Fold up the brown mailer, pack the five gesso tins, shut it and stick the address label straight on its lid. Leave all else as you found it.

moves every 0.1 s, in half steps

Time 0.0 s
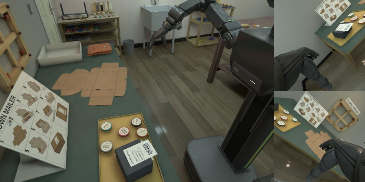C537 R530594480500600500401500483080t513490603i518589604m503590605r489590602l476588586e609545535 L568610288500600500599500517081t513510603i518411604m503411605r489410602l476412586e665573291

R502500501 L502498501t503501500
Lt518502499
Lt518502499
Lt518501498
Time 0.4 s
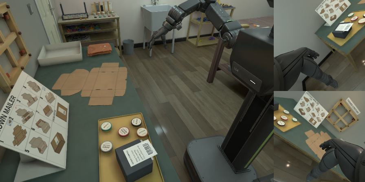C537 R530594480500600500401500483080t513490603i518589604m503590605r489590602l476588586e609545535 L568610288500600500599500517081t529512602i518411604m503411605r489410602l476412586e665573291

R502498501 Lt518500496
Lt517499496
Lt517499495
Lt516498494
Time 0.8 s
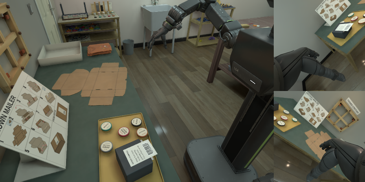C537 R530594480500600500401500483080t513490603i518589604m503590605r489590602l476588586e609545535 L568610288500600500599500517081t548512597i518411604m503411605r489410602l476412586e665573291

Lt516498493
Lt516497492
Lt515497490
Lt514496490
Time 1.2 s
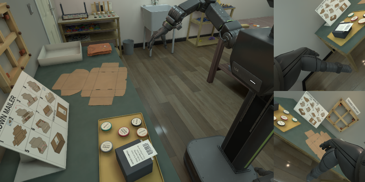C537 R530594480500600500401500483080t513490603i518589604m503590605r489590602l476588586e609545535 L568610288500600500599500517081t571508585i518411604m503411605r489410602l476412586e665573291

Lt512496490
Lt510496491
Lt510496490
Lt508497491
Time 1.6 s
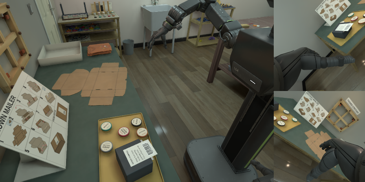C537 R530594480500600500401500483080t513490603i518589604m503590605r489590602l476588586e609545535 L568610288500600500599500517079t585503573i518411604m503411605r489410602l476412586e665573291

Lt508496490
Lt508495488
L502498501t507495489
Lt506495490
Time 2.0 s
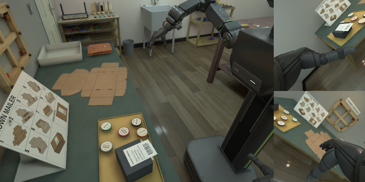C537 R530594480500600500401500483080t513490603i518589604m503590605r489590602l476588586e609545535 L568610288500600500599500517073t595496559i518411604m503411605r489410602l477412586e665573291

Lt505496491
Lt505495489
L502498501t505493486
Lt505493486
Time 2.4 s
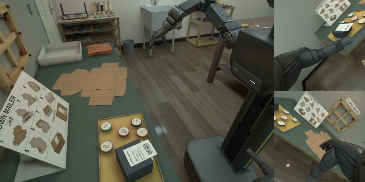C537 R530594480500600500401500483080t513490603i518589604m503590605r489590602l476588586e609545535 L568610288500600500599500517066t601489544i518411604m503411605r489410602l476412586e665573291

Lt503494487
Rt501500500i500501500
Rt517510502i501506498m500503500r500501500
Rt542535496i502514493m500511497r499507497l499502499
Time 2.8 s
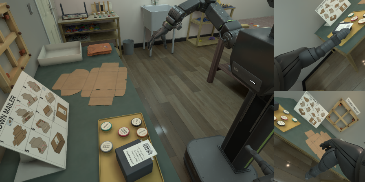C537 R530594480500600500401500483080t523495605i518592603m503592605r489591602l476588586e609545535 L568610288500600500599500517061t603484534i518411604m503411605r489410602l475412586e665573291

Rt549560481i504525483m500526491r498513494l496507495
Rt528574465i504524482m500532484r497525486l493511491
Rt494565463i502514487m500521488r497521487l492512489
Rt481540477m500512491r498515487
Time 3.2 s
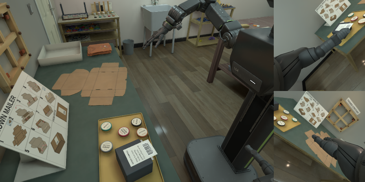C537 R530594480500600500401500483031t559576569i522617585m503624591r486616588l469599577e609545535 L568610288500600500599500517061t603485534i518411604m503411605r489410602l476412586e665573291

Rt486517491i500501499m501506494l497504495
Rt493503501i501497503m501494505r499501498l499500499
Rt494494509i502488511m500451519r501474516l500491507
Rt490488513i502484513m500416496r504430511l506458514
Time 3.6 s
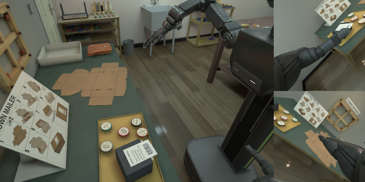C537 R530594480500600500401500483008t546582570i524610592m503595607r486603596l468595580e609545535 L568610288500600500599500517061t603485534i518411604m503411605r489410602l476413586e665573291

Rt483484512i501481512m501421459r506416475l513434493
Rt483489507m504459448r505443452l512444466
Rt489493502i500491504m502491469l511475461
Rm499499492l504497478
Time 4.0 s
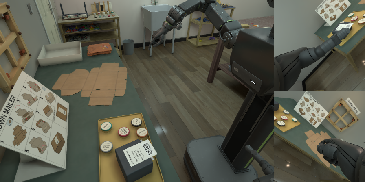C537 R530594480500600500401500483000t528568579i524594601m505533557r492530555l481531551e609545535 L568610288500600500599500517061t603485534i518411604m503411605r489410602l476413586e665573291

Rt499497500m499501496r500500495l501500494
Rt500498501r500501496l500501496 L502496501
R502490501t500498500e498488499 L502488501e500490500
R502472501r500500498l500500498e499472498 L502472501e500474500
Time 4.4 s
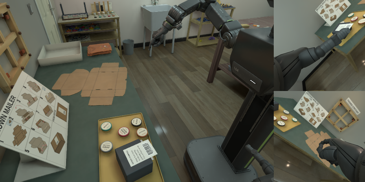C537 R530594480500600500401500483000t528566579i524593602m504534554r492531550l481532546e609544535 L568609288500600500599500517061t603485534i518411604m503411605r489410602l476413586e665573291

R502452501r500500499l500500499e499456498 L502454501e500458500
R502436501e499446498 L502436501e498450501
R502434501e499442498 L502434501e498446499
R502438501e499442498 L502436501e498444499
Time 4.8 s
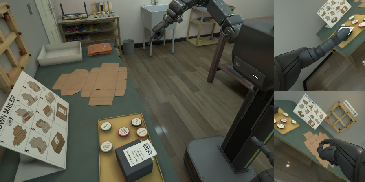C537 R530584480500600500401500483000t528565579i524593602m504534554r492531549l481532545e609537535 L568600288500600500599500517061t603485534i518411604m503411605r489410602l476413586e665566291

R502442501e499442498 L502442501e498446501
R501444502e499444498 L502444501e498446501
R502450501e498448501 L502448501e500448500
R502462501e496454501 L502462501e500450500
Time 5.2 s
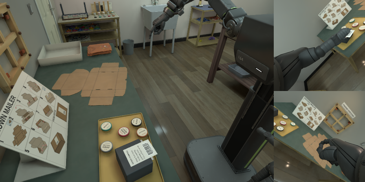C537 R530576480500600500401500483000t528565579i524593602m504534554r492531549l481532545e609528534 L568591288500600500599500517061t603485534i518411604m503411605r489410602l476413586e665557291

hold
hold
hold
hold
hold
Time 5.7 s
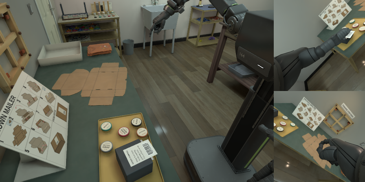C537 R530574480500600500401500483000t528565579i524593602m504534554r492531549l481532545e609525535 L568590288500600500599500517061t603485534i518411604m503411605r489410602l476413586e665553291

B501499500
B503495501
R501500502 L501498502 B507488502
B512482503
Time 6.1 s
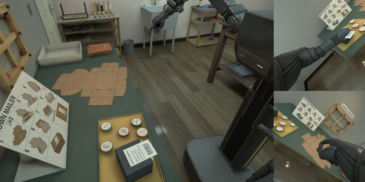C537 R529574480500600500401500483000t528565579i524593602m504534554r492531549l481532545e606524536 L567590289500600500599500517061t603485534i518411604m503411605r489410602l476413586e664553293

B516476503
B519470504
B522465505
B525460506
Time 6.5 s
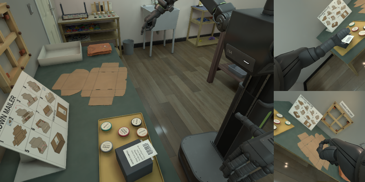C537 R517574490500600500402500482000t528565579i524593602m504534554r492531549l481532545e595525547 L558590299500600500598500518061t603485534i518411604m503411605r489410602l476413586e655553304

B528455506
B531451506
B533448507
B535445508
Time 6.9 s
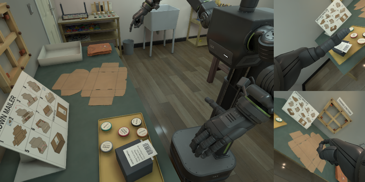C537 R499574506500600500402500480000t528565579i524593602m504534554r492531549l481532545e576525564 L544590315500600500598500520061t603485534i518411604m503411605r489410602l476413586e641553322

B536443508
B538441508
B539440509
B539439509
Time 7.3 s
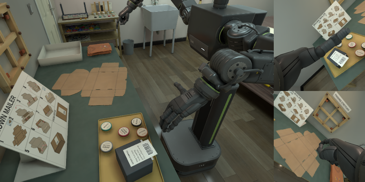C537 R477574524500600500403500477000t528565579i524593602m504534554r492531549l481532545e552524584 L527590335500600500597500523061t603485534i518411604m503411605r489410602l476413586e623553344

B539439509
B538440508
B537441508
B536443508
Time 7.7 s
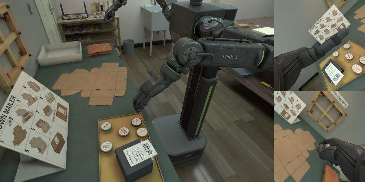C537 R453574542500600500403500475000t528565579i524593602m504534554r492531549l481532545e527525604 L508590355500600500597500525061t603485534i518411604m503411605r489410602l476413586e605553366

B535445508
B533449507
B531453507
B528457506
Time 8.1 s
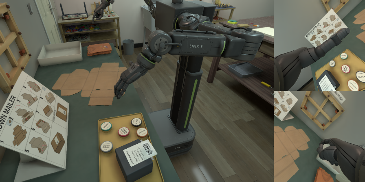C537 R432575558500600500404500473000t528565579i524593602m504534554r492531549l481532545e505525621 L491589371500600500596500527061t603485534i518411604m503411605r489410602l476413586e588553385

B524461505
B521466505
B518471504
B514477503
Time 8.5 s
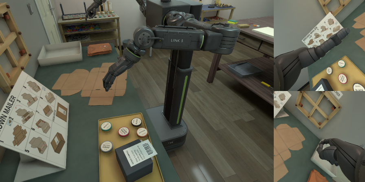C537 R419574568500600500404500471000t528565579i524593602m504534554r492531549l481532545e490525632 L480589382500600500596500529061t603485534i518411604m503411605r489410602l476413586e577553397

B511483502
B507490502
B503496501
hold
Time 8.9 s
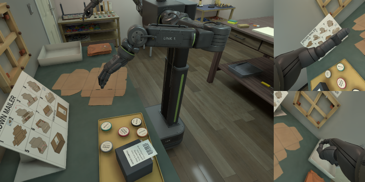C537 R413575571500600500404500471000t528565579i524593602m504534554r492531549l481532545e485525635 L476589386500600500596500529061t603485534i518411604m503411605r489410602l476413586e573553401

hold
hold
hold
hold
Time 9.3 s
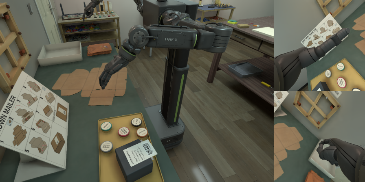C537 R414574570500600500404500471000t528565579i524593602m504534554r492531549l481532545e485524635 L477590385500600500596500529061t603485534i518411604m503411605r489410602l476413586e573553401

hold
hold
hold
hold
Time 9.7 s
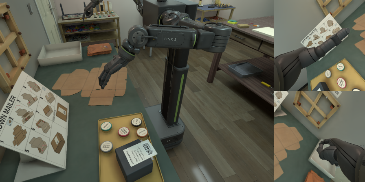C537 R414574570500600500404500471000t528565579i524593602m504534554r492531549l481532545e485525635 L476590385500600500596500529061t603485534i518411604m503411605r489410602l476413586e573553401

R504504499493502496500
R508510492479506489500
R514516484458514480500e505532519
R521520472437522471500e507548527
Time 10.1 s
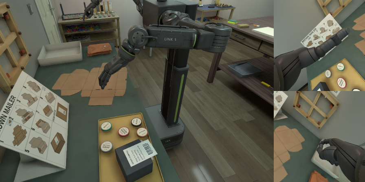C537 R415576569505599491404502473000t528565579i524593602m504534554r492531549l481532545e485527636 L476590385500600500596500529061t603485534i518411604m503411605r489410602l476413586e573553401

R525518460413530459500e512568536
R524510450391538448500e510590539
R516494444372546437500e513610540
R502478446353554423500e511628534
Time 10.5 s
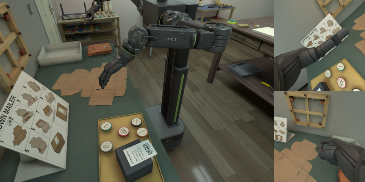C537 R419577560521577440402516487000t528565579i524593602m504534554r492531549l481532545e487539642 L476590385500600500596500529061t603485534i518411604m503411605r489410602l476413586e573553401

R482464455337562409500e511650526
R456460474324568391500e510668516
R431472498318572375500e505682497
R407506516315572355500e502692475
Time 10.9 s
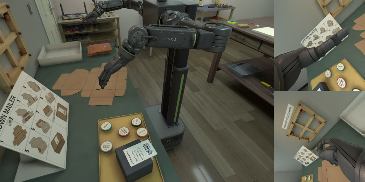C537 R414568552508488401419556486000t528565579i524593602m504534554r492531549l481532545e489563645 L476590385500600500596500529061t603485534i518411604m503411605r489410602l476413586e573553401

R395560519316566338500e495696450
R398622504322558320500
R417674475329542307500
R446708436336526301500e488660393
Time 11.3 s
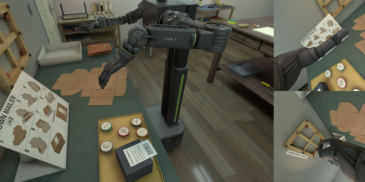C537 R395580556437435457472571435000t528565579i524593602m504534554r492531549l481532545e488593636 L476590385500600500596500529061t603485534i518411604m503411605r489410602l476413586e573553401

R478714400342512302500e490642385
R508702374346500309500e493620382
R535674352352492316500e494600384
R558640338358488324500e496582385
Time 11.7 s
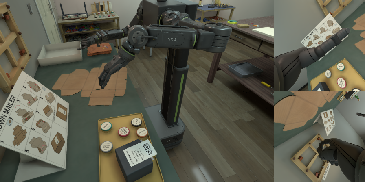C537 R391614541401508490510499401000t528565579i524593602m504534554r492531549l481532545e487614618 L476590385500600500596500529061t603485534i518411604m503411605r489410602l476413586e573553401

R574606334369484332500e497568389
R574596373390492337500e505552410
R550602464433506356500e512530451
R526610559476516380500e517512495
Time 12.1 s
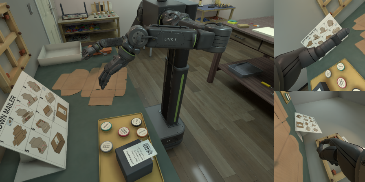C537 R402634519439569461483440422000t528565579i524593602m504534554r492531549l481532545e487623604 L476590385500600500596500529061t603485534i518411604m503411605r489410602l476413586e573553401

R508606624508524407500e521498523
R503592644520526426500e519492532
R504570633522524444500e516492529
R505550606520520458500e511492524
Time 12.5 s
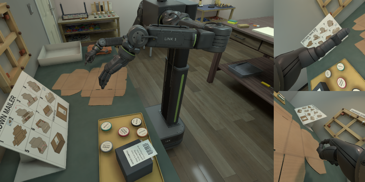C537 R405650538472591469450459424000t528565579i524592602m504534554r492531549l481532545e491623608 L476590385500600500596500529061t603485534i518411604m503411605r489410602l476413586e573553401

R505530573516514473500e506494515
R503516543
hold
hold
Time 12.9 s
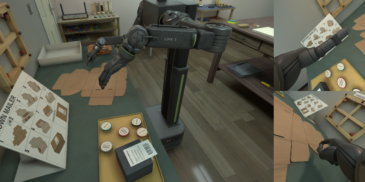C537 R406654547482596477441470425000t528565579i524592602m504534554r492531549l481532545e492622610 L476590385500600500596500529061t603485534i518411604m503411605r489410602l476413586e573553401

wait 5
R502498501
hold
R503498503
hold
hold
L499500502
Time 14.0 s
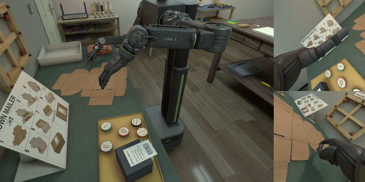C537 R406654548482596477441471425000t528565579i524592602m504534554r492531549l481532545e492622610 L476590385500600500596500529061t603485534i518411604m503411605r489410602l476413586e573553401

L489506505498504501500
L467516509494508502500
L440530516492514502500
L410548526488522503500
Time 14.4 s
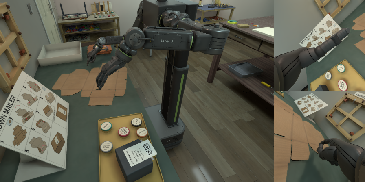C537 R406654548482596477441471425000t528565579i524592602m504534554r492531549l481532545e492622610 L472592386500600498597501526061t603485534i518411604m503411605r489410602l476413586e569555399

L383568541486528504500
L361586560483532507500e379592489
L346604584484534510500e364614503
L342620608487534514500e359634523
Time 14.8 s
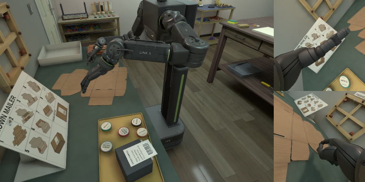C537 R406654548482596477441471425000t528565579i524592602m504534554r492531549l481532545e492622610 L452604393497600491599504510061t603485534i518411604m503410605r489410602l476413586e551567397

L345632632490534515500e359646546
L354640652494532516500e368656570
L369640669496528516500e380658594
L390636680500524515500e398652614
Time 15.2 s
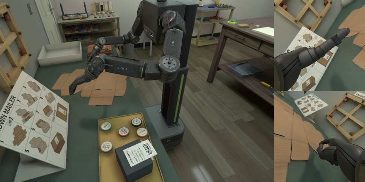C537 R406654548482596477441471425000t528565579i524592602m504534554r492531549l481532545e492622610 L428625414488599488599512492061t603485534i518411604m503410605r489410602l476413586e530590406

L412628683501520512500e417640625
L433616675503516510500e437622628
L451598660504512507500e452602624
L468578637504508507500e467580610
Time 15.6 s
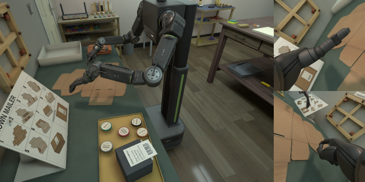C537 R406654548482596477441471425000t528565579i524592602m504534554r492531549l481532545e492622610 L415644441482598491597517482061t603485534i518411604m503410605r489410602l476413586e518610425

R502498499 L481558608503506505500e480558588
L491538575503504503500e487538561
L497520542
hold
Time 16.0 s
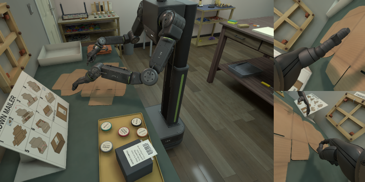C537 R406654548482596477441471425000t528565579i524592602m504534554r492531549l481532545e492622610 L412652455479598493596519480061t603485534i518411604m503410605r489410602l476413586e516618436

hold
hold
hold
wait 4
R504528501500502500500 L506528498
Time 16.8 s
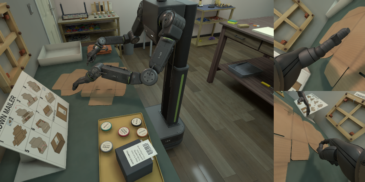C537 R406654548482596477441471425000t528565579i524592602m504534554r492531549l481532545e492622610 L412652456479598494596519480061t603485534i518411604m503410605r489410602l476413586e516618437

R509554502 L510556497
R509566502 L510568499
R508556500 L507558502
R510538485500500500500 L510538516
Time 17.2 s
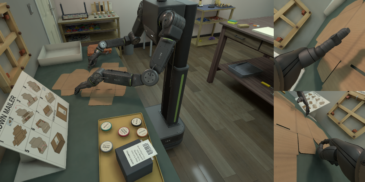C537 R406664548482596477440471425000t528565579i524592602m504534554r492531549l481532545e493623608 L413662456479598493596519480061t603485534i518411604m503410605r489410602l476413586e517620438

R510520468 L515520527500498500500
R492506448500504500500 L519506518500492500500
R467500436500508500500 L520502497500482500500
R441500425500512500500 L516502473500476500500
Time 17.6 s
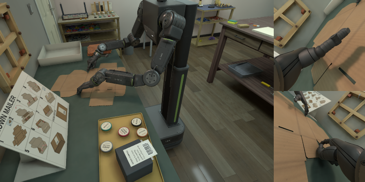C537 R404665541481596477438471427000t528565579i524593602m504534554r492531549l481532545e492625603 L416663458480598493597519485062t603485534i518411604m503410605r489410602l476413586e519622441

R428502424500512500500 L508504461502474499500m500502500
R443502443 L506504467500480500500i500501500
R468500465 Lm500504501
Ri500499501 Li500502501m500505502
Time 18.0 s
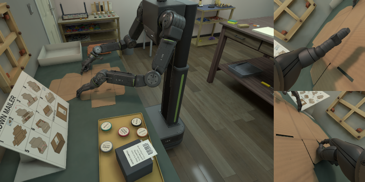C537 R396666532481596478435471430000t528565579i524593601m504534554r492531549l481532545e484626593 L416663454480597491598520495062t603485534i518411604m504409605r489410602l476413586e521624442

Li500505502m499506502
Ri500498501 Li500507502m498507502
Ri500499500 L501504498i500508503m498507502
Lm498507501
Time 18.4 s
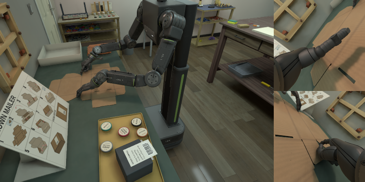C537 R396666532480595478435470430000t528565579i524593602m504534554r492531549l481532545e484626592 L416663454479597490598520495059t603485534i518414605m503411606r489410602l476413586e521624442

Ri500498500 Li500505501 B499500500
Li500499500m500504500 B492503500
Li500493498m501502499 B480507500
Li500490496m503501498 B466512500
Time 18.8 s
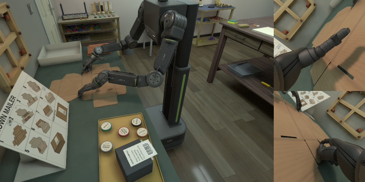C537 R398666532481596478435470430000t528566579i524595600m504534554r492531549l481532545e488626592 L419663453479597490598520495062t603485534i518411604m502409605r489410602l476413586e526624442

Ri500497502 Li500492497m504503500 B454516500
R510496499i500495503 L512500499501500498500i500496498m504506501 B447518500
Ri500496502 Li500501500m502508503 B445519500
Ri500496502 Li500505502m500509504 B447518501
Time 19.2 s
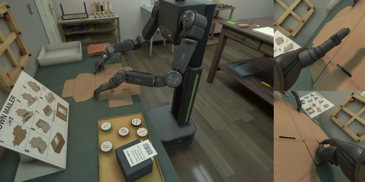C537 R423665531480595478435470430000t528565579i524593602m504534554r492531549l481532545e511626591 L444663452480597491598520495064t603485534i518406602m506411604r489410602l476413586e549624441

Li500505502m497507504 B453516501
Ri501498501 Li500504502m495508503 B463513500
Lm494509502 B476508500
Li500506502m496508499 B490503500
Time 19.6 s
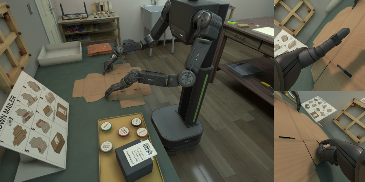C537 R441665530480595478435470430000t528565579i524592603m504534554r492531549l481532545e528626590 L461663451479597491598520496061t603485534i518409604m501412607r489410602l476413586e566624440

Ri500497500 Li500508503m499503499
Li500508502m503499497
Ri499498500 Li501507502m507495497
Li501506502m509491497
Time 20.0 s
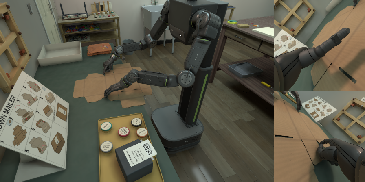C537 R440666530480595478435470430000t528565579i525592602m504534554r492531549l481532545e528626590 L461663451480597491598520496059t603485534i517414605m504411604r489410602l476413586e566624440

Ri498497501 Li501507502m507493499
Li501505501m500499501
Li502503501m496503502
Li502500500m493505503
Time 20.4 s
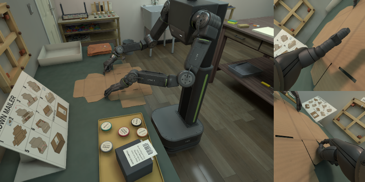C537 R440665530480595478435470430000t528565579i524592602m504534554r492531549l481532545e528626590 L461663451480598491598520496061t603485534i518413605m505409604r489410602l476413586e566624440

Li501500500m496503501
Li501499499m499501500
Li501495498m501501500
Li501492497m502502500
Li501491496
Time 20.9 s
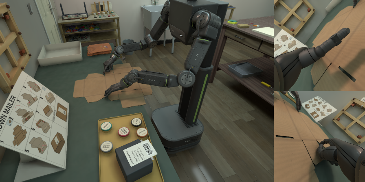C537 R440665530480596478435470430000t528565579i524592602m504534554r492531549l481532545e528626590 L461663451480598491598520496062t603485534i518411604m503410605r489410602l476413586e566624440

R500500500500500500500 L500498500500500500500i500492496m502503501
R500494500i499496502 L501494502i499499500m503504502
R502476501 L502476501i499503501
R498460507498498501500i499497502 L508460508498500501500m501504502
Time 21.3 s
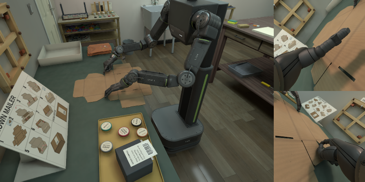C537 R440665530480595478435470430000t528565579i524590603m504534554r492531549l481532545e528626591 L461662451480598491598520496062t603485534i518408603m505412606r489410602l476413586e566624440

R484464525491486506500i499500500 L528462536488496503500i500503501m499500500
R467478546484474510500i501503499 L550476570479490506500m498498499
R453494564479466516500 L566490594473486507500m498497499
R444502571477464516500i501502499 L573496605470484510500m499498499
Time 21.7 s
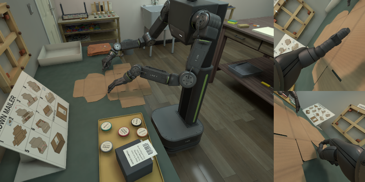C537 R436661535480593470445464425000t528565579i524591603m504534554r492531549l481532545e524622595 L467658459478596482598522498061t603485534i518410604m504412606r489410602l476413586e571627445

R445514552477466516500 L576496606468484511500e550538578
R455524524479472516500 L578498608468484511500e545530575
R472520505485482512500 L578498608468484511500e539524577
L576502606468484511500
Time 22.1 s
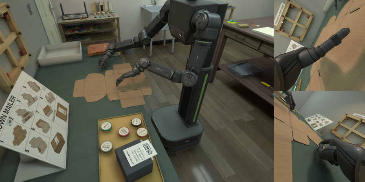C537 R428664541479587456460451422000t528565579i524592602m504534554r492531549l481532545e515617589 L478658475476590464596527502061t603485534i518411604m503411605r489410602l476413586e579633457

L572510601470486510500
L565518590472488510500
L546528562479492508500
L527532532488496509500
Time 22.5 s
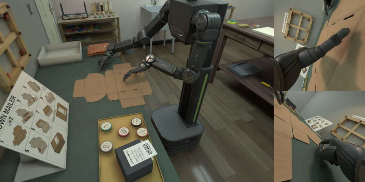C537 R428664541478586455462450422000t528565579i524592602m504534554r492531549l481532545e513616588 L488660489474582449595532504061t603485534i518411604m503411605r489410602l476413586e584635468

L511530511491498519500
L507524502490500532500t500500501
L506518500487500543500t499501504
R502498491 L504514501485500543500t499498504i501506502
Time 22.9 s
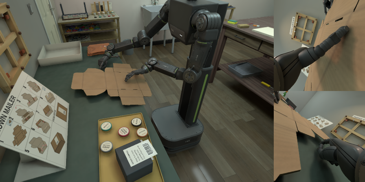C537 R428664541478587455462450422000t528565579i524592602m504534554r492531549l481532545e513616588 L490663491464575445589546503060t604483531i517409603m503411605r489410602l476413586e586635469

R496500462 L502512499488500532500t499495503
R491502426 Lt499493499i502507503
R488502402 Lt500494499i504507503
R489500395 L499504496498500499500t500494499
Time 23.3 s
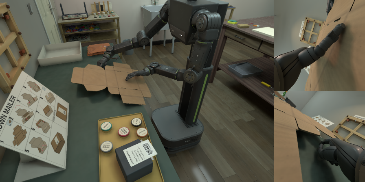C537 R426665532478586455462450422000t528565579i524592602m504534554r492531549l481532545e511616582 L490664491453567442581558501054t603477526i517410604m503411605r489410602l476413586e587635468

R494500423 L501502496505500486500t500494499i504510503
L501500496512504474500e497500490
L501502496523508471500t499517516i498497499l497500500e495498474
L500506494532514471500t498520517i497494498
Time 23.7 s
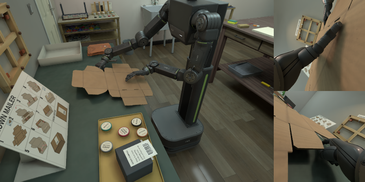C537 R425665523478587455462450422000t528565579i524592602m504534554r492531549l481532545e509615576 L490664491458574447586550502051t604475528i518412605m503411605r489410602l475414586e587635467

L500512494539516475500t498516513i498494497
Ri500501499 L499516490542518479500t497512509i502497499
L499518490544520486500t500501499i506500500e518496460
R499498498 L499518490542518493500t500495499i509504502m503503502
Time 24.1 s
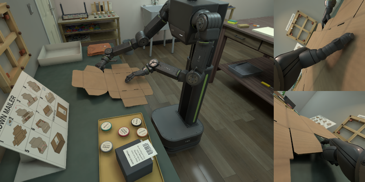C537 R426665523478587455462450422000t528565579i524591602m504534554r492531549l481532545e509614576 L490666491463587468591541504072t602491540i515406602m501407604r489410602l473415587e588635461

L500514492530514496500t501492500i508510504m505507503
Ri501503499 L501512496518508497500t501495496i507510504m507511504l500498499
Lm507513503
Lm506515503
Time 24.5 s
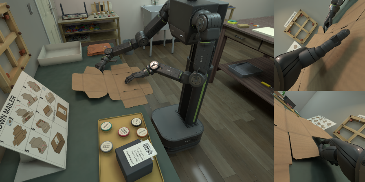C537 R425665523478587455462450422000t528565579i524592602m504534554r492531549l481532545e509615576 L490666490460590481591541505064t603484536i522407603m504407605r489410602l473414586e591634457

L501512502m505517502
Lm504517502
R503494495501496502500 L502514501504504493500m503517502
R506478469501490510500i501502499 L504514499513508494500m502517501
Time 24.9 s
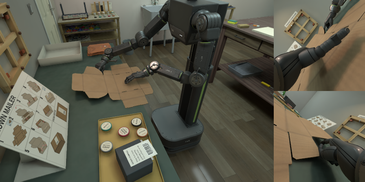C537 R425665522478587455463450422000t528565579i524592602m504534554r492531549l481532545e509615576 L489666490459590482591542505063t603484534i522408603m504408605r489410602l473413586e591634457

R513456449499482521500 L505516497524514498500m501517501
R527430454495474526500 L505518495533518500500
R543414474491466527500i502503499 L506518492535518501500m501516501
R554416494489458520500 L504518493527514499500m502514502
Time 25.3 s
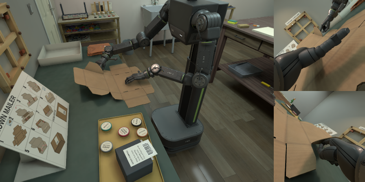C537 R429655517473582450480444419000t528565579i520589603m504534554r492531549l481532545e511616577 L490666490455589499589545505061t603484534i524410604m502410603r489410602l473413586e594633452

R562430508493454512500i504506498 Lm503512503
R579446518505456505500i506507498 Li502505502m504509504
R596466526521462501500i508507498 Li503506502m505507504
R608488525535474499500i509506498 Li503507502m505507504
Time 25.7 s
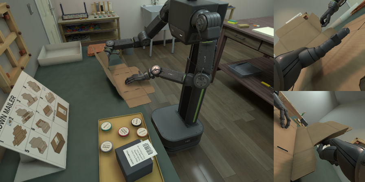C537 R440646520482583448499446416000t528565579i521592603m504534554r492531549l481532545e514618585 L490666490454589504589546505062t603484534i525411604m505407605r489409602l473413586e595633450

R609510523545484498500i509503498 Lm504508504r500501500
R599526515549496497500 Lm502511504r500502501
R587532508548504495500i506503498 Lm499515503
R572534499543510491500t500500501i503503498 Lm497516502r499503501
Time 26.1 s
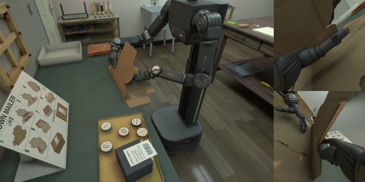C537 R455650523484594470500469405000t527565579i528595601m504534554r492531549l481532545e521620596 L490666490454589504589546505062t603484534i527411604m505406606r490409602l473413586e595633450

R561532494536512486500i503502498 Lm496516502r499504501
R544524493528510480500i502500499 Lm495516502
R521510494521506478500i501500500 Lm495517502
R489490499516502475500i499499501 Lr501502501
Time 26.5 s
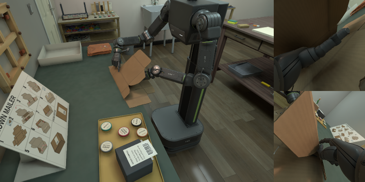C537 R462653523493599484492484402000t526565579i529597599m504534554r492531549l481532545e522619598 L490666490454589504589546504061t603484534i527412605m502407605r488411602l473413586e595632450

R460478506512498474500i499498501e435458482 Lm497517502r503502500
R434474526508498475500i499496502e423440491 Lm499517502r504501500
R416480549503500479500i498498501e422428502 Lm500517502r504501500
R409496572497502482500i498497501e433430505 Lm501517502r502500500
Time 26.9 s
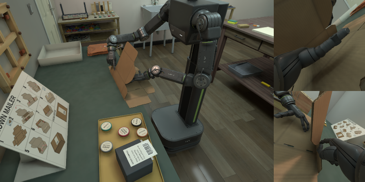C537 R453650527506599488492489401000t527565580i527596600m504534554r492531549l481532545e512612596 L490666490454589505589546504061t603484534i527412605m503407605r492410602l473413586e595632449

R414510581493502487500i498496502e448444497 Lm501517502r500499500
R435520573490502492500i498497502 Lm501517502r497499500
R457520557489500499500i498497501 Lm501517502r495499500
R478516535492500500500i498496501 Lr494500500
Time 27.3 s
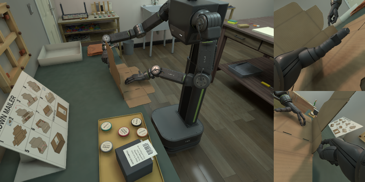C537 R443653538511598483490484402000t527565580i524592602m504534554r492531549l481532545e505605596 L490666490454589505589546504061t603484534i528412605m503408605r488409602l473413586e595632449

Ri499497501 Lm501517502r495501500
Ri500498501 Lr498502501
Lr502502501
Ri501500500 Lr506503501
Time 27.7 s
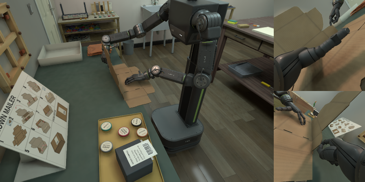C537 R442653540511598481490482402000t527565580i523591603m504534554r492531549l481532545e505605595 L490666490454589505589546504061t603484534i528412605m504407605r487409602l473413586e595632450

Lr509504500
Ri501501500 Lr509504500
Ri501501500 Lr506503500
R499500498 Lr501501500
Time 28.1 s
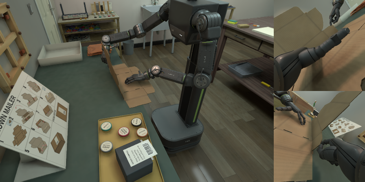C537 R442653540511598481490482402000t527565580i524592602m504534554r492531549l481532545e505605595 L490666490454589504589546504061t603484534i528412605m504408605r495411602l473413586e595632450

Ri501500500 Lm500517502r496500501
Lm499517502r491499501
Ri501501499 Lr491499500
Lm499517502r490500500
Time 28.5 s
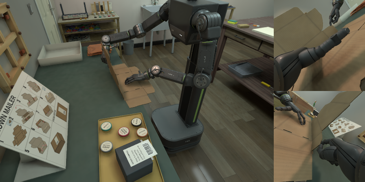C537 R442654540511598481490482402000t527565580i524592602m504534554r492531549l481532545e505605595 L490666490454589505589546504061t603484534i528412605m503408605r486409602l473413586e595632450

Ri501500499 Lr495501500
Ri501500500 Lm500517502r501501500
Lr508502500
R496502491500496500500i501499500 Lm501517502r509504500
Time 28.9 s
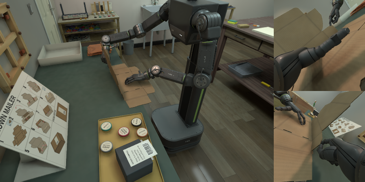C537 R442654539511598481490482402000t527565580i525592602m504534554r492531549l481532545e505605595 L490666490454589505589546504061t603484534i527412605m503408605r488410602l473413586e595632450

R486506479500488500500i501500500e472480464 Lr509505500
R499504480501492498500e481484482 Lm501517502r508504501
R529498492507502496500i500501500 Lm501517502r505502501
R561494503511518495500 Lm501517502r500500502
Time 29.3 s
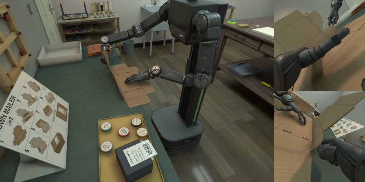C537 R442654537512598483492484402000t528565580i524592602m504534554r492531549l481532545e503603593 L490666490454589505589546504061t603484534i528412605m504408605r495412602l473413586e595633449

R581494501514530496500 Lr495498501
R578492490514532498500 Lm499517502r491497500
R565488479515530500500 Lr490498499
R548484471515524502500 Lr490500499
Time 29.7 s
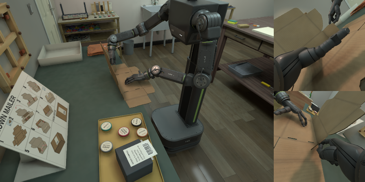C537 R453653536511599490476493403000t528565580i524592602m504534554r492531549l481532545e511606606 L490666490454589505589546504061t603484534i528412605m503408605r485408602l473413586e595633449

R537482469515522502500 Lr495501499
R532482458518524504500 Lr502501499
R533482444522532505500 Lr510503499
R529488428519538507500 Lr508502501
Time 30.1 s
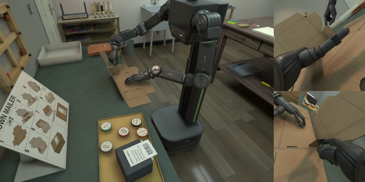C537 R459650530508600499462502407000t528565580i524591602m504534554r492531549l481532545e512605608 L490666490454589505589546504061t603484534i528412605m503408605r489410601l473413586e595633449

R526500419512542507500 Lr503500501
R518518419506542507500i501502500
R509534423502542508500 Lr499500501
R503536439500532506500 Lm501517502r499500501
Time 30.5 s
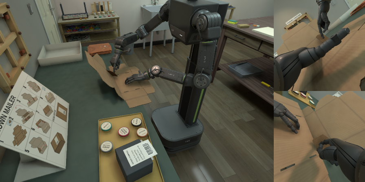C537 R461653518504600502442504419000t528565580i524593602m504534554r492531549l481532545e512610600 L490666490454589505589546504061t603484534i528412605m503408605r490409602l473413586e595633449

R498528461499520504500i501502499 Lr499501501
R515498494i501501499 Lr499502501
R546466525 Lr499503500
R574442553i500502499 Lm500517502
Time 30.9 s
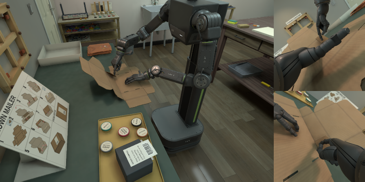C537 R464652517503600501437503422000t528565580i525593602m504534554r492531549l481532545e513612598 L490666490454589505589546504061t603484534i528412605m504408605r489410602l473413586e595633449

R593436570500494500500i500500499 Lr500502499
R591442587499482502500i499499500 Lm499517502r500502499
R580454599497468505500 Lr501502500
R558466586497468505500
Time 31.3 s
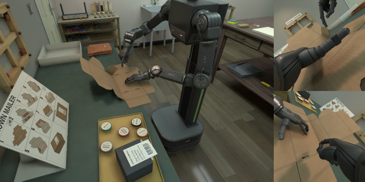C537 R478643530500600500445500417000t528565580i524593601m504534554r492531549l481532545e519607615 L490666490454589505589546504061t603484534i528412605m503408604r489411601l473413586e595633449

R534480557499476502500 Lr502500502
R517490526 Lr502502502
Lr501503502
Lr500502502
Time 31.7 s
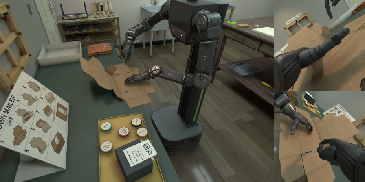C537 R481642535499600499451499413000t528565580i524593602m504534554r492531549l481532545e522601623 L490666490454589505589546504061t603484534i528412605m503408605r491410603l473413586e595633449

Lr499501501
Lm500517502r498501500
R521510503498502507500 L501504498r497500499
R555526504493502520500 L501482498r497498498
R589540507488502532500 L500472494501508487500r498498497
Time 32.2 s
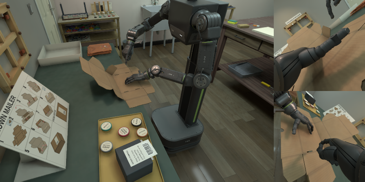C537 R483643536496600499451497413000t528565580i524593602m504534554r492531549l481532545e525601625 L490666490455589505589545504059t603484534i528414605m503410605r488409602l473413586e594632449

R610546508484502540500 L496472486500520484500m501516501r500500499
R620546509482502540500 L495476481501532479500m501508500r502501501
R622546507482502542500 L491482475500540477500m500496500
R619550506482502542500 L491484473500542477500m500488499
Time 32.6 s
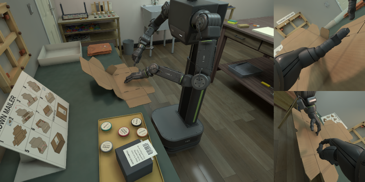C537 R499651537475596490452479415000t528565580i524593602m504534554r492531549l481532545e543604632 L489662488465593510593536492051t603484534i527418606m504422606r489409602l473413586e588628438

R615556503483502544500 L488486472500542477500m499489499
R602570496484500541500 L488486472500542477500
R582590482487500539500 L488486472500542477500m500497500
R558598476493500529500 L488486472500542477500
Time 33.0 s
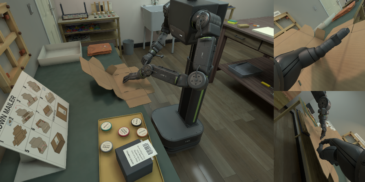C537 R514660535454587481458460419000t528565580i524593602m504534554r492531549l481532545e573611629 L488661485479597515592525470057t603484534i527418606m503411605r489410602l473413586e577617424

R535592474 L488486470500542477500m500499500
R505568474500498508500 L487486473500542477500
R475542469 L487486473500542477500
R464522472 L485484473500542477500e434428476
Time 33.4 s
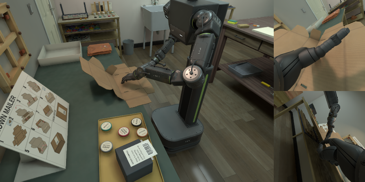C537 R516672531448583480461456419000t528565580i524593602m504534554r492531549l481532545e586618616 L487659480495598518585513449057t603484534i527418606m503410605r489410602l473413586e566605416

R473508482500500500500 L485484475500542477500
L486484477500542477500
L488484478502542477500
L492494484501534481500
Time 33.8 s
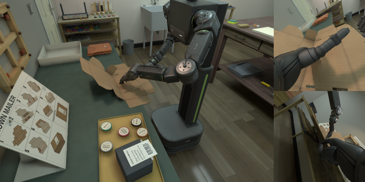C537 R512673529448583480461456419000t528565580i524593602m504534554r492531549l481532545e582620615 L485657476512598516573503431057t603484534i527418606m503410605r489410602l473413586e557597416

L496508491
R500500500 L499522496501512496500
L502532499
R498496499 L502528501
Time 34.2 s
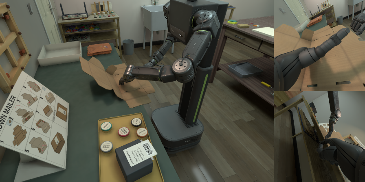C537 R512673529448583480461456419000t528565580i524593602m504534554r492531549l481532545e581620615 L484659475518597516566501425057t603484534i527418606m504411605r489410602l473413586e554598418

R495490497 L504524501
R489474497502498499500e455494524 Lm498500502r500501500
R485454498504494499500e428484542 Lm497501503r500502501
R478430495509490494500 Lm496504503r500504501
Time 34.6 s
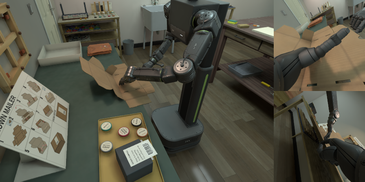C537 R512670528448583480462457418000t528565580i525591602m504534554r492531549l481532545e576620618 L484660475515597518566503425058t603484534i527418606m504409604r490409602l473413586e555599418

R469414494512488484500i499501500 L503520503496500493500m495505504r500504501
R453408488517486477500 Lm495506504r500503501
R440414483521484470500 Lm496507504r500501500
R428428480522484465500i498507497 Lm498506503r500498500
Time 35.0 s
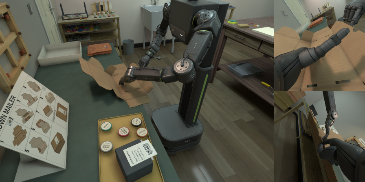C537 R506657527457589483464466413000t528565580i525587604m504534554r492531549l481532545e552614626 L484659475514597518566504425057t603484534i527418606m502410606r490413603l473413586e555599418

R421442475523484461500i498508497 Lm499506502r500497499
R416460473522486459500 Lm500506501
R414476471520486459500i498506498 Lm501505500
R415492469518490458500i497507498 Lm501505500
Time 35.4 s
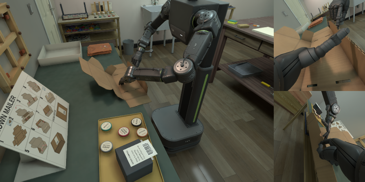C537 R495651523477597491467484407000t528565580i525590602m504534554r492531549l481532545e528608621 L483660475514597518566504425057t603484534i527418606m503410605r490410602l473413586e555599418

R420508470518494458500 Lm501505501
R435514474513498463500i497506497
R456512481510500475500i496505498 Lm500506503r499500501
R481500507503500487500i496505498 Lm499507504r498500501
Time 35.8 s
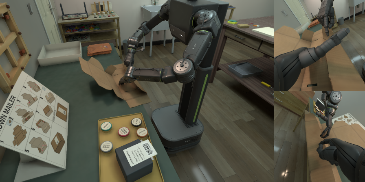C537 R485652520497600499468498405000t528565580i526591602m504534554r492531549l481532545e516606613 L483660475515597518566504425058t603484534i527418606m504410604r490410602l473413586e555599418

R504488540500502500500 Lm498507504r497501501
R515484573498502507500i495507497 Lm497507504r496502501
R522488598496502509500i495502499 Lm497507504
R522496614498504509500i497499500 Lr499502500
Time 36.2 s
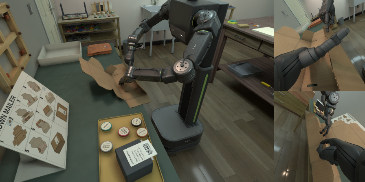C537 R487650528496600498468496405000t528565580i523599599m504534554r492531549l481532545e520601621 L483659475515597519566505425057t603484534i527418606m504410605r487410603l473413586e555599418

R516504624 Lm496507503r502502499
R509506603501504502500i498498500 Lr504501499
R503506567500504500500i499499500 Lm497506502r502499499
Lm498506501
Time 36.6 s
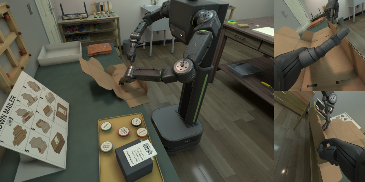C537 R489651544493600497467495406000t528565580i521596600m504534554r492531549l481532545e527589634 L483659475514597519566505425057t603484534i527418606m503411606r490412602l473413586e555599418

Ri500497501 Lm498505501r500498500
Ri500497502 Lm499505501
Ri501497502 Lm499505502
Lm499505503
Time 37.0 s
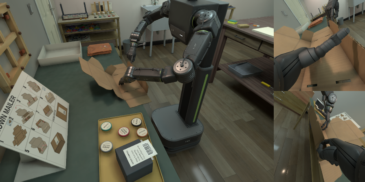C537 R489651546493600497466495406000t528565580i522593602m504534554r492531549l481532545e527588635 L483660475515597518566504425057t603484534i527418606m503410604r490410602l473413586e555599418

R500500500i502499500
Lm499506504
L506520500m499507504
hold
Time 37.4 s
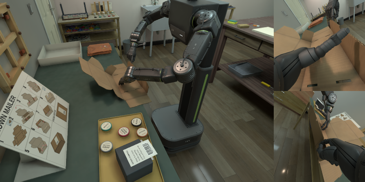C537 R489651546493600497466495406000t528565580i524591602m504534554r492531549l481532545e527588635 L483659475515597518566504425057t603484534i527418606m504410605r490409602l473413586e555599418

R497502505 Lm498507504
R480508526495498495500
R457512547492498492500i500501500 Lm497506503
R437512535493496489500 Lm496506502
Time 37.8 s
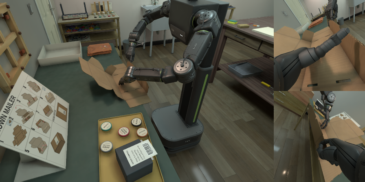C537 R486652550496600495467494406000t528565580i525592602m504534554r492531549l481532545e527586636 L483659475514597519566505425057t603484534i527418606m504410606r490410602l473413586e555599418

R428508509497492490500i500501500 Lm496506501
R432504477504486491500 Lm496506500
R440502454508480490500 Lm497506499
R455498440508474492500i499502499
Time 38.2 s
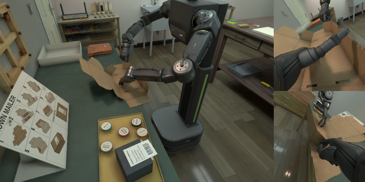C537 R476653547502600496474497403000t528565580i525591602m504534554r492531549l481532545e522590631 L483660475515597518566504425057t603484534i527418606m503411603r490409602l473413586e555599418

R472494433508468492500i498502499 Lm498505502
R494486431509462494500 Lm499505504r499501501
R513482432507458494500 Lm499507504r498502502
R531484438505458497500 Lm499507504r497503502
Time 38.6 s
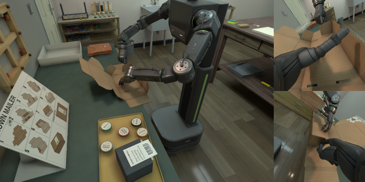C537 R475651537506600501494502400000t528565580i523591602m504534554r492531549l481532545e514595620 L483660475515597518566504425057t603484534i527418606m503410604r490409603l473413586e555599418

R545494445501460498500i501502499 Lm499507504
R555506457499462498500i501503499 Lm499507504r497504500
R555516467498466499500 Lm498507504r497503500
R544518480 Lm498506504r499501499
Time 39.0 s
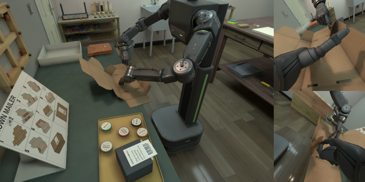C537 R483652530506600502514502401000t528565580i523593602m504534554r492531549l481532545e511598615 L483659475514597518566505425057t603484534i527418606m504411606r487412603l473413586e555599418

R526510489i501501500 Lr501500499
R492476492500494500500 Lm497505502r503498499
R459442492500498500500i502500500 Lm496505501r502498500
R441416497499504498500 Lm496505500
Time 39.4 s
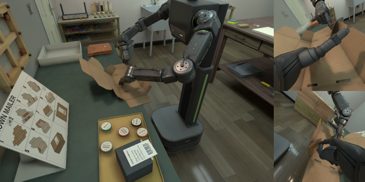C537 R481648529506600502518501402000t528565580i524594602m504534554r492531549l481532545e510598613 L483659475515597519566505425057t603484534i527418606m504410605r489410602l473413586e555599418

R439410506499512496500e472462497 Lm496506499
R451428519500522492500i500499500
R462452529499532488500i499499500 Lm496506502
R472476534500538484500 Lm496507503r500501501
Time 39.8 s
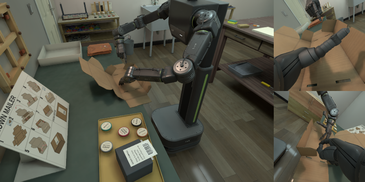C537 R474637532511599501506500400000t528565580i524593602m504534554r492531549l481532545e507593614 L483660475515597518566504425058t603484534i527418606m503410604r489409602l473413586e555599418

R475488538500542484500 Lm496507504r500502501
R477494539500544484500 Lr500503502
R477496539500544484500 Lm496507504
R479496539498544484500 Lm497507504
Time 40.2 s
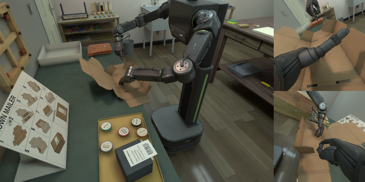C537 R471636538520598497482501402000t528565580i524593602m504534554r492531549l481532545e510591619 L483659475515597518566504425057t603484534i527418606m503411605r489411603l473413586e555599418

R477496539498544484500 Lm497507504r501502500
R479498539498542484500 Lm498506504r501501499
R480498541500542484500 Lm498506503r500499499
R478496541500542484500 Lm498506502
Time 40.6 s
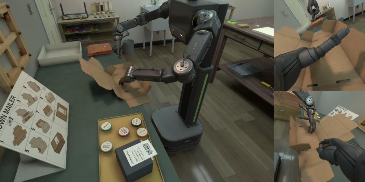C537 R468635543526596491463502407000t528565580i524593602m504534554r492531549l481532545e513589623 L483659475514597519566505425057t603484534i527418606m503410606r490412603l473413586e555599418

R479496539500542484500 Lm498505500r499498500
R485498529499530488500
Lm497505500
hold
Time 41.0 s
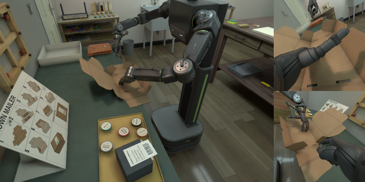C537 R466635548531594485447505416000t528565580i524593602m504534554r492531549l481532545e515587627 L483660475515597518566504425057t603484534i527418606m504410604r489410602l473413586e555599418

Lm497505502r500500499
Lm497505503
Lm497506504r500501500
Lm497507504
Rt500495507i499499501m500499504r500500501 Lm496507504
Rt497477519i497498501m500500520r500496509l501497504 Lm496507504
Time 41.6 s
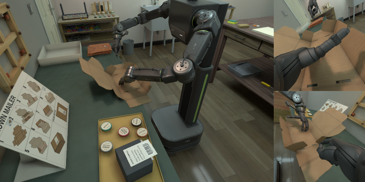C537 R466635548531594485446505416000t528564581i524593602m504534555r492531549l481532545e515587627 L483659475515597518566504425057t603484534i527418606m503410605r489410602l473413586e555599418

Rt492448526i495497502m500522544r499508538l501498523
Rt489436517i495497502m499550545r498539551l498518542 Lm497506503
Rt488448504m499548528r498555540l493550537
Rt492470497m499531507r499550514l494556516 Lm498505501
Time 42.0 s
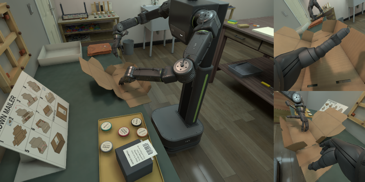C537 R466635548531594485446505416066t517502606i518590604m504574605r490562603l479548589e515587627 L483659475514597519566505425057t603484534i527418606m503411606r489410602l473413586e555599418

Rm500516500l498536499 Lm498505500
Rr500512498l500516494
hold
R497502497499502498500t499506501i500498501m500497500r500498500l500498501
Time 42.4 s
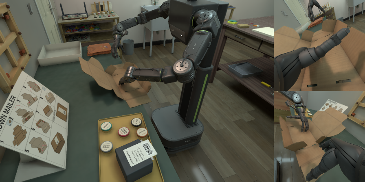C537 R465635548531594485446505416080t513490603i518589604m503589606r490590602l476587586e515587627 L483660475515597518566504425057t603484534i527418606m504410604r490410602l473413586e555599418

R480516487496510491500t499512501i500492501m500491500r500491500l500492504 Lm497505503r500499501
R458530474490518480500t500514501i500488501m500489500r500489500l500490504 Lm497506504
R441542466487524473500i500490500m500489500r500489500l500496502 Lm497507504r500500501
R433546460485526469500t500504500m500496500r500496500l500496501 Lm497507504
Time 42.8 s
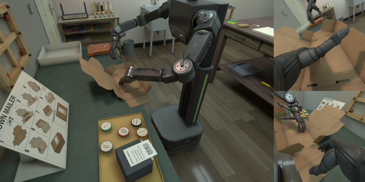C537 R461638545538590479441506420060t513504605i518576606m504578606r490578602l477576591e512590622 L483659475515597518566504425057t603484534i527418606m503410605r490409603l473413586e555599418

R431550458483526467500t500502500i500500499m500495500r500496500 Lm497507504r500501500
R430550456483528467500t499500500m500500499r500497500
R428552455484528469500t500510499i500497500m500498499 Lr500500499
R425554452486526471500t500501500i500498500m500498500 Lm498505502
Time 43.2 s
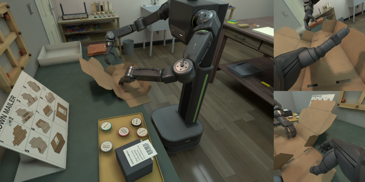C537 R450645538549580465431511428055t512507605i518575605m504575605r490574603l477575591e506597608 L483659475514597519566505425057t603484534i527418606m503411606r490410603l473413586e555599418

R419556443490520478500t500506500i500496500m500497500 Lm498505501
R421554430494514485500t500496500i500499500m500499500 Lm498505500
R453540417
R494524406 Lm497504501
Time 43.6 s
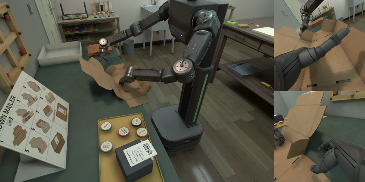C537 R438653528554572456427515434052t512508605i518572605m504573605r490574603l477575591e498599587 L483660475515597518566504425057t603484534i527418606m504410604r490410602l473413586e555599418

R524510405e499508465 Lm497504502
R538504409501502502500e508514492 Lm496505503r499501501
R543502437498508509500e518520530 Lm496507504
R545502467496514518500 Lm496507504r499503502
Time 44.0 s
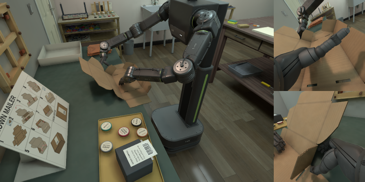C537 R443655514553573456425514435053t513507604i518573605m504573605r490574603l477575591e499601584 L483660475515597518566504425058t603484534i527418606m503410604r489409602l473413586e555599418

R547500492494518524500 Lm496507504r500503502
R548498502493520527500 Lm496507504r500503501
R546500502492524523500 Lr501503500
R539500500489530520500 Lr501499498
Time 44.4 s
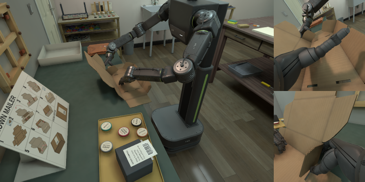C537 R449655513537578449418502443053t512507604i518573605m504573605r490574603l477575591e505605597 L483659475515597519566505425057t603484534i527418606m503411606r489412603l473413586e555599418

R534500497488532516500 Lm497506502r501499498
R532502496487534514500 Lm498505501r500498499
R526502495486532516500t500499500
R521502492482530519500 Lm498505501
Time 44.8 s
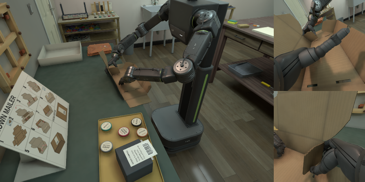C537 R453655512520577439409492459054t512506604i518573605m504573605r490574603l477575591e511607605 L483659475515597519566505425057t603484534i527418606m503410605r490410602l473413586e555599418

R518504491480530520500i500499500 Lm498505501
R514506492482528519500 Lm498505502
R509506496488522516500t501500500 Lm498505503
Ri501498500 Lm498506504r499499501
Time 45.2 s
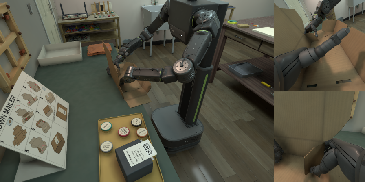C537 R455655511503572430406479474055t512506604i517574605m504573605r490574603l477575591e523617604 L483660475515597518566504425057t603484534i527418606m503410604r490410602l473413586e555599418

Lm498507504
Ri501498500 Lm498507504
Lm497507504
R500502500 Lr501501500
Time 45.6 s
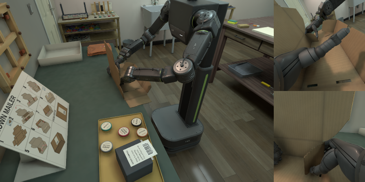C537 R455655511500571429405477477054t512506604i517573605m504573605r490574603l477575591e525619603 L483659475515597518566504425057t603484534i527418606m504411606r489409603l473413586e555599418

hold
Rt501498500i501501500m500502500r500502500l501500500 Lm497506502
R497504497498504509500 Lm497505501
R497508497496508518500t500499500i501501501
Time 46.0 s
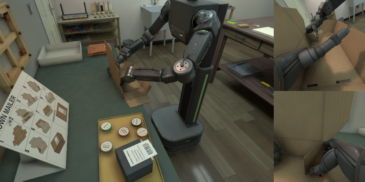C537 R455655511499570429406476478057t513505604i518574605m504574605r490575603l477575591e526619603 L483659475515597519566505425057t603484534i527418606m504411605r490410603l473413586e555599418

R497510495494510524500 Lm496504501
R497512497493510527500
R498516499498500525500 Lr499500499
R497522505504488524500 L506516500r499500499
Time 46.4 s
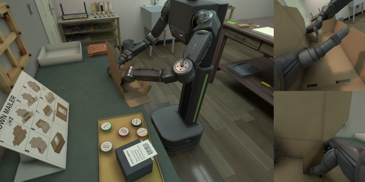C537 R454656511487567427409463483058t513504604i518575606m504575605r490575603l477575591e532624600 L483660475515597518566504425057t603484534i527418606m503410604r490410602l473413586e555599418

R498526507508478521500 L506496500m497505503r499500499
R497532511509474518500t497499500 L507476496492498494500m498506504
R496530509510480514500t493498500 L521472470488490503500m500507504r501500500
Rt490496500i500498500 L540474440484482517500m503506502r501500501
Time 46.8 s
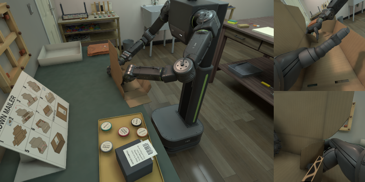C537 R454658512489567427415455473054t524508604i518576606m504575605r490575603l477575591e524618605 L484658475516597516566502425056t603484534i527418606m501413607r489410601l473413586e556597417

Rt485494501i500498500 L557482419481476528500m503498499e595460427
Rt483491501 L567486408480472532500m502495497
R498518501503500503500t481490500 L569488401483468529500
Rt479488499 L568490391487462522500
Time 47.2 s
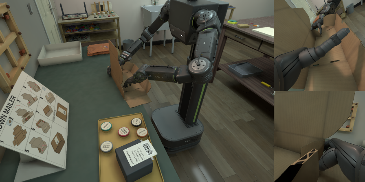C537 R455658512490568427417454469051t527511604i518575606m504575605r490575603l477575591e523616605 L493655460499600506577505436057t603484534i527418606m504412606r490410602l473413586e572591406

Rt477487499i500498500 L564490382493458514500
Rt474486498 L552490375498456507500
Rt472485498 L508488380501464502500
Rt470484497 L461484390500476500500
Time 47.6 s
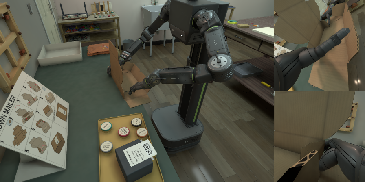C537 R455658512490567427417454469052t526510604i517574605m504575605r490575603l477575591e522616605 L501653441492600502589509454057t603484534i527418606m504411605r490410602l473413586e587585400

Rt469483496 L428484418
Rt468483495i501500500 L416486442500494500500
R497522503t468481494 L415488460
Rt467481493 L418488472500502500500
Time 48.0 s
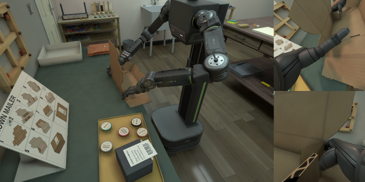C537 R454658512490567427416454469053t525509605i517574605m504575605r490575603l477575591e522616605 L490651429492600502591508459057t603484534i527418606m504411605r490410602l473413586e581585401

Rt467480493i501500500 L432490493504514499500
Rt473486496i501499500m500499500r500499500l499500500 L448492514508526498500
Rt486500500i500495500m500498500r500493500l499496500 L461496531512536499500
Rt489509500i500492500m500496500 L469496539516540500500
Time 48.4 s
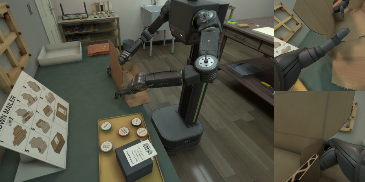C537 R455658512491567427416455469051t525509605i517573605m504574605r490573603l477573592e522616605 L481650430494600506586509450057t603484534i527418606m504411605r490410602l473413586e572588404

Rt489510500i500492500m500496500l500497500 L486498535516538500500
Rt488506500i500493500m500495500 L507502525517534502500
Ri501493500m500494500r500494500l500494500 L523504517515530502500
Rt488497500i501493500m500494500r500491500l500491500 L532506512515524500500e504506501
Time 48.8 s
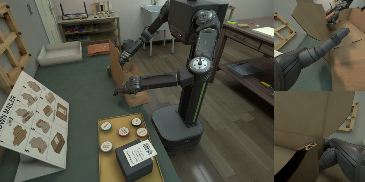C537 R454659512490568427417454469035t525520604i517567605m504568605r490567603l477569592e523616605 L480650435496599516575514435057t603484534i527418606m504411605r490410602l473413586e569591407

Rt488495501i501495500l500492500 L540512518507510496500e517498493
Rt489494501i500497500 L549518528499494490500
Rt489494501 L558524547492478486500
Rt489493501m500501500 L560524563488468485500
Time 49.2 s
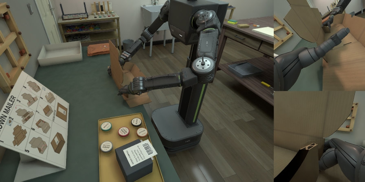C537 R454659512490568427417454469032t525519603i517565605m504564605r490560603l477561592e523616605 L487653438500598518575512435057t603484534i527418606m504411605r490410602l473413586e573590405

L546518579484462486500
Ri501499500 L528508590480460487500
L509498595480458489500
Rt489493501 L494494595481458491500
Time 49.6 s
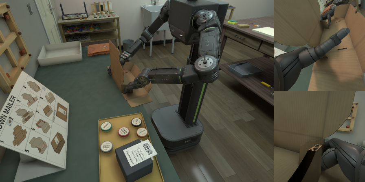C537 R454659512490568427417454469034t524519603i517566605m504565605r490560603l477561592e523616605 L493655450505600508587499452056t603484534i526420607m504411605r490410602l473413586e574588404

L482494588484456496500
L471494578488454501500
L460496567493454506500
L459490554496462507500m501497499
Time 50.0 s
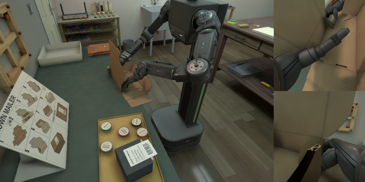C537 R454659512490568427417454469034t524519603i517566605m504565605r490560603l477561592e523616605 L490655462505600502596495474056t603484534i527418606m503412606r490410602l473413586e567594409

L486458533496486507500m501495499
L525424510496512507500m501494498
L567414488498532509500
L601424473498542509500m500498499
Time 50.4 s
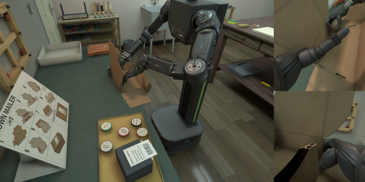C537 R454659512490568427417454469034t525519603i517566605m504565605r490560603l477561592e523617605 L491646466501600500597499475059t603484534i527418606m504407604r490410602l473413586e568593408

L623448463501544510500m499502500
L636470460503544510500m499503501
L644484458502544508500m499503501
L638490459502542508500m500502501
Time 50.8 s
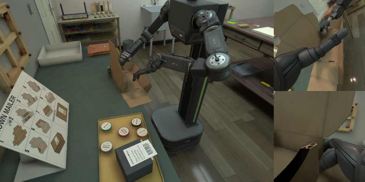C537 R454659512490568427417454469034t525519603i517566605m504565605r490560603l477561592e523617605 L510640460495600501588505453058t603484534i527418606m503409605r490410602l473413586e587582399

L601492469502530506500
L559494482
hold
hold
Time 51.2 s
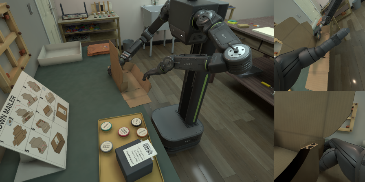C537 R454659512490568427417454469034t524519603i517566605m504565605r490560603l477561592e523617605 L523639456492600503581508442057t603484534i527418606m503410605r490410602l473413586e599573397

L504500499499502498500
hold
hold
hold
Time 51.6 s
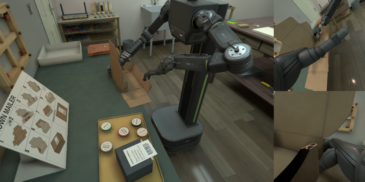C537 R454659512490568427417454469034t524519603i517566605m504565605r490560603l477561592e523616605 L523639456493600503581507441057t603484534i527418606m503410605r490410602l473413586e599573397

Rt499500500i500507500m500507500
Rt499500500i500515499m500511500 L501500502
Rt499500500i499516498m500509500
Ri500516497
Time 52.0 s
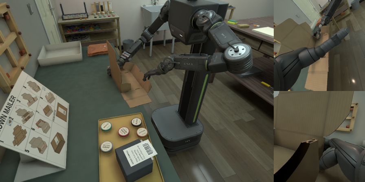C537 R454660512490568427417454468043t527521602i517579604m504574605r490560603l477561592e523617605 L523639456493600502581507441057t603484534i527418606m503410605r490410602l473413586e599573397

Rt498498501i500508499
Ri501497502
Ri501490503
hold
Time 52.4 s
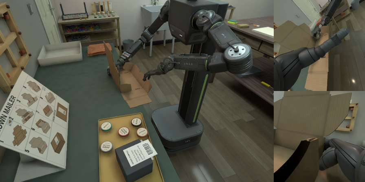C537 R454660512489568428417453468046t527521602i517583604m504575605r490560603l477561592e523617605 L523639456493600502581507441057t603484534i527418606m503410605r490410602l473413586e599573397

hold
Ri501498501
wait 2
Rt487496501i500499500r500511500l502506500
Rt486493501
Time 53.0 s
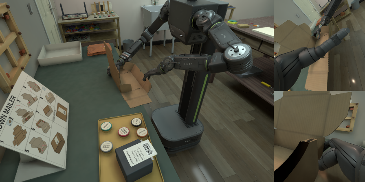C537 R454660512489568427417453468046t526520602i516582605m504575605r490566603l478564592e523617605 L523639456493600502581507441057t603484534i527418606m503410605r490410602l473413586e599573397

Rt486490500l501505500
Rt487488500l500504500
Rt488487501
Rt488486502l499503500
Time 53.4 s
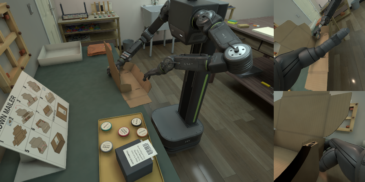C537 R454659512489568427417454469048t524518602i516581605m504575605r490571603l478570592e523617605 L523639456493600503581507441057t603484534i527418606m503410605r490410602l473413586e599573397

Rl499503500
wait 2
R499514504 L533508508514510498500
R499518504 L568516513528518497500
L594522519538524494500
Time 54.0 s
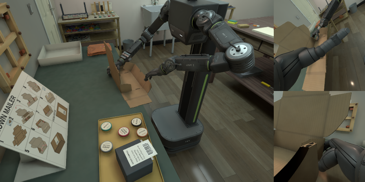C537 R454659512490568427417453469048t524518602i516581605m504575605r490571603l477572592e523617605 L527640457495600508578509438057t603484534i527418606m503410605r490410602l473413586e602571397

Rt493500501l500501500 L598528518538522496500
Rt493499502 L571542512520508499500
L541558508501496502500
Rt493495502 L516564504486488504500
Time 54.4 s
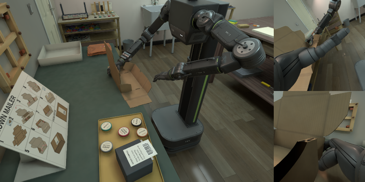C537 R455660512490568427417454469045t526521602i516583605m504575605r490571603l477573592e523617605 L540646460497598522574517435057t603484534i527418606m503410605r490410602l473413586e607568397

Rt492492502 L484548496480486503500
Rt492488503 L455526485478486504500
Rt491485502 L433510474476486504500
L421502469476488502500
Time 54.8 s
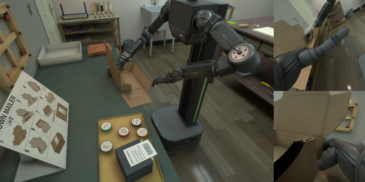C537 R454660512490568427417453468045t526521602i516582605m504575605r490571603l477573592e523616605 L535652458494599511578511438057t603484534i527418606m503410605r490410602l473413586e604573397

L413500461483498498500
L404498457490508494500r499499499
L397500469497514490500r498499499
L393502487499516490500r498498499
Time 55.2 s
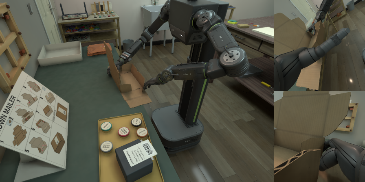C537 R454660512490568427417453469046t526520602i516582605m504575605r490571603l477573592e523616605 L521653451497600504577505437057t603484534i527418606m503410605r490411602l473413586e595578398

L402506512501514487500r498498499
L415510531499514488500r500499500
L433512545499522490500m499499500r501501500
Rt495498501 L450512553498530492500m499498499r501501501
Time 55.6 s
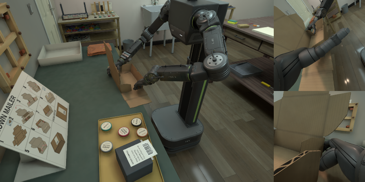C537 R454660512490568427417454469046t526520602i516582605m504575605r490571603l477573592e523616605 L507654454504600504572500430057t603484534i527418606m503411605r489409601l473413586e581584401

Rt495496502 L468508558499536496500m499497499
Rt494493502 L482504558499536498500
Rt494489503 L497502559502534499500m501498500
Rt493485503 L506496552502532499500m501501500
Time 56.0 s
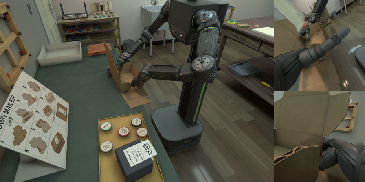C537 R454660512490568427417454468045t527521602i516582605m504575605r490571603l477573592e523616605 L503655463506600502557498418057t603484534i527420607m503408605r489410602l473413586e571588404

Rt493481503 L504466532e478488502
Rt492479502 L496428507501514502500
L490400486
L488392478
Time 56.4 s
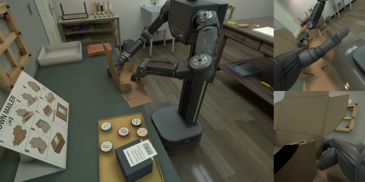C537 R454660512490568427417453469046t528519603i517581605m504575605r490571603l477573592e523617605 L503649467506600502549499413057t603484534i527419607m503409605r489410602l473413586e569585404

L491418482m500501501
hold
hold
hold
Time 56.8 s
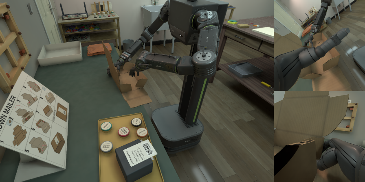C537 R454660512490568427417453469046t527519603i517581605m504575605r490571603l477573592e523617605 L502637464506600502548499412057t603484534i527418606m503410605r489410602l473413586e570581402

hold
hold
hold
hold
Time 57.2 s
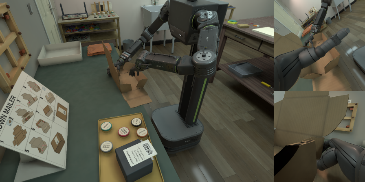C537 R454660512490568427417453469046t527519603i517581605m504575605r490571603l477573592e523617605 L502637464506600502548499412057t603484534i527418606m503410606r489410602l473413586e570581402

hold
L500500500
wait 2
R502514499502500506500 L512504491500488508500t491513526i493493498l503499499
R504514501501500510500 L523508479500474516500t473522547
R504514501501500510500 L534510470502466522500t449524556i494495499
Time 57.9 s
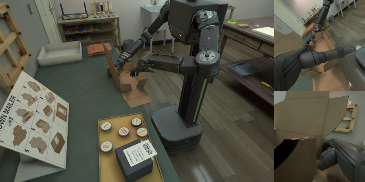C537 R454660512488567426419451469046t528519602i516581605m504575605r490571603l477573592e523617605 L503638462501600502555501416078t587502571i521412605m503410606r489410602l476414587e573581401

L539510467503462526500t428515543i496498499l501498499
L541510468501460529500t439505523
Rt495497500 L541510468501460529500
Rt495495500 L539508469501460529500
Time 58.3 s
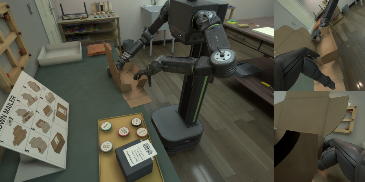C537 R454660513487566426419450469045t528521602i516582605m504575605r490571603l477573592e524617605 L509639457486599502571511430081t518511603i518414605m503410606r489410602l476413586e587578398

Rt494491501 L540508471501462527500t493499500
Rt493487502 L540510471501462527500
Rt493484503 L540512471501462529500t497500500
Rt493481503 L538514473503462528500
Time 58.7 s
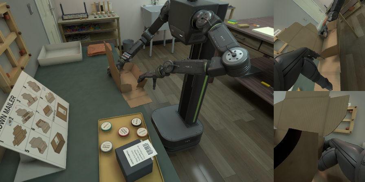C537 R454660512487566426419450469046t528520601i516582605m504575605r490571603l477573592e524618605 L514641452472596498582523447081t513511603i518414605m503410606r489410602l476412585e599577397

L538516480504462530500
L535522491506464531500
L533530501507464533500
L531536515509466535500
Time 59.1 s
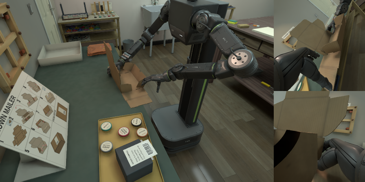C537 R454660512487566426419450469046t528520602i516582605m504575605r490571603l477573592e524618605 L519645450458590493586538465081t513511603i518414605m503410606r489410602l476412585e607579399

L530540521512468536500
L531542525512468538500e531574537
L531544525512470538500
L530544527512470538500
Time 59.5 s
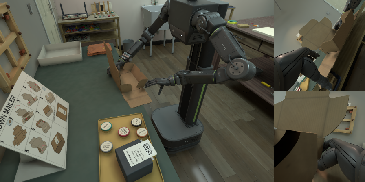C537 R454660512487566426419450469046t528520602i516582605m504575605r490571603l477573592e524617604 L523652453442581490581556483081t513511603i518414605m503410606r489410602l476412585e612590404

Rt496497501 L530544527514470536500
Rt496495501 L530544529514470536500
Rt495492502 L530548527512468536500
Rt494488503 L528558526512470536500
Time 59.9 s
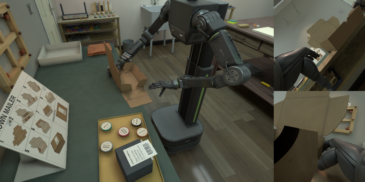C537 R455660512487566426419450469045t529521601i516582605m504575605r490571603l477573592e524617604 L527659456429569485570571500081t513511603i518414605m503410606r489410602l476412585e617603414

Rt493483503 L523572523509472535500
Rt492480503 L515596517504482530500
Rt492478502 L503610510498490523500
R500512500 L481594497498496515500
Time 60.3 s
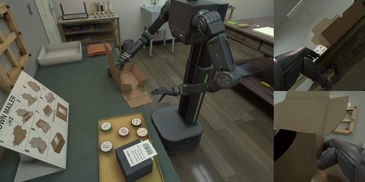C537 R454660512487566426420449469046t529519602i516581605m504575605r490571603l477573592e524617604 L529673458421557479557582508081t513511603i518414605m503410606r489410602l476412585e617617427

L461562486
L437530473
L425512468
L438502475499500502500
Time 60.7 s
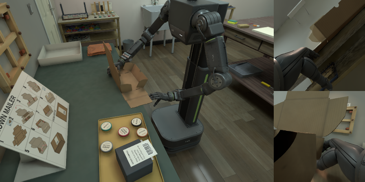C537 R454660512487566426419449469047t529519602i516581605m504575605r490571603l477573592e524617604 L519678455420555478555583508081t513511603i518414605m503410606r489410602l476412585e610622431

L461498487497500505500
L484480494493498506500
L495460497493494504500
L497440505498494501500m500499499
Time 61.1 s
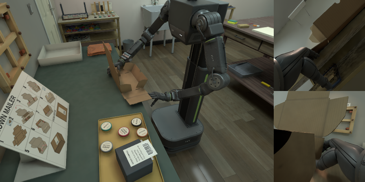C537 R454660512487566426419449469047t529519602i516581605m504575605r490571603l477573592e524617604 L516675454418552475553585507081t513511603i518414605m503411606r489410602l476412585e608622431

L495428514505494497500
L489424530517498495500
Rt494498501 L484428541530500494500
Rt493497501 L483440546534502495500
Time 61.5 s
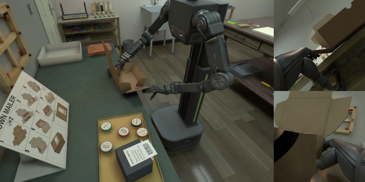C537 R454660512487566426419450469046t530520602i516582605m504575605r490571603l477573592e524617604 L515665457420556478555583514081t513510603i518414605m503412605r489410602l476412585e611620429

Rt491494501 L487454545532502496500m500497500
Rt490490502 L490466540531502498500m501497500
Rt489488502 L491472537529502499500m501499500
Rt488487503 L488478534528502497500i501494498m500501500
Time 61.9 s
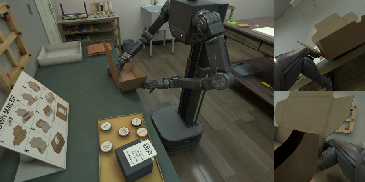C537 R455660512487566426419450469045t530521601i515583605m504575605r490571603l477573592e524618604 L513659465421561490556577529081t513510603i517416606m504409605r489410602l476412585e612620429

Rt486485503 L485480531528502497500i501493498
L482482527528500497500i501492497e488506503
L483484523526500497500e488506503
Rt491497501 L488488516518500497500
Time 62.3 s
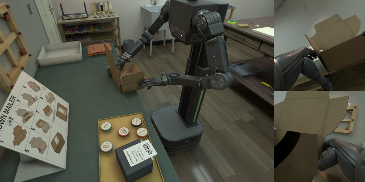C537 R455660512487566426419450469046t528520602i516582605m504575605r490571603l477573592e524618604 L510656469423563500558571540081t513510603i517409603m503410605r489410602l476412585e611621430

Rt492496502 L492494510i502497499
Rt491493502
Rt490489503 Li502499500
Rt489485503 Li502500500
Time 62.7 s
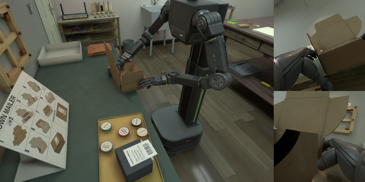C537 R455660512487566426419450469045t528521602i516582605m504575605r490571603l477573592e524617604 L510656470423564501558570542081t513510603i517408603m503410605r489410602l476412585e610622431

Rt489482503 Li503501500
Rt488479502 L500496500502500499500i502501501
L498480501508500498500i502501501
L496462499516500498500
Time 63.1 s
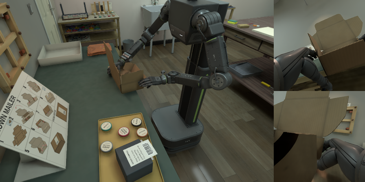C537 R455660512487566426419450469047t528519602i516581605m504575605r490571603l477573592e524617604 L509654470423564503558568544081t513510603i518410604m503410605r489410602l476412585e610621431

Rt492498500 L494448500522500498500i502501500
Rt492496500 L492440500522502498500
Rt491494501 L479434508511508495500
Rt490490502 L467432517496516493500i501497499
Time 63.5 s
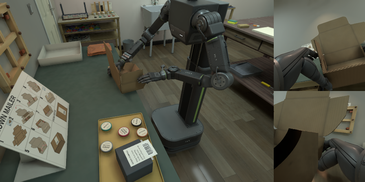C537 R455660512487566426419450469045t528521601i516582605m504575605r490571603l477573592e524618604 L508645471425565510561563549081t513511603i518414605m503410605r489410602l476412585e610620428

Rt490487503 L453446525484520486500
Rt489485503 L447466533477522477500i501496498e431502483
L453488533474524474500
L465504530474524472500i501497499
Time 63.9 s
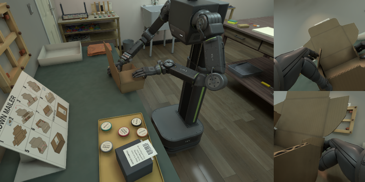C537 R455660512487566426419450469046t528520602i516582605m504575605r490571603l477573592e524618604 L501640475434574510572560535081t512513602i517412604m503410605r489410602l476412585e602620425

L476516527472522472500t501497501
L481520524472522472500t501496502
L484524519472520472500t501495502
L487526514472520474500i502501500
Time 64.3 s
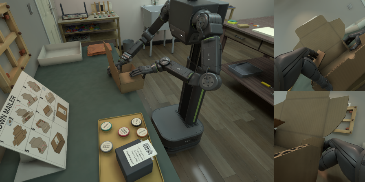C537 R455660512487566426419450469046t528520602i516582605m504575605r490571603l477573592e524618604 L498643478444583506582554519081t513513603i517408603m503410605r489410602l476412585e593619424

L490528509472518474500t501495502i502502501
L491530506472518474500
L494528502475518476500i501502501m501501500
L497526497479516475500t499497501i500503501
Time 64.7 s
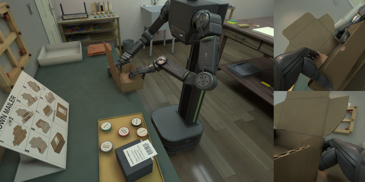C537 R455660512487566426419450469046t528520602i516582605m504575605r490571603l477573592e524618604 L497647479457590498590543502081t514510604i519410604m503409605r489410602l476412585e587618423

Rt493498501 L500522492481516476500
Rt493495502 L502522491483516475500i499501501m501502501
Rt492492502 L505520486487524474500t498498500i499500500e473464468
Rt491488503 L507516481491532475500t498499500m501503501e476450455
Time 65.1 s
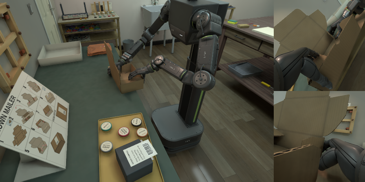C537 R455660512487566426419450469045t528521602i516582605m504575605r490571603l477573592e524618604 L498650478468595493594531489081t514508604i518412605m503408605r489409602l476412585e583615420

Rt491484503 L515512479495538474500t497500500m501504501r501501500e484440446
Rt490481502 L520508480498542476500
Rt489479502 L517504479498544478500t498500500m500504501r501503501
L510502477499542480500t499500500
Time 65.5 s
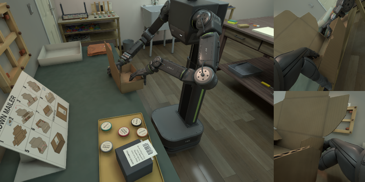C537 R455660512487566426419449469046t528519602i517581605m504575605r490571603l477573592e524618604 L500651475477597496593521470081t512509604i518412605m504409605r490407601l476412585e580606412

Rt493497501 L505500480500530485500m500504501r500504501
Rt492495501r500501500 Lt499501500r500504501
Rt492493501 Lt500501500r500504501
Rt491489502 Lt501501500r500505501
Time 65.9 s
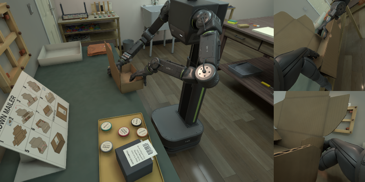C537 R455660512487566426420450469045t528521601i517582605m504575605r490571603l477573592e524618604 L501651473483598499589515458081t512510603i518412605m504410606r489409602l476412585e579600408

Rt490488502
Rt490486502 Lm499503500
R500500500500500500500t489485502 L500500500500500500500m499503500
Rt489484503 Lr500505502
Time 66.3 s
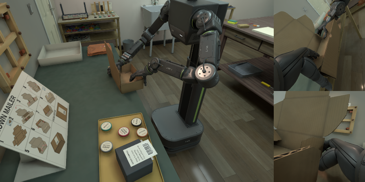C537 R455660512487566426419450469046t527519602i516581605m504575605r490571603l477573592e524618604 L501651473483598499589515457081t512510603i518412605m504411605r490410602l476412585e579600408

Rt489483503
hold
hold
Rt496500499 Lm499501500
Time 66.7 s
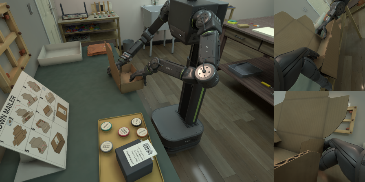C537 R455659512488565425419449469048t525517604i516581605m504575605r490571603l477573592e524617605 L501651473482598499589516457081t512510603i518412605m503412605r490410602l476412585e579600408

R501512504 L504502499m499500500r500503501
R500518506507502502500t497499498 L506502498499498498500
R496522509t497497499 L506504498
R496520509507502502500t496495500 Lm500499500
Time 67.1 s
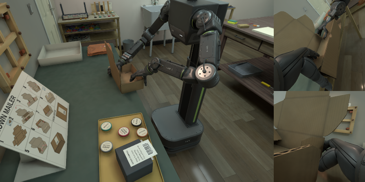C537 R455660512487566426420449469045t528520600i517582605m504575605r490571603l477573592e524618605 L501651473483598499589515458081t512511603i518412605m503411605r490409602l476412585e579600408

R496518507t495492502 L501504498499498498500
hold
hold
Rt494494503 Lr500505501
Rt493490504 L502502499m500501500
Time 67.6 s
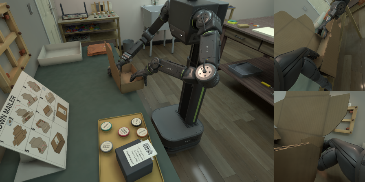C537 R455661513487567427420450468044t531521601i517581605m504575605r490571603l477573592e524618605 L501651473483599499590515458081t512511603i518412605m503410605r490409602l476412585e579600408

Rt492487504 Lr500506501
Rt491483504
Rt489478503
R500500500500500500500t488474502 L500500500500500500500m501500501
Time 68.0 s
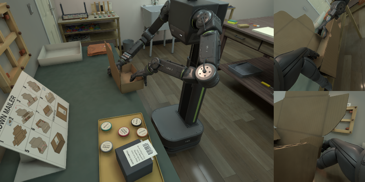C537 R455660513487567427420450468045t532521602i517581605m504575605r490571603l477573592e524618605 L501651473483599499590515458081t512510603i518412605m503411605r490409602l476412585e579600408

Rt487475501 Lr500506502
Rt487478501
Rt489482501
Rt489487501 Lm499500499r499505502
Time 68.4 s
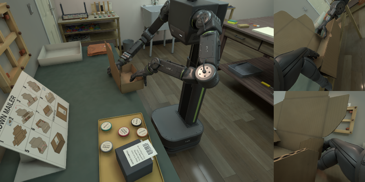C537 R455659512487566426420450469048t528517603i517581605m504575605r490571603l477573592e524617605 L501651473483599499589515458081t512510603i518412605m504410606r490410602l476412585e579600408

R501514504t489493500
R500522506507502502500t489496500
R498524507t490497500
hold
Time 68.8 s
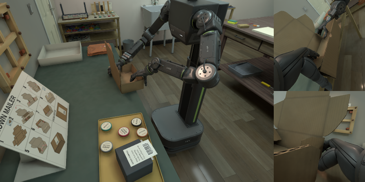C537 R455660513487567427420449468045t528521601i517581605m504575605r490571603l477573592e525618605 L502651473483598499589515458081t512510603i518412605m503410605r490410602l476412585e579600408

R495520505t488493501
Rt486490502
Rt485487503
Rt484484503 Lr499505501
Rt482480503
Rt482478503 L499502496501506496500t500496501i500505500m500506500r500502500l500503502
Rt481477502 L497502488502518493500t500490501i500511500m500511500r500501500l500508504
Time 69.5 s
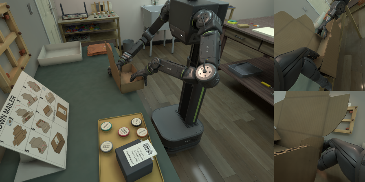C537 R455660513487567427419450468046t529520602i517581605m504575605r490571603l477573592e524618605 L502651473483599499589515457081t513509604i518414605m503412605r489409602l476413586e579599408

L495502483502526493500t500488501i500510500m500508501r500501500l500508504
Rt481479501 Lt500487500i500507499m500499501
Rt482482501 Lt500489500i500495499l501506503
Rt483487501 Lt500488500
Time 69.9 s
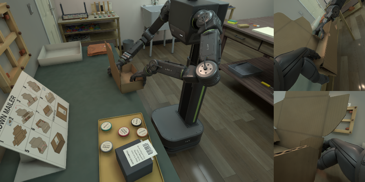C537 R455660513487567427419450469046t529519602i517581605m504575605r490571603l477573592e524618605 L501651471486599502584513448063t513494605i518422605m503414606r489410602l477420590e578595406

Rt484491501 Lt500496500i499500500l500502501
Rt485494500 Lt500494500i500508501m500502500r500502501l499500500
Rt485495500 Lm500503500
R498500501500500500500t485493501 L498500501500500500500t500495499i500507500m500504500
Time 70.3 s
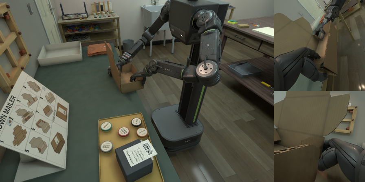C537 R455660513487567427419450468044t529521600i517581605m504575605r490571603l477573592e524618605 L501651471486599502584513447055t513486605i518423606m503414606r490411602l478420590e578595406

Rt484490503 Lt500496499i500506500m500504500r500501500l499501501
Rt484486503 Li499506500m500504500
Rt485483503 Lt501496500
Rt485481502 Lt501495500i499505500l499499500
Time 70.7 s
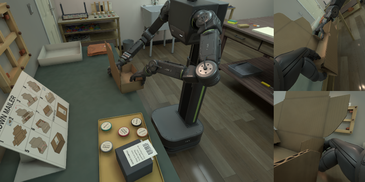C537 R455659512488566426419450469048t525518602i516581605m504575605r490571603l477573592e524618605 L501651471485599502584513447050t512485604i518426606m503417605r490412602l478420590e578595406

Rt486480501
R497514505t487481501 L500502500499502498500i500505500m500502500
R496522507505502503500t488484501 L495502495499512496500l499501500
R492530508t489489501 L489502489500524494500
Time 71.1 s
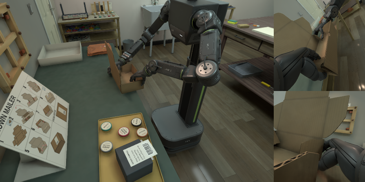C537 R455659512487566426419450469049t525516603i517581605m504575605r490571603l477573592e524617605 L501651471486599502583513445049t513484604i518427606m504418605r490412602l477420590e578594406

Rt490492500 L486502485500532492500m500502500l499501501
R493526506t489494500 L483502482499536490500t500496499i500505500m500502500l499501500
Rt486494501 L484502486500530492500i499506500m500503500
R493518504505502503500 Lt500498500l500504501
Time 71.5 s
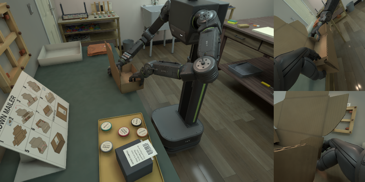C537 R455660513487566426419450469045t529520601i517581605m504575605r490571603l477573592e524617605 L499651469491600504572509432043t513479604i519428606m504420605r490412602l477422590e573589404

Rt484491502 Li499506500m500502500l500504501
Rt484489502 Lt500499500m500502500l500504501
R495518503t483487503 L497502497t500498500i499506500m500502500
Rt483485503 Lm500502500
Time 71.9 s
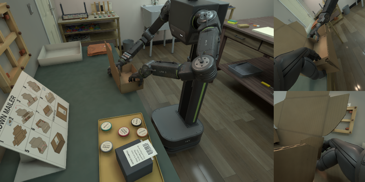C537 R455660513487567427420449469046t529520601i517581605m504575605r490571603l477573592e524618605 L498651468492600504570509429040t513478604i518430606m504422605r490412602l477425591e571588404

R495518503t482483503 Li499506500
Rt482482502 Lt500498499i499506499m500502500
R498502501500500500500t482481502 L498500501500500500500
R500502500 Ll500502501
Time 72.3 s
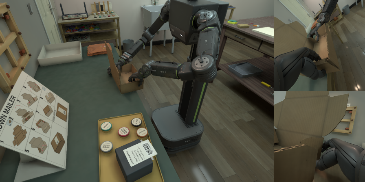C537 R455660513487566426419449469047t529519602i517581605m504575605r490571603l477573592e524618605 L498651468492600504570509429036t513477603i518432605m504424605r490412602l477426591e571588404

Rt483484502 Lt500498500i500505500m500501500
Rt485488501
R499510504t486491500 L502500499t500497500m500501500l499500500
R497512505t487493500 L502500499500502500500l499499500
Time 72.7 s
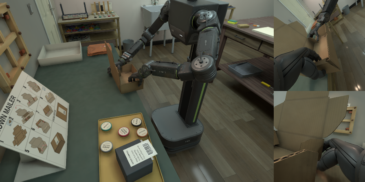C537 R455659512487566426419449469048t524517603i517581605m504575605r490571603l477573592e524618605 L498651468492600504570509429036t513477604i518433606m504425605r490412602l478426592e571588404

R495520505507502502500t489494500 L497502495499508498500m500501500
R493528506t489496500 L492502492501516496500i499505500
R494528508t489495501 L487502489500524494500
Rt488493502 L482502486500532494500i499506499
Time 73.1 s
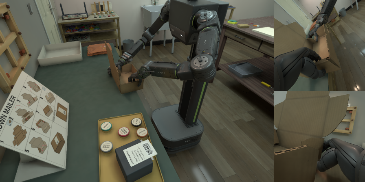C537 R455660513487566426420449469046t527520601i517581605m504575605r490571603l477573592e524618605 L497651467494600505565508424034t513476604i518432606m504426605r490412602l477425592e569586404

R493522504t486489503 L480504487500536494500m500501500
Rt485485503 L479502489501536496500t500498500i500506499m500501500
Rt483482503 L481502493501530498500m500501500
Rt482480503 L486500495502520499500i500506500m500501500
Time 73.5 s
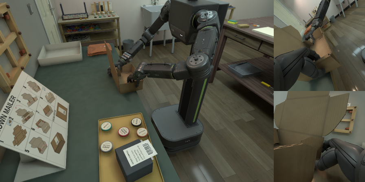C537 R455660513487567427419450469045t529520601i517581605m504575605r490571603l477573592e524618605 L495652466497600506550507414031t513474604i518434605m504427605r490412602l477426592e565586406

Rt482479502 Lm500502500
Rt482478502 Lt500499500i499506500
Rt482479502 Lt500498499i499506499
Rt482482502 Li499506499m500501500
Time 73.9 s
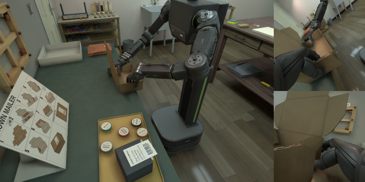C537 R455660513487566426419450469046t529520602i517581605m504575605r490571603l477573592e524617605 L494652466498600507546507411029t513473604i519435606m504428605r490412602l477426592e564587406

Rt483483502 Li499506499
R498500501500500500500t483485501 L498500501t500497499i499506499r500501500
Rt483486501 Lt500496499i499507499m500501499
Rt484487501 Lt500495499
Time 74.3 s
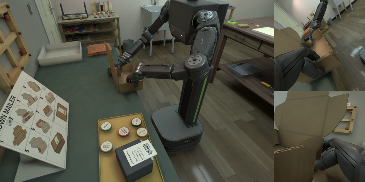C537 R455659513488566426419450469047t526518602i517581605m504575605r490571603l477573592e524617605 L494652465498600507546507411028t513473603i518436605m504429605r490412602l477426592e564587406

Rt486491501 Lt500494499i499508499m500502500r500501500
R499508504t488494500 Lt501493498
R497512505t489495500 Lt501492498i500509499m500502500r500501500
R496522507505502503500t490495501 L499498502500502500500t502491497i500509499m500502500r500502500
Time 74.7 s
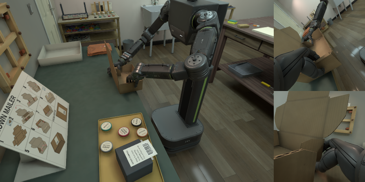C537 R455659512487566426419450469048t523517602i517581605m504575605r490571603l477573592e524617605 L494652465498600507546507411025t513472603i518437605m504431605r490413602l477426592e564587406

R496526507507502504500 Lt502489496i500510498
R496526507t491492502 L495500503t502488496m500502500r500502500
Rt489489502 L493500504498502501500i499509498r500502500
Rt488486503 L489500505t501492498i499506499
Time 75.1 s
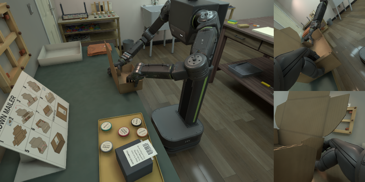C537 R455660513486567427420449469045t527520601i517581605m504575605r490571603l477573592e524617605 L494652465498600507545507411021t513471603i518441605m504433605r490416602l477426592e564587407

Rt487483503 L489504505501502502500t501495499i500503500m500499500
Rt486480503 L490514509501506502500t500497499i500501500m500498500
Rt486478503 L492524510501508502500t499498499i500499500
Rt485477502 L494528508500506500500t499499500m500498500l500499500
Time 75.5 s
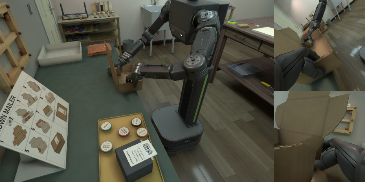C537 R455660513486567427420449469045t527521602i517581605m504575605r490571603l477573592e524617605 L493653466497600507543507410027t513475604i518440605m504432605r490417602l477426592e562588408

Rt485476502 L497526503t499496499
Rt484477501 Lt501490498i500503500m499500500
Rt484480501 Lt502484495i500505499m500502500r500501500
Rt484482501 Lt502481494i500507499m500503500r500502500
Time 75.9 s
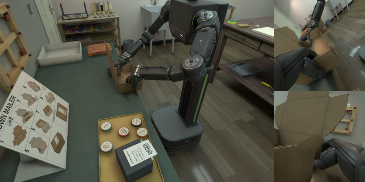C537 R454660513486567427420449469046t528520602i517581605m504575605r490571603l477573592e524617605 L492655466497600507541507409027t512475604i518439605m503432605r490417602l477425592e562589409

Rt484487501 Lt502485496
Rt485490501 Lt501489497i500504500
Rt486492501 Lt501493498i500502500m500499500r500501500
Rt486492501 L499504504t502485495i499505499m500500499r500502500
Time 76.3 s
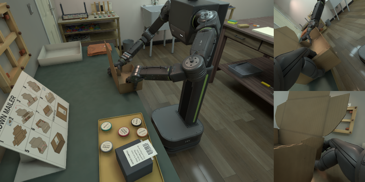C537 R455660513487567427420450468044t527521601i517581605m504575605r490571603l477573592e524617605 L492656466497600507542507409024t512474604i518441605m503433605r490419602l477425592e562589409

Rt486490502 L500504500t504473488i499512497m500504499r500504500l500501500
Rt485487502 L501502496t505467483i499516495m500506499r500505500
Rt485484503 L503500495t505468483i500517495m500506499r500505500l500501500
Rt484481503 L501498496t505468483i500519494m500505499r500505500
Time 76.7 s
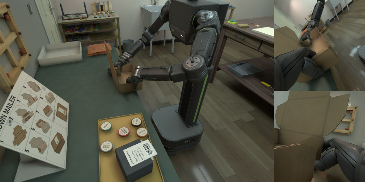C537 R455660513487567427420450468045t527521601i517581605m504575605r490571603l477573592e524617605 L493656465497600507541507409017t513469602i518440605m503437604r490425602l478429593e563589408

Rt484479503 L501498496t505469483i499521493m500505499r500505500
Rt483477502 L501496498i499522493m500506499r500505500
Rt483477502 Lt505470482i499523492m500506498r500505500
L500496500m500506498r500505500
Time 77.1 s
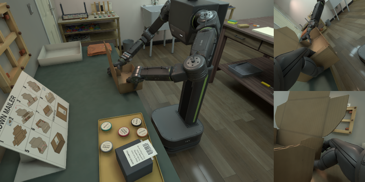C537 R454660513487567427420449469046t527519602i517581605m504575605r490571603l477573592e524617605 L493655464497600507541507409011t513465602i518443605m503440603r490431602l478429593e563589408

Rt483481501 Lr500505499
Rt484484501 Lt504471483i498520493m500504499r500505499l499498500
Rt484487501 Lr500505499
Rt485490501
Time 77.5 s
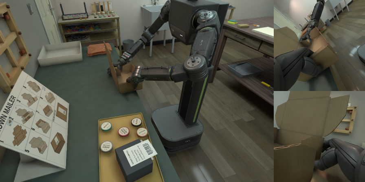C537 R455660513487567427420450469045t527521601i517581605m504575605r490571603l477573592e524617605 L493655464497600506541507409006t513463602i516446604m503443603r490437601l477427592e564589408

Rt486492501 Lt505472483m500503500r500504500l500502500
Rt486492501 Li501518494r500503500
Rt486490502 Lr500503500
Rt485487503 Li500519493m500503499r500503500l500502500
Rt485483504 Lt504472483r500503500
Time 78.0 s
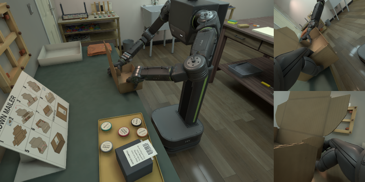C537 R455660513487567427420450469044t527522600i517582605m504575605r490571603l477573592e524617605 L493655464497600506541507409004t514462602i518447605m503444603r490441601l478429592e564589408

Rt484479504 L497502505m500504499r500503500
Rt483477503 L497506505t504472482r500503500l499501500
Rt483475502 L497512505
Rt483474501 L497516505t504471481r500504499
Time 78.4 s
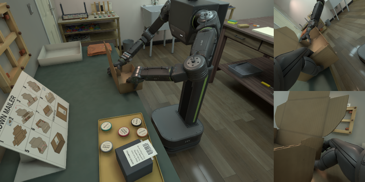C537 R454660513487567427420449469046t527520602i517581605m504575605r490571603l477573592e524617605 L493656464497600507541507409004t513463602i517447605m503445603r490443602l477431592e563589408

Rt483477501 L497518505
Rt484482501 L497518505
Rt485487501
R496502501500500500500t486487501 L496500501t505471481i500520492
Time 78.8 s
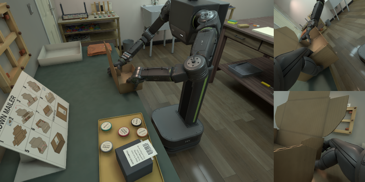C537 R455660513486567427420449469045t526521602i517581605m504575605r490571603l477573592e524617605 L493656464497600507541508409004t513463602i517447605m503445603r490443601l477431592e563590408

hold
hold
Rt488489501i501499500
Rt488490501 Li490520491l501500500
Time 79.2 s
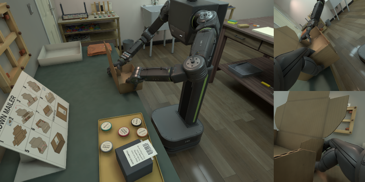C537 R454659513487566426420449469048t523517602i517581605m504575605r490571603l477573592e524617605 L493656463497600507542507409004t516463602i526448605m503445603r490443601l477431592e563589408

Rt489491501 L503502503
R497514505t489492501 L503510505i490521490
R497522505504502501500i500501500 L504522507
R497528505t489493501 L502528508
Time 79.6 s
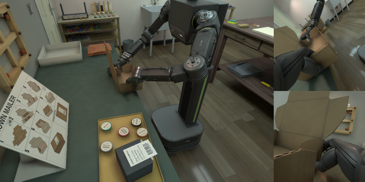C537 R455659513487566426420449469048t523518602i517581605m504575605r490571603l477573592e524617605 L493656464497600507541507409004t514462602i520448605m503444603r490443601l478431592e564590408

L500528506
R495524503504502501500t489490501i500498500 Li498520492
hold
hold
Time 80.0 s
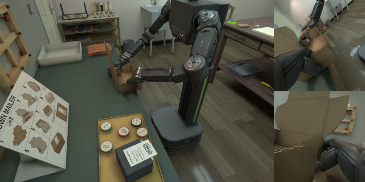C537 R455660513486566426419449469045t524521601i517582604m504575605r490571603l477573592e524617605 L494657464497600507541508409004t512462602i518448605m503445603r490443601l477430592e564590408

hold
hold
hold
hold
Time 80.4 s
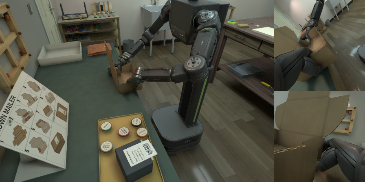C537 R455660513486566427419449469044t524521601i517581604m504575605r490571603l477573592e524618605 L494657464496600507541508409004t511462602i517448605m503445603r490444601l477430592e564590408

hold
Rt493491502i500499500 L495496503t504478488i500514494m500502499r500502500
Rt498498501i500499500 L495476503t501493498i500504499m500501500r500501500
Rt500499500i500501500m500501500r500501500l500501500 L495472503t500501500i500499500m500499500r500499500l500499500
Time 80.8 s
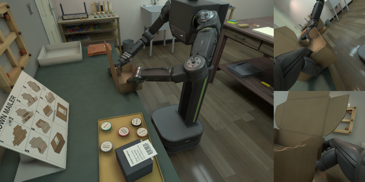C537 R455660514486567427419450469043t526522601i517581604m504575605r490571603l477573592e524618605 L494657464497600506541507409005t511464603i518447605m503444603r490443602l477430592e564590408

Rt498498501i500502500m500502500r500502500 Lt500501500i499499500m500499500l500498500
Rt497494502i500503500m500503500r500503500l500502500 Lt500500499i499498500m500497500r500497500l500497500
Rt496493502i500503500m500503500r500503500l500502500 L502486501t500500499i500497500m500497500r500497500l501499500
Rt495491502m500501500l500502500 L502458501t501507500i500494500m500493501r500493500l500494499
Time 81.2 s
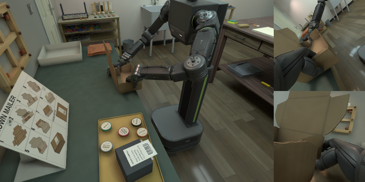C537 R454661514486567427419450469044t528525600i517584604m504578605r490574603l476576592e524618605 L493653465497600507541507409012t511468603i517445605m503442603r490441601l477428592e564589407

Rt494490502m500498500 L497424503498498501500t501519500i500489500m500487501r500488500l499490496
Rt494489502i500498500m500497500 L477406516495488495500t502524500i500488500m500486501r500487501l499489496e477452492
Rt493488503i500497500 L457410534491478490500t501516501m500491501r500493501l500494498
R498512501502500501500t493487503 L446436562485470481500t500507501m500498501r500499500l500499500
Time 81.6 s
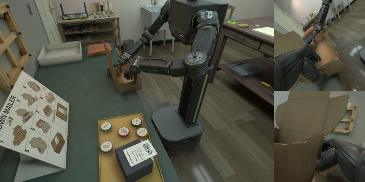C537 R454661513486567427420449469043t527524599i516583604m504576605r490575603l477575592e524618605 L490641466499600504546504411046t513489604i517433605m503428605r490428602l477416588e561583406

Rt493486503 L445466583479468477500t500501501m500502501r500503500l500502501
Rt492485503 L455508587481466476500m500504500l500502501
R501514502t491484503 L466542575485462481500l500503501
Rt491483503 L483580552491458488500l500503501
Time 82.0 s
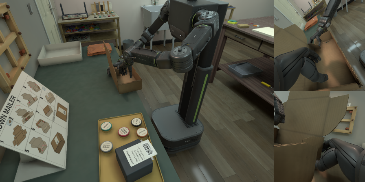C537 R454660513487567427420449468044t527522600i516582604m504576605r490575603l477575592e524617605 L483640478512599496560489421046t513490605i517431605m503431605r490430602l477419589e547581414

R501514502504502499500t490482503 L494602531495458495500l500503501
R499504498507502486500 L500598516498468499500l500504502
R497494497511500470500t489481502 L504582507l500504502
R497482497512500460500t489480502 L503564503l500504501
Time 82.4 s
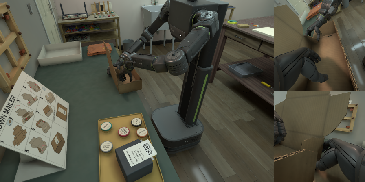C537 R454660513491569428417455468046t523520601i516582604m504576605r490575603l477575592e522616606 L482654482515599496574486434046t513490605i517431605m503431605r490431602l476424591e545588420

R495478503515498455500i500498500 L504552501l500504500e501520512
R483482536512500466500t494486501i500497500 L504534499l500501500
R474488573509500481500t498493500i500497500 Ll500502500
R497492598512500499500t506508500 L506518498
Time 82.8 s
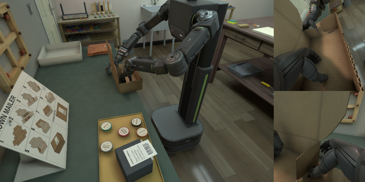C537 R453657517505573432410474465062t516502603i516580604m504576605r490575603l477575592e512604610 L482659483514599496575487435045t513490605i517432605m503433604r490431602l477427592e545590421

R531490600516498512500t503504501i501497501 Lm500498502
R553476577521496525500t499501501i501497501 Lm501497502
R555460552523496533500t495497501 Lm501496502
R547444531523496539500t495497501i500498500 Li501497501m501495502
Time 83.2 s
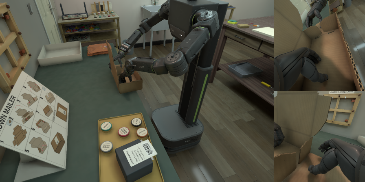C537 R458654530499580440413469461057t517506604i517576605m504576605r490575603l477575592e521602621 L482659483513599497575488435044t513490605i517433605m503434604r490431602l477429592e545590421

R541438520523496541500i500499500 Lm501494503
R538434517524496543500t498499500 Li501496502
R536432509521498542500 Lm500493503
R534434479518498537500 Li500496501
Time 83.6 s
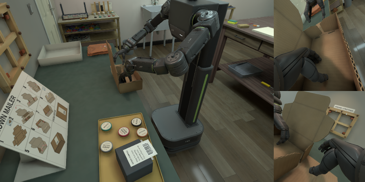C537 R464644533481585450423456454059t513504604i517576605m504576605r490575603l477575592e531604626 L482659483513599497575488435044t513490605i518433606m504434605r490431602l477429592e545590421

R524438450513498526500 Li500495500m500492502
R497454449
R468472467504500507500 Lm500492502
R447488487 Li501495500m500491502
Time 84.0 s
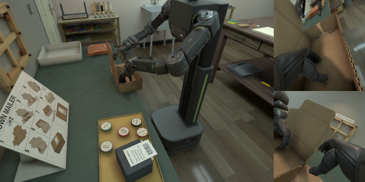C537 R465637527472585455428450451059t513504604i517576605m504576605r490575603l477575592e531608623 L482659483513599497575488435044t513490605i518433606m503433605r490431602l477429592e545590421

R434496499t499500500
R418498495r500502499 Li501494500
R408498489 Lm500490502
R425498489
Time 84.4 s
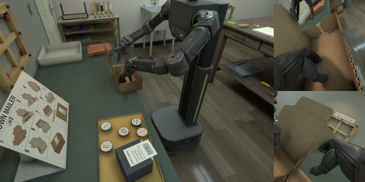C537 R453636526472585455428450451058t513504604i517576605m504574605r489575602l477575592e523606619 L482659483513599497575488435045t513490605i518432606m503433605r490431602l477429592e545590421

R458500497 L506518498i501494500m500490503
R514504523501500502500
R563512551502498506500 Lm500489503
R596526572502494514500m499501501
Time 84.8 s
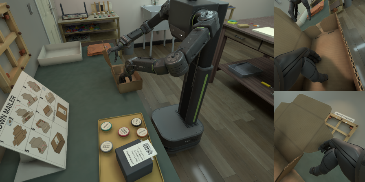C537 R451637529471584455429449451058t512504604i517575605m504575605r489576602l477575592e524605621 L482659483513599497575488435045t513490605i518432605m504433605r490431602l477429592e545590420

R609540583504490522500 Lm500488503
R612550586504486530500 Li500494500
R607554583504484532500 L506518498498500494500
R580542561504486524500m501499499 Li500494500m499487503
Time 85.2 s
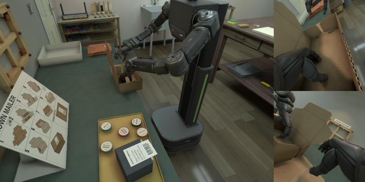C537 R468643541462580454440441446059t512504604i517575605m503576606r489576602l477575592e543606631 L482659483513599497575488435045t513490605i518432605m504433605r490431602l477429592e545590420

R547526537504492514500
R521512515
hold
Lm500487503
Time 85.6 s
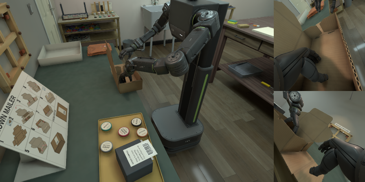C537 R474646546459579454445438443058t512504604i517575605m504575605r489576602l477575592e551606632 L482659483513599497575488435046t513490605i518430605m503432605r490431602l477429592e545590420

hold
R504504499498502501500t500498500i500502500m500502500r500502500l500503499 Lm500486503
R525518502496510507500t500492500i500507500m500508500r500507500l500507497 Li500497500
R550536508493520514500t500487499i500509500m500513500r500510500l500509496
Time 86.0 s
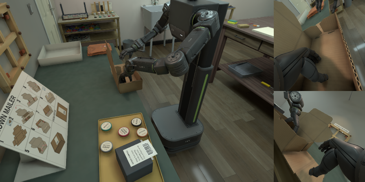C537 R476647546457577454445437446069t512499604i517580605m504580605r489581602l477579590e554607632 L482659483513599497575488435046t513490605i518430605m503432605r490431602l477429592e545590420

R570550515493528520500t500488499i500508500m500512500r500511500
R579558518492532523500i500506499l500506497 Lm500485503
R582562520492536523500i500504499l499505497 Li500497500
R581566518492536523500 Li500498500m501485503
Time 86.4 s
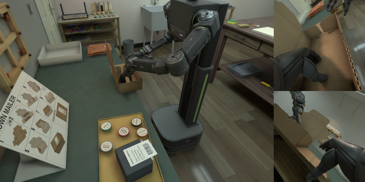C537 R487655549440569458445427458080t512489603i517587605m504590605r489590602l477585587e581619617 L482659483513599497575488435047t513490605i518430605m503432605r490431602l477429592e545590420

R573576516492532523500 Lm501485503
R559590511494526522500 Li500499500
R536606505493518520500 Lm501484503
R514610498494510516500
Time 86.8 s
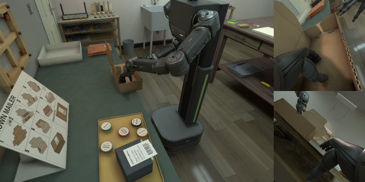C537 R495667551428560465449420468080t512489603i518589604m504590605r489590602l477585587e598623594 L482659482513599497575488435047t513490605i518429605m504432605r490431602l477429592e545590421

R485588491 Li500501500
R459558486497502505500l500503498e447534458 Lm500484503
R437528480 Li500502500
R427512476
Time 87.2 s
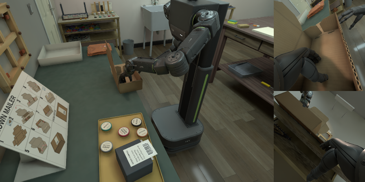C537 R489678548424555465453417471080t512489603i518589604m504590605r489590602l477585587e591629586 L482659482513599497575488435046t513490605i518430605m504432605r490431602l477429592e545590420

R441502479499500502500
R463496485500500506500 Li500501500
R481480493500504508500
R492460500504506507500 Lm500483503
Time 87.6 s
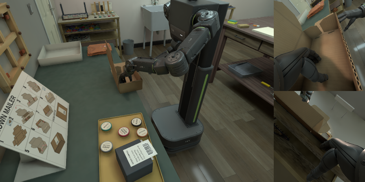C537 R483677546422553465455415471080t512489603i518589604m504589605r489590602l477585587e585632584 L482659482513599497575488435046t513490605i518431605m504432605r490431602l477429592e545590420

R498442499511504503500
R501430496522500498500m499501500
R503424487531496492500
R505422478538492488500
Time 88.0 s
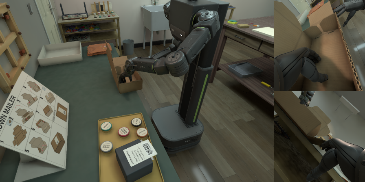C537 R484667545423558472454420461080t512489603i518589604m503589606r489590602l477585587e590629587 L482659482513599497575488435046t513490605i518431605m503432605r490431602l477429592e545590420

R504424470542484487500
R503432464540478487500m500502499
R499446465534478487500
R496462470528480488500
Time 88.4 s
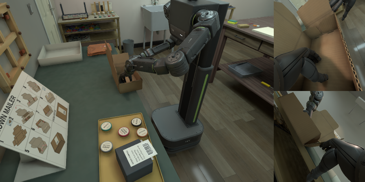C537 R484656540430568477454433441080t512489603i517589604m503590605r489590602l477585587e586626603 L482658482513599497575488435046t513490605i518431605m503431605r490431602l477429592e545590420

R493472475524482489500m500502500
R492480477520484490500m500500501
R494486485514488492500m500499500
R496492491i501502499
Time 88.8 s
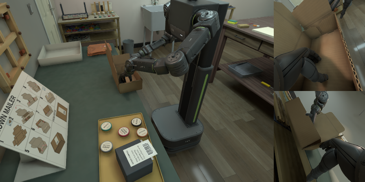C537 R483653537435574480456442431080t512489603i517587605m503590605r489590602l477585587e573623614 L482658482513599497575488435046t513490605i518431605m503431605r490431602l477429592e545590420

hold
hold
Ri502505498
hold
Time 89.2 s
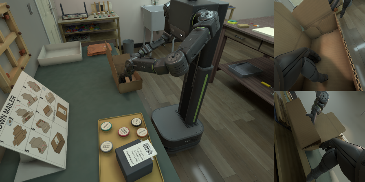C537 R483653537436574480456443430080t512489603i517586605m503590605r489590602l477586587e571622616 L482658482513599497575488435046t513490605i518431605m503432605r490431602l477429592e545590420

R498496499i502506498
R488472493503496497500i502506498
R480444487507492494500i502506497
R482424478511486489500i501505498 Lm501483502
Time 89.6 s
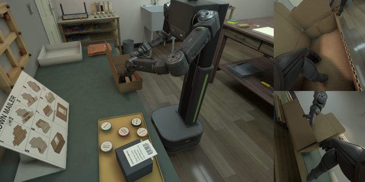C537 R482648536438576480457445428080t512489603i518589604m503590605r489590602l477586587e566621619 L482658482512599497575488435046t513490605i518431605m503431605r490431602l477429592e545590420

R489418468513484486500
R502434454514482482500
R510456444515480477500
R514486436518480473500i502505498
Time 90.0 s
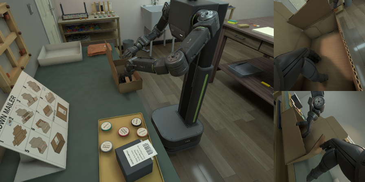C537 R482638529447583480459455421080t512489603i516589604m503590605r489590602l477586587e548615624 L482659483513599497575488435046t513490605i518431605m503432605r490431602l477429592e545590420

R514512434518480468500
R507536442518480466500i503504498 Lm501483503
R501552456517478464500
R493556475517478464500
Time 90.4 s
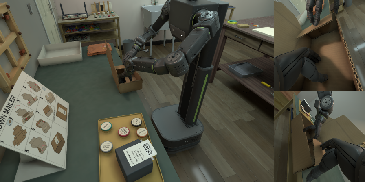C537 R483644520465592484461470413080t512489603i518591604m503590605r489590602l477586587e534614618 L482659482513599497575488435046t513490605i518431605m504431605r490431602l477429592e545590420

R486552493518476466500i503502499
R481542507517474469500i502502499
R479532516515472471500
R483518515511480479500i499501500
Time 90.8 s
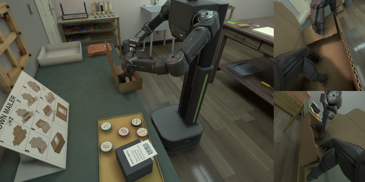C537 R482651521483598488470484406080t512489603i520589604m503591604r490590602l477586587e524609617 L482659482513599497575488435046t513490605i518431605m504431605r490431602l477429592e545590420

R489510511507488488500i498500500m501499501
hold
Rm500498501
Rr499499501 Lm500484503
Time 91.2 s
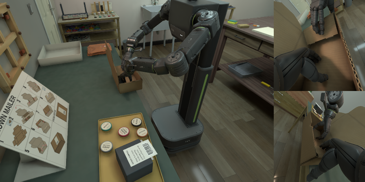C537 R481651522486599490473486405080t512489603i518589604m504591605r490591601l477586586e521606617 L482659482513599497575488435046t513490605i518431605m504431605r490431602l477429592e545590420

hold
Rt500503501i500497501r499497501l500497502
R495504503501492496500t500508501i500492501m500499500r500498501l500493504
R489504507502482493500t500511501i500488501l500490505
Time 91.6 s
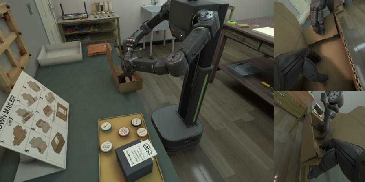C537 R481651522487599489475487404079t512495604i518584605m504590605r490591602l477582589e520606617 L482659482513599497575488435046t513490605i518431605m503431605r490431602l477429592e545590420

R483502507504474493500t500512500i500490500l500490503
R481502505504472493500t500512500i500502500l500502499
R480502503506472492500t500512500
R478504502506472492500t500513500
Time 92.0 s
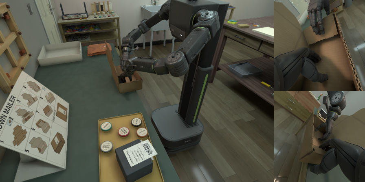C537 R478651523493599490490490401065t512510605i518585605m504590605r490590602l478581589e516602616 L482659482513599497575488435046t513490605i518431605m503431605r490431602l477429592e545590420

R479502497506470492500t500503500i499495501m500498501l498500500
R478502495504470491500t500503500i499492501m499497501r499498500
R478502495504470491500t501505499i499489500m499493500
R478502495504470491500l499498501
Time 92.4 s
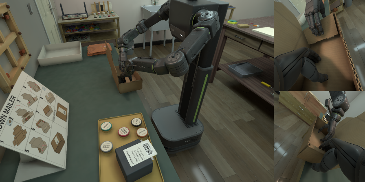C537 R476651522498600492504492400056t513515604i518581605m503587606r490589602l477579590e511601611 L482659482513599497575488435046t513490605i518431605m503431605r490431602l477429592e545590420

R481502497503470495500t500505499i499491500m500495499
R482502496501470498500t500504499i500492500m500496500r500499500
R484502496501476498500t500504500i500492501m500496501l500499500
R486502495502484499500i499492500m500497500
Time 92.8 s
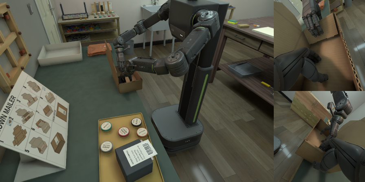C537 R473652521502600493520492402044t513521603i519576605m503580606r489588602l477577591e508601606 L482659482513599497575488435046t513490605i518431605m503431605r490431602l477429592e545590420

R490502494t500502500i499492500m500498500l500497501 Lm500485503
R493504496500496500500t500502500m500498500r500499500l500497501
R493504496t500502500i499493500m500498500
R493506496t500502500
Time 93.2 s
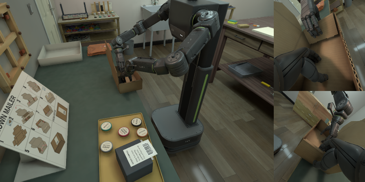C537 R472652521503600493523492403039t513524603i518573605m503577605r489587602l477574592e507602604 L482659482513599497575488435046t513490605i518431605m503431605r490431602l477429592e545590420

R496514493501496502500
R500524492501494502500t500501500i499494500m500499500r500499500
R501528496t500502500m500498500
R500526500i500495500
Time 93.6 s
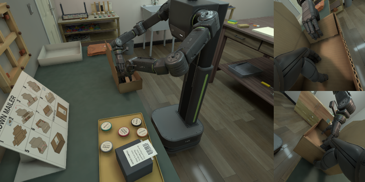C537 R471654520502600493526492404035t513525604i518570605m503576605r489586602l477574592e506603602 L482659482513599497575488435046t513490605i518431605m503432605r490431602l477429592e545590420

R501518502
Rt500504499i500495500m500498500r500499500
Rt500505499i500495500m500498500
Rt501506499i500494500m500497500r500499500
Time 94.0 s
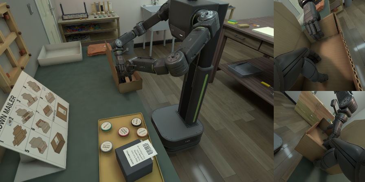C537 R471656520502600493526493404031t513527603i518567605m503574605r490585602l477574592e507603602 L482659482513599497575488435046t513490605i518431605m503432605r490431602l477429592e545590420

Rt501507498i500494500r500498500
Rt501509498i500493500m500497500
Rt501510497i500493499m500497500r500498500
Rt501511497i500493499m500497500r500498500
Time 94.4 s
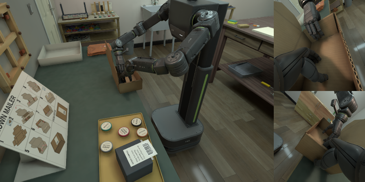C537 R471656520502600493526493404026t513528603i518564605m503570605r490583602l477574592e507603602 L482659483513599497575488435046t513490605i518431605m503432605r490431602l477429592e545590420

R499502502t501512496i500493499m500497500r500498500
R498502507t502514495i500492498m500497499r500498500l500499500
R496502509t502514495i500491498r500497500 Lm500484503
R496500509t502514495i499489498
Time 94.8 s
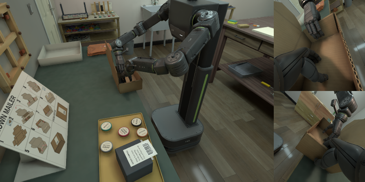C537 R471656521502600493526493404023t513532602i518566605m503568605r490580602l477573592e507603602 L482659482513599497575488435046t513490605i518431605m503432605r490431602l477429592e545590420

R496500509i499486498m500498500r500497500l500499500
R498498509t501513495m500497500r500497500
R498496507t501513494i500484497m500496499r500497500
Rt502514494i500482497m500495499r500496500l500499500
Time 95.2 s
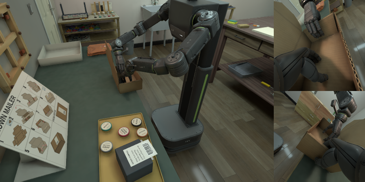C537 R471656521502600493526492404021t513534602i518566605m503568605r490576602l477572592e507603603 L482659482513599497575489435046t513490605i518431605m504431605r490431602l477429592e545590420

R497496505i500481496m500494499r500496500
R497494505t502515493r500496500
Rt502517492i499480496m500494499r500496500l500499500
Rt502518492i499479496m500493499r500496500
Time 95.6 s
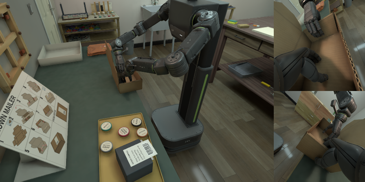C537 R471656522502600493526493404020t513534602i518566605m503568605r490571602l477570592e507603603 L482659482513599497575489435046t513490605i518431605m504431605r490431602l477429592e545590420

Rt503519491i499478495r500496500
Rt503520490i499477494m500492498r500496500l500499500
Rt503521489i499476494m500491498r500495500
Rt503522488
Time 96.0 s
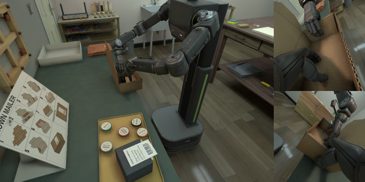C537 R471656522502600493526493404019t513534602i517565606m503567605r490567602l477569592e507603603 L482659482513599497575489435046t513490605i518431605m504431605r490431602l477429592e545590420

Rt504523487i500475493r500495499l500499500
Rt504525486i500476493m501492498r500495499
Rt504525486i500476493m501492498
Rt504526485i499477492r500496500l499499500
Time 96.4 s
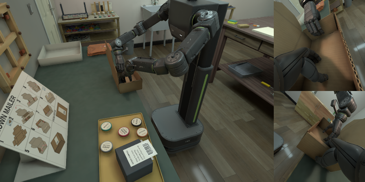C537 R470656522502600493526493404008t514538602i518557605m504560604r490562601l477568592e507603603 L482659483513599497575488435046t513490605i518431605m503432605r490431602l477429592e545590420

R501494498500498500500
R504492493t504526484i499481493m500496499r500496500l500499500 Lm499484503
R503492489r500496500l500498500
R505490486500500500500r500496500
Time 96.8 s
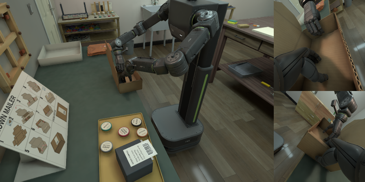C537 R471656522502600493527493404004t514538602i518554604m504557603r490558602l477567592e507603603 L482659483513599497575488435045t513490605i518431605m503433605r490431602l477429592e545590420

Rt504527483i499482493m500497499r500496499 Lm500483503
Rl500498500
Rt504529482m500498500
Rr500498500
Rl500498500 Lm501481503
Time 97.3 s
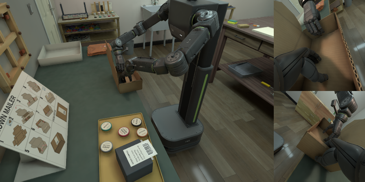C537 R471656522502600494526493404004t514537603i519553604m504556603r490556602l477563592e507603603 L482659483513599496575488435045t513490605i518432605m503433605r490431602l477429592e545590420

hold
Rr500497499
R500498494l500498500
R501504496 Lm501480502
R499510498l500498500
R499516498t503529481l500498500
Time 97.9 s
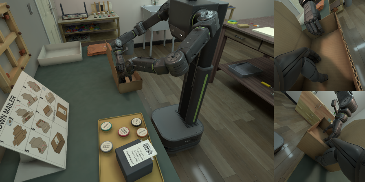C537 R471656522502600493526493404004t514538603i519553604m504556603r490556601l477561592e507603603 L482659482513599496575488435046t513490605i518432605m503432605r490431602l477429592e545590420

R500522500 Lm501480502
R498526501t503528482m500498499l500498500
R498526501
Rt504528481l500498500 Lm501482502
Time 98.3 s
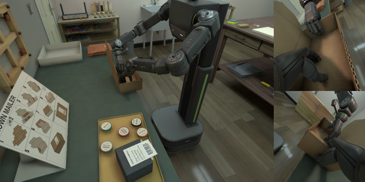C537 R471657522502600493527492404003t514539602i519554605m504556603r489557601l477560592e507603602 L482658482512599496575488435046t513490605i518432605m503430605r490431602l477429592e545590420

hold
hold
hold
Lm501483503
R499520498t503523486i498485495r500497500l500498500e498500499
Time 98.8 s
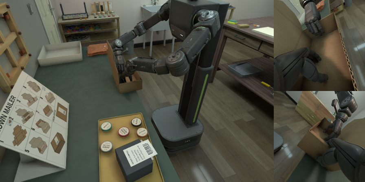C537 R471657522501600493527492404003t514539602i519554605m504556603r489557601l477559592e507604602 L482659482512599497575488435046t513490605i518432605m503430605r490431602l477429592e545590420

R499500498t501509496i499494499m500499500r500499500l500499500 Lm501484503
R499480498t500499500i501500500m500501500r500501500l500501500
R499474498t500499500i501501500l500502500
Rt500499500i500502500m500502500r500502500l500503500
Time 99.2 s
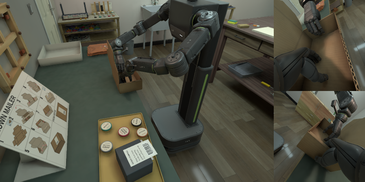C537 R470655522502600493527493404008t514536602i519556605m504557603r489558602l477560592e506602603 L482659482513599497575488435045t513490605i518432605m504432605r490431602l477429592e545590420

Rt500499499i500502500m500503500r500503500l500503500
R500488500t500494500i500505500m500506501r500505500l500505500
R500462500t499479501i499511500m500512501r500510500l500510500 Lm500482502
R499426502t499474502i499516500m500516501r500514501l500514499
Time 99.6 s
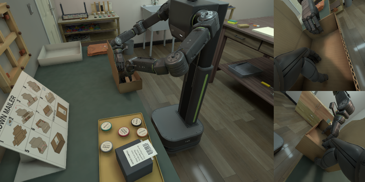C537 R471652522502600493527493404022t514528603i519562605m504564604r489564602l477567592e506601604 L482659482513599497575488435045t513490605i518432605m504432605r490431602l477429592e545590420

R490404517493506498500t499474502i499518500m500519501r500517501l500515497 Lm500481502
R480404534488512493500t499478501i499518500m500519501r500518500l500513495
R464424561488516493500t500481500r500515499l500510495
R452448585492516494500t500486499i500509499
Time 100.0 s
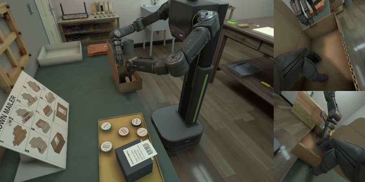C537 R468638526504599489522488403076t513497605i518585605m504587606r489586602l477583588e506596610 L482659482513599497575488435046t513490605i518432605m504431605r490431602l477429592e545590420

R445464604497516497500i500504499l499505497
R440472609499514498500
R430474603499512498500e504466530
R420476589499512498500t500499500
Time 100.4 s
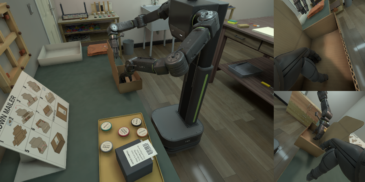C537 R459632542504599487514486402080t513490603i518589604m504589605r489590602l477585587e508591617 L482659482513599497575488435046t513490605i518432605m503432605r490431602l477429592e545590420

R403480557e464468474
R392486520e441464441
R392490483e430466415
R405494455e431466404 Lm500482503
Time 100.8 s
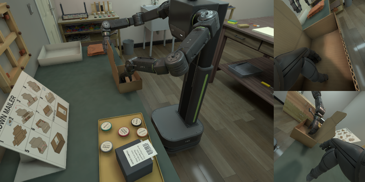C537 R444630548505599486510485402080t513489603i518589604m504589605r489590602l477585587e501586611 L482659482513599497575488435046t513490605i518432605m503432605r490431602l477429592e545590420

R446496429e450478422
R491498413e472490449
R529498430502500501500
R548498462501500498500
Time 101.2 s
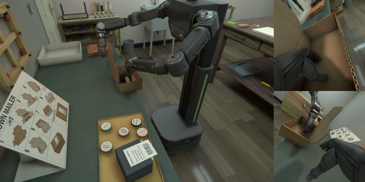C537 R439629537505599487510486401080t513490603i518589604m504589605r489590602l477585587e495584601 L482659482513599497575488435045t513490605i518432605m504432605r490431602l477429592e545590420

R557500495501500496500
R561502511501500496500
R564506514499508498500
R567508511496516501500
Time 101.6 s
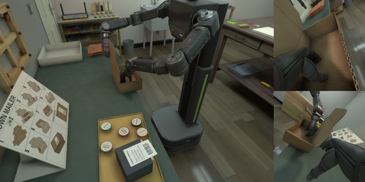C537 R448629537506599487509487401080t513490603i518589604m504589605r489590602l477585587e499585609 L482659483513599497575488435046t513490605i518432605m503432605r490431602l477429592e545590420

R571510502494524502500 Lm500481502
R573510495492530502500
R574508482494536502500
R573506470496542499500
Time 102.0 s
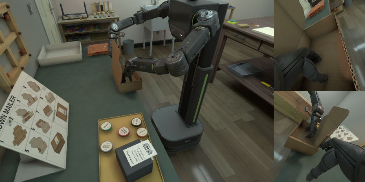C537 R458631537502599484493484401080t513490603i516589604m504589605r489590602l477585587e507584620 L482659483513599497575488435045t513490605i518432605m503432605r490431602l477429592e545590420

R566502460497544497500i502501500
R557498450496544493500i503501500
R546494446498544492500
R536492449498542492500
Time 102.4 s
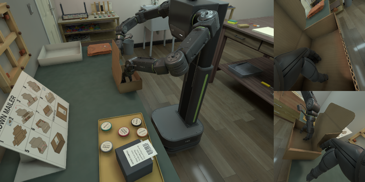C537 R467631531500599483469484406080t513490603i517588605m504589605r489590602l477585587e510583624 L482659483513599497575488435046t513490605i518432605m503432605r490431602l477429592e545590420

R535490476501532496500i503502499
R540492512504522501500i503503499
R555496543510510506500
R568500554512502507500
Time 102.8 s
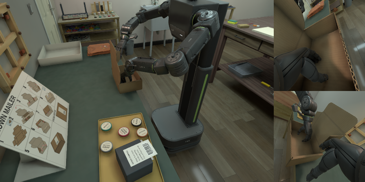C537 R474630530498599485456486412080t513490603i519588605m504589606r489590602l477585587e512583626 L482659482513599497575488435046t513490605i518432605m503432605r490431602l477429592e545590420

R557504545i500502499m500501500
R536502526507498502500i498500500
hold
hold
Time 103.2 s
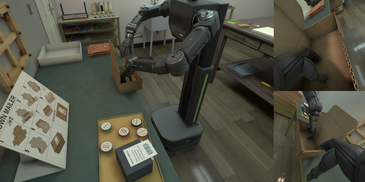C537 R481630536496599489456488411080t513490603i518589604m504590606r489590602l477586587e517580631 L482659482513599497575488435046t513490605i518432605m503431605r490431602l477429592e545590420

hold
hold
hold
Lm500482503
R498502501
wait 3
R504508462504500499500
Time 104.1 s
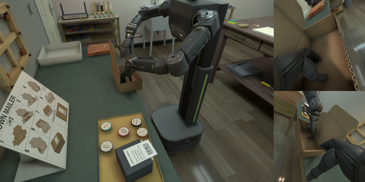C537 R481630536496599489457489411080t513490603i518589604m504590606r489590602l477586587e517580631 L482659482513599497575488435046t513490605i518432605m503432605r490431602l477429592e545590420

R507514424506500498500 Lm500482503
R508520390510500497500
R505522379512502497500
R494526375515502494500
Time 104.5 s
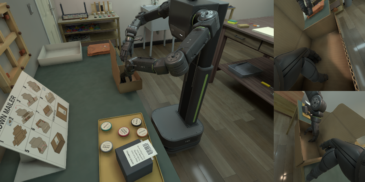C537 R482633523498600494456493410080t513490603i518589604m504590606r489590602l477586587e509589619 L482659483513599497575488435046t513490605i518432605m503432605r490431602l477429592e545590420

R481530381519504493500
R471548398519502493500e448536373
R473570420517502493500e466530395
R479594452511502495500
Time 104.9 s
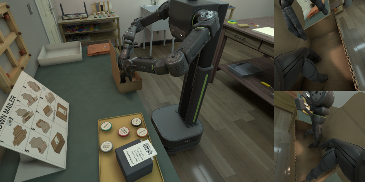C537 R479638508502600502455503411080t513490603i518589604m504590606r489590602l477586587e500596600 L482659482513599497575488435046t513490605i518432605m503432605r490431602l477429592e545590420

R488606476
R496594493
R498570501
R501552502
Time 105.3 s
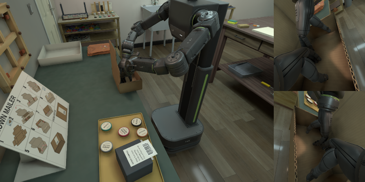C537 R477654503503600506455507411080t513490603i517589604m504590606r489590602l477586587e502601594 L482659482513599497575488435045t513490605i518432605m503432605r490431602l477429592e545590420

R500542500
R500538500
R500532500
R501528502
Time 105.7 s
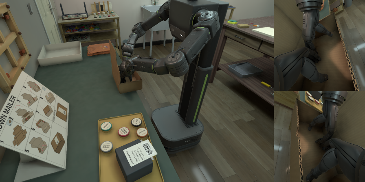C537 R477659503502600505455505411080t513490603i518589604m503589605r489590602l477586587e503603594 L482658482513599497575488435046t513490605i518432605m503431605r490431602l477429592e545590420

hold
Li500499500m501483502
hold
hold
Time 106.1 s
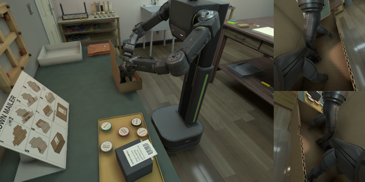C537 R477659503501600503454503411080t513490603i518589604m503589604r489590602l477586587e504604594 L482658482512599497575488435046t513490605i518432605m503431605r490431602l477429592e545590420

Rm500502502 L502474499t500506500i500493500m502477501r500494500l501497500
Rm500502503 L504430499499502496500t500511500i500486500m502470498r500489500l501492499
L507408496505510505500t500516500i500484500m502466494r500487500l500489497
L514402490512518515500t500515498i500487498m502474490r500487500l500490495
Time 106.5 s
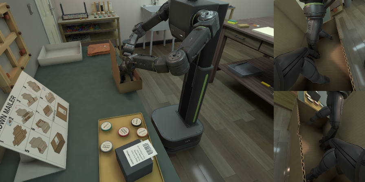C537 R477659503501600502454502411080t513490603i518589604m504588604r489590602l477586587e504604595 L483652482513599496575488435075t512501605i518418606m504409606r490420603l477422590e546587418

Rm499504502 L518412483518526522500m501479491
L522424473521528525500m501487494r500494499l499494497
Rm499504502 L524436448520528522500m500495498l499495497
Rm499505502 L524450419517524518500m499515506r500498500l499495497e575472447
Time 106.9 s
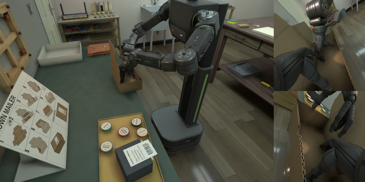C537 R477659503501600502455502411080t513490603i518589604m504588605r489590602l477586587e504604594 L486639479501600505565503424081t512510603i518414605m505389598r490411602l477416588e554583410

L523462392511520511500m498519507e578470450
L521474376508516508500m499517505e576474457
Rm499506501 L519482369505514505500
L520486366505512503500
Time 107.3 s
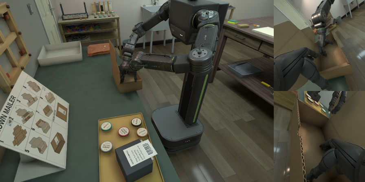C537 R477659503500600502455502411080t513490603i518589604m503588605r489590602l477586587e504604594 L489634461496599511557511419081t512510603i518414605m504409605r490410602l477415587e566579403

Rm499507501 L518486367502512501500
L518488365502510501500
L506488368501510502500
Rm499508500 L489488375501510502500
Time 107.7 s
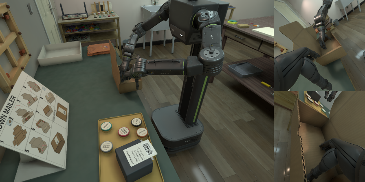C537 R477659503500600502455502411080t513490603i518589604m503588606r489590602l477586587e504604595 L492632440495599513552513416081t512510603i518414605m504410605r490410602l477414587e574577400

L453486392
L420488418e424502524
Rm499509500 L404492451
L405496486499500498500
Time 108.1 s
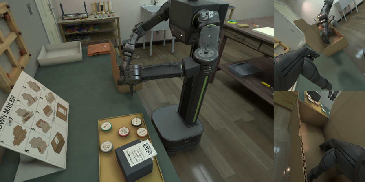C537 R477659503500600502454502411080t513490603i518589604m503588606r489590602l477586587e504604595 L483629426495599514549514414081t512510603i518414605m504410605r490410602l477414587e566578402

L424500533
L450502569
Rm499510500 L500502577499500496500
Rm499510499 L542502565501498496500
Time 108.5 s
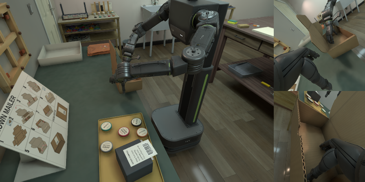C537 R477659503500600502455502411080t513490603i518589604m503588606r489590602l477586587e504604595 L475629433496599513549513414081t512510603i518414605m504410605r490410602l477414587e558579407

L567504549503492497500e568492468
Rm499511499 L570510539504484501500e578488465
L563512543505476505500i501496499
L556512549504470507500i502495499
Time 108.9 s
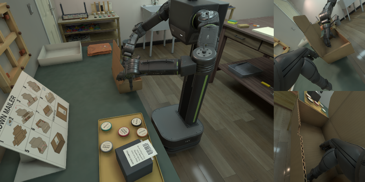C537 R477659503500600502455502411080t513490603i518589604m503588605r489590602l477587586e504604595 L485630440495599514556514418081t512510603i516414605m504410605r490410602l477413586e569577401

L549510559505462505500i502495498
L540506566505456503500i503495498
Rm499512499 L527500571506456498500
L515496573505456497500
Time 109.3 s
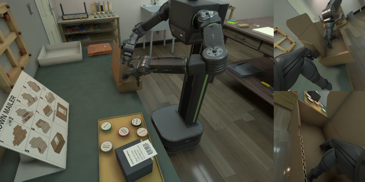C537 R477659503500600502454502411080t513490603i518589604m503589605r489590602l477587586e504604595 L492631449490599513572516433081t512510603i516413605m504410605r490410602l477413586e577575399

L502494570507458494500i504495498
Rm499512499 L497494559507460494500i504494498
L513492534501468498500
Rm499512499 L540492510496478499500
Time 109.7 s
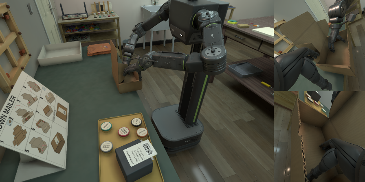C537 R477659503500600502455502411080t513490603i518589604m503589605r489590602l477587586e504604595 L493630459490599514586515451081t512510603i519410604m504410605r490410602l477413586e576576399

L569498496489490499500
L586500490485496498500i500498499
Rm499512499 L581498464487490491500i498502501
L563490440491480488500i498503501
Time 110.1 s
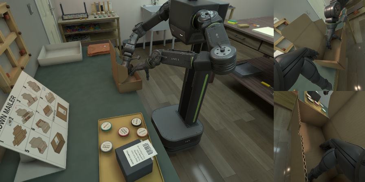C537 R477659503500600502455502411080t513490603i518589604m503590605r489590602l477587586e504604595 L505630457490599507588512455081t512510603i519408603m504410605r490410602l477413586e586574397

Rm499512499 L538490442495480489500i498503501
hold
L506498482
L498500492
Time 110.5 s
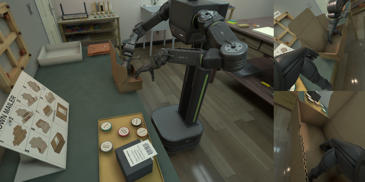C537 R477659503500600502454502411080t513490603i518589604m503590605r489590602l477587586e504604595 L510628450494600504592507462081t512510603i518411604m504410605r490410602l477413586e592570396

hold
L495502497499500498500
hold
hold
hold
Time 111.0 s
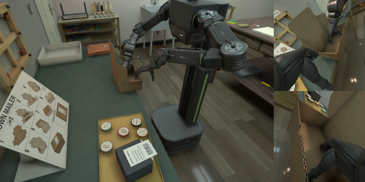C537 R477659503500600502454502411080t513490603i518589604m503590605r489590602l477587586e504604595 L510628450495600503592506462081t512510603i518411604m504410605r490410602l477413586e592570396

hold
hold
hold
Rm500512499
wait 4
R498478501
R501432502
R509390512501500498500
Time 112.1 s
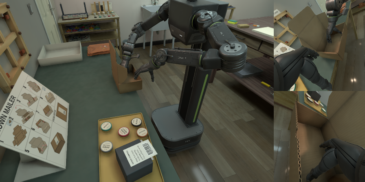C537 R477655503502600504454505411080t513490603i518589604m503601604r489590602l477587586e503603594 L509629449495600504592506462081t512510603i518411604m504410605r490410602l477413586e592570396

R525370533493500504500m500493501 L502506501
R527396571486500508500m500491501e512450592 L500538508500502500500
R520434606484502508500m500491501 L491580515500504500500
R504470631483504507500m500495500 L481614515e454550512
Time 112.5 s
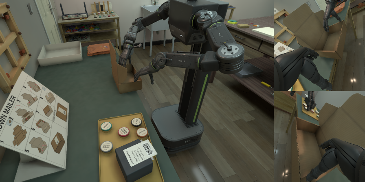C537 R480639513498600497454497411080t513490603i518589604m503592605r489590602l477587586e504596606 L509635450495600504592506461081t512510603i517411604m504410605r490410602l477413586e591572396

R497492644485504506500 L479624516500504500500e450554515
R494504649485506506500 L485594512498504501500
R494516642486506508500 L494554508
R497550604488504509500 L501522504
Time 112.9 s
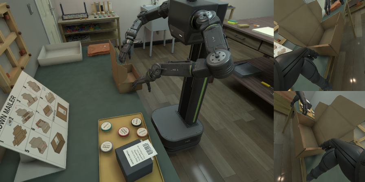C537 R478640535494599489451488414080t513490603i518589604m503590605r489590602l477587586e516586627 L506649452496600504591505459081t512510603i517411604m504410605r490410602l477413586e584579398

R497580559490502511500 L503508503
R500580516 L498508509
R504558491 L494510516
R508536477 L492514525
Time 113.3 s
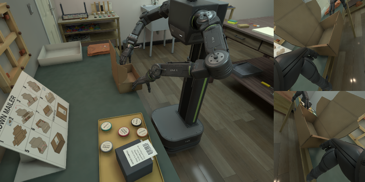C537 R478651539490599486452483414080t513490603i518589604m503590605r489590602l477587586e520588631 L506651454496600504591505459081t512510603i517411604m504410605r490410602l477413586e583580399

R511522470 L490514523
R501512456 L485510498
R488506441 L478504464
R479502429500502500500 L471502437500502500500
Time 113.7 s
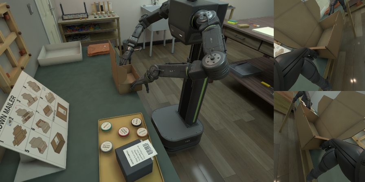C537 R478654532490599486451483414080t513490603i517588604m503590605r489590602l477587586e519593626 L503652453496600503591505459081t512510603i517411604m504410605r490410602l477413586e581582400

R475498422 L467500424
R473498420 L466500420
R473498420 L466498420501502502500
R473498420499502502500i501502499 L469496421i501499500
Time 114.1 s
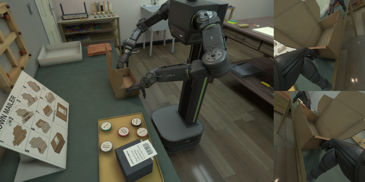C537 R473654519491599486451483415080t513490603i517588605m503590605r489590602l477587586e513600616 L497653440496600504591505458081t512510603i517412604m504410605r490410602l477413586e580578399

R473498420e466524426 L467496422
R473498420i501503499e467520424 L466496420
R471498423500502500500 L466498420500502500500
R473498422i501506498 L466498420
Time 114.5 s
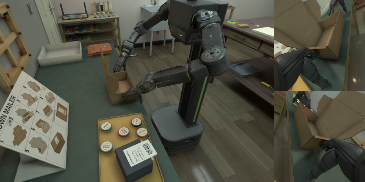C537 R468654507490599486450483415080t513489603i517588605m503590605r489590602l477587586e508603605 L492653428496600504590505458081t512510603i517412605m504410605r490410602l477413586e578576398

R474496426 L470498425
R482498447 L479498445i501498499
R489496474 L489496468
R492492508i501503499 L502490470i501497499
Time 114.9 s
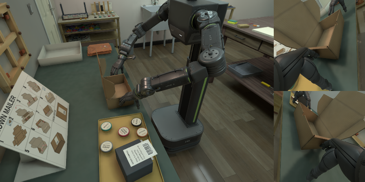C537 R465654499490599486449483415080t513489603i518591604m503590605r489590602l477587586e505605595 L488652419496600505590506457081t512510603i518413605m504410605r490410602l477413586e577577399

R492478533 L510480466
R497442542i500499500 L518458466i500498499
R505406544i499498501 L521434476
R513380550501502502500 L521416484
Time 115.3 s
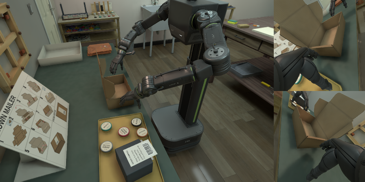C537 R464644504490598486449483415080t513489603i518590604m503590605r489590602l477587586e505601601 L491646414496600504590506457081t512510603i518411604m504410605r490410602l477413586e580575398

R518372561501504502500i500499501 L520412489
R522374575 L517432493
R523378585500504500500
R522382591500506500500
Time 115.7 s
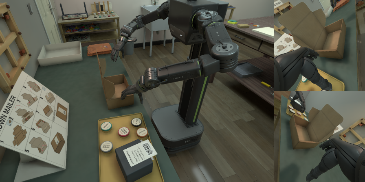C537 R467625516488598486448482417080t513490603i518588605m503590605r489590602l477587586e505592612 L493636412496600504590506457081t512510603i518411604m504410605r490410602l477413586e585570396

R523384593500506500500
R523384593500506500500
R525384595502506499500
R525384595502506499500
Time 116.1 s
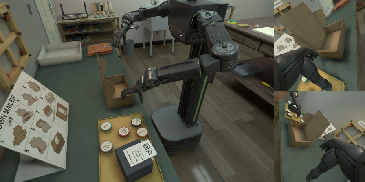C537 R471607530488598487445482419080t513490603i518587605m503590605r489590602l477587586e510580625 L493636412496600504590506457081t512510603i518411604m504410605r490410602l477413586e585570396

R525384595502506501500
R525384595501506502500
R524390589
R517418566500504500500
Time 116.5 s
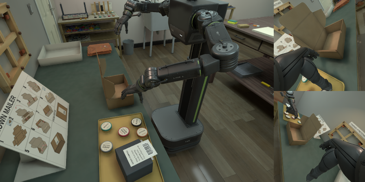C537 R474589544486598487443481420080t513490603i518587605m503590605r489590602l477587586e519567636 L493636413496600504590506457081t512510603i518411604m504410605r490410602l477413586e585570396

hold
hold
hold
hold
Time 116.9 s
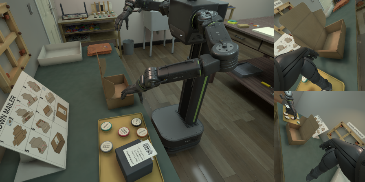C537 R474586547486598487442482421080t513490603i518587605m503590605r489590602l477587586e523564638 L493636412496600504590506457081t512510603i518411604m504410605r490410602l477413586e585570396

R503498503
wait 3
R502498501 L501498502
R504498501
hold
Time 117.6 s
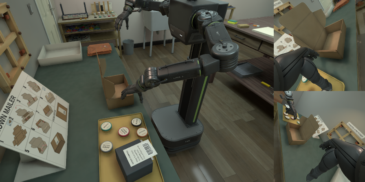C537 R475585547486598488442482421080t513490603i518587605m503590605r489590602l477587586e523563639 L493636413496600504590506457081t512510603i518411604m504410605r490410602l477413586e585570396

hold
L502498501
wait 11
Lr500506501l500501500
Li501500500r500533497l501517506
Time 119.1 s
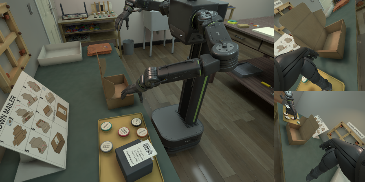C537 R475585547486598488442482421080t513490603i518587605m503590605r489590602l477587586e523563639 L493636413496600504590506457081t512510603i518411604m504410605r490412603l477414587e585570396

Li502500500m501500499r501553475l504542498
Lm502500499r502544457l505550475
Lm501500500r501521462l504534459
Ll501509467
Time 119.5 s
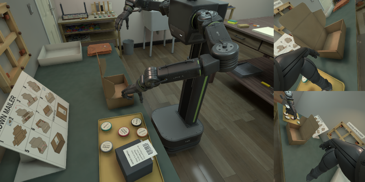C537 R475585547486598488442482421080t513490603i518587605m503590605r489590602l477587586e523563639 L493636413496600504590506457081t513510603i520411604m505410605r491466564l482469566e585570396

Ll500499485
Lr500500498l501500497
Lr500500498l500500498
B502503500
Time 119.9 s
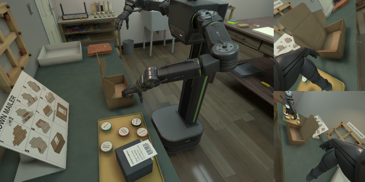C537 R475585547486598488442482421080t513490603i518587605m503590605r489590602l477587586e523563639 L493636413496600504590506457081t512510603i520411604m505410605r491467559l482468552e585570396

Lr500500498 B507512500
B515524500
B522535500
Lr500500499 B528544500
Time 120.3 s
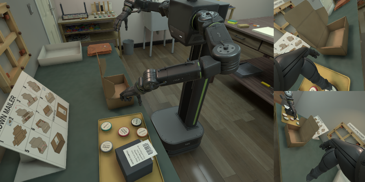C537 R473585538486598487442481421080t513490603i518587605m503590605r489590602l477587586e520564628 L490635404496600504590505457081t512510603i520411604m505410605r491467557l482467550e582570386

B531550500
B532551500
R503498505 B530549501
B527544501
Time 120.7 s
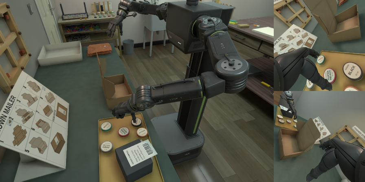C537 R465585512486598488442482421080t513490603i518587605m503590605r489590602l477587586e514563604 L483636377496600504590506457081t512510603i520411604m505410605r491467556l482467550e576570361

B522535500
B515524500
B507512500
hold
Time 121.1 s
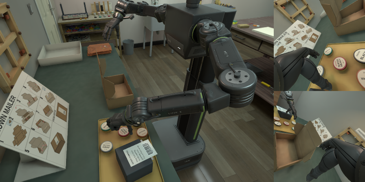C537 R462585499486598488442482421080t513490603i518587605m503590605r489590602l477587586e511563591 L480636364496600505590506457081t512510603i520411604m505410605r491467556l482467550e573570348

hold
hold
hold
hold
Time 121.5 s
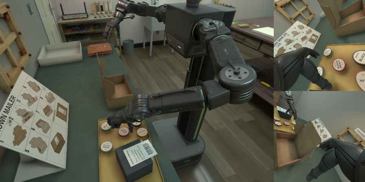C537 R463585501486598487442482421080t513490603i518587605m503590605r489590602l477587586e510563591 L481635366496600504590506457081t512510603i520411604m505410605r491467556l482467550e573570349

hold
hold
hold
hold
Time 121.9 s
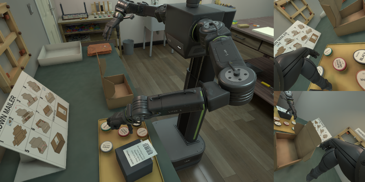C537 R462585500486598488442482421080t513490603i518587605m503590605r489590602l477587586e511563591 L480636365496600504590506457081t512510603i520411604m505410605r491467556l482467550e573570349

hold
hold
hold
hold
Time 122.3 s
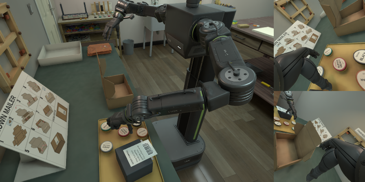C537 R462585500486598488442482421080t513490603i518587605m503590605r489590602l477587586e510563591 L480636365496600504590506457081t512510603i520411604m505410605r491467556l482467550e573570349

hold
hold
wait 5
R498540515 L474498526498498499500t500492501i500507501m500503500
R491582529500502500500 L447498551497498497500i500509501m500505500
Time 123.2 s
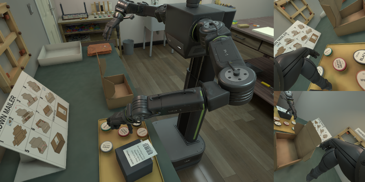C537 R462586500486598487442482421080t513490603i518587605m503590605r489590602l477587586e511563591 L480636365496600504590505457081t513508603i520413604m505411605r491467556l482467550e572570349

R488616542 L424496572497496497500t500494501m500505500
R486630549501502502500 L414496581495496495500m500505500
R486634549501502502500 L412500581495496495500m500505500
R488636549 L415510578495496497500
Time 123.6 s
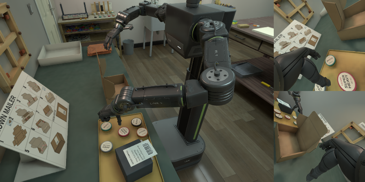C537 R460605507486598488441482421080t513490603i518587605m503590605r489590602l477587586e517562595 L467636377499600502591502459071t513503604i520420605m505418605r491467556l482467550e559572352

R488634549 L435540561e420522536
R489628546502502501500 L459568542498498499500e438528533
R493594535 L481562522
R499554519 L494540510
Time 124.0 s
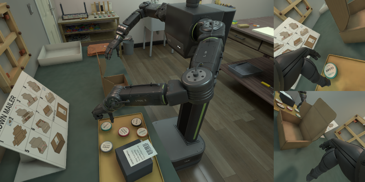C537 R457625514486598488441482422080t513490603i518587605m503590605r489590602l477587586e519564595 L459643385500600500592500460070t513502604i520420605m505419605r491467556l482467550e548576357

hold
hold
hold
hold
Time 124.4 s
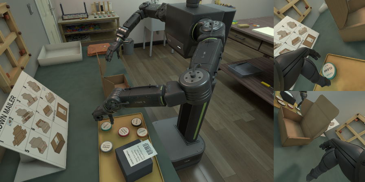C537 R457628515485598489440482422080t513490603i518587605m503590605r489590602l477587586e519565595 L458646385500600500592500460070t513502604i520420605m505419605r491467556l482467550e547577358

hold
hold
L502498499
R501496498
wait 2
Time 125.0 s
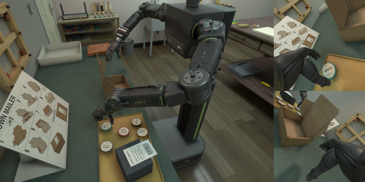C537 R457628514485598489440482422080t513490603i518587605m503590605r489590602l477587586e519565595 L458646385500600500592500460070t513502604i520420605m505419605r491467556l482467550e547577358

hold
L502526499
L504550499
L504566499
L504562499
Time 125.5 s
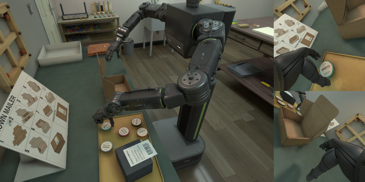C537 R457628514485598489440482422080t513490603i518587605m503590605r489590602l477587586e518565595 L458651385500600500592500460070t513502604i520420605m505419605r491467556l482467550e546580359

L504544499
L504524499
hold
L502502501
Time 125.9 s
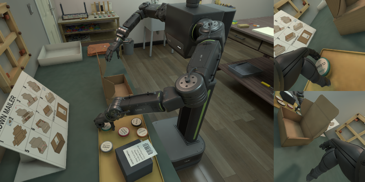C537 R457628514485598489440482422080t513490603i518587605m503590605r489590602l477587586e518565595 L458657385500600500592500460070t513502604i520420605m505419605r491467556l482467550e546583360

hold
hold
Lt500494500i500507500m500505500
hold
Lt500494500i500506500m500505500
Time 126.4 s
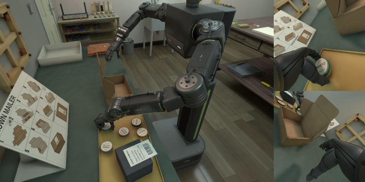C537 R457628514485598489440482422080t513490603i518587605m503590605r489590602l477587586e518565595 L458657385500600500592500460062t513498604i520425605m505423605r491467556l482467550e546583360

Lt500494500i500506500m500505500
Lt500494500i500506500m500505500
Lt500495500i500506500m500505500
Lt500500501i500500501m500505500
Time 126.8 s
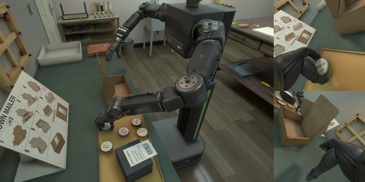C537 R457628514485598489440482422080t513490603i518587605m503590605r489590602l477587586e518565595 L459657385500600500592500460052t512495604i520429605m505430605r491467556l482467550e546583360

Lm500505500
Lt500499500m501500500
Lt501489499i499505499m500502499r500499499l501500499
Lt501480498i499509499m500507499r500500497l501500498
Lt501476497i499512499m500511498
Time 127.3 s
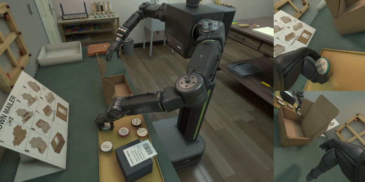C537 R457628514485598489440482422080t513490603i518587605m503590605r489590602l477587586e518565595 L459657385500600500592500460050t513493605i520430605m505430605r491466555l482467549e546583360

Li499512499l501500498
Lt501476496i499514498m500512497r500500497l501500498
hold
Lt502476496l500500498
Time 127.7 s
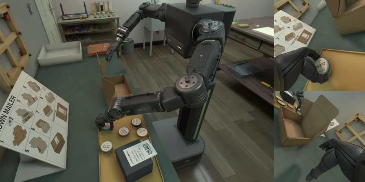C537 R457628514485598489440482422080t513490603i518587605m503590605r489590602l477587586e518565595 L459657385500600500592500460048t512492605i520431605m505432605r492467552l483467546e546583360

Li499512499r500500498l500500498
hold
L502474499r500500498l500499498
L502430499
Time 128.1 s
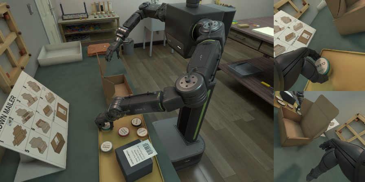C537 R457628514485598489440482422080t513490603i518587605m503590605r489590602l477587586e518565595 L459656385500600500592500460048t512492605i520431605m505432605r492467549l482467544e546583360

L505388503
L514364505r500499499l500499499e527436470
L538376517e541438466
L575412532500498500500
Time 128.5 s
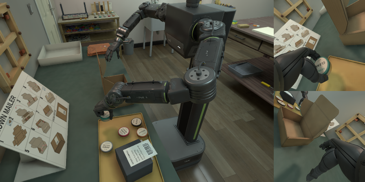C537 R457628514485598489440482422080t513490603i518587605m503590605r489590602l477587586e518565595 L461637386500600500592500460047t512491604i520431605m505432605r492466548l482466543e550574356

L610452547500496500500
L631480556i499513498r500499499l500499500
L640492560502494499500
L641500564
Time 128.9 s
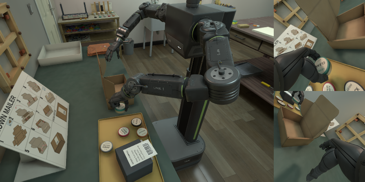C537 R457628514485598489440482422080t513490603i518587605m503590605r489590602l477587586e519565595 L480633394499600499593500463047t512491604i520431605m505432605r492465548l482465543e563570350

L620502578502496499500
L583502602501496498500
L539500622501496498500t503477496m499511498r500499499e456526512
L499500637500496500500e408538527
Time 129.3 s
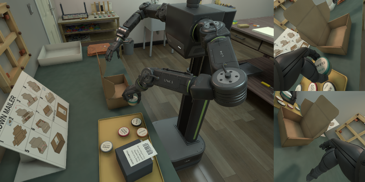C537 R457628514485598489440482422080t513490603i518587605m503590605r489590602l477587586e518565595 L493633410500600500594500465047t513491605i520431605m505432605r492465547l482465543e568572350

L473500642500496500500e379544542
L460498645
L454496647
L452496645
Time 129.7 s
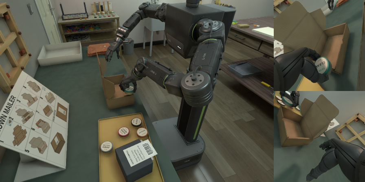C537 R457628514485598489440482422080t513490603i518587605m503590605r489590602l477587586e518565595 L486634432500600499594499466047t513491604i520431605m505433605r492464547l482465543e549579358

L449498644502498501500e373540598
L449498644
L449500642
L447500642
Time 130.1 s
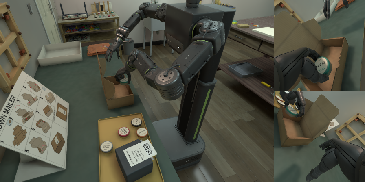C537 R457628514485598489440482422080t513490603i518587605m503590605r489590602l477587586e518565595 L478634455500600500594500467047t513491604i520431605m505433605r492464547l482465543e529586374

L448514632t500477496i499512499m500510498e418524621
L449538613e439528613
L455572580e466536590
L466606544e493550566
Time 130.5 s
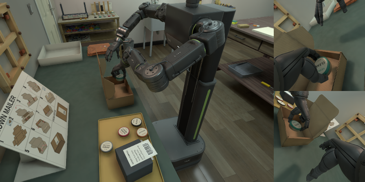C537 R457628515485598489440482422080t513490603i518587605m503590605r489590602l477587586e518565595 L470641472501600500594500467047t512491604i520431605m505432605r492464547l482465543e519590391

L479616516501500502500e509554543
L490606501e515548527
L499576496
L501544496
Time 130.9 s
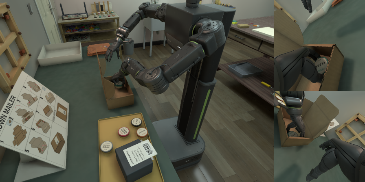C537 R457628514485598489440482422080t513490603i518587605m503590605r489590602l477587586e518565595 L467656473500600500594500467047t512491604i520431605m505432605r492464547l482465543e520597397

L503520497
hold
hold
hold
hold
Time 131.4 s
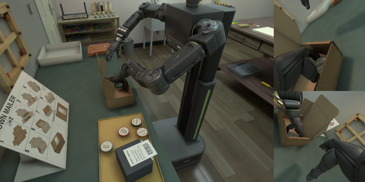C537 R457628515485598489440482422080t513490603i518587605m503590605r489590602l477587586e518565595 L467658473500600500594500467047t512491604i520431605m505432605r492464547l482465543e521599397

hold
hold
L501498498
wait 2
L503498497t501488499i499506500m500505499
Lt501500500i500501500m500501500
Lt500501500i500499500m500499500
Lt500501500i500498500m500498500
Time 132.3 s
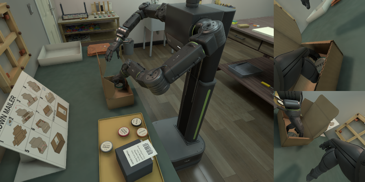C537 R457628515485598489440482422080t513490603i518587605m503590605r489590602l477587586e518565595 L467658473500600500594500467050t512494604i520430606m505431605r492464547l482465543e521599397

Lt500501500i500498500m500498500
Lt500502500i500497500m500497500
Lt500504500i500496500m500496500r500500502l500502502
Lt500502500i500497500r500501503l500501502
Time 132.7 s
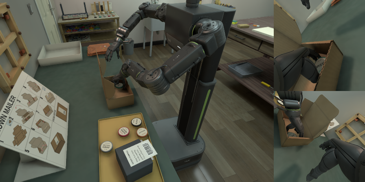C537 R457628515485598489440482422080t513490603i518587605m503590605r489590602l477587586e518565595 L468658473500600500594500467056t512496604i520426606m505428605r492465547l482465543e521599397

Li500499500r500502506l501502505
Lr500501505l500500503
L502474499m501499500r500500503l500500502
L504432499r500500502l500500501
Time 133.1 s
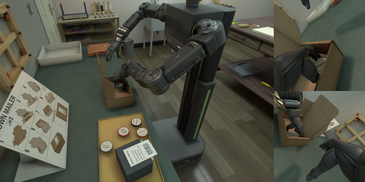C537 R457628515485598489440482422080t513490603i518587605m503590605r489590602l477587586e518565595 L468658473500600500594500467058t512497604i520425606m505426605r492466553l482466547e521598397

L513396493t500499500r500500502l501501503
L526380483r500500502e488446462
L540396456500498500500l500500501e503448441
L551430420
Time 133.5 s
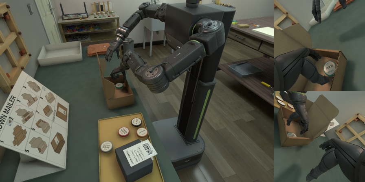C537 R457628515485598489440482422080t513490603i518587605m503590605r489590602l477587586e518565595 L470641471499600500595501467058t512496604i520425606m506425605r492466555l482467550e519591391

L558462390
L559482371499498498500
L559492362e590472387
L558496360499496498500e601468390
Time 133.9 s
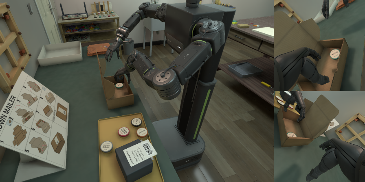C537 R457628514485598489440482422080t513490603i518587605m503590605r489590602l477587586e518565595 L478636453499600500595501468058t512496604i520425606m506425605r492466555l482467550e530587374

L558498360e611462396
L558498358500494500500e620460406
L556498359500494500500e625456417
L553498358500492500500
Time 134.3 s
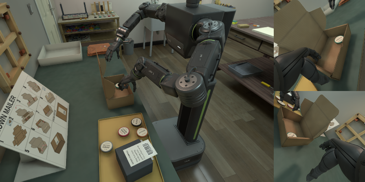C537 R457628514485598489440482422080t513490603i518587605m503590605r489590602l477587586e518565595 L487636431499600500596501471058t512496604i520425606m506425605r492466555l482467550e548582359

L551498358499490498500
L549500359498488499500
L544498360498482499500
L535498360498474501500
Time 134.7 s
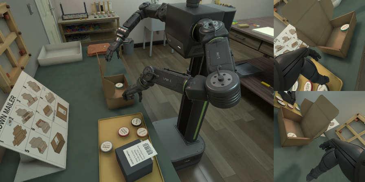C537 R457628514485598489440482422080t513490603i518587605m503590605r489590602l477587586e518565595 L494636409500600500597500477058t512496604i520425606m506425605r492466555l482467550e568574350

L523516378500470500500
L515554407500472500500
L507568440500478500500
L504556468
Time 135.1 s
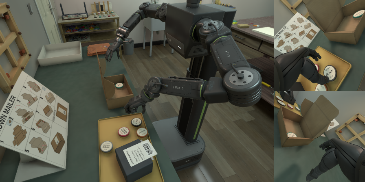C537 R457628514485598489440482422080t513490603i518587605m503590605r489590602l477587586e518565595 L497642392500600500600500492058t512496604i520425606m506425605r492466555l482467550e578572349

hold
hold
hold
hold
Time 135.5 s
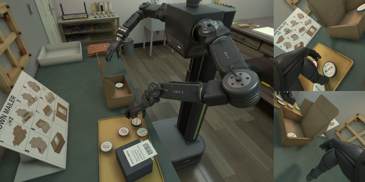C537 R457628514485598489440482422080t513490603i518587605m503590605r489590602l477587586e518565595 L497645390500600500600500494058t512496604i520425606m506425605r492466555l482467550e578573349

hold
hold
hold
L501500502
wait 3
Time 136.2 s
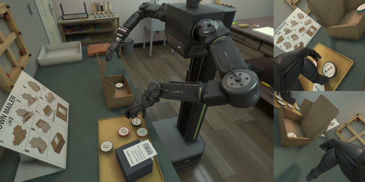C537 R457628514485598489440482422080t513490603i518587605m503590605r489590602l477587586e518565595 L497646391500600500600500494058t512496604i520425606m506425605r492466555l482467550e578574349

L501524502t500503500i500497500m500497500
L499550504t500506500i500494500m500494500e479520506
L501566504
L501564504
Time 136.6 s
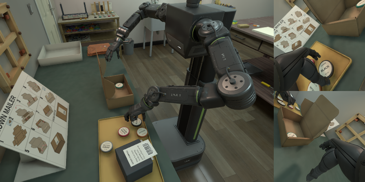C537 R457628514485598489440482422080t513490603i518587605m503590605r489590602l477587586e518565595 L496653391500600500600500494069t512501604i520420606m506420605r492466555l482467550e576576350

L502544501
L502524501
hold
hold
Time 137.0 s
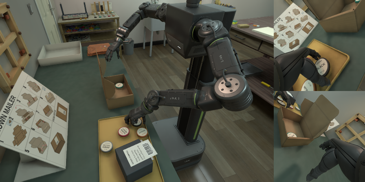C537 R457628514485598489440482422080t513490603i518587605m503590605r489590602l477587586e518565595 L497657391500600500600500494070t512502604i520419606m506420605r492466555l482467550e574578350

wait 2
Lt500495500i500504500m500505500
hold
Lt500495500i500504500m500505500
Lt500495500i500504500m500505500
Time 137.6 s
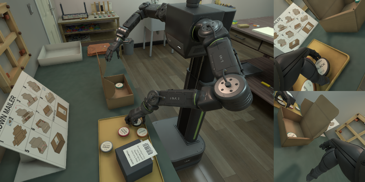C537 R457628514485598489440482422080t513490603i518587605m503590605r489590602l477587586e518565595 L496657391500600500600500494061t512497604i520423606m506424605r492466555l482467550e574579350

Lt500495500i500504500m500505500
Lt500495500i500504500m500505500
Lt500495500i500504500m500505500
Lt500501500i500504500m499500500
Lt500501500i500504500m500499500
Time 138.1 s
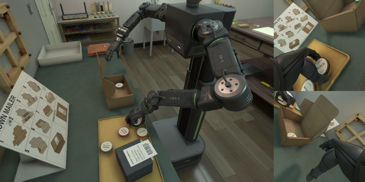C537 R457628514485598489440482422080t513490603i518587605m503590605r489590602l477587586e518565595 L496657391500600500600500494053t513494604i520429606m505429605r492466555l482467550e574579350

Lt500491500i499502500m500504500
Lt501481499i499505500m500509499r500500498l501500498
Lt502474496i499509499m500512498
Li499511499r500500497
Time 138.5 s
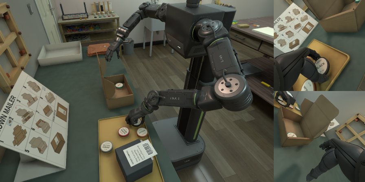C537 R457628514485598489440482422080t513490603i518587605m503590605r489590602l477587586e518565595 L496657391500600500600500494049t513491605i520429606m505430605r492466554l482467548e574579350

Li499512499m500513497l500500498
Lt501478496r500500498
Lr500500498l500500498
hold
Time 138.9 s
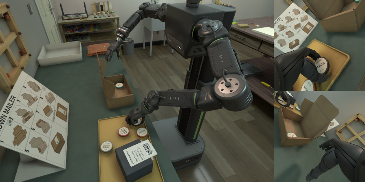C537 R457628514485598489440482422080t513490603i518587605m503590605r489590602l477587586e518565595 L496657391500600500600500494048t513491605i520429606m505430605r492466551l482467546e574579350

Lr500500498l500499498
L502474499
L502430499r500500498l500499498
L501390502500502500500
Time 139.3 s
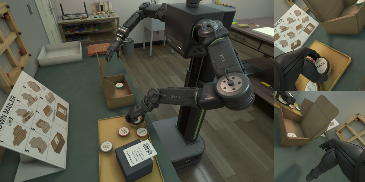C537 R457628514485598489440482422080t513490603i518587605m503590605r489590602l477587586e518565595 L496652391500600500600500494048t513491604i520430606m505430605r492466549l482466544e575577350

L503366510500506500500
L502380524500516500500r499499499l500499499
L504416545500530500500
L498454571500540500500
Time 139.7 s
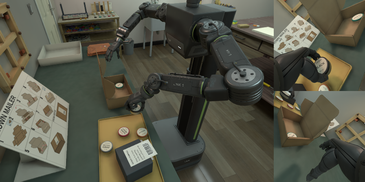C537 R457628514485598489440482422080t513490603i518587605m503590605r489590602l477587586e518565595 L496635395500600500599500485048t513491604i520430606m505430605r491465548l482465543e578570348

L488480594500544500500e441506505
L477494616500540500500r500499499
L468498629500532500500
L462500638500524500500
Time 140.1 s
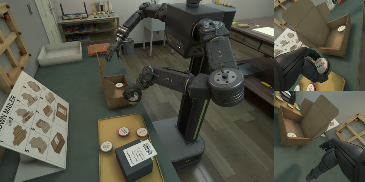C537 R457628514485598489440482422080t513490603i518587605m503590605r489590602l477587586e518565595 L493634413500600499594500465048t513491604i520430606m505430605r491465547l482465542e567573350

L457498642500520500500
L453498643502516499500e367538560
L451498641502512499500e368534572
L448500640501510502500e373532583
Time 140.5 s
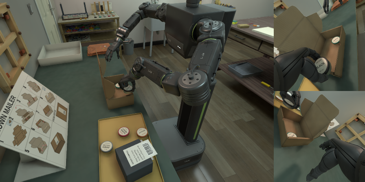C537 R457628514485598489440482422080t513490603i518587605m503590605r489590602l477587586e518565595 L485634435501600500590499457048t513491604i520430606m505430605r491465547l482465542e546579359

L446500639501508502500e380530594
L444516625501508502500e397532596
L445544604e422540589
L454580570e454552574
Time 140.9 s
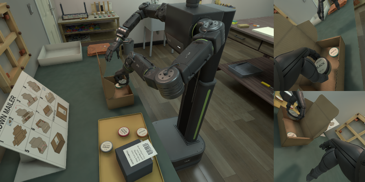C537 R457628515485598489440482422080t513490603i518587605m503590605r489590602l477587586e518565595 L476638454500600499588499453048t513491604i520430606m505430605r491465547l482465542e529584373

L467610538e482560557
L481614513
L492602502
L499572496
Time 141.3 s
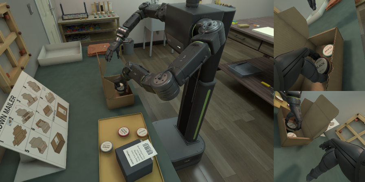C537 R457628514485598489440482422080t513490603i518587605m503590605r489590602l477587586e518565595 L472652457500600500588499453048t513491604i520430606m505430605r491465547l482465542e527593381

L503542495
L503520497
hold
hold
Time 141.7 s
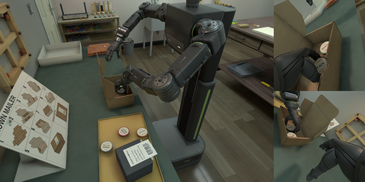C537 R457628515485598489440482422080t513490603i518587605m503590605r489590602l477587586e518565595 L472658457500600500588500453048t513490604i520430606m505430605r491465547l482465542e528596382

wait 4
L503500497
hold
hold
L503500497t500489499i499506500m500506499
Lt500501500i500501500m500501500
Li500499500m500499500
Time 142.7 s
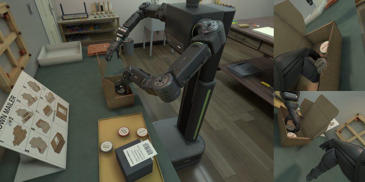C537 R457628515485598489440482422080t513490603i518587605m503590605r489590602l477587586e518565595 L472658457500600500588500453050t512492604i520429606m505430605r491465547l482465542e529596382

Lt500501500i500498500m500498500
Lt500501500i500497500m500498500
Lt500502500i500497500m500497500
Lt500503500i500497500m500497500
Lt500504500i500499500m500498500r500501502l500501501
L502474499t500502500r500501505l500502504
L504430499r500501504l500501503
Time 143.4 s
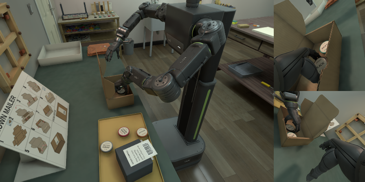C537 R457628515485598489440482422080t513490603i518587605m503590605r489590602l477587586e518565595 L472658457500600500588500453059t512496604i521425606m505425605r492466549l482466544e529595381

L513394493l500500504e490448472
L529378484i499500500r500500502l501501503e497436457
L545394457l501501503
L556428421r500500502l501501502
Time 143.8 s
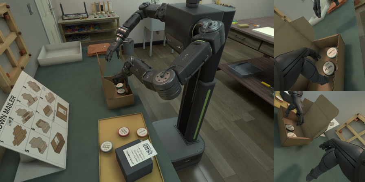C537 R457628515485598489440482422080t513490603i518587605m503590605r489590602l477587586e518565595 L475641455499600500588500453059t512496604i520425606m505425605r492466552l482467548e528587376

L562462390r500500502
L563482372l500500501
L563492363r500500502e617456411
L558496358499498498500
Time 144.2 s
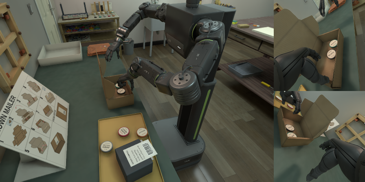C537 R457628514485598489440482422080t513490603i518587605m503590605r489590602l477587586e518565595 L484636437499600500588501453059t512496604i520425606m505425605r492466555l482467550e543581361

L555498357
L553498358500496500500
L547498357500496500500
L536498354500494500500
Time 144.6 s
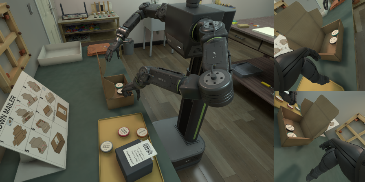C537 R457628514485598489440482422080t513490603i518587605m503590605r489590602l477587586e518565595 L492636415500600500589500455059t512496604i520425606m505425605r492466555l482467550e563574351

L512498356
L480496361500494500500
L452496366500494500500
L434496368500492500500
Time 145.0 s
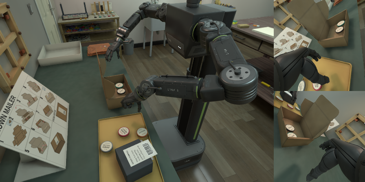C537 R457628514485598489440482422080t513490603i518587605m503590605r489590602l477587586e518565595 L491636393500600500590500457059t512496604i520425606m505425605r492466556l482467550e574569348

L436516384e469494502
L450554412498494501500e460512506
L468568442
L484554469
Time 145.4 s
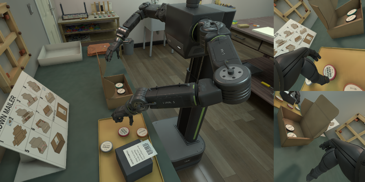C537 R457628514485598489440482422080t513490603i518587605m503590605r489590602l477587586e518565595 L482642377500600501592500460059t512496604i520425606m505425605r492466556l482467550e569569349

L494530487
hold
hold
hold
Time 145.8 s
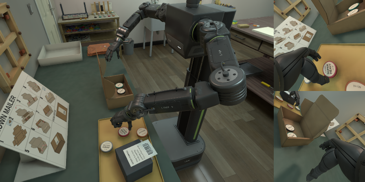C537 R457628514485598489440482422080t513490603i518587605m503590605r489590602l477587586e518565595 L481646375500600500592500460059t512496604i520425606m505425605r492466556l482467550e568571350

L502500501
hold
hold
L503498503
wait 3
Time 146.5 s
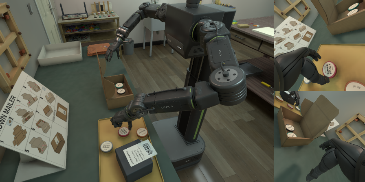C537 R457628514485598489440482422080t513490603i518587605m503590605r489590602l477587586e518565595 L481646376500600500592500460059t512496604i520425606m505425605r492466556l482467550e568571350

L501526504t500503500i500497500m500497500
L500550506t500506500i500494500m500494500
L500566508i500495500
L501564504
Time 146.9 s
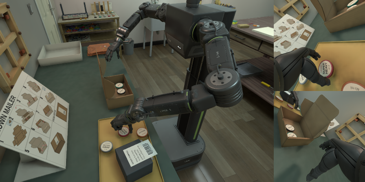C537 R457628514485598489440482422080t513490603i518587605m503590605r489590602l477587586e518565595 L481653376500600500592500460069t512502604i520420606m505420605r492466556l482467550e566573350

L502544501
hold
L502508501
hold
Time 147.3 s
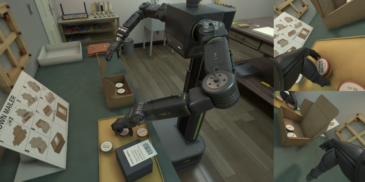C537 R457628514485598489440482422080t513490603i518587605m503590605r489590602l477587586e518565595 L481657376500600500592500460070t512502604i520419606m505420605r492466556l482467550e564576351

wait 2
Lt500497500i500502500m500503500
Lt500495500i500504500m500505500
Lt500495500m500505500
Lt500495500i500504500m500505500
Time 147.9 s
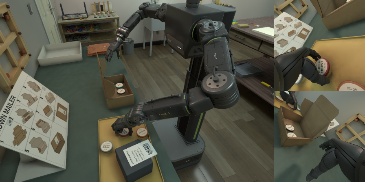C537 R457628514485598489440482422080t513490603i518587605m503590605r489590602l477587586e518565595 L481657376500600500592500460061t513497604i520423606m505424605r492466556l482467550e564576351

Lt500495500i500504500m500505500
Lt500495500i500504500m500505500
Lt500495500i500504500m500505500
Lt500499500i500504500m500502500
Lt500501500i500504500m500499500
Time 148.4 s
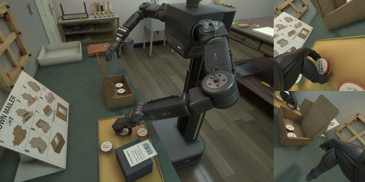C537 R457628514485598489440482422080t513490603i518587605m503590605r489590602l477587586e518565595 L481657376500600500592500460053t513494604i520429606m505429605r492466556l482467550e564576351

Lt500499500i500499500m500501500
Lt500489500i500502500m500505500r500500499l500500499
Lt501479498i500507499m500509498r500500497l501500498
Lt502476497i499511499m500512498
Li499511499m500512497r500500498l501500498
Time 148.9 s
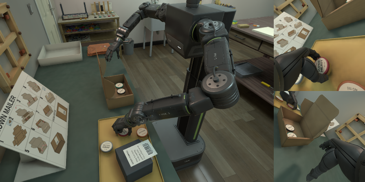C537 R457628514485598489440482422080t513490603i518587605m503590605r489590602l477587586e518565595 L481657376500600500592500460049t513491605i520429605m505430605r492466553l482467548e564576351

Lt501477496i499513499m500513497r500500498l500500498
Lr500500498
Li499512499r500500498l500500498
hold
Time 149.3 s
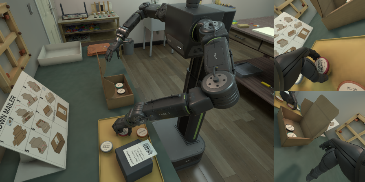C537 R457628514485598489440482422080t513490603i518587605m503590605r489590602l477587586e518565595 L481657376500600500592500460048t513491605i520430605m505431605r492466551l482467546e564576351

L502492499r500500498l501499498
L502454499
L502412501
L505378505r500499498l500499499
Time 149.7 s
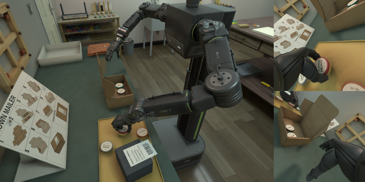C537 R457628514485598489440482422080t513490603i518587605m503590605r489590602l477587586e518565595 L481650376500600500592500460048t513491605i520430605m505431605r492466549l483466544e566574350

L510368514e534452487
L528394542500504500500e534456489
L547430575500506500500
L564464601502508499500
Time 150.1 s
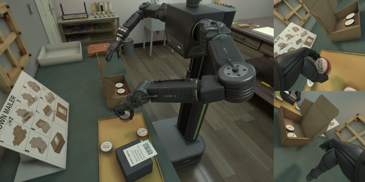C537 R457628514485598489440482422080t513490603i518587605m503590605r489590602l477587586e518565595 L485634383500600499591500459048t513491605i520430605m505431605r492465548l482465543e572567348

L570486616502510499500t502477496r499499499l499499499
L560496625502510499500
L543500631
L514500637502508499500
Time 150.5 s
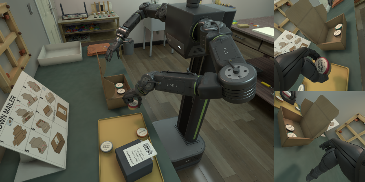C537 R457628514485598489440482422080t513490603i518587605m503590605r489590602l477587586e518565595 L493633400500600500589500455048t513491605i520430605m505431605r491465547l481464542e573568348

L487500638
L468498639500506500500
L458498637e374538546
L451500635501504502500e369536560
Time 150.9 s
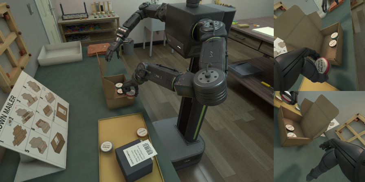C537 R457628514485598489440482422080t513490603i518587605m503590605r489590602l477587586e518565595 L489634424501600499588499452048t513491605i520430605m505431605r491464547l481464542e556574353

L445506626501504502500
L442534602
L445566573
L457598540
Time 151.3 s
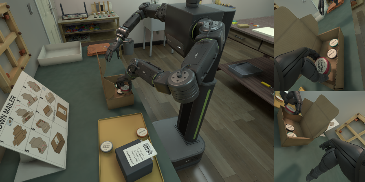C537 R457628515485598489440482422080t513490603i518587605m503590605r489590602l477587586e518565595 L480640440500600499587499451048t513491605i520430605m505431605r491464547l481464542e539581363

L474616517
L488608503501502502500
L499588498
L503554497e503524512
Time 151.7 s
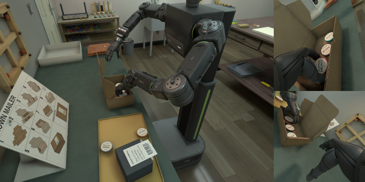C537 R457628514485598489440482422080t513490603i518587605m503590605r489590602l477587586e518565595 L477656442500600500587500450048t513491605i520430605m505431605r491464547l481464542e537590369

L503528497
hold
hold
hold
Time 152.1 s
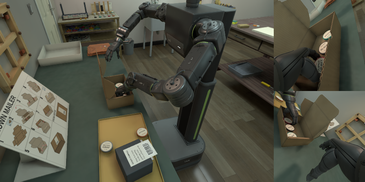C537 R457628515485598489440482422080t513490603i518587605m503590605r489590602l477587586e518565595 L477658441500600500587500450048t513491605i520430605m505431605r491464547l481464542e537591370

hold
hold
hold
L501500496
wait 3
L503500497t500483497i498509499m500509498
Lt500494500i499503500m500503500
Lt500501500i500499500m500499500
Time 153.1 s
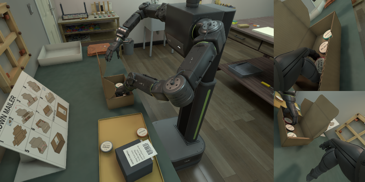C537 R457628515485598489440482422080t513490603i518587605m503590605r489590602l477587586e518565595 L477658441500600500587500450049t513492605i520430605m505430605r491464547l481464542e537591370

Lt500501500i501499500m500499500
Lt500501500i500498500m500498500
Lt500502500i500498500m500498500
Lt500504500i500496500m500496500
Li500498500m500497500r500500501l500500501
Lr501502503l500501502
Lt499500500r500501505l501501503
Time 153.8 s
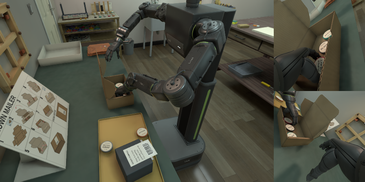C537 R457628514485598489440482422080t513490603i518587605m503590605r489590602l477587586e518565595 L477658441500600500587500450059t513496605i520425605m505425605r491465548l481465543e538591369

L502492499r500501503l501502505
L502456499r500500502l501501503
L506416498r500500502
L519386495l500500501
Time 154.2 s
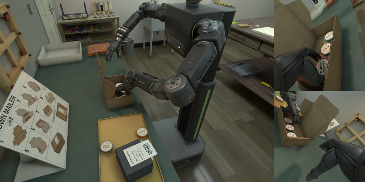C537 R457628514485598489440482422080t513490603i518587605m503590605r489590602l477587586e518565595 L477655441500600500587500450058t513496605i520425605m505425605r492466552l482466547e537589368

L534382487498500501500r500500502e513436461
L551408458494498502500r500500502l500500501e539442450
L563440425491498504500l500500501e569450440
L565470396489496505500r500500502e595458436
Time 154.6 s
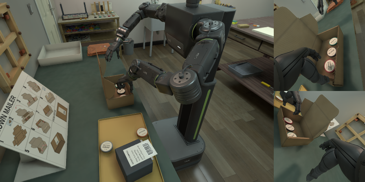C537 R457628515485598488440482422080t513490603i518587605m503590605r489590602l477587586e518565595 L483638436498600497587500451058t513496605i520425605m505425605r492466554l482466549e542580361

L563486378487496506500
L557496371485496506500l501500501
L552498368485496506500
L548500367483496507500
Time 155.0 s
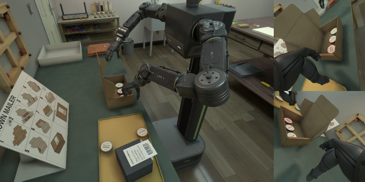C537 R457628514485598489440482422080t513490603i518587605m503590605r489590602l477587586e518565595 L492636416495599490588500453058t513496605i520425605m505425605r492466556l482467550e560574352

L548500367480494510500l500501500
L544498368476492511500
L542498369471492514500
L539498367467490515500
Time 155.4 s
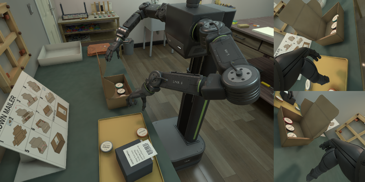C537 R457628514485598489440482422080t513490603i518587605m503590605r489590602l477587586e518565595 L498636395489597479590500456058t513496605i520425605m505425605r492466556l482467550e578569348

L538506372467490515500
L531538399473492513500
L522568428480494510500
L514566461
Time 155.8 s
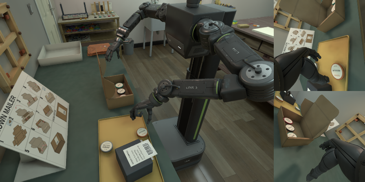C537 R457628514485598489440482422080t513490603i518587605m503590605r489590602l477587586e518565595 L503640377484592463592500460058t513496605i520425605m505425605r492466556l482467550e589567348

L507544481
L505518495
hold
L502500501
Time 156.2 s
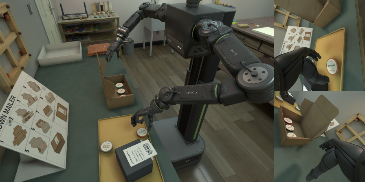C537 R457628514485598489440482422080t513490603i518587605m503590605r489590602l477587586e518565595 L503646375483591461592500460058t513496605i520425605m505425605r492466556l482467550e588569348

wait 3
L501498502
hold
L501498502
hold
hold
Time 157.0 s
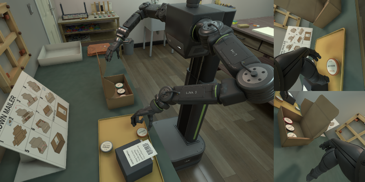C537 R457628514485598489440482422080t513490603i518587605m503590605r489590602l477587586e518565595 L503646375483591461592500460058t513496605i520425605m505425605r492466556l482467550e588569348

L500526500t500506500i500494500m500494500
L498550499e475518500
L498566499e467522500
L499564498
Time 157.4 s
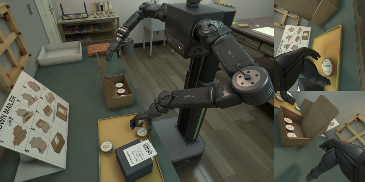C537 R457628514485598489440482422080t513490603i518587605m503590605r489590602l477587586e518565595 L503653375483591461592500461070t512502605i520420605m505420605r492466556l482467550e585571349

L502544499
L502524501
hold
hold
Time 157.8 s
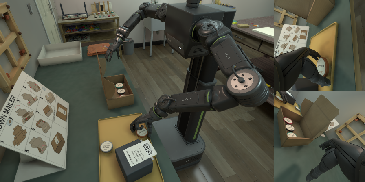C537 R457628514485598489440482422080t513490603i518587605m503590605r489590602l477587586e518565595 L503657375483591461592500460070t512502605i520419605m505419605r492466556l482467550e582573349

hold
Lt500497500i500503500m500503500
Lt500495500i500505500m500505500
Lt500495500i500505500m500505500
Lt500495500i500505500m500505500
Lt500495500i500505500m500505500
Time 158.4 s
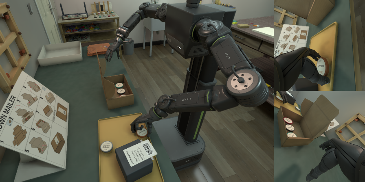C537 R457628514485598489440482422080t513490603i518587605m503590605r489590602l477587586e518565595 L503657375483591461592500460059t512497605i520425605m505425605r492466556l482467550e582573349

Lt500495500i500505500m500505500
Lt500495500i500505500m500505500
Lt500499500i500505500m500505500
Lt500501500i499500500m500505500
Lt500496500i499502500m500501500
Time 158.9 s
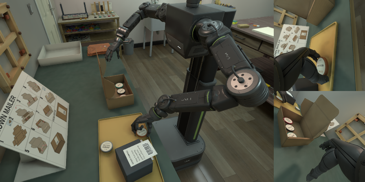C537 R457628514485598489440482422080t513490603i518587605m503590605r489590602l477587586e518565595 L503657375483591461592500460051t512495604i520430605m505432605r492466556l482467550e582573349

Lt501485499i499505500m500503499r500500498l500500499
Lt501476497i499510499m500507498l501500498
Lt502476497i499512499m500510498r500500497
Lt502476496i499514498m500512497l501499498
Lr500500498l501500498
Lr500500498l500500498
Lm500511498r500500498l500500498
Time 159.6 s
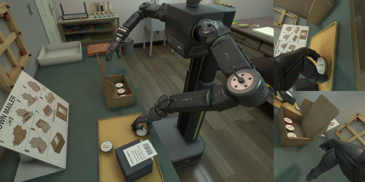C537 R457628514485598489440482422080t513490603i518587605m503590605r489590602l477587586e518565595 L503657375483591461592500460048t512492605i520431605m505432605r492466551l483467546e582573349

hold
L502492499r500500498l500500498
L502454499
L502408501
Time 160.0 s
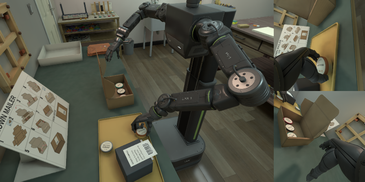C537 R457628514485598489440482422080t513490603i518587605m503590605r489590602l477587586e518565595 L503654374483591461592500461048t513492605i520431605m505432605r492466549l482467544e583572349

L502374508500502500500t501476496r500499498l500499499
L499366521500506500500
L490396556500516500500
L481434594500528500500
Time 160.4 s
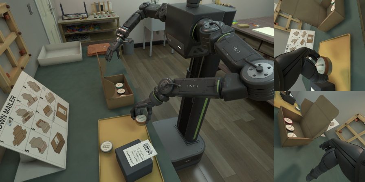C537 R457628514485598489440482422080t513490603i518587605m503590605r489590602l477587586e518565595 L502635379481590462590500456047t512492605i520431605m505432605r492466548l482466543e589566348

L475470625500536500500
L470490638500538500500
L468498643500536500500e390534508
L464500646500530500500e374538517
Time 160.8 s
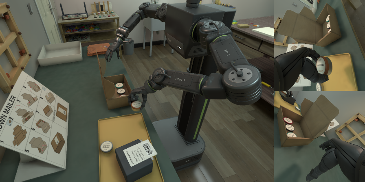C537 R457628514485598489440482422080t513490603i518587605m503590605r489590602l477587586e518565595 L496633400475590466580500440047t512492605i520431605m505432605r492466548l482466543e577570348

L462500645500526500500e365538528
L457500644502522499500e362542541
L455498642502520501500e361538553
L448498640502516501500
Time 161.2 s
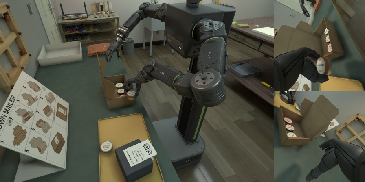C537 R457628514485598489440482422080t513490603i518587605m503590605r489590602l477587586e518565595 L489634423471591470572500431047t512492605i520431605m505432605r492466548l482466543e556576354

L436498633501514502500
L423498624500510500500
L411498619500508500500
L404498612501506502500
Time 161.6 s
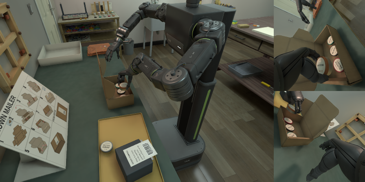C537 R457628514485598489440482422080t513490603i518587605m503590605r489590602l477587586e518565595 L477634442470591471568499427047t512492605i520431605m505432605r492466548l482466543e535581367

L401498611502506501500e400508605
L402504605e412506606
L408528591501504502500e431514599
L419560569e453530589
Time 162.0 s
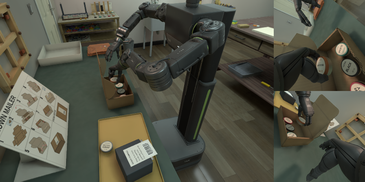C537 R457628515485598489440482422080t513490603i518587605m503590605r489590602l477587586e518565595 L461636459469591472566499425047t512492605i520431605m505432605r492466548l482466543e520582383

L440594541501502502500t502476496r500499499l500499500e479548570
L461614517e499560552
L480610501e511558534
L493590496e512548524
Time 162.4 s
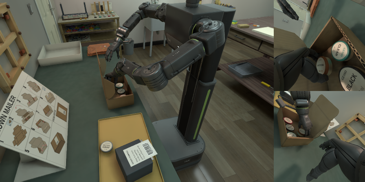C537 R457628515485598489440482422080t513490603i518587605m503590605r489590602l477587586e518565595 L455652463469591472566500425047t513492605i520431605m505433605r492465547l482465543e518590393

L500558494
L503532495
hold
hold
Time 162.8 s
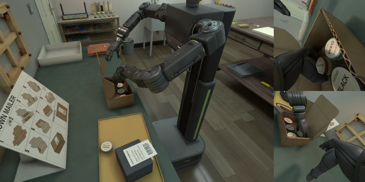C537 R457628515485598489440482422080t513490603i518587605m503590605r489590602l477587586e518565595 L454658463468591472566500425047t512492605i520431605m505433605r492465547l482465543e519594395

hold
L502498499
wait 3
Lt502479497i499511499m500509498r499499500
Lt501491500i500505500m500504500r500499500
Lt500501500i500499500m500499500r500501500
L501500498t500501500i500499500m500499500r500501500
Lt500501500i500498500m500498500
Lt500501500i500498500m500498500
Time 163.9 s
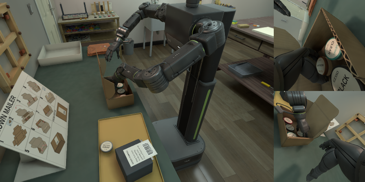C537 R457628515485598489440482422080t513490603i518587605m503590605r489590602l477587586e518565595 L454658463468591472566500425052t512495605i520429605m505430605r492465547l482465543e519594395

Lt500504500i500496500m500495500
Lt500502500r500502502l500500502
L504496499i500498500r500501505l500501503
L506464500l501503504
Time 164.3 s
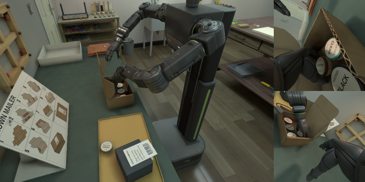C537 R457628515485598489440482422080t513490603i518587605m503590605r489590602l477587586e518565595 L454657462468591472566500425058t512497605i520425605m505426605r492466551l482466545e519594395

L510424499r500500503l501501504
L521392494r500500502l500500503
L535382484t501499500r500500502l500500502e496438453
L558404462500498500500
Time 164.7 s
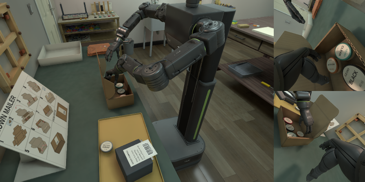C537 R457628515485598489440482422080t513490603i518587605m503590605r489590602l477587586e518565595 L458642462468591472566500425058t512496605i520425605m505426605r492466554l482467549e518588390

L578438434500496500500r500500502l500500501
L592468411500494500500
L599486399500494500500
L603494396499494498500e588486402
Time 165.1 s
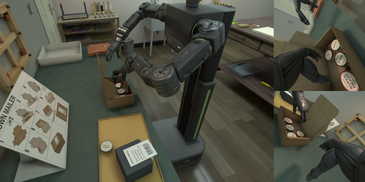C537 R457628514485598489440482422080t513490603i518587605m503590605r489590602l477587586e518565595 L471636449468590472568501426058t513496605i520425605m505426605r492466555l482467550e526584376

L602496394499494498500e597482406
L597498391499490498500e606478410
L587498384499488498500
L574498375500482500500
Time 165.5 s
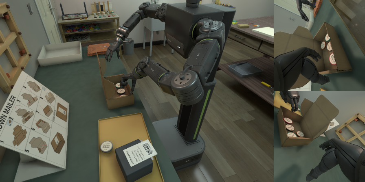C537 R457628515485598489440482422080t513490603i518587605m503590605r489590602l477587586e518565595 L485636431470591470571501430058t513496605i520425605m505426605r492466555l482467550e542581362

L565500369498480499500
L555500365498476501500
L547500364498476499500
L524500363498474501500
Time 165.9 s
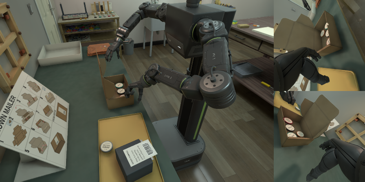C537 R457628514485598489440482422080t513490603i518587605m503590605r489590602l477587586e518565595 L493636410474590466579500439058t513496605i520425605m505426605r492466555l482467550e562576352

L493498365498474501500
L464498371498472501500e538468488
L438496376500472500500
L425496379500472500500
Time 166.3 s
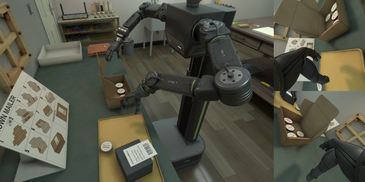C537 R457628514485598489440482422080t513490603i518587605m503590605r489590602l477587586e518565595 L488636390479590463587500451058t513496605i520425605m505426605r492466555l482467550e571571349

L419496381498472501500
L417494383498472501500
L417494383498474501500
L417496383499474502500
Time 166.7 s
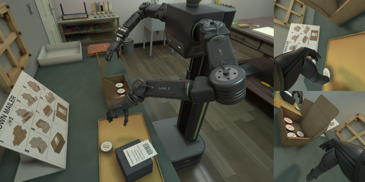C537 R457628514485598489440482422080t513490603i518587605m503590605r489590602l477587586e518565595 L475636371485590460593499464058t513496605i520425605m505426605r492466555l482467550e567570350

L418500385499474502500
L431530404499478502500e440510516
L449564433499482502500
L471568462498490501500
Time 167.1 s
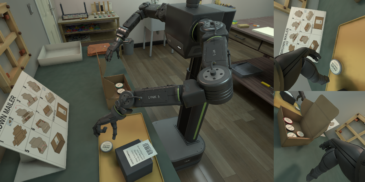C537 R457628514485598489440482422080t513490603i518587605m503590605r489590602l477587586e518565595 L464641357489590458597500476058t513496605i520425605m505426605r492466555l482467550e559571352

L487548483
hold
hold
hold
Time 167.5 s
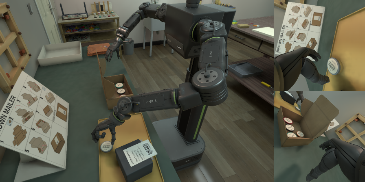C537 R457628514485598489440482422080t513490603i518587605m503590605r489590602l477587586e519565595 L463645355490590457597500477058t513496605i520425605m505426605r492466555l482467550e556574353

hold
L501528502t500502500i500499500m500498500
L499552504t500506500i500494500m500494500
L499566504
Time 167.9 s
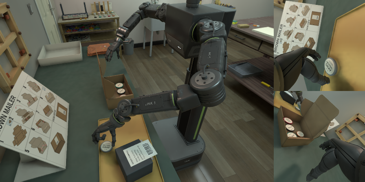C537 R457628514485598489440482422080t513490603i518587605m503590605r489590602l477587586e518565595 L463650356490590457597500477065t513500605i520422605m505422605r492466555l482467550e555576354

L501562504
L502544501
L502524501
hold
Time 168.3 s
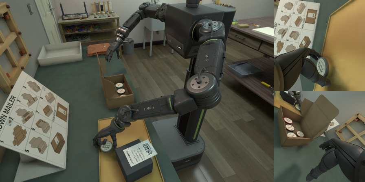C537 R457628514485598489440482422080t513490603i518587605m503590605r489590602l477587586e518565595 L463657356490590457597500477070t513502605i520419605m505420605r492466555l482467550e554580356

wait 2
Lt500497500i500503500m500503500
Lt500495500i500506500m500505500
hold
Lt500496500i500506500m500505500
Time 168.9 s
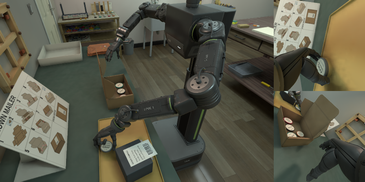C537 R457628514485598489440482422080t513490603i518587605m503590605r489590602l477587586e518565595 L463657356490590457597500477062t513498605i520422605m505424605r492466555l482467550e554580356

Lt500496500i500507500m500505500
Lt500495500m500505500
Li500502501m500505500
Lt500496500m500505500
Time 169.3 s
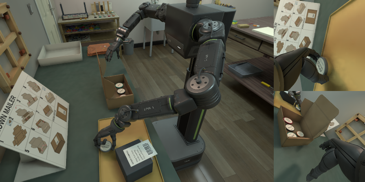C537 R457628514485598489440482422080t513490603i518587605m503590605r489590602l477587586e518565595 L462657356490590457597500477054t513494605i519425605m505430605r492466555l482467550e554580356

Li500504501m500502500
Lt500488499i500509500m500505499r500500499l501500499
Lt501479498i500513500m500509498r500500497l501500498
Lt501478497i500515499m500511497
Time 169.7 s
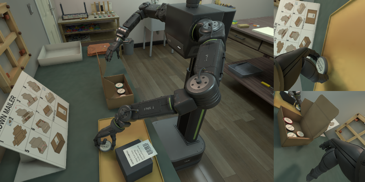C537 R457628514485598489440482422080t513490603i518587605m503590605r489590602l477587586e518565595 L462657356489590457597500477050t514490605i519426606m505429606r492466554l482467549e554580356

Lt500480497i500515499m500515497l500500498
Li500515499r500500498l500500498
Lr500500498
Lr500500498l501500498
hold
Lr500500498l500500498
L506494498
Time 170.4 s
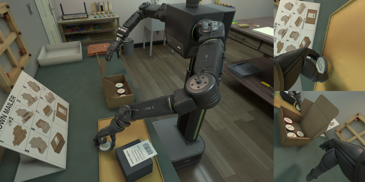C537 R457628514485598489440482422080t513490603i518587605m503590605r489590602l477587586e519565595 L462657356489590457597500477049t514490605i519426606m505430605r492467549l482467545e554581356

L506454498
L506410498
L507370504t499479496i500512499r500499499l500499499
L515364517500504500500
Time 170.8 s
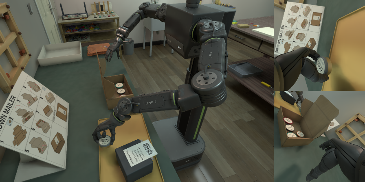C537 R457628514485598489440482422080t513490603i518587605m503590605r489590602l477587586e519565595 L463644356490590457597500477048t513491605i520430605m505431605r492466548l482466544e556575353

L535392547500512500500e544450478
L558430578500520500500e551462480
L579466603500526500500t501477496i499509499m500513497r499499499l500499499
L588486615500528500500
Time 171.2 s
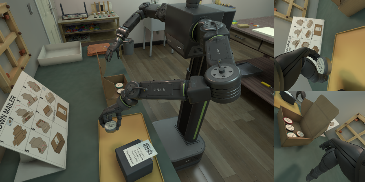C537 R457628514485598489440482422080t513490603i518587605m503590605r489590602l477587586e518565595 L471633368485590458594500467048t512491604i520430605m505431605r492465547l482465543e564569350

L594496620502530499500
L592500622502530499500
L592500622502530499500
L591502625502530499500
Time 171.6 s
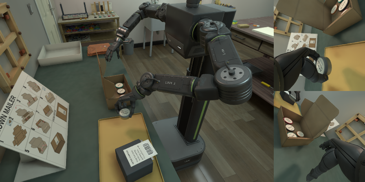C537 R457628514485598489440482422080t513490603i518587605m503590605r489590602l477587586e518565595 L485633387479590461588500452048t512491604i520430605m505431605r491465547l482465543e571569349

L579500628500530500500
L563500634502530499500t502477496r500499500e471518508
L529500639502530499500
L496500642502528499500
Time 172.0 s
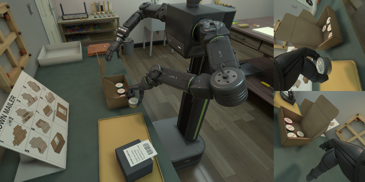C537 R457628514485598489440482422080t513490603i518587605m503590605r489590602l477587586e518565595 L494634407473590465579500439048t513491605i520430605m505431605r491464547l482465543e568572350

L471500642500528500500
L456498640500528500500
L439498630500524500500e368526564
L419498617502522499500e374516571
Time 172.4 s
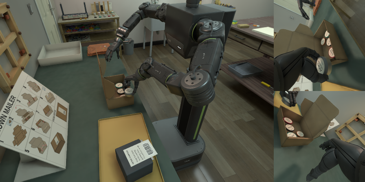C537 R457628514485598489440482422080t513490603i518587605m503590605r489590602l477587586e518565595 L487634426469590468571500430048t513491605i520429605m505431605r491464547l482465543e549578357

L398500598502518499500e381504575
L385504580502514501500
L387528559501510502500
L402560543501508502500
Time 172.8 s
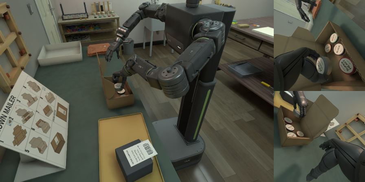C537 R457628515485598489440482422080t513490603i518587605m503590605r489590602l477587586e518565595 L468636441467590471564499423048t513491605i520429605m505431605r491464547l482465543e532579369

L429594523
L456616507
L479610497
L492590494e504546524
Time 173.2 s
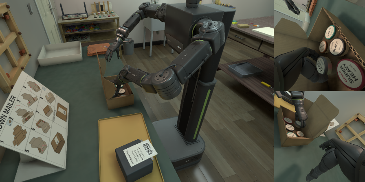C537 R457628515485598489440482422080t513490603i518587605m503590605r489590602l477587586e518565595 L461652444466590472563500422048t513491605i520429605m505431605r491464547l482465543e528588377

L498558494
hold
L503512497
Lt502477496i499510499
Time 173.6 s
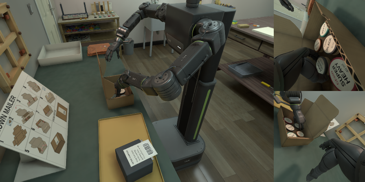C537 R457628515485598489440482422080t513490603i518587605m503590605r489590602l477587586e518565595 L460658443466590472563500422048t513491604i520430605m505431605r491464547l482465543e528591379

hold
hold
L502498499
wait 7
Lt502483498i499507500m500509498
Lt500495500i500502500m500503500
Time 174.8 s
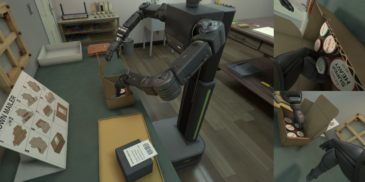C537 R457628515485598489440482422080t513490603i518587605m503590605r489590602l477587586e518565595 L460657444466590472563500422049t513491605i519429605m505431605r491464547l482465543e528591379

Lt500501500i500499500m500499500
Lt500501500i500499500m500499500
Lt500501500i500498500m500498500
Lt500502500i500498500m500498500
Lt500504500i500496500m500496500
Li500498500m500497500r500501501l500500501
L504490499t500502500r500501504
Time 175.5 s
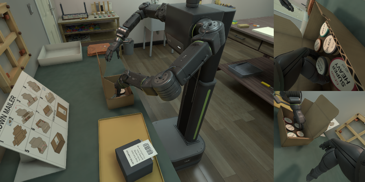C537 R457628515485598489440482422080t513490603i518587605m503590605r489590602l477587586e518565595 L460657443466590472563500422058t513496605i520425605m505426605r491464547l482465543e528591379

L506452498r500501503l501502504
L512412499t500499500r500501506l501503504
L522380498502500499500r500501504l501501504
L534368495504496499500r500500504l500500503e504428460
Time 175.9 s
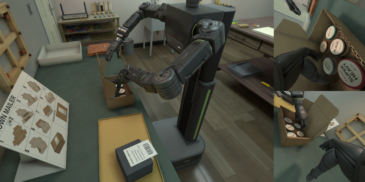C537 R457628515485598489440482422080t513490603i518587605m503590605r489590602l477587586e518565595 L461647443466590472563500422059t513497605i520425605m505425605r491466553l482467547e528586375

L550368485510492497500r500500502l500500502
L564372475514488496500
L574376466515484494500l500500501
L577378461517482493500
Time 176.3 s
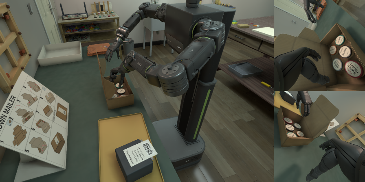C537 R457628515485598489440482422080t513490603i518587605m503590605r489590602l477587586e518565595 L470627441468592476567504426058t513496605i520425605m505425605r492466555l482467549e532576367

L576378457519480493500
L566378453521480492500
L542374447521480492500e564434452
L514372443521480492500e554430463
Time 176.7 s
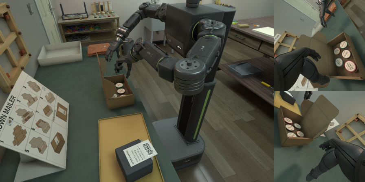C537 R457628514485598489440482422080t513490603i518587605m503590605r489590602l477587586e518565595 L480608434474595483575509434058t513496605i520425605m505425605r492466555l482467550e542567358

L488370439519480495500e544432472
R502500499 L473372437519480495500e537438482
L466370435519480495500
L467380438519482495500
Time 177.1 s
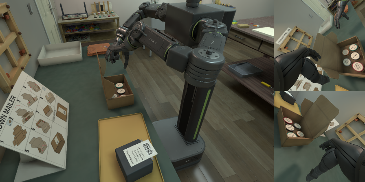C537 R457628514485598489440482422080t513490603i518587605m503590605r489590602l477587586e518565595 L477589425479597490582512444058t513496605i520425605m505425605r492466555l482467550e548557354

L478412456
L487450474508492498500
hold
hold
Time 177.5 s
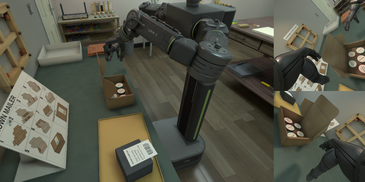C537 R457628514485598489440482422080t513490603i518587605m503590605r489590602l477587586e518565595 L474578419481598495585514449058t513496605i520425605m505425605r492466555l482467550e550553354

L502498499
hold
B499501500
B495510500
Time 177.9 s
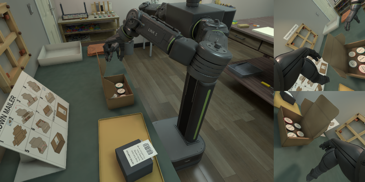C537 R457628514485598489440482422080t513490603i518587605m503590605r489590602l477587586e518565595 L474578419481598495585514450058t513496605i520425605m505425605r492466555l482467550e550553354

B488523500
R509496494500500500500 B481534500
R511492489 B479537501
B483532501
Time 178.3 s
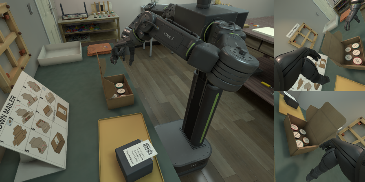C537 R470627502485598489441482422080t513490603i518587605m503590605r489590602l477587586e529564585 L487577406480598495585515450058t513496605i520425605m505425605r492466555l482467550e562553344

B491519501
hold
hold
hold
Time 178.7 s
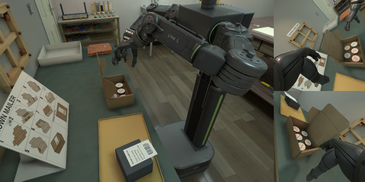C537 R470629501486598488440482422080t513490603i518587605m503590605r489590602l477587586e532565581 L486578406481598495585514450058t513496605i520425605m505425605r492466555l482467550e564553340

hold
hold
hold
hold
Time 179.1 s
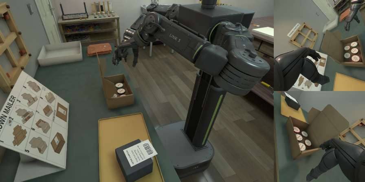C537 R471628500485598488441482422080t513490603i518587605m503590605r489590602l477587586e532565581 L488578405481598495585514450058t513496605i520425605m505425605r492466555l482467550e564553340

hold
hold
hold
hold
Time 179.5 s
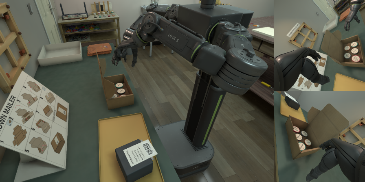C537 R471628500486598488440482422080t513490603i518587605m503590605r489590602l477587586e532565581 L487578405481598495585514450058t513496605i520425605m505425605r492466555l482467550e564553340

hold
hold
R501496498499500502500 L502506499t500501500m500499500
R497482482490506511500 L504542493504498499500t500506500i500494500m500494500
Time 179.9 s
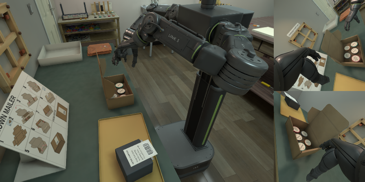C537 R471628500485598488441481422080t513490603i518587605m503590605r489590602l477587586e532565581 L487578405481598495585514450059t513497605i520425605m505425605r492466555l482467550e564553340

R494464462480510520500 L508586483506494498500
R494450446472514528500 L512620476508492498500i500496500
R493442436467514532500 L514636474510490497500
R493440434466516534500 L514640474510490497500
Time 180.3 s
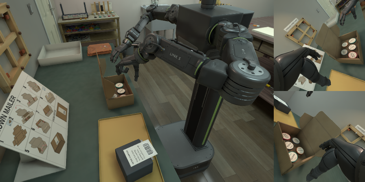C537 R469620492470593477439463430080t513490603i518587605m503590605r489590602l477587586e532566581 L489596402482598499588515454070t513502605i520419605m505420605r492466555l482467550e569561338

R493440434464516534500 L514642474512490497500
R491440434464516536500 L512644474510490497500e532554496
R491438434464516536500 L512638476510492497500e527550499
R489438435464516536500 L512600482e517536502
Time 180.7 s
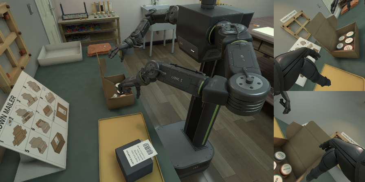C537 R466611481452580464443440444080t513490603i518587605m503590605r489590602l477587586e530573579 L490618398484599503590516460070t513502605i520419605m505419605r492466555l482467550e574570337

R489440435464516534500 Le509520502
R489440435464518534500 L505522497502498499500
R487442435464518534500
R473444429466516534500
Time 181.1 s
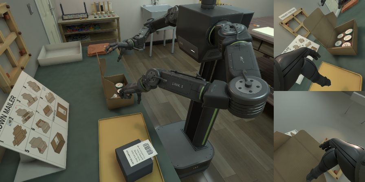C537 R464602472437564456450423460080t513490603i518587605m503590605r489590602l477587586e527589572 L491623397484599504591516461070t513502605i520419605m505419605r492466555l482467550e575572338

R455450423469514533500
R428462422476510527500e458592395
R410480425484506519500e450566395
R415502436
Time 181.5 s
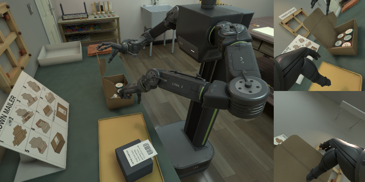C537 R452596458425546453461411475080t513490603i518587605m503590605r489590602l477587586e522604557 L491623397485599504591516461070t513502605i520419605m505419605r492466555l482467550e575572338

R435522451495502505500
R463536470
R486540487
R517534502
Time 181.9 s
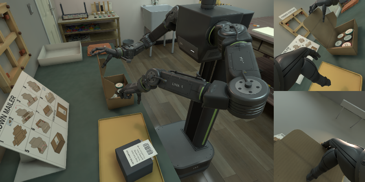C537 R445600453424544453463410477080t513490603i518589604m503590605r489590602l477587586e520610548 L491623397484599504591516461070t513502605i520419605m505419605r492466555l482467550e575572338

R543524513
R561522521
R566522522i500496502e538504535 L500500500
R555526519i500494502
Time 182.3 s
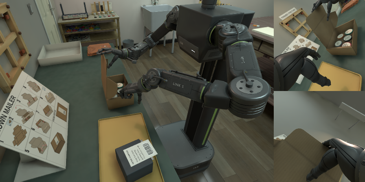C537 R454602456423543453463410477080t513490603i518595602m503590605r489590602l477589585e525612551 L491623397484599504591516461070t513502605i520419605m505419605r492466555l482467550e575572338

R540532512i500492503
R527540509i500491503
R522550506i500490504l499496502
R529562509502498493500i499488505
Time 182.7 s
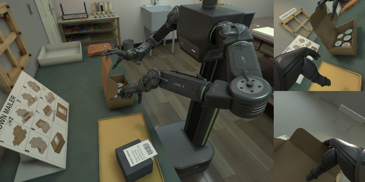C537 R460606458423543453464410477080t513490603i518596601m503590605r489590602l477591583e530613554 L491623397484599504591516461070t513502605i520419605m505419605r492466555l482467550e575572338

R534572510504498491500i499485506l498494504
R529570509i500487504l499496503
R523564508502500493500l499499501e526508505
R514558505506500490500l500502499
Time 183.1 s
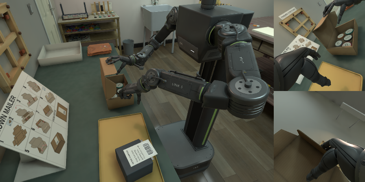C537 R464615459425546453461411476080t513490603i518585606m503590605r489590602l476585587e535615555 L490623397485599504591516461070t513502605i520419605m505419605r492466555l482467550e575572338

R503556503510500485500i500497501l500503498
R489554499513500480500i500497501
R483544498515500477500i500498501
R492518500511500480500l500502499
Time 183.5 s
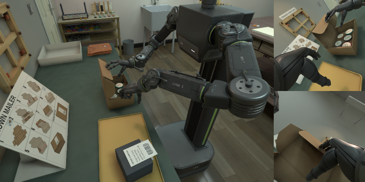C537 R463624459429555456453417471080t513489603i518585606m503593604r489591602l477586587e535615554 L491623397484599504591516461070t513502605i520419605m505419605r492466555l482467550e575572338

R505488505509500485500i500499500m500495501
R519466507508498490500i500501500r500499501
R524454514506498490500i500502499m500494501 L499494504
R525440541509490487500i500504499m500497501 L475478515501502502500
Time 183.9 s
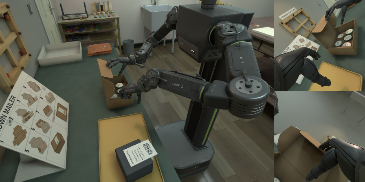C537 R465619460433561458448421468080t513489603i518585606m504588605r489590602l477588586e532611557 L490623397484599504591516461070t513502605i520419605m505419605r492466555l482467550e575572338

R522430569514482484500i500504499m500500501 L445458527503506503500
R513426588520476480500i500504499m500501500 L423442539503508505500
R499430591525474479500i499503499 L412434544503510505500
R483438583529474478500i500501500 L411432546504510507500
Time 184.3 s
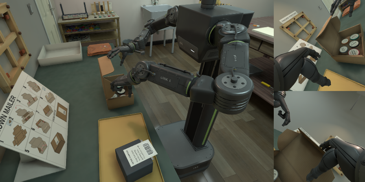C537 R467609473445572458445431453080t513489603i517589604m504589605r489590602l477588586e529590572 L479614403483598507589518457070t513502605i520419605m505419605r492466555l482467550e566571340

R469446572534474479500m500501500 L412430544504510507500
R459450565534476481500 L412430544504508507500e420472540
R450452561535476483500 L413430546504508507500
R444454554532476481500 L420440558503508505500
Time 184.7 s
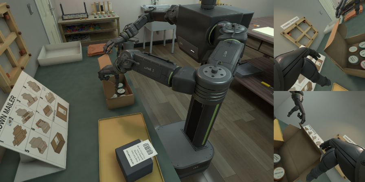C537 R460603483459585467446448433080t513490603i518589604m504590606r489590602l477588586e527569578 L464604410480597510586522454070t513502605i520419605m505419605r492466555l482467550e553567347

R439458543530476482500 L431452568503506505500
R430466518527472478500 L455468555
R419478492524470473500 L476482533
R409488462519468470500
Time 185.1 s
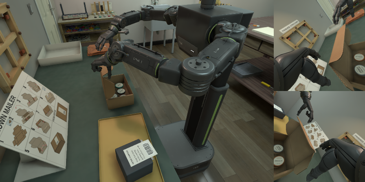C537 R448599488474594476450466420080t513490603i518589604m504590606r489590602l477588586e521567575 L457599418479597511584524452070t513502605i520419605m505419605r492466555l482467550e544565353

R406496442515468469500
R430500448508476477500
R462500465
hold
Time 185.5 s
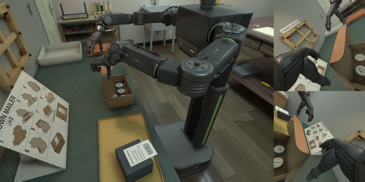C537 R437599481488597478457475413080t513490603i518589604m504590606r489590602l477588586e506572561 L456599418479597512584524452070t513502605i520419605m505419605r492466555l482467550e543565354

hold
R504498499500500500500
hold
hold
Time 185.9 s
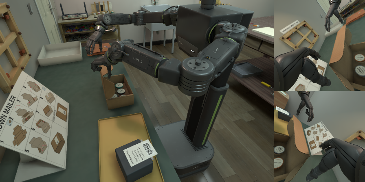C537 R438599480489597478457476413080t513490603i518589604m504590606r489590602l477588586e506572560 L457599418479597511584524452070t513502605i520419605m505419605r492466555l482467550e543565354

hold
hold
L506498498
R506500500 L506498498
hold
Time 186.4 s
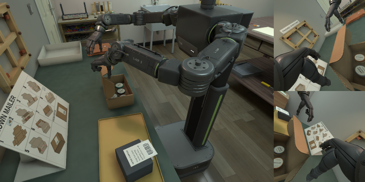C537 R438599480489597478457476413080t513490603i518589604m504590606r489590602l477588586e506572560 L457599418479597512584524452070t513502605i520419605m505419605r492466555l482467550e543565354

hold
hold
hold
R501524498t500504501i500492501m500495500r500495500l500497502e499502498 L502526499
R499552498 L498554501
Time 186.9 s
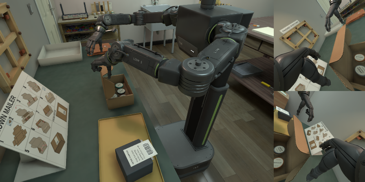C537 R438600480489597478457475413080t513491604i518587605m504589606r489588603l477587586e506572560 L457599418479597512584524452070t513502605i520419605m505419605r492466555l482467550e543565354

R499574496t500505501i500493501l500496502 L499576502
R504578493t500506500i500497500m500496500r500496500l500496502 L500578508
R522558475m500496500 L506558530
R541532460m500496500r500496500 L512534553
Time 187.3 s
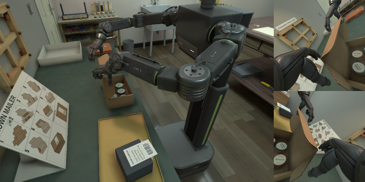C537 R438611479489597478457476413070t513498604i518579605m504583605r489582603l477582589e506575560 L456611419479597512584524452070t513502605i520419605m505419605r492466555l482467550e543571355

R553514449t500504501i500498500m500499500l500498501 L514514569
R555508450499500502500t500501500i500501500m500498500 L518508570499502504500
R565516470498500507500i500501500 L538516558498500507500
R577528494497500511500 L562528546497500511500t501498500e514536498
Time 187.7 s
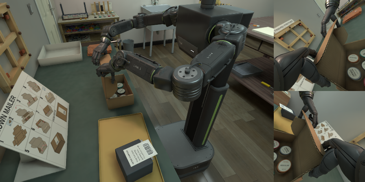C537 R446614472487597478458475413069t511498604i518579605m504580605r489580603l477581590e507576560 L459613430477597511584525452072t512504604i520419605m505419605r492466554l482467550e540575359

R584542513495500514500 L577542533495500514500e530546488
R580552522494500516500t503502501 L579558527496500516500e538560488
R568564523494500516500t504502501 L572572520496500516500t503497501r500500505e541566491
R556572522494500516500t504503501 L559584513498500515500r500500507
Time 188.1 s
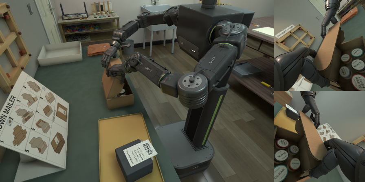C537 R458621475479595476460469414069t511498604i518580605m504580605r489580603l477580590e515577568 L471619434468595508581531451071t511503604i520419605m505419605r492466550l482467550e545582357

R544578517494498516500t504503501 L545592507498500515500r500500508
R537572515495500514500 L538580504498502517500
R526534520498508507500 L527562499504502515500r500500501
R513492526501518496500 L513544493512506513500t502497500r500500499
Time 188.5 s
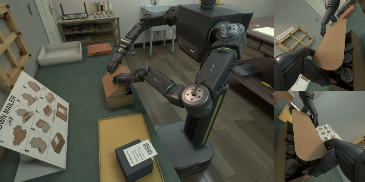C537 R463631478472592473462464415069t513499605i518581605m504580605r489580603l477580590e520580571 L476632435461592508578537450071t513502605i520417605m505419605r492466558l482467550e552593357

R513462526503528487500i500498500 L499530488520506511500r500500498
R521452523506538482500t500501500 L492524486523508510500i501504501
R531452515505542480500t498499500 L494520487523506517500
R534454503506544478500t498499499 L501516487522504521500t501499501i500505501
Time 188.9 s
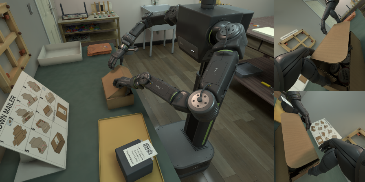C537 R466626482476595480445470422067t514500605i518579605m504580605r489580603l477580590e523578574 L475636434455587519574548452071t513501604i520416605m505419605r492466556l482467550e558598356

R537468467505542474500 L506510490515502519500i500506501
R539486428506538469500e443560434 L504510493
R536502395507534465500 Li500505501
R536508385507530465500 Lt501503500
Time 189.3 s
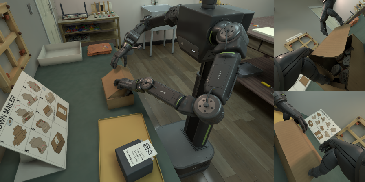C537 R472623474487598487425482436067t513499604i518579605m504580605r489580603l477580590e517585567 L476635433449583525569556455067t513498605i520418605m505419605r492466556l482467550e563603356

R526506410505522474500 Lt501504499
R519502447 Lt500505499
Li500505501
Lt499506499i500505500
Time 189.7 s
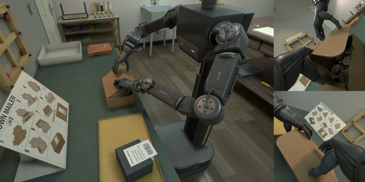C537 R476623463498599490418492443067t513499604i518579605m504580605r489580603l477580590e510592555 L476635433450583525569556455067t514498605i520419605m505419605r492466556l482467550e563603356

Lt499507499i500506500
Lt499507499
Lt499507499
Lt498508499i500505501
R498500501 Lt498508498
R496502501 Lt498509498
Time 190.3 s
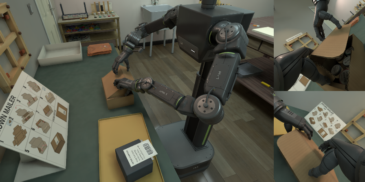C537 R476623463498599490418492443067t513499604i518579605m504580605r489580603l477580590e510593554 L476635434450583525569556455067t513499605i520420605m505419605r492466556l482467550e563603356

hold
Lt498509498
Lt498510498
Li500504501
Lt498510498
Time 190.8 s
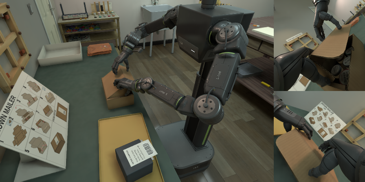C537 R475624463498599490418492443067t513499604i518579605m504580605r489580603l477580590e510593554 L476635434449582525569556455068t513500604i520420605m505419605r492466556l482467550e563603356

hold
R498510499501500502500 Lt498511498
R491530498499500504500
R482542494500500506500
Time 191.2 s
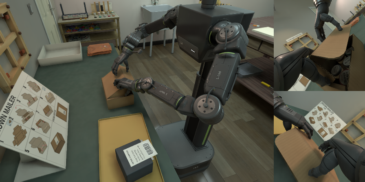C537 R475626463497599490418491443068t513499604i518579605m504580605r489580603l477580590e510593554 L476635434449582525569556455068t513501605i520421606m505419605r492466556l482467550e563603356

R475542492498500507500
R471536491 Li500502500
R470528489t499501501
R473520493500500500500 Li500499500
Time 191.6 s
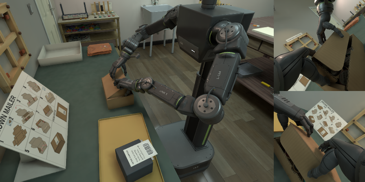C537 R471631461495599489418489443072t514495604i518579605m504580605r489580603l477580590e511596553 L476635434449582525569556455066t512500605i520423606m505419605r492466556l482467550e563603356

R482512494 Li500497500
Rt498506501
Rt498508501 Lt499512497
Rt498509501
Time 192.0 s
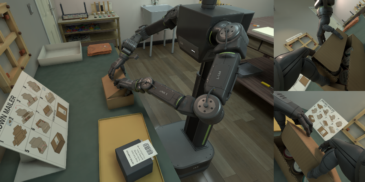C537 R469632461495599489418490443072t514495604i518579605m504580605r489580603l477580590e510596552 L476635434449583525569556455068t512500605i520420606m505419605r492466556l482467550e563603356

Rt498509501
Rt497509501 Lt500512497
Lt500511497
Rt498509501
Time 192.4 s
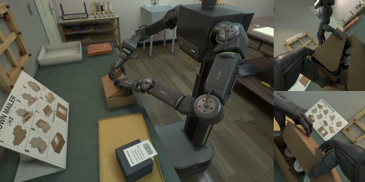C537 R469632461495599489418490443070t513497604i518579605m504580605r489580603l477580590e510596552 L476636434449582525569556455068t512500604i520420606m505419605r492466556l482467550e563603356

Rt498509501 Lt500510498
Rt498509501 L500500500500500500500t500509498
Rt498509501
Lt501509498
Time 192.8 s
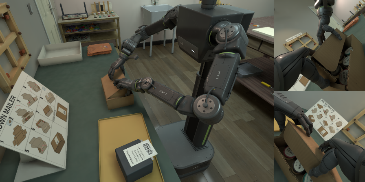C537 R469633461495599489418490443067t512500605i518579605m504580605r489580603l477580590e510596552 L476635434450583525569556455070t512503603i520420606m505419605r492466556l482467550e563603356

Lt501508498
Rt499506500
Rt500506500 L502498499500500500500
hold
Rt500505501 Lt502506499
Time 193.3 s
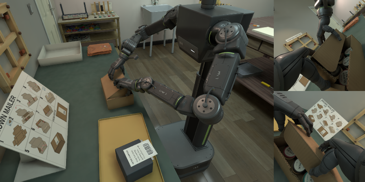C537 R469632461495599489418490443066t512501604i518579605m504580605r489580603l477580590e510596552 L476635434450583525569556455074t512506602i520420606m505419605r492466556l482467550e563602356

Rt500504501
L502500499
Rt500504500 Lt501503499
Rt501504500 Lt500497502
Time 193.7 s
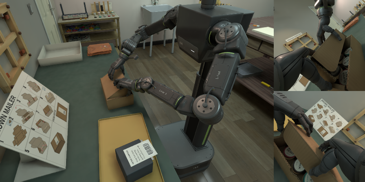C537 R469632461495599489418490443066t512500605i518580605m504580605r489580603l477580590e510596552 L476635434450583525570556455078t513510601i520420606m505419605r492466556l482467550e563602356

Rt501503500 Lt499494503
Lt500492502i500499499m500499500
R504504499499500504500t500501501i500502501m500502500r500502500l500502499 Lt500496501i500496499m500497500
R506512500497500511500 Lt501496501
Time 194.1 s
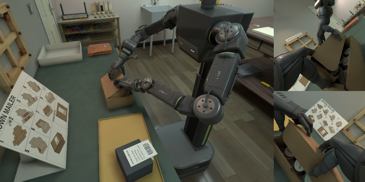C537 R469632461495599489418489443069t512499604i518581605m504580606r489580603l477581589e511596552 L476635434450583525570556455075t512506603i520418605m505418605r492466556l482467550e563602356

R511520503495500520500i500501500
R514524505492500525500t500503501 Lt501496501
R518528504491500527500t500506501i500498501m500499500r500496500l500497501 L500496500
R518528504491500527500t500508501i500496501m500497500l500496502 L499492498501498504500t502496502i500501501
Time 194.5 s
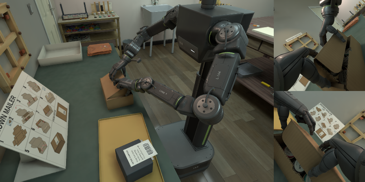C537 R470635461483598486420478444072t513498605i518584605m504582605r489581603l477581589e515599554 L476635434450583525569556455076t512505604i520416605m505417605r492466556l482467550e563602356

R514524507497498519500 L502490499495500497500t502496502
R509516510503498505500t500506501i500495501 L507496502486502487500t500501500i500501500
R506508513509498494500 L512500505475506476500t499502499
R502504516513498486500t499504500m500496500 L516506506470506471500
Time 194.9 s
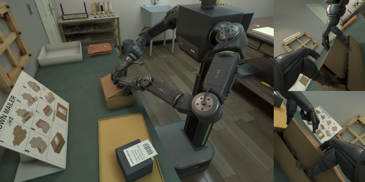C537 R471638462477596485422473443071t514500606i518585605m504583605r489578603l477578591e517601556 L476634434454586521572550451074t513503605i520417605m505417605r492466556l482467550e560598355

R501502520516498481500 L517508508467508467500
R501502520515498479500 L519508509466508466500t500501500
R503500520515498479500t498504500 L520508511466508464500
R503500520515498479500t499506501r500499500 L520508511467508463500
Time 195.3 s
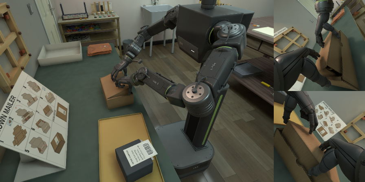C537 R471638465486599492421484441071t514500605i518584605m504583605r489578603l477578591e515598556 L479636435471595506576527441076t512505605i520417605m505417605r492466556l482467550e550588356

R503504518518500475500t499507501 L517510510475504461500e441442526
R506510513517500464500t499508501i499494501 L513516509491500459500e452452523
R506518509516500465500t499508500i500494501m500496500 L508522506503494458500e464470522
R507524504509500473500t499508500i500494501m500495501 L505526505510490458500
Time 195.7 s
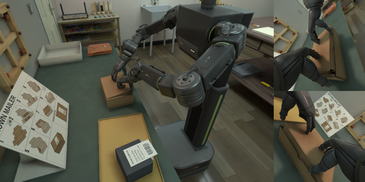C537 R472639467501600500420501440065t514504606i518581606m504583605r489577603l477578591e512595554 L482639436492600498579505439076t512505605i519416605m505417605r492466556l482467550e542580359

R507524502506500484500t499509500i500494501 L503522503510490466500
Rt500503500i500496500r500505500l500504498
Rt500487499i500505499m499501500 L502506501
hold
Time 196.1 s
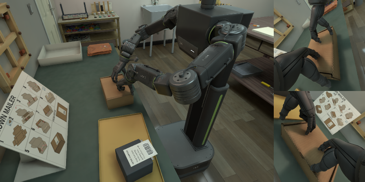C537 R473641468507600502420507440058t513508606i518577606m503581605r489581603l477580590e511596553 L483641436506600502582497443076t512505605i520416605m505416605r492466556l482467550e540579361

hold
hold
R500500500i500501500m500499501l499500500 L502498499i500501501
R500468500t500503500i500497500m500494501r500496500l499494502 L508468490499498502500t500494500i500507500m501507500
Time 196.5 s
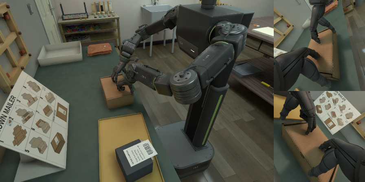C537 R473641468507600502420507440071t513498605i518582606m503582605r489582603l477579590e511596553 L483641436506600503582497443076t512505605i520416605m505416605r492466556l482467550e540579361

R499434502499496498500 L516436475498496507500t500489500i500512500m501512500
R490430511498484501500m500495500r500496500l500495501 L533428444499490519500t500489500m500512500
R481448524495472503500t500503500i500497500m500495500r500496500l500498499 L550444416499484529500t500490500i500510500m500512501
R473472530491462504500m500495500r500496500 L561468395500480537500t500490500i500512500m500512500
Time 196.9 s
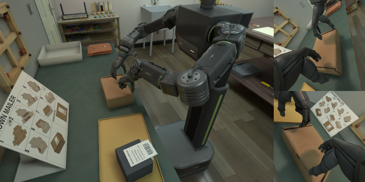C537 R471633469508600502424507435062t513502605i518578606m503575605r489577603l478570593e510592555 L486633430498600502584503446051t512493605i520429605m505430605r492466556l482467550e547576353

R464482536489456505500i500497500m500495500r500496500 L567486385500476539500t500490500i500512500m500512500
R461488539487454506500t500502500i500497500m500495500r500496500l499497499 L568494381501476541500t500490500i500505500m500506500
R459490540487454506500m500495500r500496500l500495500 L568498381501476541500t500498499i500502499m500502499e659506437
R461490539487454506500t500502500i500497500m500495500r500495500l500494500e506472521 L570500380499476542500t501486496i499509498m500509497r500500498l501500499e661498451
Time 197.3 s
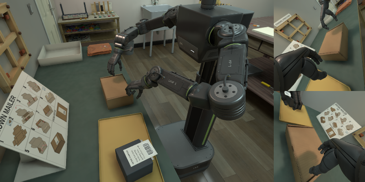C537 R466631475506600498442501418054t513504605i518574606m503568605r489572603l477567591e512586561 L495631411477597501588522458030t512482605i520440605m505440605r492466556l482467550e569579341

R461490539487454506500t500502500m500495500r500495500l500494500 L570500382499476542500t500499500i500501500m500501500r500500499l501500500e660488464
R459490540487454507500t500502500i500498500m500495500r500495500l500495500 L570502382499476542500t501487497i500505499m500505499r500500499l500500499
R462490537487456507500t500502500i500497500m500495500r500495500l500495500 L568502381499478542500t500504501i501497501m500497501r500500501l500500501
R472492528491468504500t500503500m500495500r500495500l500495500 L568504381497478542500
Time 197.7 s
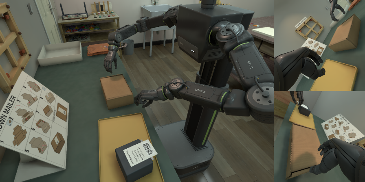C537 R459629481504600492464494407048t513506605i518571606m503562605r489566603l477560592e512583563 L504630392455589496586542470016t513473603i520444604m505445604r492466555l482467549e594576336

R484494517495480503500i500497500m500495500r500494500l500495500 L568504383496478540500
Rt500503500i500497500m500495500r500494500l500495500 L570506382496478540500
Rt500504500i500496500m500495500r500494500l500495500 L571504384499478542500
Rt499504500i500495500m500494500r500494500l500495500 L569504385499478542500
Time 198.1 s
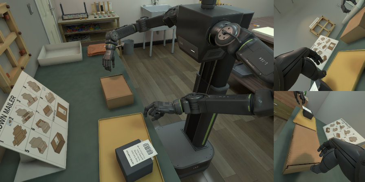C537 R457629483503599490472491404039t513510605i517567606m503556605r489558603l477554592e512583562 L514631373438578488578559480025t513480604i520442605m505442605r492466556l482467550e609569336

Rt500505500i500494500m500494500r500494500l500496500 L567504387499480544500
R502500499t500506500i500494500m500494500r500494500l500496500 L566504389499480542500
Rt500507500i500493500m500494500r500494500l500496500 L563502394501480541500
Rt500507500i500493500m500494500r500494499l500495500 L548500423499486529500
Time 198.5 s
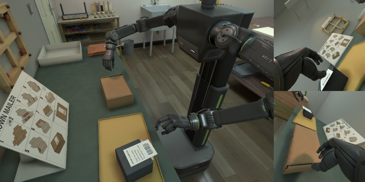C537 R457629482503599490473491404025t513516605i517560606m503548606r489551603l477548592e512584562 L523631355424562480565575488026t513480604i520442605m505442605r492466556l482467550e614565336

Rt500508499i500493499m500494499r500494499l500495500 L529500455
Rt500508499i500493499m500495499r500494500
Rt500507500i500494500r500495500
Rt500505500i500496500 L502500499501498502500
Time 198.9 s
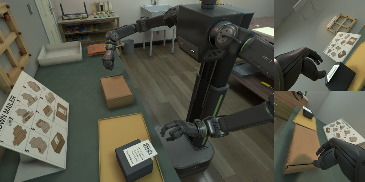C537 R457629482503599490473491404008t513525604i517551605m503542605r489543602l477544592e512584562 L526631349421556477559580490026t513480604i520442605m505442605r492466556l482467550e614564336

R502498501t500505500i500495500
Rt500506500i500494500
Rt500506500i500495500
Rt500505500i500495500
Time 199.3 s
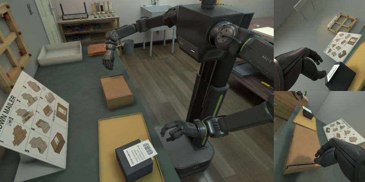C537 R457629482503599490473491404000t513532605i517545606m503542605r489542602l477544592e512584562 L526631349420556477559580491026t513480604i520442605m505442605r492466556l482467550e614565336

Ri500498500
Rt501510496i500493497m501497499
R503498503t502523489i499486494m501494497 L501500502
Rt503526486i498485493m501493497
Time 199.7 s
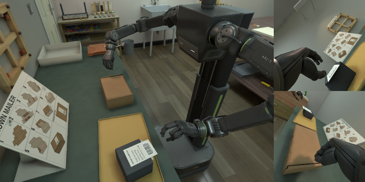C537 R457629482503599490473491404000t513537604i517543605m504540604r489542602l477544592e512583562 L526631349420556477559580491026t513480604i520442605m505442605r492466556l482467550e614565336

Rt502516493i499489496m500497498
Rt501504498i500494498m500499500
Rt500499500i500498499m499501500
hold
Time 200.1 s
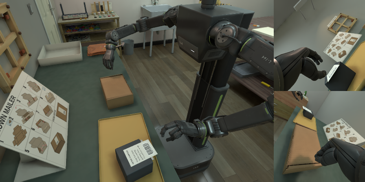C537 R457629483503599490473491404000t512536604i518542605m503540605r489542602l477544592e512583562 L526631349420556477559580491026t513480604i520442605m505442605r492466556l482467550e614565336

Rt500502499
Rt500502499 L491520496
L472556489
Rm501499500 L454574483
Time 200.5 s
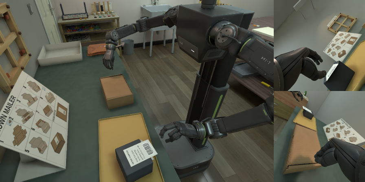C537 R457629483503599490473491404000t512534604i518541605m503541604r489542602l477544592e512583562 L525632349420556477559580491026t513480604i520442605m505442605r492466556l482467550e613568336

L443566480
L437542481e457550503
L437520481
L449506487
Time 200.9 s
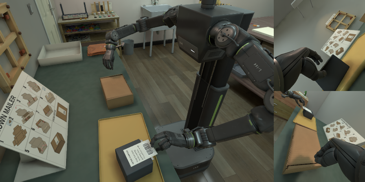C537 R457629483503599490473492404000t512534604i518541605m504541605r489542602l477544592e512583562 L515642345420556477559580491026t513480604i520442605m505442605r492466556l482467550e606578337

L467500492
hold
hold
hold
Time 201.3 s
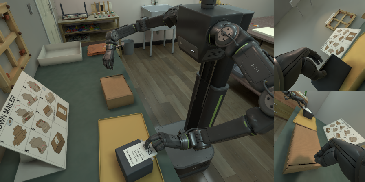C537 R457629483503599490473491404000t512534604i518541605m504541605r489542602l477544592e512583563 L511643344420556477559580491026t513480604i520442605m505442605r492466556l482467550e604579337

L502498499
hold
Ri500501500 Lt500496500i500505500m500504500
hold
Lt500496500i500505500m500504500
Lt500497501i500505500m500504501
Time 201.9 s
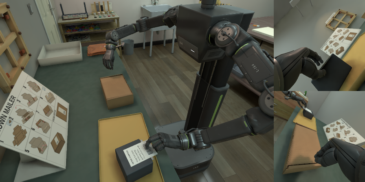C537 R457629483503599490473491404000t512534604i518541605m504541605r489542602l477544592e512583563 L511643344420556477559580491018t513476604i520446605m505446605r492466556l482467550e604579337

Lt500497500i500505500m500504500
Lt500496500i500506500m500505500
Lt500495500i500506500m500505500
Li500506500m500505500
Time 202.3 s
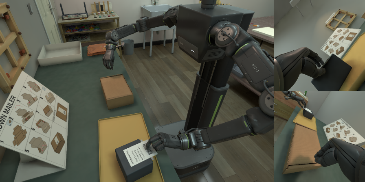C537 R457629483503599490473491404000t512534604i518541605m504541605r489542602l477544592e512583562 L511643344420556477559580491008t513472604i520452606m505451605r492466556l482467550e604579337

Lt500496500i499500499m500505500
Lt499500500i499500499m500505500
Lt500495498i499506498m500501499
Lt500491497i499509498m500502498r500500498l500500498
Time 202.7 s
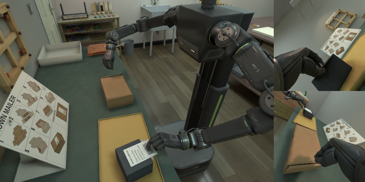C537 R457629483503599490473491404000t512534604i518541605m504541605r489542602l477544592e512583562 L511642344420556477559580491006t513472605i520452606m506455606r492466556l482467550e604579337

Lt500490497m499503497
Lt500491497i498509497m499504498r500500497
Lt500491497i498510496l501500498
Lt501490497i497511496r500500498
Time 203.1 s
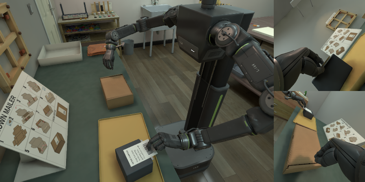C537 R457629483503599490473491404000t512534604i518541605m504541605r489542602l477544592e512583562 L511642344420555477558581491001t513468604i521453606m505456604r492466553l482467548e604579337

Lr500500498l501499498
Lr500500498l500500498
hold
Lr500500498l500500498
L500496500
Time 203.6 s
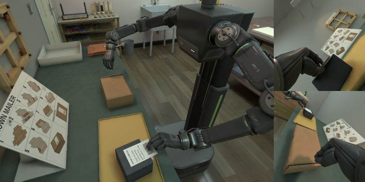C537 R457629483503599490473491404000t512534604i518541605m504541605r489542602l477544592e512583562 L511642344420555477558581491000t513468604i520454606m505456604r492466550l482467545e604579337

L501486502499502498500
L498468501i498512496r500499498l500499499
L496446501
L491420504t500490497m500503499
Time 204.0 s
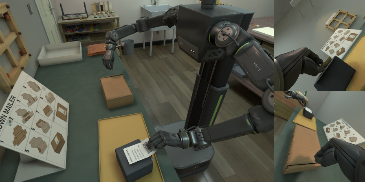C537 R457629483503599490473492404000t512534604i518541605m504541605r489542602l477544592e512583562 L510638344420556477559580490000t513466604i520458605m505457604r492466548l482466543e606576337

L485398514m500505498r500499499l500499499
L475400540502498501500t501490496i497506497m500506497
L467428577
L459458610505498503500
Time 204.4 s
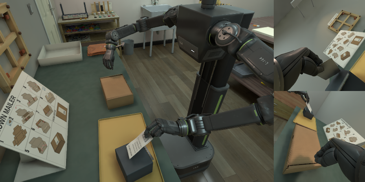C537 R457629483503599490473491404000t512534604i518541605m504541605r489542602l477544592e512583562 L507624349421556477559580491000t512467604i519458605m505457604r492465547l482465543e608569336

L456482632507500502500
L456492640509498502500
L459498641509498502500e427582515
L459500643509498502500e419588523
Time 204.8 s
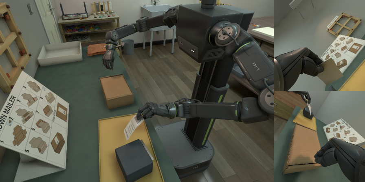C537 R457629483503599490473492404000t512534604i518541605m504541605r489542602l477544592e512583562 L500622369420556478558581496000t512467604i519458605m505458604r492465547l482465543e600580337

L459500643507500502500e412592534
L457498644507500502500e408594545
L457500642507498502500e405594556
L457500642509498502500e412600573
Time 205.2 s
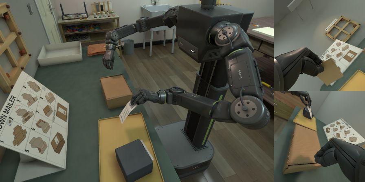C537 R457629483503599490473491404000t512534604i518541605m504541605r489542602l477544592e512584563 L493622392420556480557582499000t512467604i519458605m505458604r492465547l482465543e586594343

L457500644509498502500t503490497i499506498m499506497r499499500e428612594
L459500643509498502500e447622613
L459498641509498502500e463624634
L458498639509498502500e468612645
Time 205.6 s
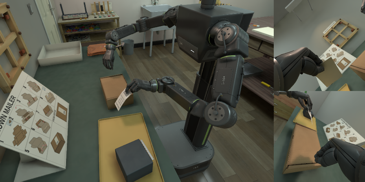C537 R457629483503599490473491404000t512534604i518542605m504541605r489542602l477544592e512583563 L486623414419556481557582503000t513467604i519458605m504458604r491464547l482465543e576613360

L458498639507498502500e473596654
L458500639507498502500e464574652
L458500639507498502500e464558654
L458500639509498502500e464542654
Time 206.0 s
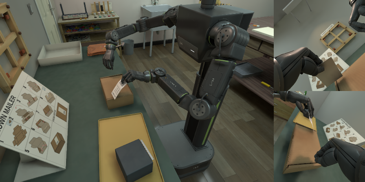C537 R457629483503599490473491404000t512534604i518542605m504541605r489542602l477544592e512583563 L479623436419556482556583508000t513467604i519458605m504458604r491464547l482465543e571626384

L459500641509500502500
Ri500499500 L463520628507500502500
R503498497 L473552602507500502500
L487572570
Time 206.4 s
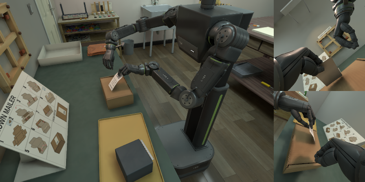C537 R457629483503599490473491404000t512534604i518542606m504541605r489542602l477544592e512584563 L472626457419556483555583512000t513467604i519458605m504458604r491464547l482465543e566629405

L500572539
Rt500503499 L511562518
L517552508t501491496m500505496
L515540502
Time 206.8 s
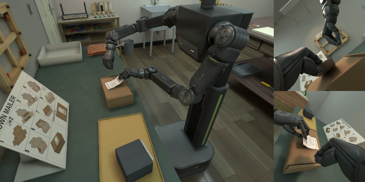C537 R457629483503599490473491404000t512535604i518542606m504541605r489542602l477544592e512584562 L473636462419556484555583512000t513467604i519458605m504459603r491464547l482465543e566630410

Ri499498499 L513524501
Rt500504499
hold
hold
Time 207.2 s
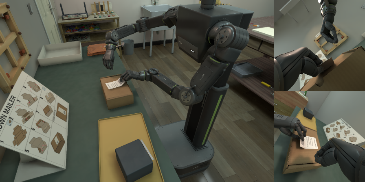C537 R457629483503599490473491404000t512535604i518543605m504541605r489542602l477544592e512584562 L474639462419556484555583512000t512467603i519458605m504459603r491464547l482465543e567630410

hold
hold
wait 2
Ri500497499 L503498497
hold
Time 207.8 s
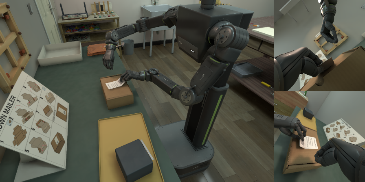C537 R457629483503599490473491404000t512535604i518543605m504541605r489542602l477544592e512584562 L474639462419556484555583512000t512467603i519458605m504459603r491464547l482465543e567630410

hold
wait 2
L495500495500514500500
L489498490500524500500e485492452
L489498490500524500500
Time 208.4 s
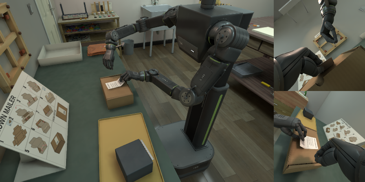C537 R457629483503599490473491404000t512535604i518543605m504541605r489542602l477544592e512584562 L473639462418556488555583509000t512467603i519458605m504459603r491464547l482465543e567630407

hold
hold
hold
hold
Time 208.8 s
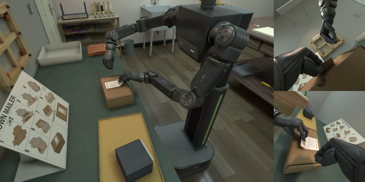C537 R457629483503599490473491404000t512535604i518543605m504541605r489542602l477544592e512584562 L472639461418556494556583506000t512467603i519458605m504459603r491464547l482465543e566629403

hold
R499510459
R497520418
R494530386
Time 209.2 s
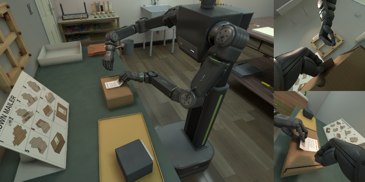C537 R457630478503599490473491404000t512535604i518543605m504541605r489542602l477544592e510585559 L472639461418556494556583506000t512467603i519458605m504459603r491464547l482465543e566629403

R496534375
R497542389
R499548411
R500544444
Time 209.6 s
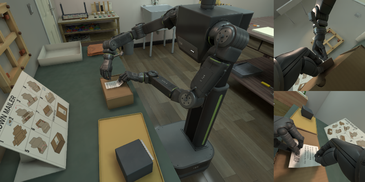C537 R456636461504599490473492404000t512535604i518543605m504541605r489542602l477544592e504592546 L472639461418556494556583506000t512467603i519458605m504459603r491464547l482465543e566629403

R502536470
R503528489 Lt501491498i499507497
R503524497
hold
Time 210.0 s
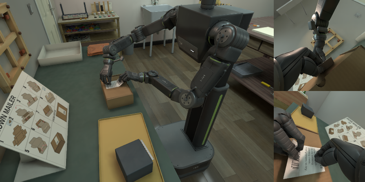C537 R455641457503599490473491404000t512535604i518542605m504540604r489542602l477544592e504595543 L472639461418556494556583506000t512468604i520459605m504459602r491464547l482465543e566629403

R502514499t502510497i499494498m500498500 Lt502489496m501504498
Rt504523489i498487494m500495497e497498497
Rt506534479i497480489m500491495
Rt506533478i497480489
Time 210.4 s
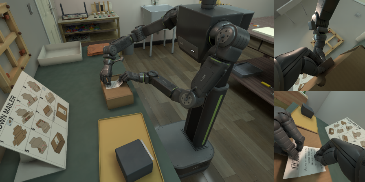C537 R455642457503599490473491404000t512540602i519540605m504540604r489542602l477544592e503594543 L472640461418556494556583506000t513468604i520459605m505460602r491464547l482465543e566629403

Rt506530480
Ri497482490
Lt501491497i498505498m499502499
Lt500497499i499502499m500501499
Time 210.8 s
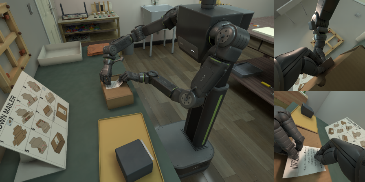C537 R455642457502599490473491404000t513541602i518540605m506540604r489542602l477544592e503594543 L472640461418556494556583506000t513469604i520459605m505460602r491464547l482465543e566629403

Lt500501500i500499500m500499500
Lt500501500i500499500
Rt504523486i498485492m498493497 Lt500502500i500498500m500498500
Rt502515491i499491496m497496499 Lt501502500i500497500m500497500
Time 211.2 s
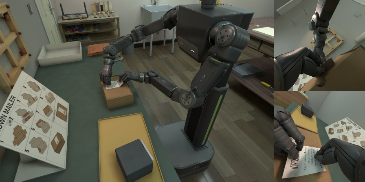C537 R455642457502599490473491404000t512541602i518540605m505540603r489542602l477544592e503594543 L472639461418556494556583506000t512471605i520458605m505459602r491464547l482465543e566629403

R504512501t501506496i500496499m498499501 Lt501505500i501492500m501493501r500501501l500501501
Rt500497500i500502501m500502502 Lt501505499i500491500m500492502r500500503
Rt499495501i499503501 Lt500505499m500493502r500501503l501502504
Ri500502501 Lm500495502r501503504l500501503
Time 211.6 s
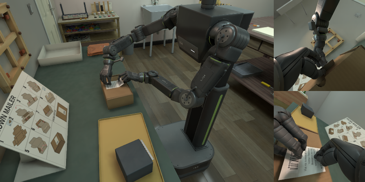C537 R455642457503599490473491404000t511540601i519540605m503539603r489542602l477544592e503594543 L472639461418556494556583506014t513476604i520449605m505451604r491465550l482466544e566629403

Lt500502500r500501505l500501502
Rt499497500 Lr500500504l500500504
Ri501502501
Rm499503503 Lr500500502l501500503
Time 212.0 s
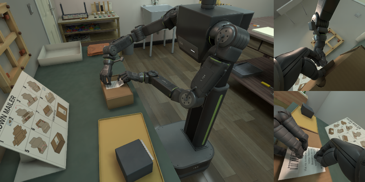C537 R455642457503599490473491404000t512539601i519539605m503539603r489542602l477544592e503594543 L472639461418556494556583506017t513477604i520448605m506448605r492466554l482467549e566629403

Rt498497500i502503501 Lt500500501
hold
Rt498497500
Ri501503501
hold
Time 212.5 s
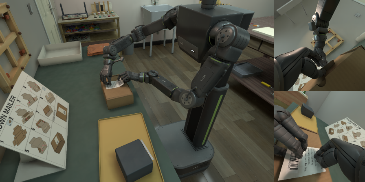C537 R455642457503599490473491404000t512539600i520540605m503538603r489542602l477544592e503594543 L473639461418556494556583506016t513477605i520448605m506448605r492466556l482467550e566629403

L498500499t500499500
Rt497497501m499504503 L496502499
Ri501503501
Lt500499500
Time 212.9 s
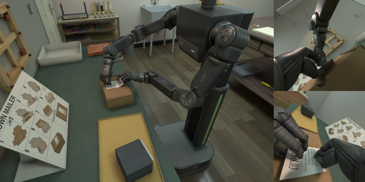C537 R455642457503599490473491404000t512538600i520540605m503538603r489542602l477544592e503594543 L472640461418556494556583506015t513476605i520448605m506448605r492466556l482467550e565629403

hold
hold
L521496501
Rt497497500 L542492503
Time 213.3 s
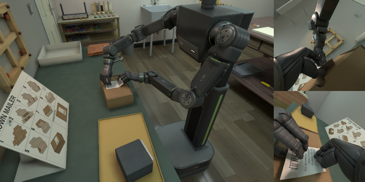C537 R455642457503599490473491404000t512538600i520540605m503538603r489542602l477544592e503594543 L472639461418556494556583506015t513475605i520448605m506448605r492466556l482467550e566629403

L560486499t500499500
Ri502504501 L569478488
L574460468
L579444448
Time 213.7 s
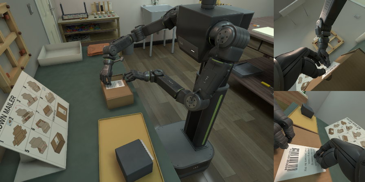C537 R455642457503599490473491404000t512538599i521540605m503538603r489542602l477544592e503594543 L482636460418556494556583506014t513474605i520448605m506448605r492466556l482467550e573631399

Ri501503501 L582432433e554496422
L576430428
L556446446
L533468467
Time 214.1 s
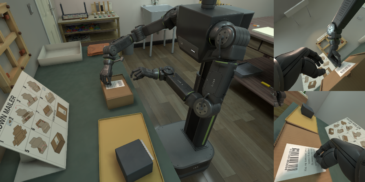C537 R455642457503599490473491404000t512538599i521541605m503539603r489542602l477544592e503594543 L494626450418557494556582506014t513474605i520448605m506448605r492466556l482467550e581630388

hold
Ri500502501
hold
hold
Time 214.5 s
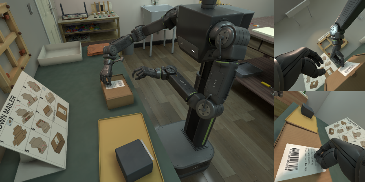C537 R455642457503599490473491404000t512538599i521541605m503539604r489542602l477544592e503594543 L496624448418556494556583506014t513474605i520448605m506448605r492466556l482467550e582630386

R503512503i500501500
R498508517
R498506530
R516506537
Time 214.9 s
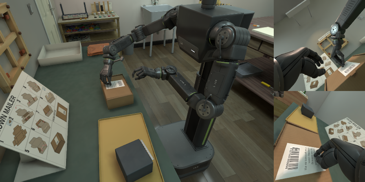C537 R455641458503599490473491404000t512538599i521544606m503539604r489542602l477544592e503594544 L496625448418556494556583506014t513474605i520448605m506448605r492466556l482467550e582630386

R539508539i499498499
R563508535t497498501i498498500m500503502
R575508532t497499501i498498500m500502501
R580508530t497499501
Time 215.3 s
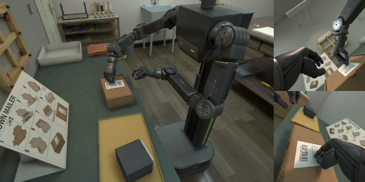C537 R462642464502599490472491404000t511537600i519542606m503541605r489542602l477544592e507593551 L495625448418556494556583506014t513474605i520448605m506448605r492466556l482467550e582630386

R581506526i499498499
R579506516m500501501
R573506501
R558506476t498500500
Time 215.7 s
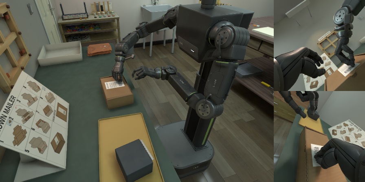C537 R473642467502599490472491404000t510536601i518540605m503541604r489542602l477544592e512592558 L495625448418556494556583506014t513474605i520448605m506448605r492466556l482467550e582630386

R538506455
R503504450
R469504454
R445502463m499503502
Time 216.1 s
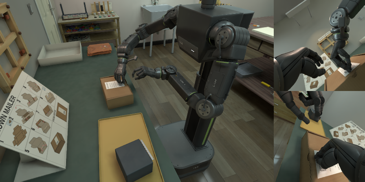C537 R475642460503599490473491404000t510535601i518539605m503539603r489542602l477544592e510594554 L496624448418556494556583506014t513474605i520448605m506448605r492466556l482467550e582630386

R432502468t498500499
R426504472
R424504472m499504503
R425504474i500501500
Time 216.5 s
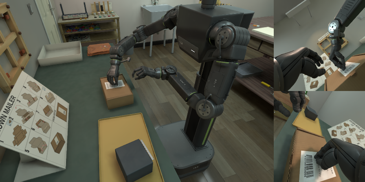C537 R465642455503599490473491404000t510534600i518539604m503538603r490541602l477544592e506595546 L496624448418556494556583506014t513474605i520448605m506448605r492466556l482467550e582630386

R427504476t499500499m499505503
R447504481i500501500
hold
Rm498506504
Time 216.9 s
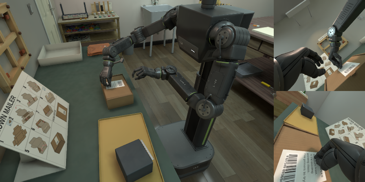C537 R455642452503599490473491404000t510533600i518538604m503538603r490541601l477544592e502596539 L495625448418556494556583506014t513474605i520448605m506448605r492466556l482467550e582630386

R496506499
hold
Rt499500500
R501500502m498507504r500501501l499501500 L497498495498502501500t500503500i500497500m500497500
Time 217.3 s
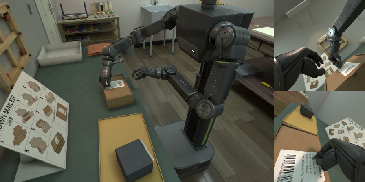C537 R455642452503599490473491404000t510533600i518538604m503538603r489542602l477544592e502596538 L496624448418556494556583506014t513474605i520448605m506448605r492466556l482467550e582630386

R501466504t499490502i502513504m497517507r499512503l497510502 L481488474490506494500t500508500i500491500m500491500
R504430514500502500500t499469503i503533504m496537508r497530504l496528501 L464474450480512489500t500513500i500486500m500486500
R510412539501506502500t500459501i501542501m497547502r499537501l499538496 L452464428473516482500t500516500i500483500m500483500
R522412567503512503500t501464498i500537497m500534497r501533497 L447456419470518481500t500518500i500483500m500483500e451440408
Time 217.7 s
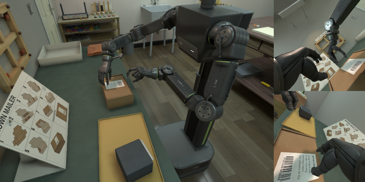C537 R455633455502599490471491405063t509500603i520571608m499580610r487575606l474577591e502593541 L490621441421561493561579494046t513489605i520431605m506431605r492466556l482467550e579627380

R529428594503516505500t502480498i498524496m503517496r502520496 L447454417468518480500t500518500i500485500m500483500e446428405
R533442609505518505500m504507497r502510497l502507496 L445454417468520480500t500518498i499487500m500483500e446418405
R535452617506518507500t501499500 L443454416468518480500i499491500m500488500e449410408
R536456619506518507500m501501499 L445458419470518479500i500495500
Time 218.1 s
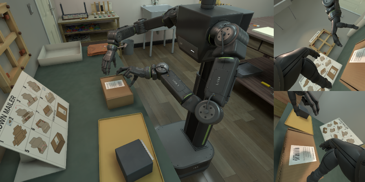C537 R459624469499600492463492407080t511487602i518588605m502591606r490589602l476585587e508586557 L482616429426567490567570476081t513508604i520415605m506413605r492466556l482467550e570615365

R536456621506520507500t501501501r500501500l500503498 L461468440477512485500i500496499
R536458621505520505500 L480480464
R536456621505520505500t501501501 Lt500501500
R535460615505518505500m501499500
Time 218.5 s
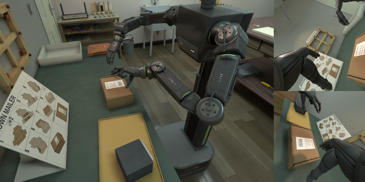C537 R465617491494600496453493412080t512488603i518589604m503591606r490590602l477585587e519575572 L477612422430570487570563466081t513510603i519414605m506411605r492466556l482467550e567606358

R526470584
R517482547502508501500t501501501
R507492519m500500499
hold
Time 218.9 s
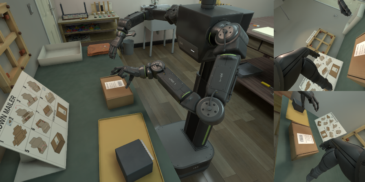C537 R467614499492600497449493414080t513489603i518589604m503590605r490590602l477585587e527567579 L477612422430570487570563466081t513511603i519414605m506411605r492466556l482467550e567606357

hold
hold
hold
hold
L504498499
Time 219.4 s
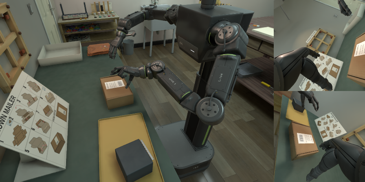C537 R467614499492600497449494414080t513489603i518589604m503590605r490590602l477585587e528566579 L477612422430570487570563466081t513511603i519414605m506411605r492466556l482467550e567606358

R503498497 L506498498
hold
hold
hold
hold
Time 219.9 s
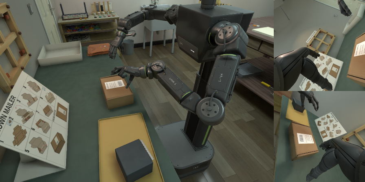C537 R467614499492600497449494414080t513489603i518589604m503590605r490590602l477585587e527566579 L477612422430570487570563466081t513511603i520413605m506411605r492466556l482467550e567606357

hold
hold
hold
hold
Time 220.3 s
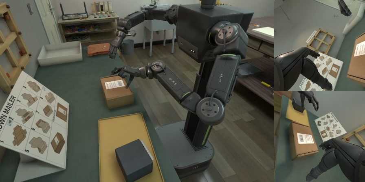C537 R467614499492600497449494414080t513489603i518589604m503590605r490590602l477585587e527566579 L477612422430570487570563466081t513511603i520413605m506411605r492466556l482467550e567606357

hold
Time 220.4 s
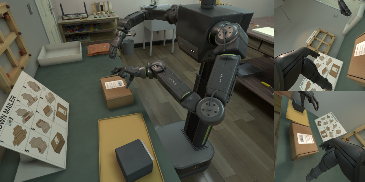C537 R467614499492600497449494414080t513489603i518589604m503590605r490590602l477585587e527566579 L477612422430570487570563466081t513511603i520413605m506411605r492466556l482467550e567606357

hold
hold
hold
hold
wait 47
done
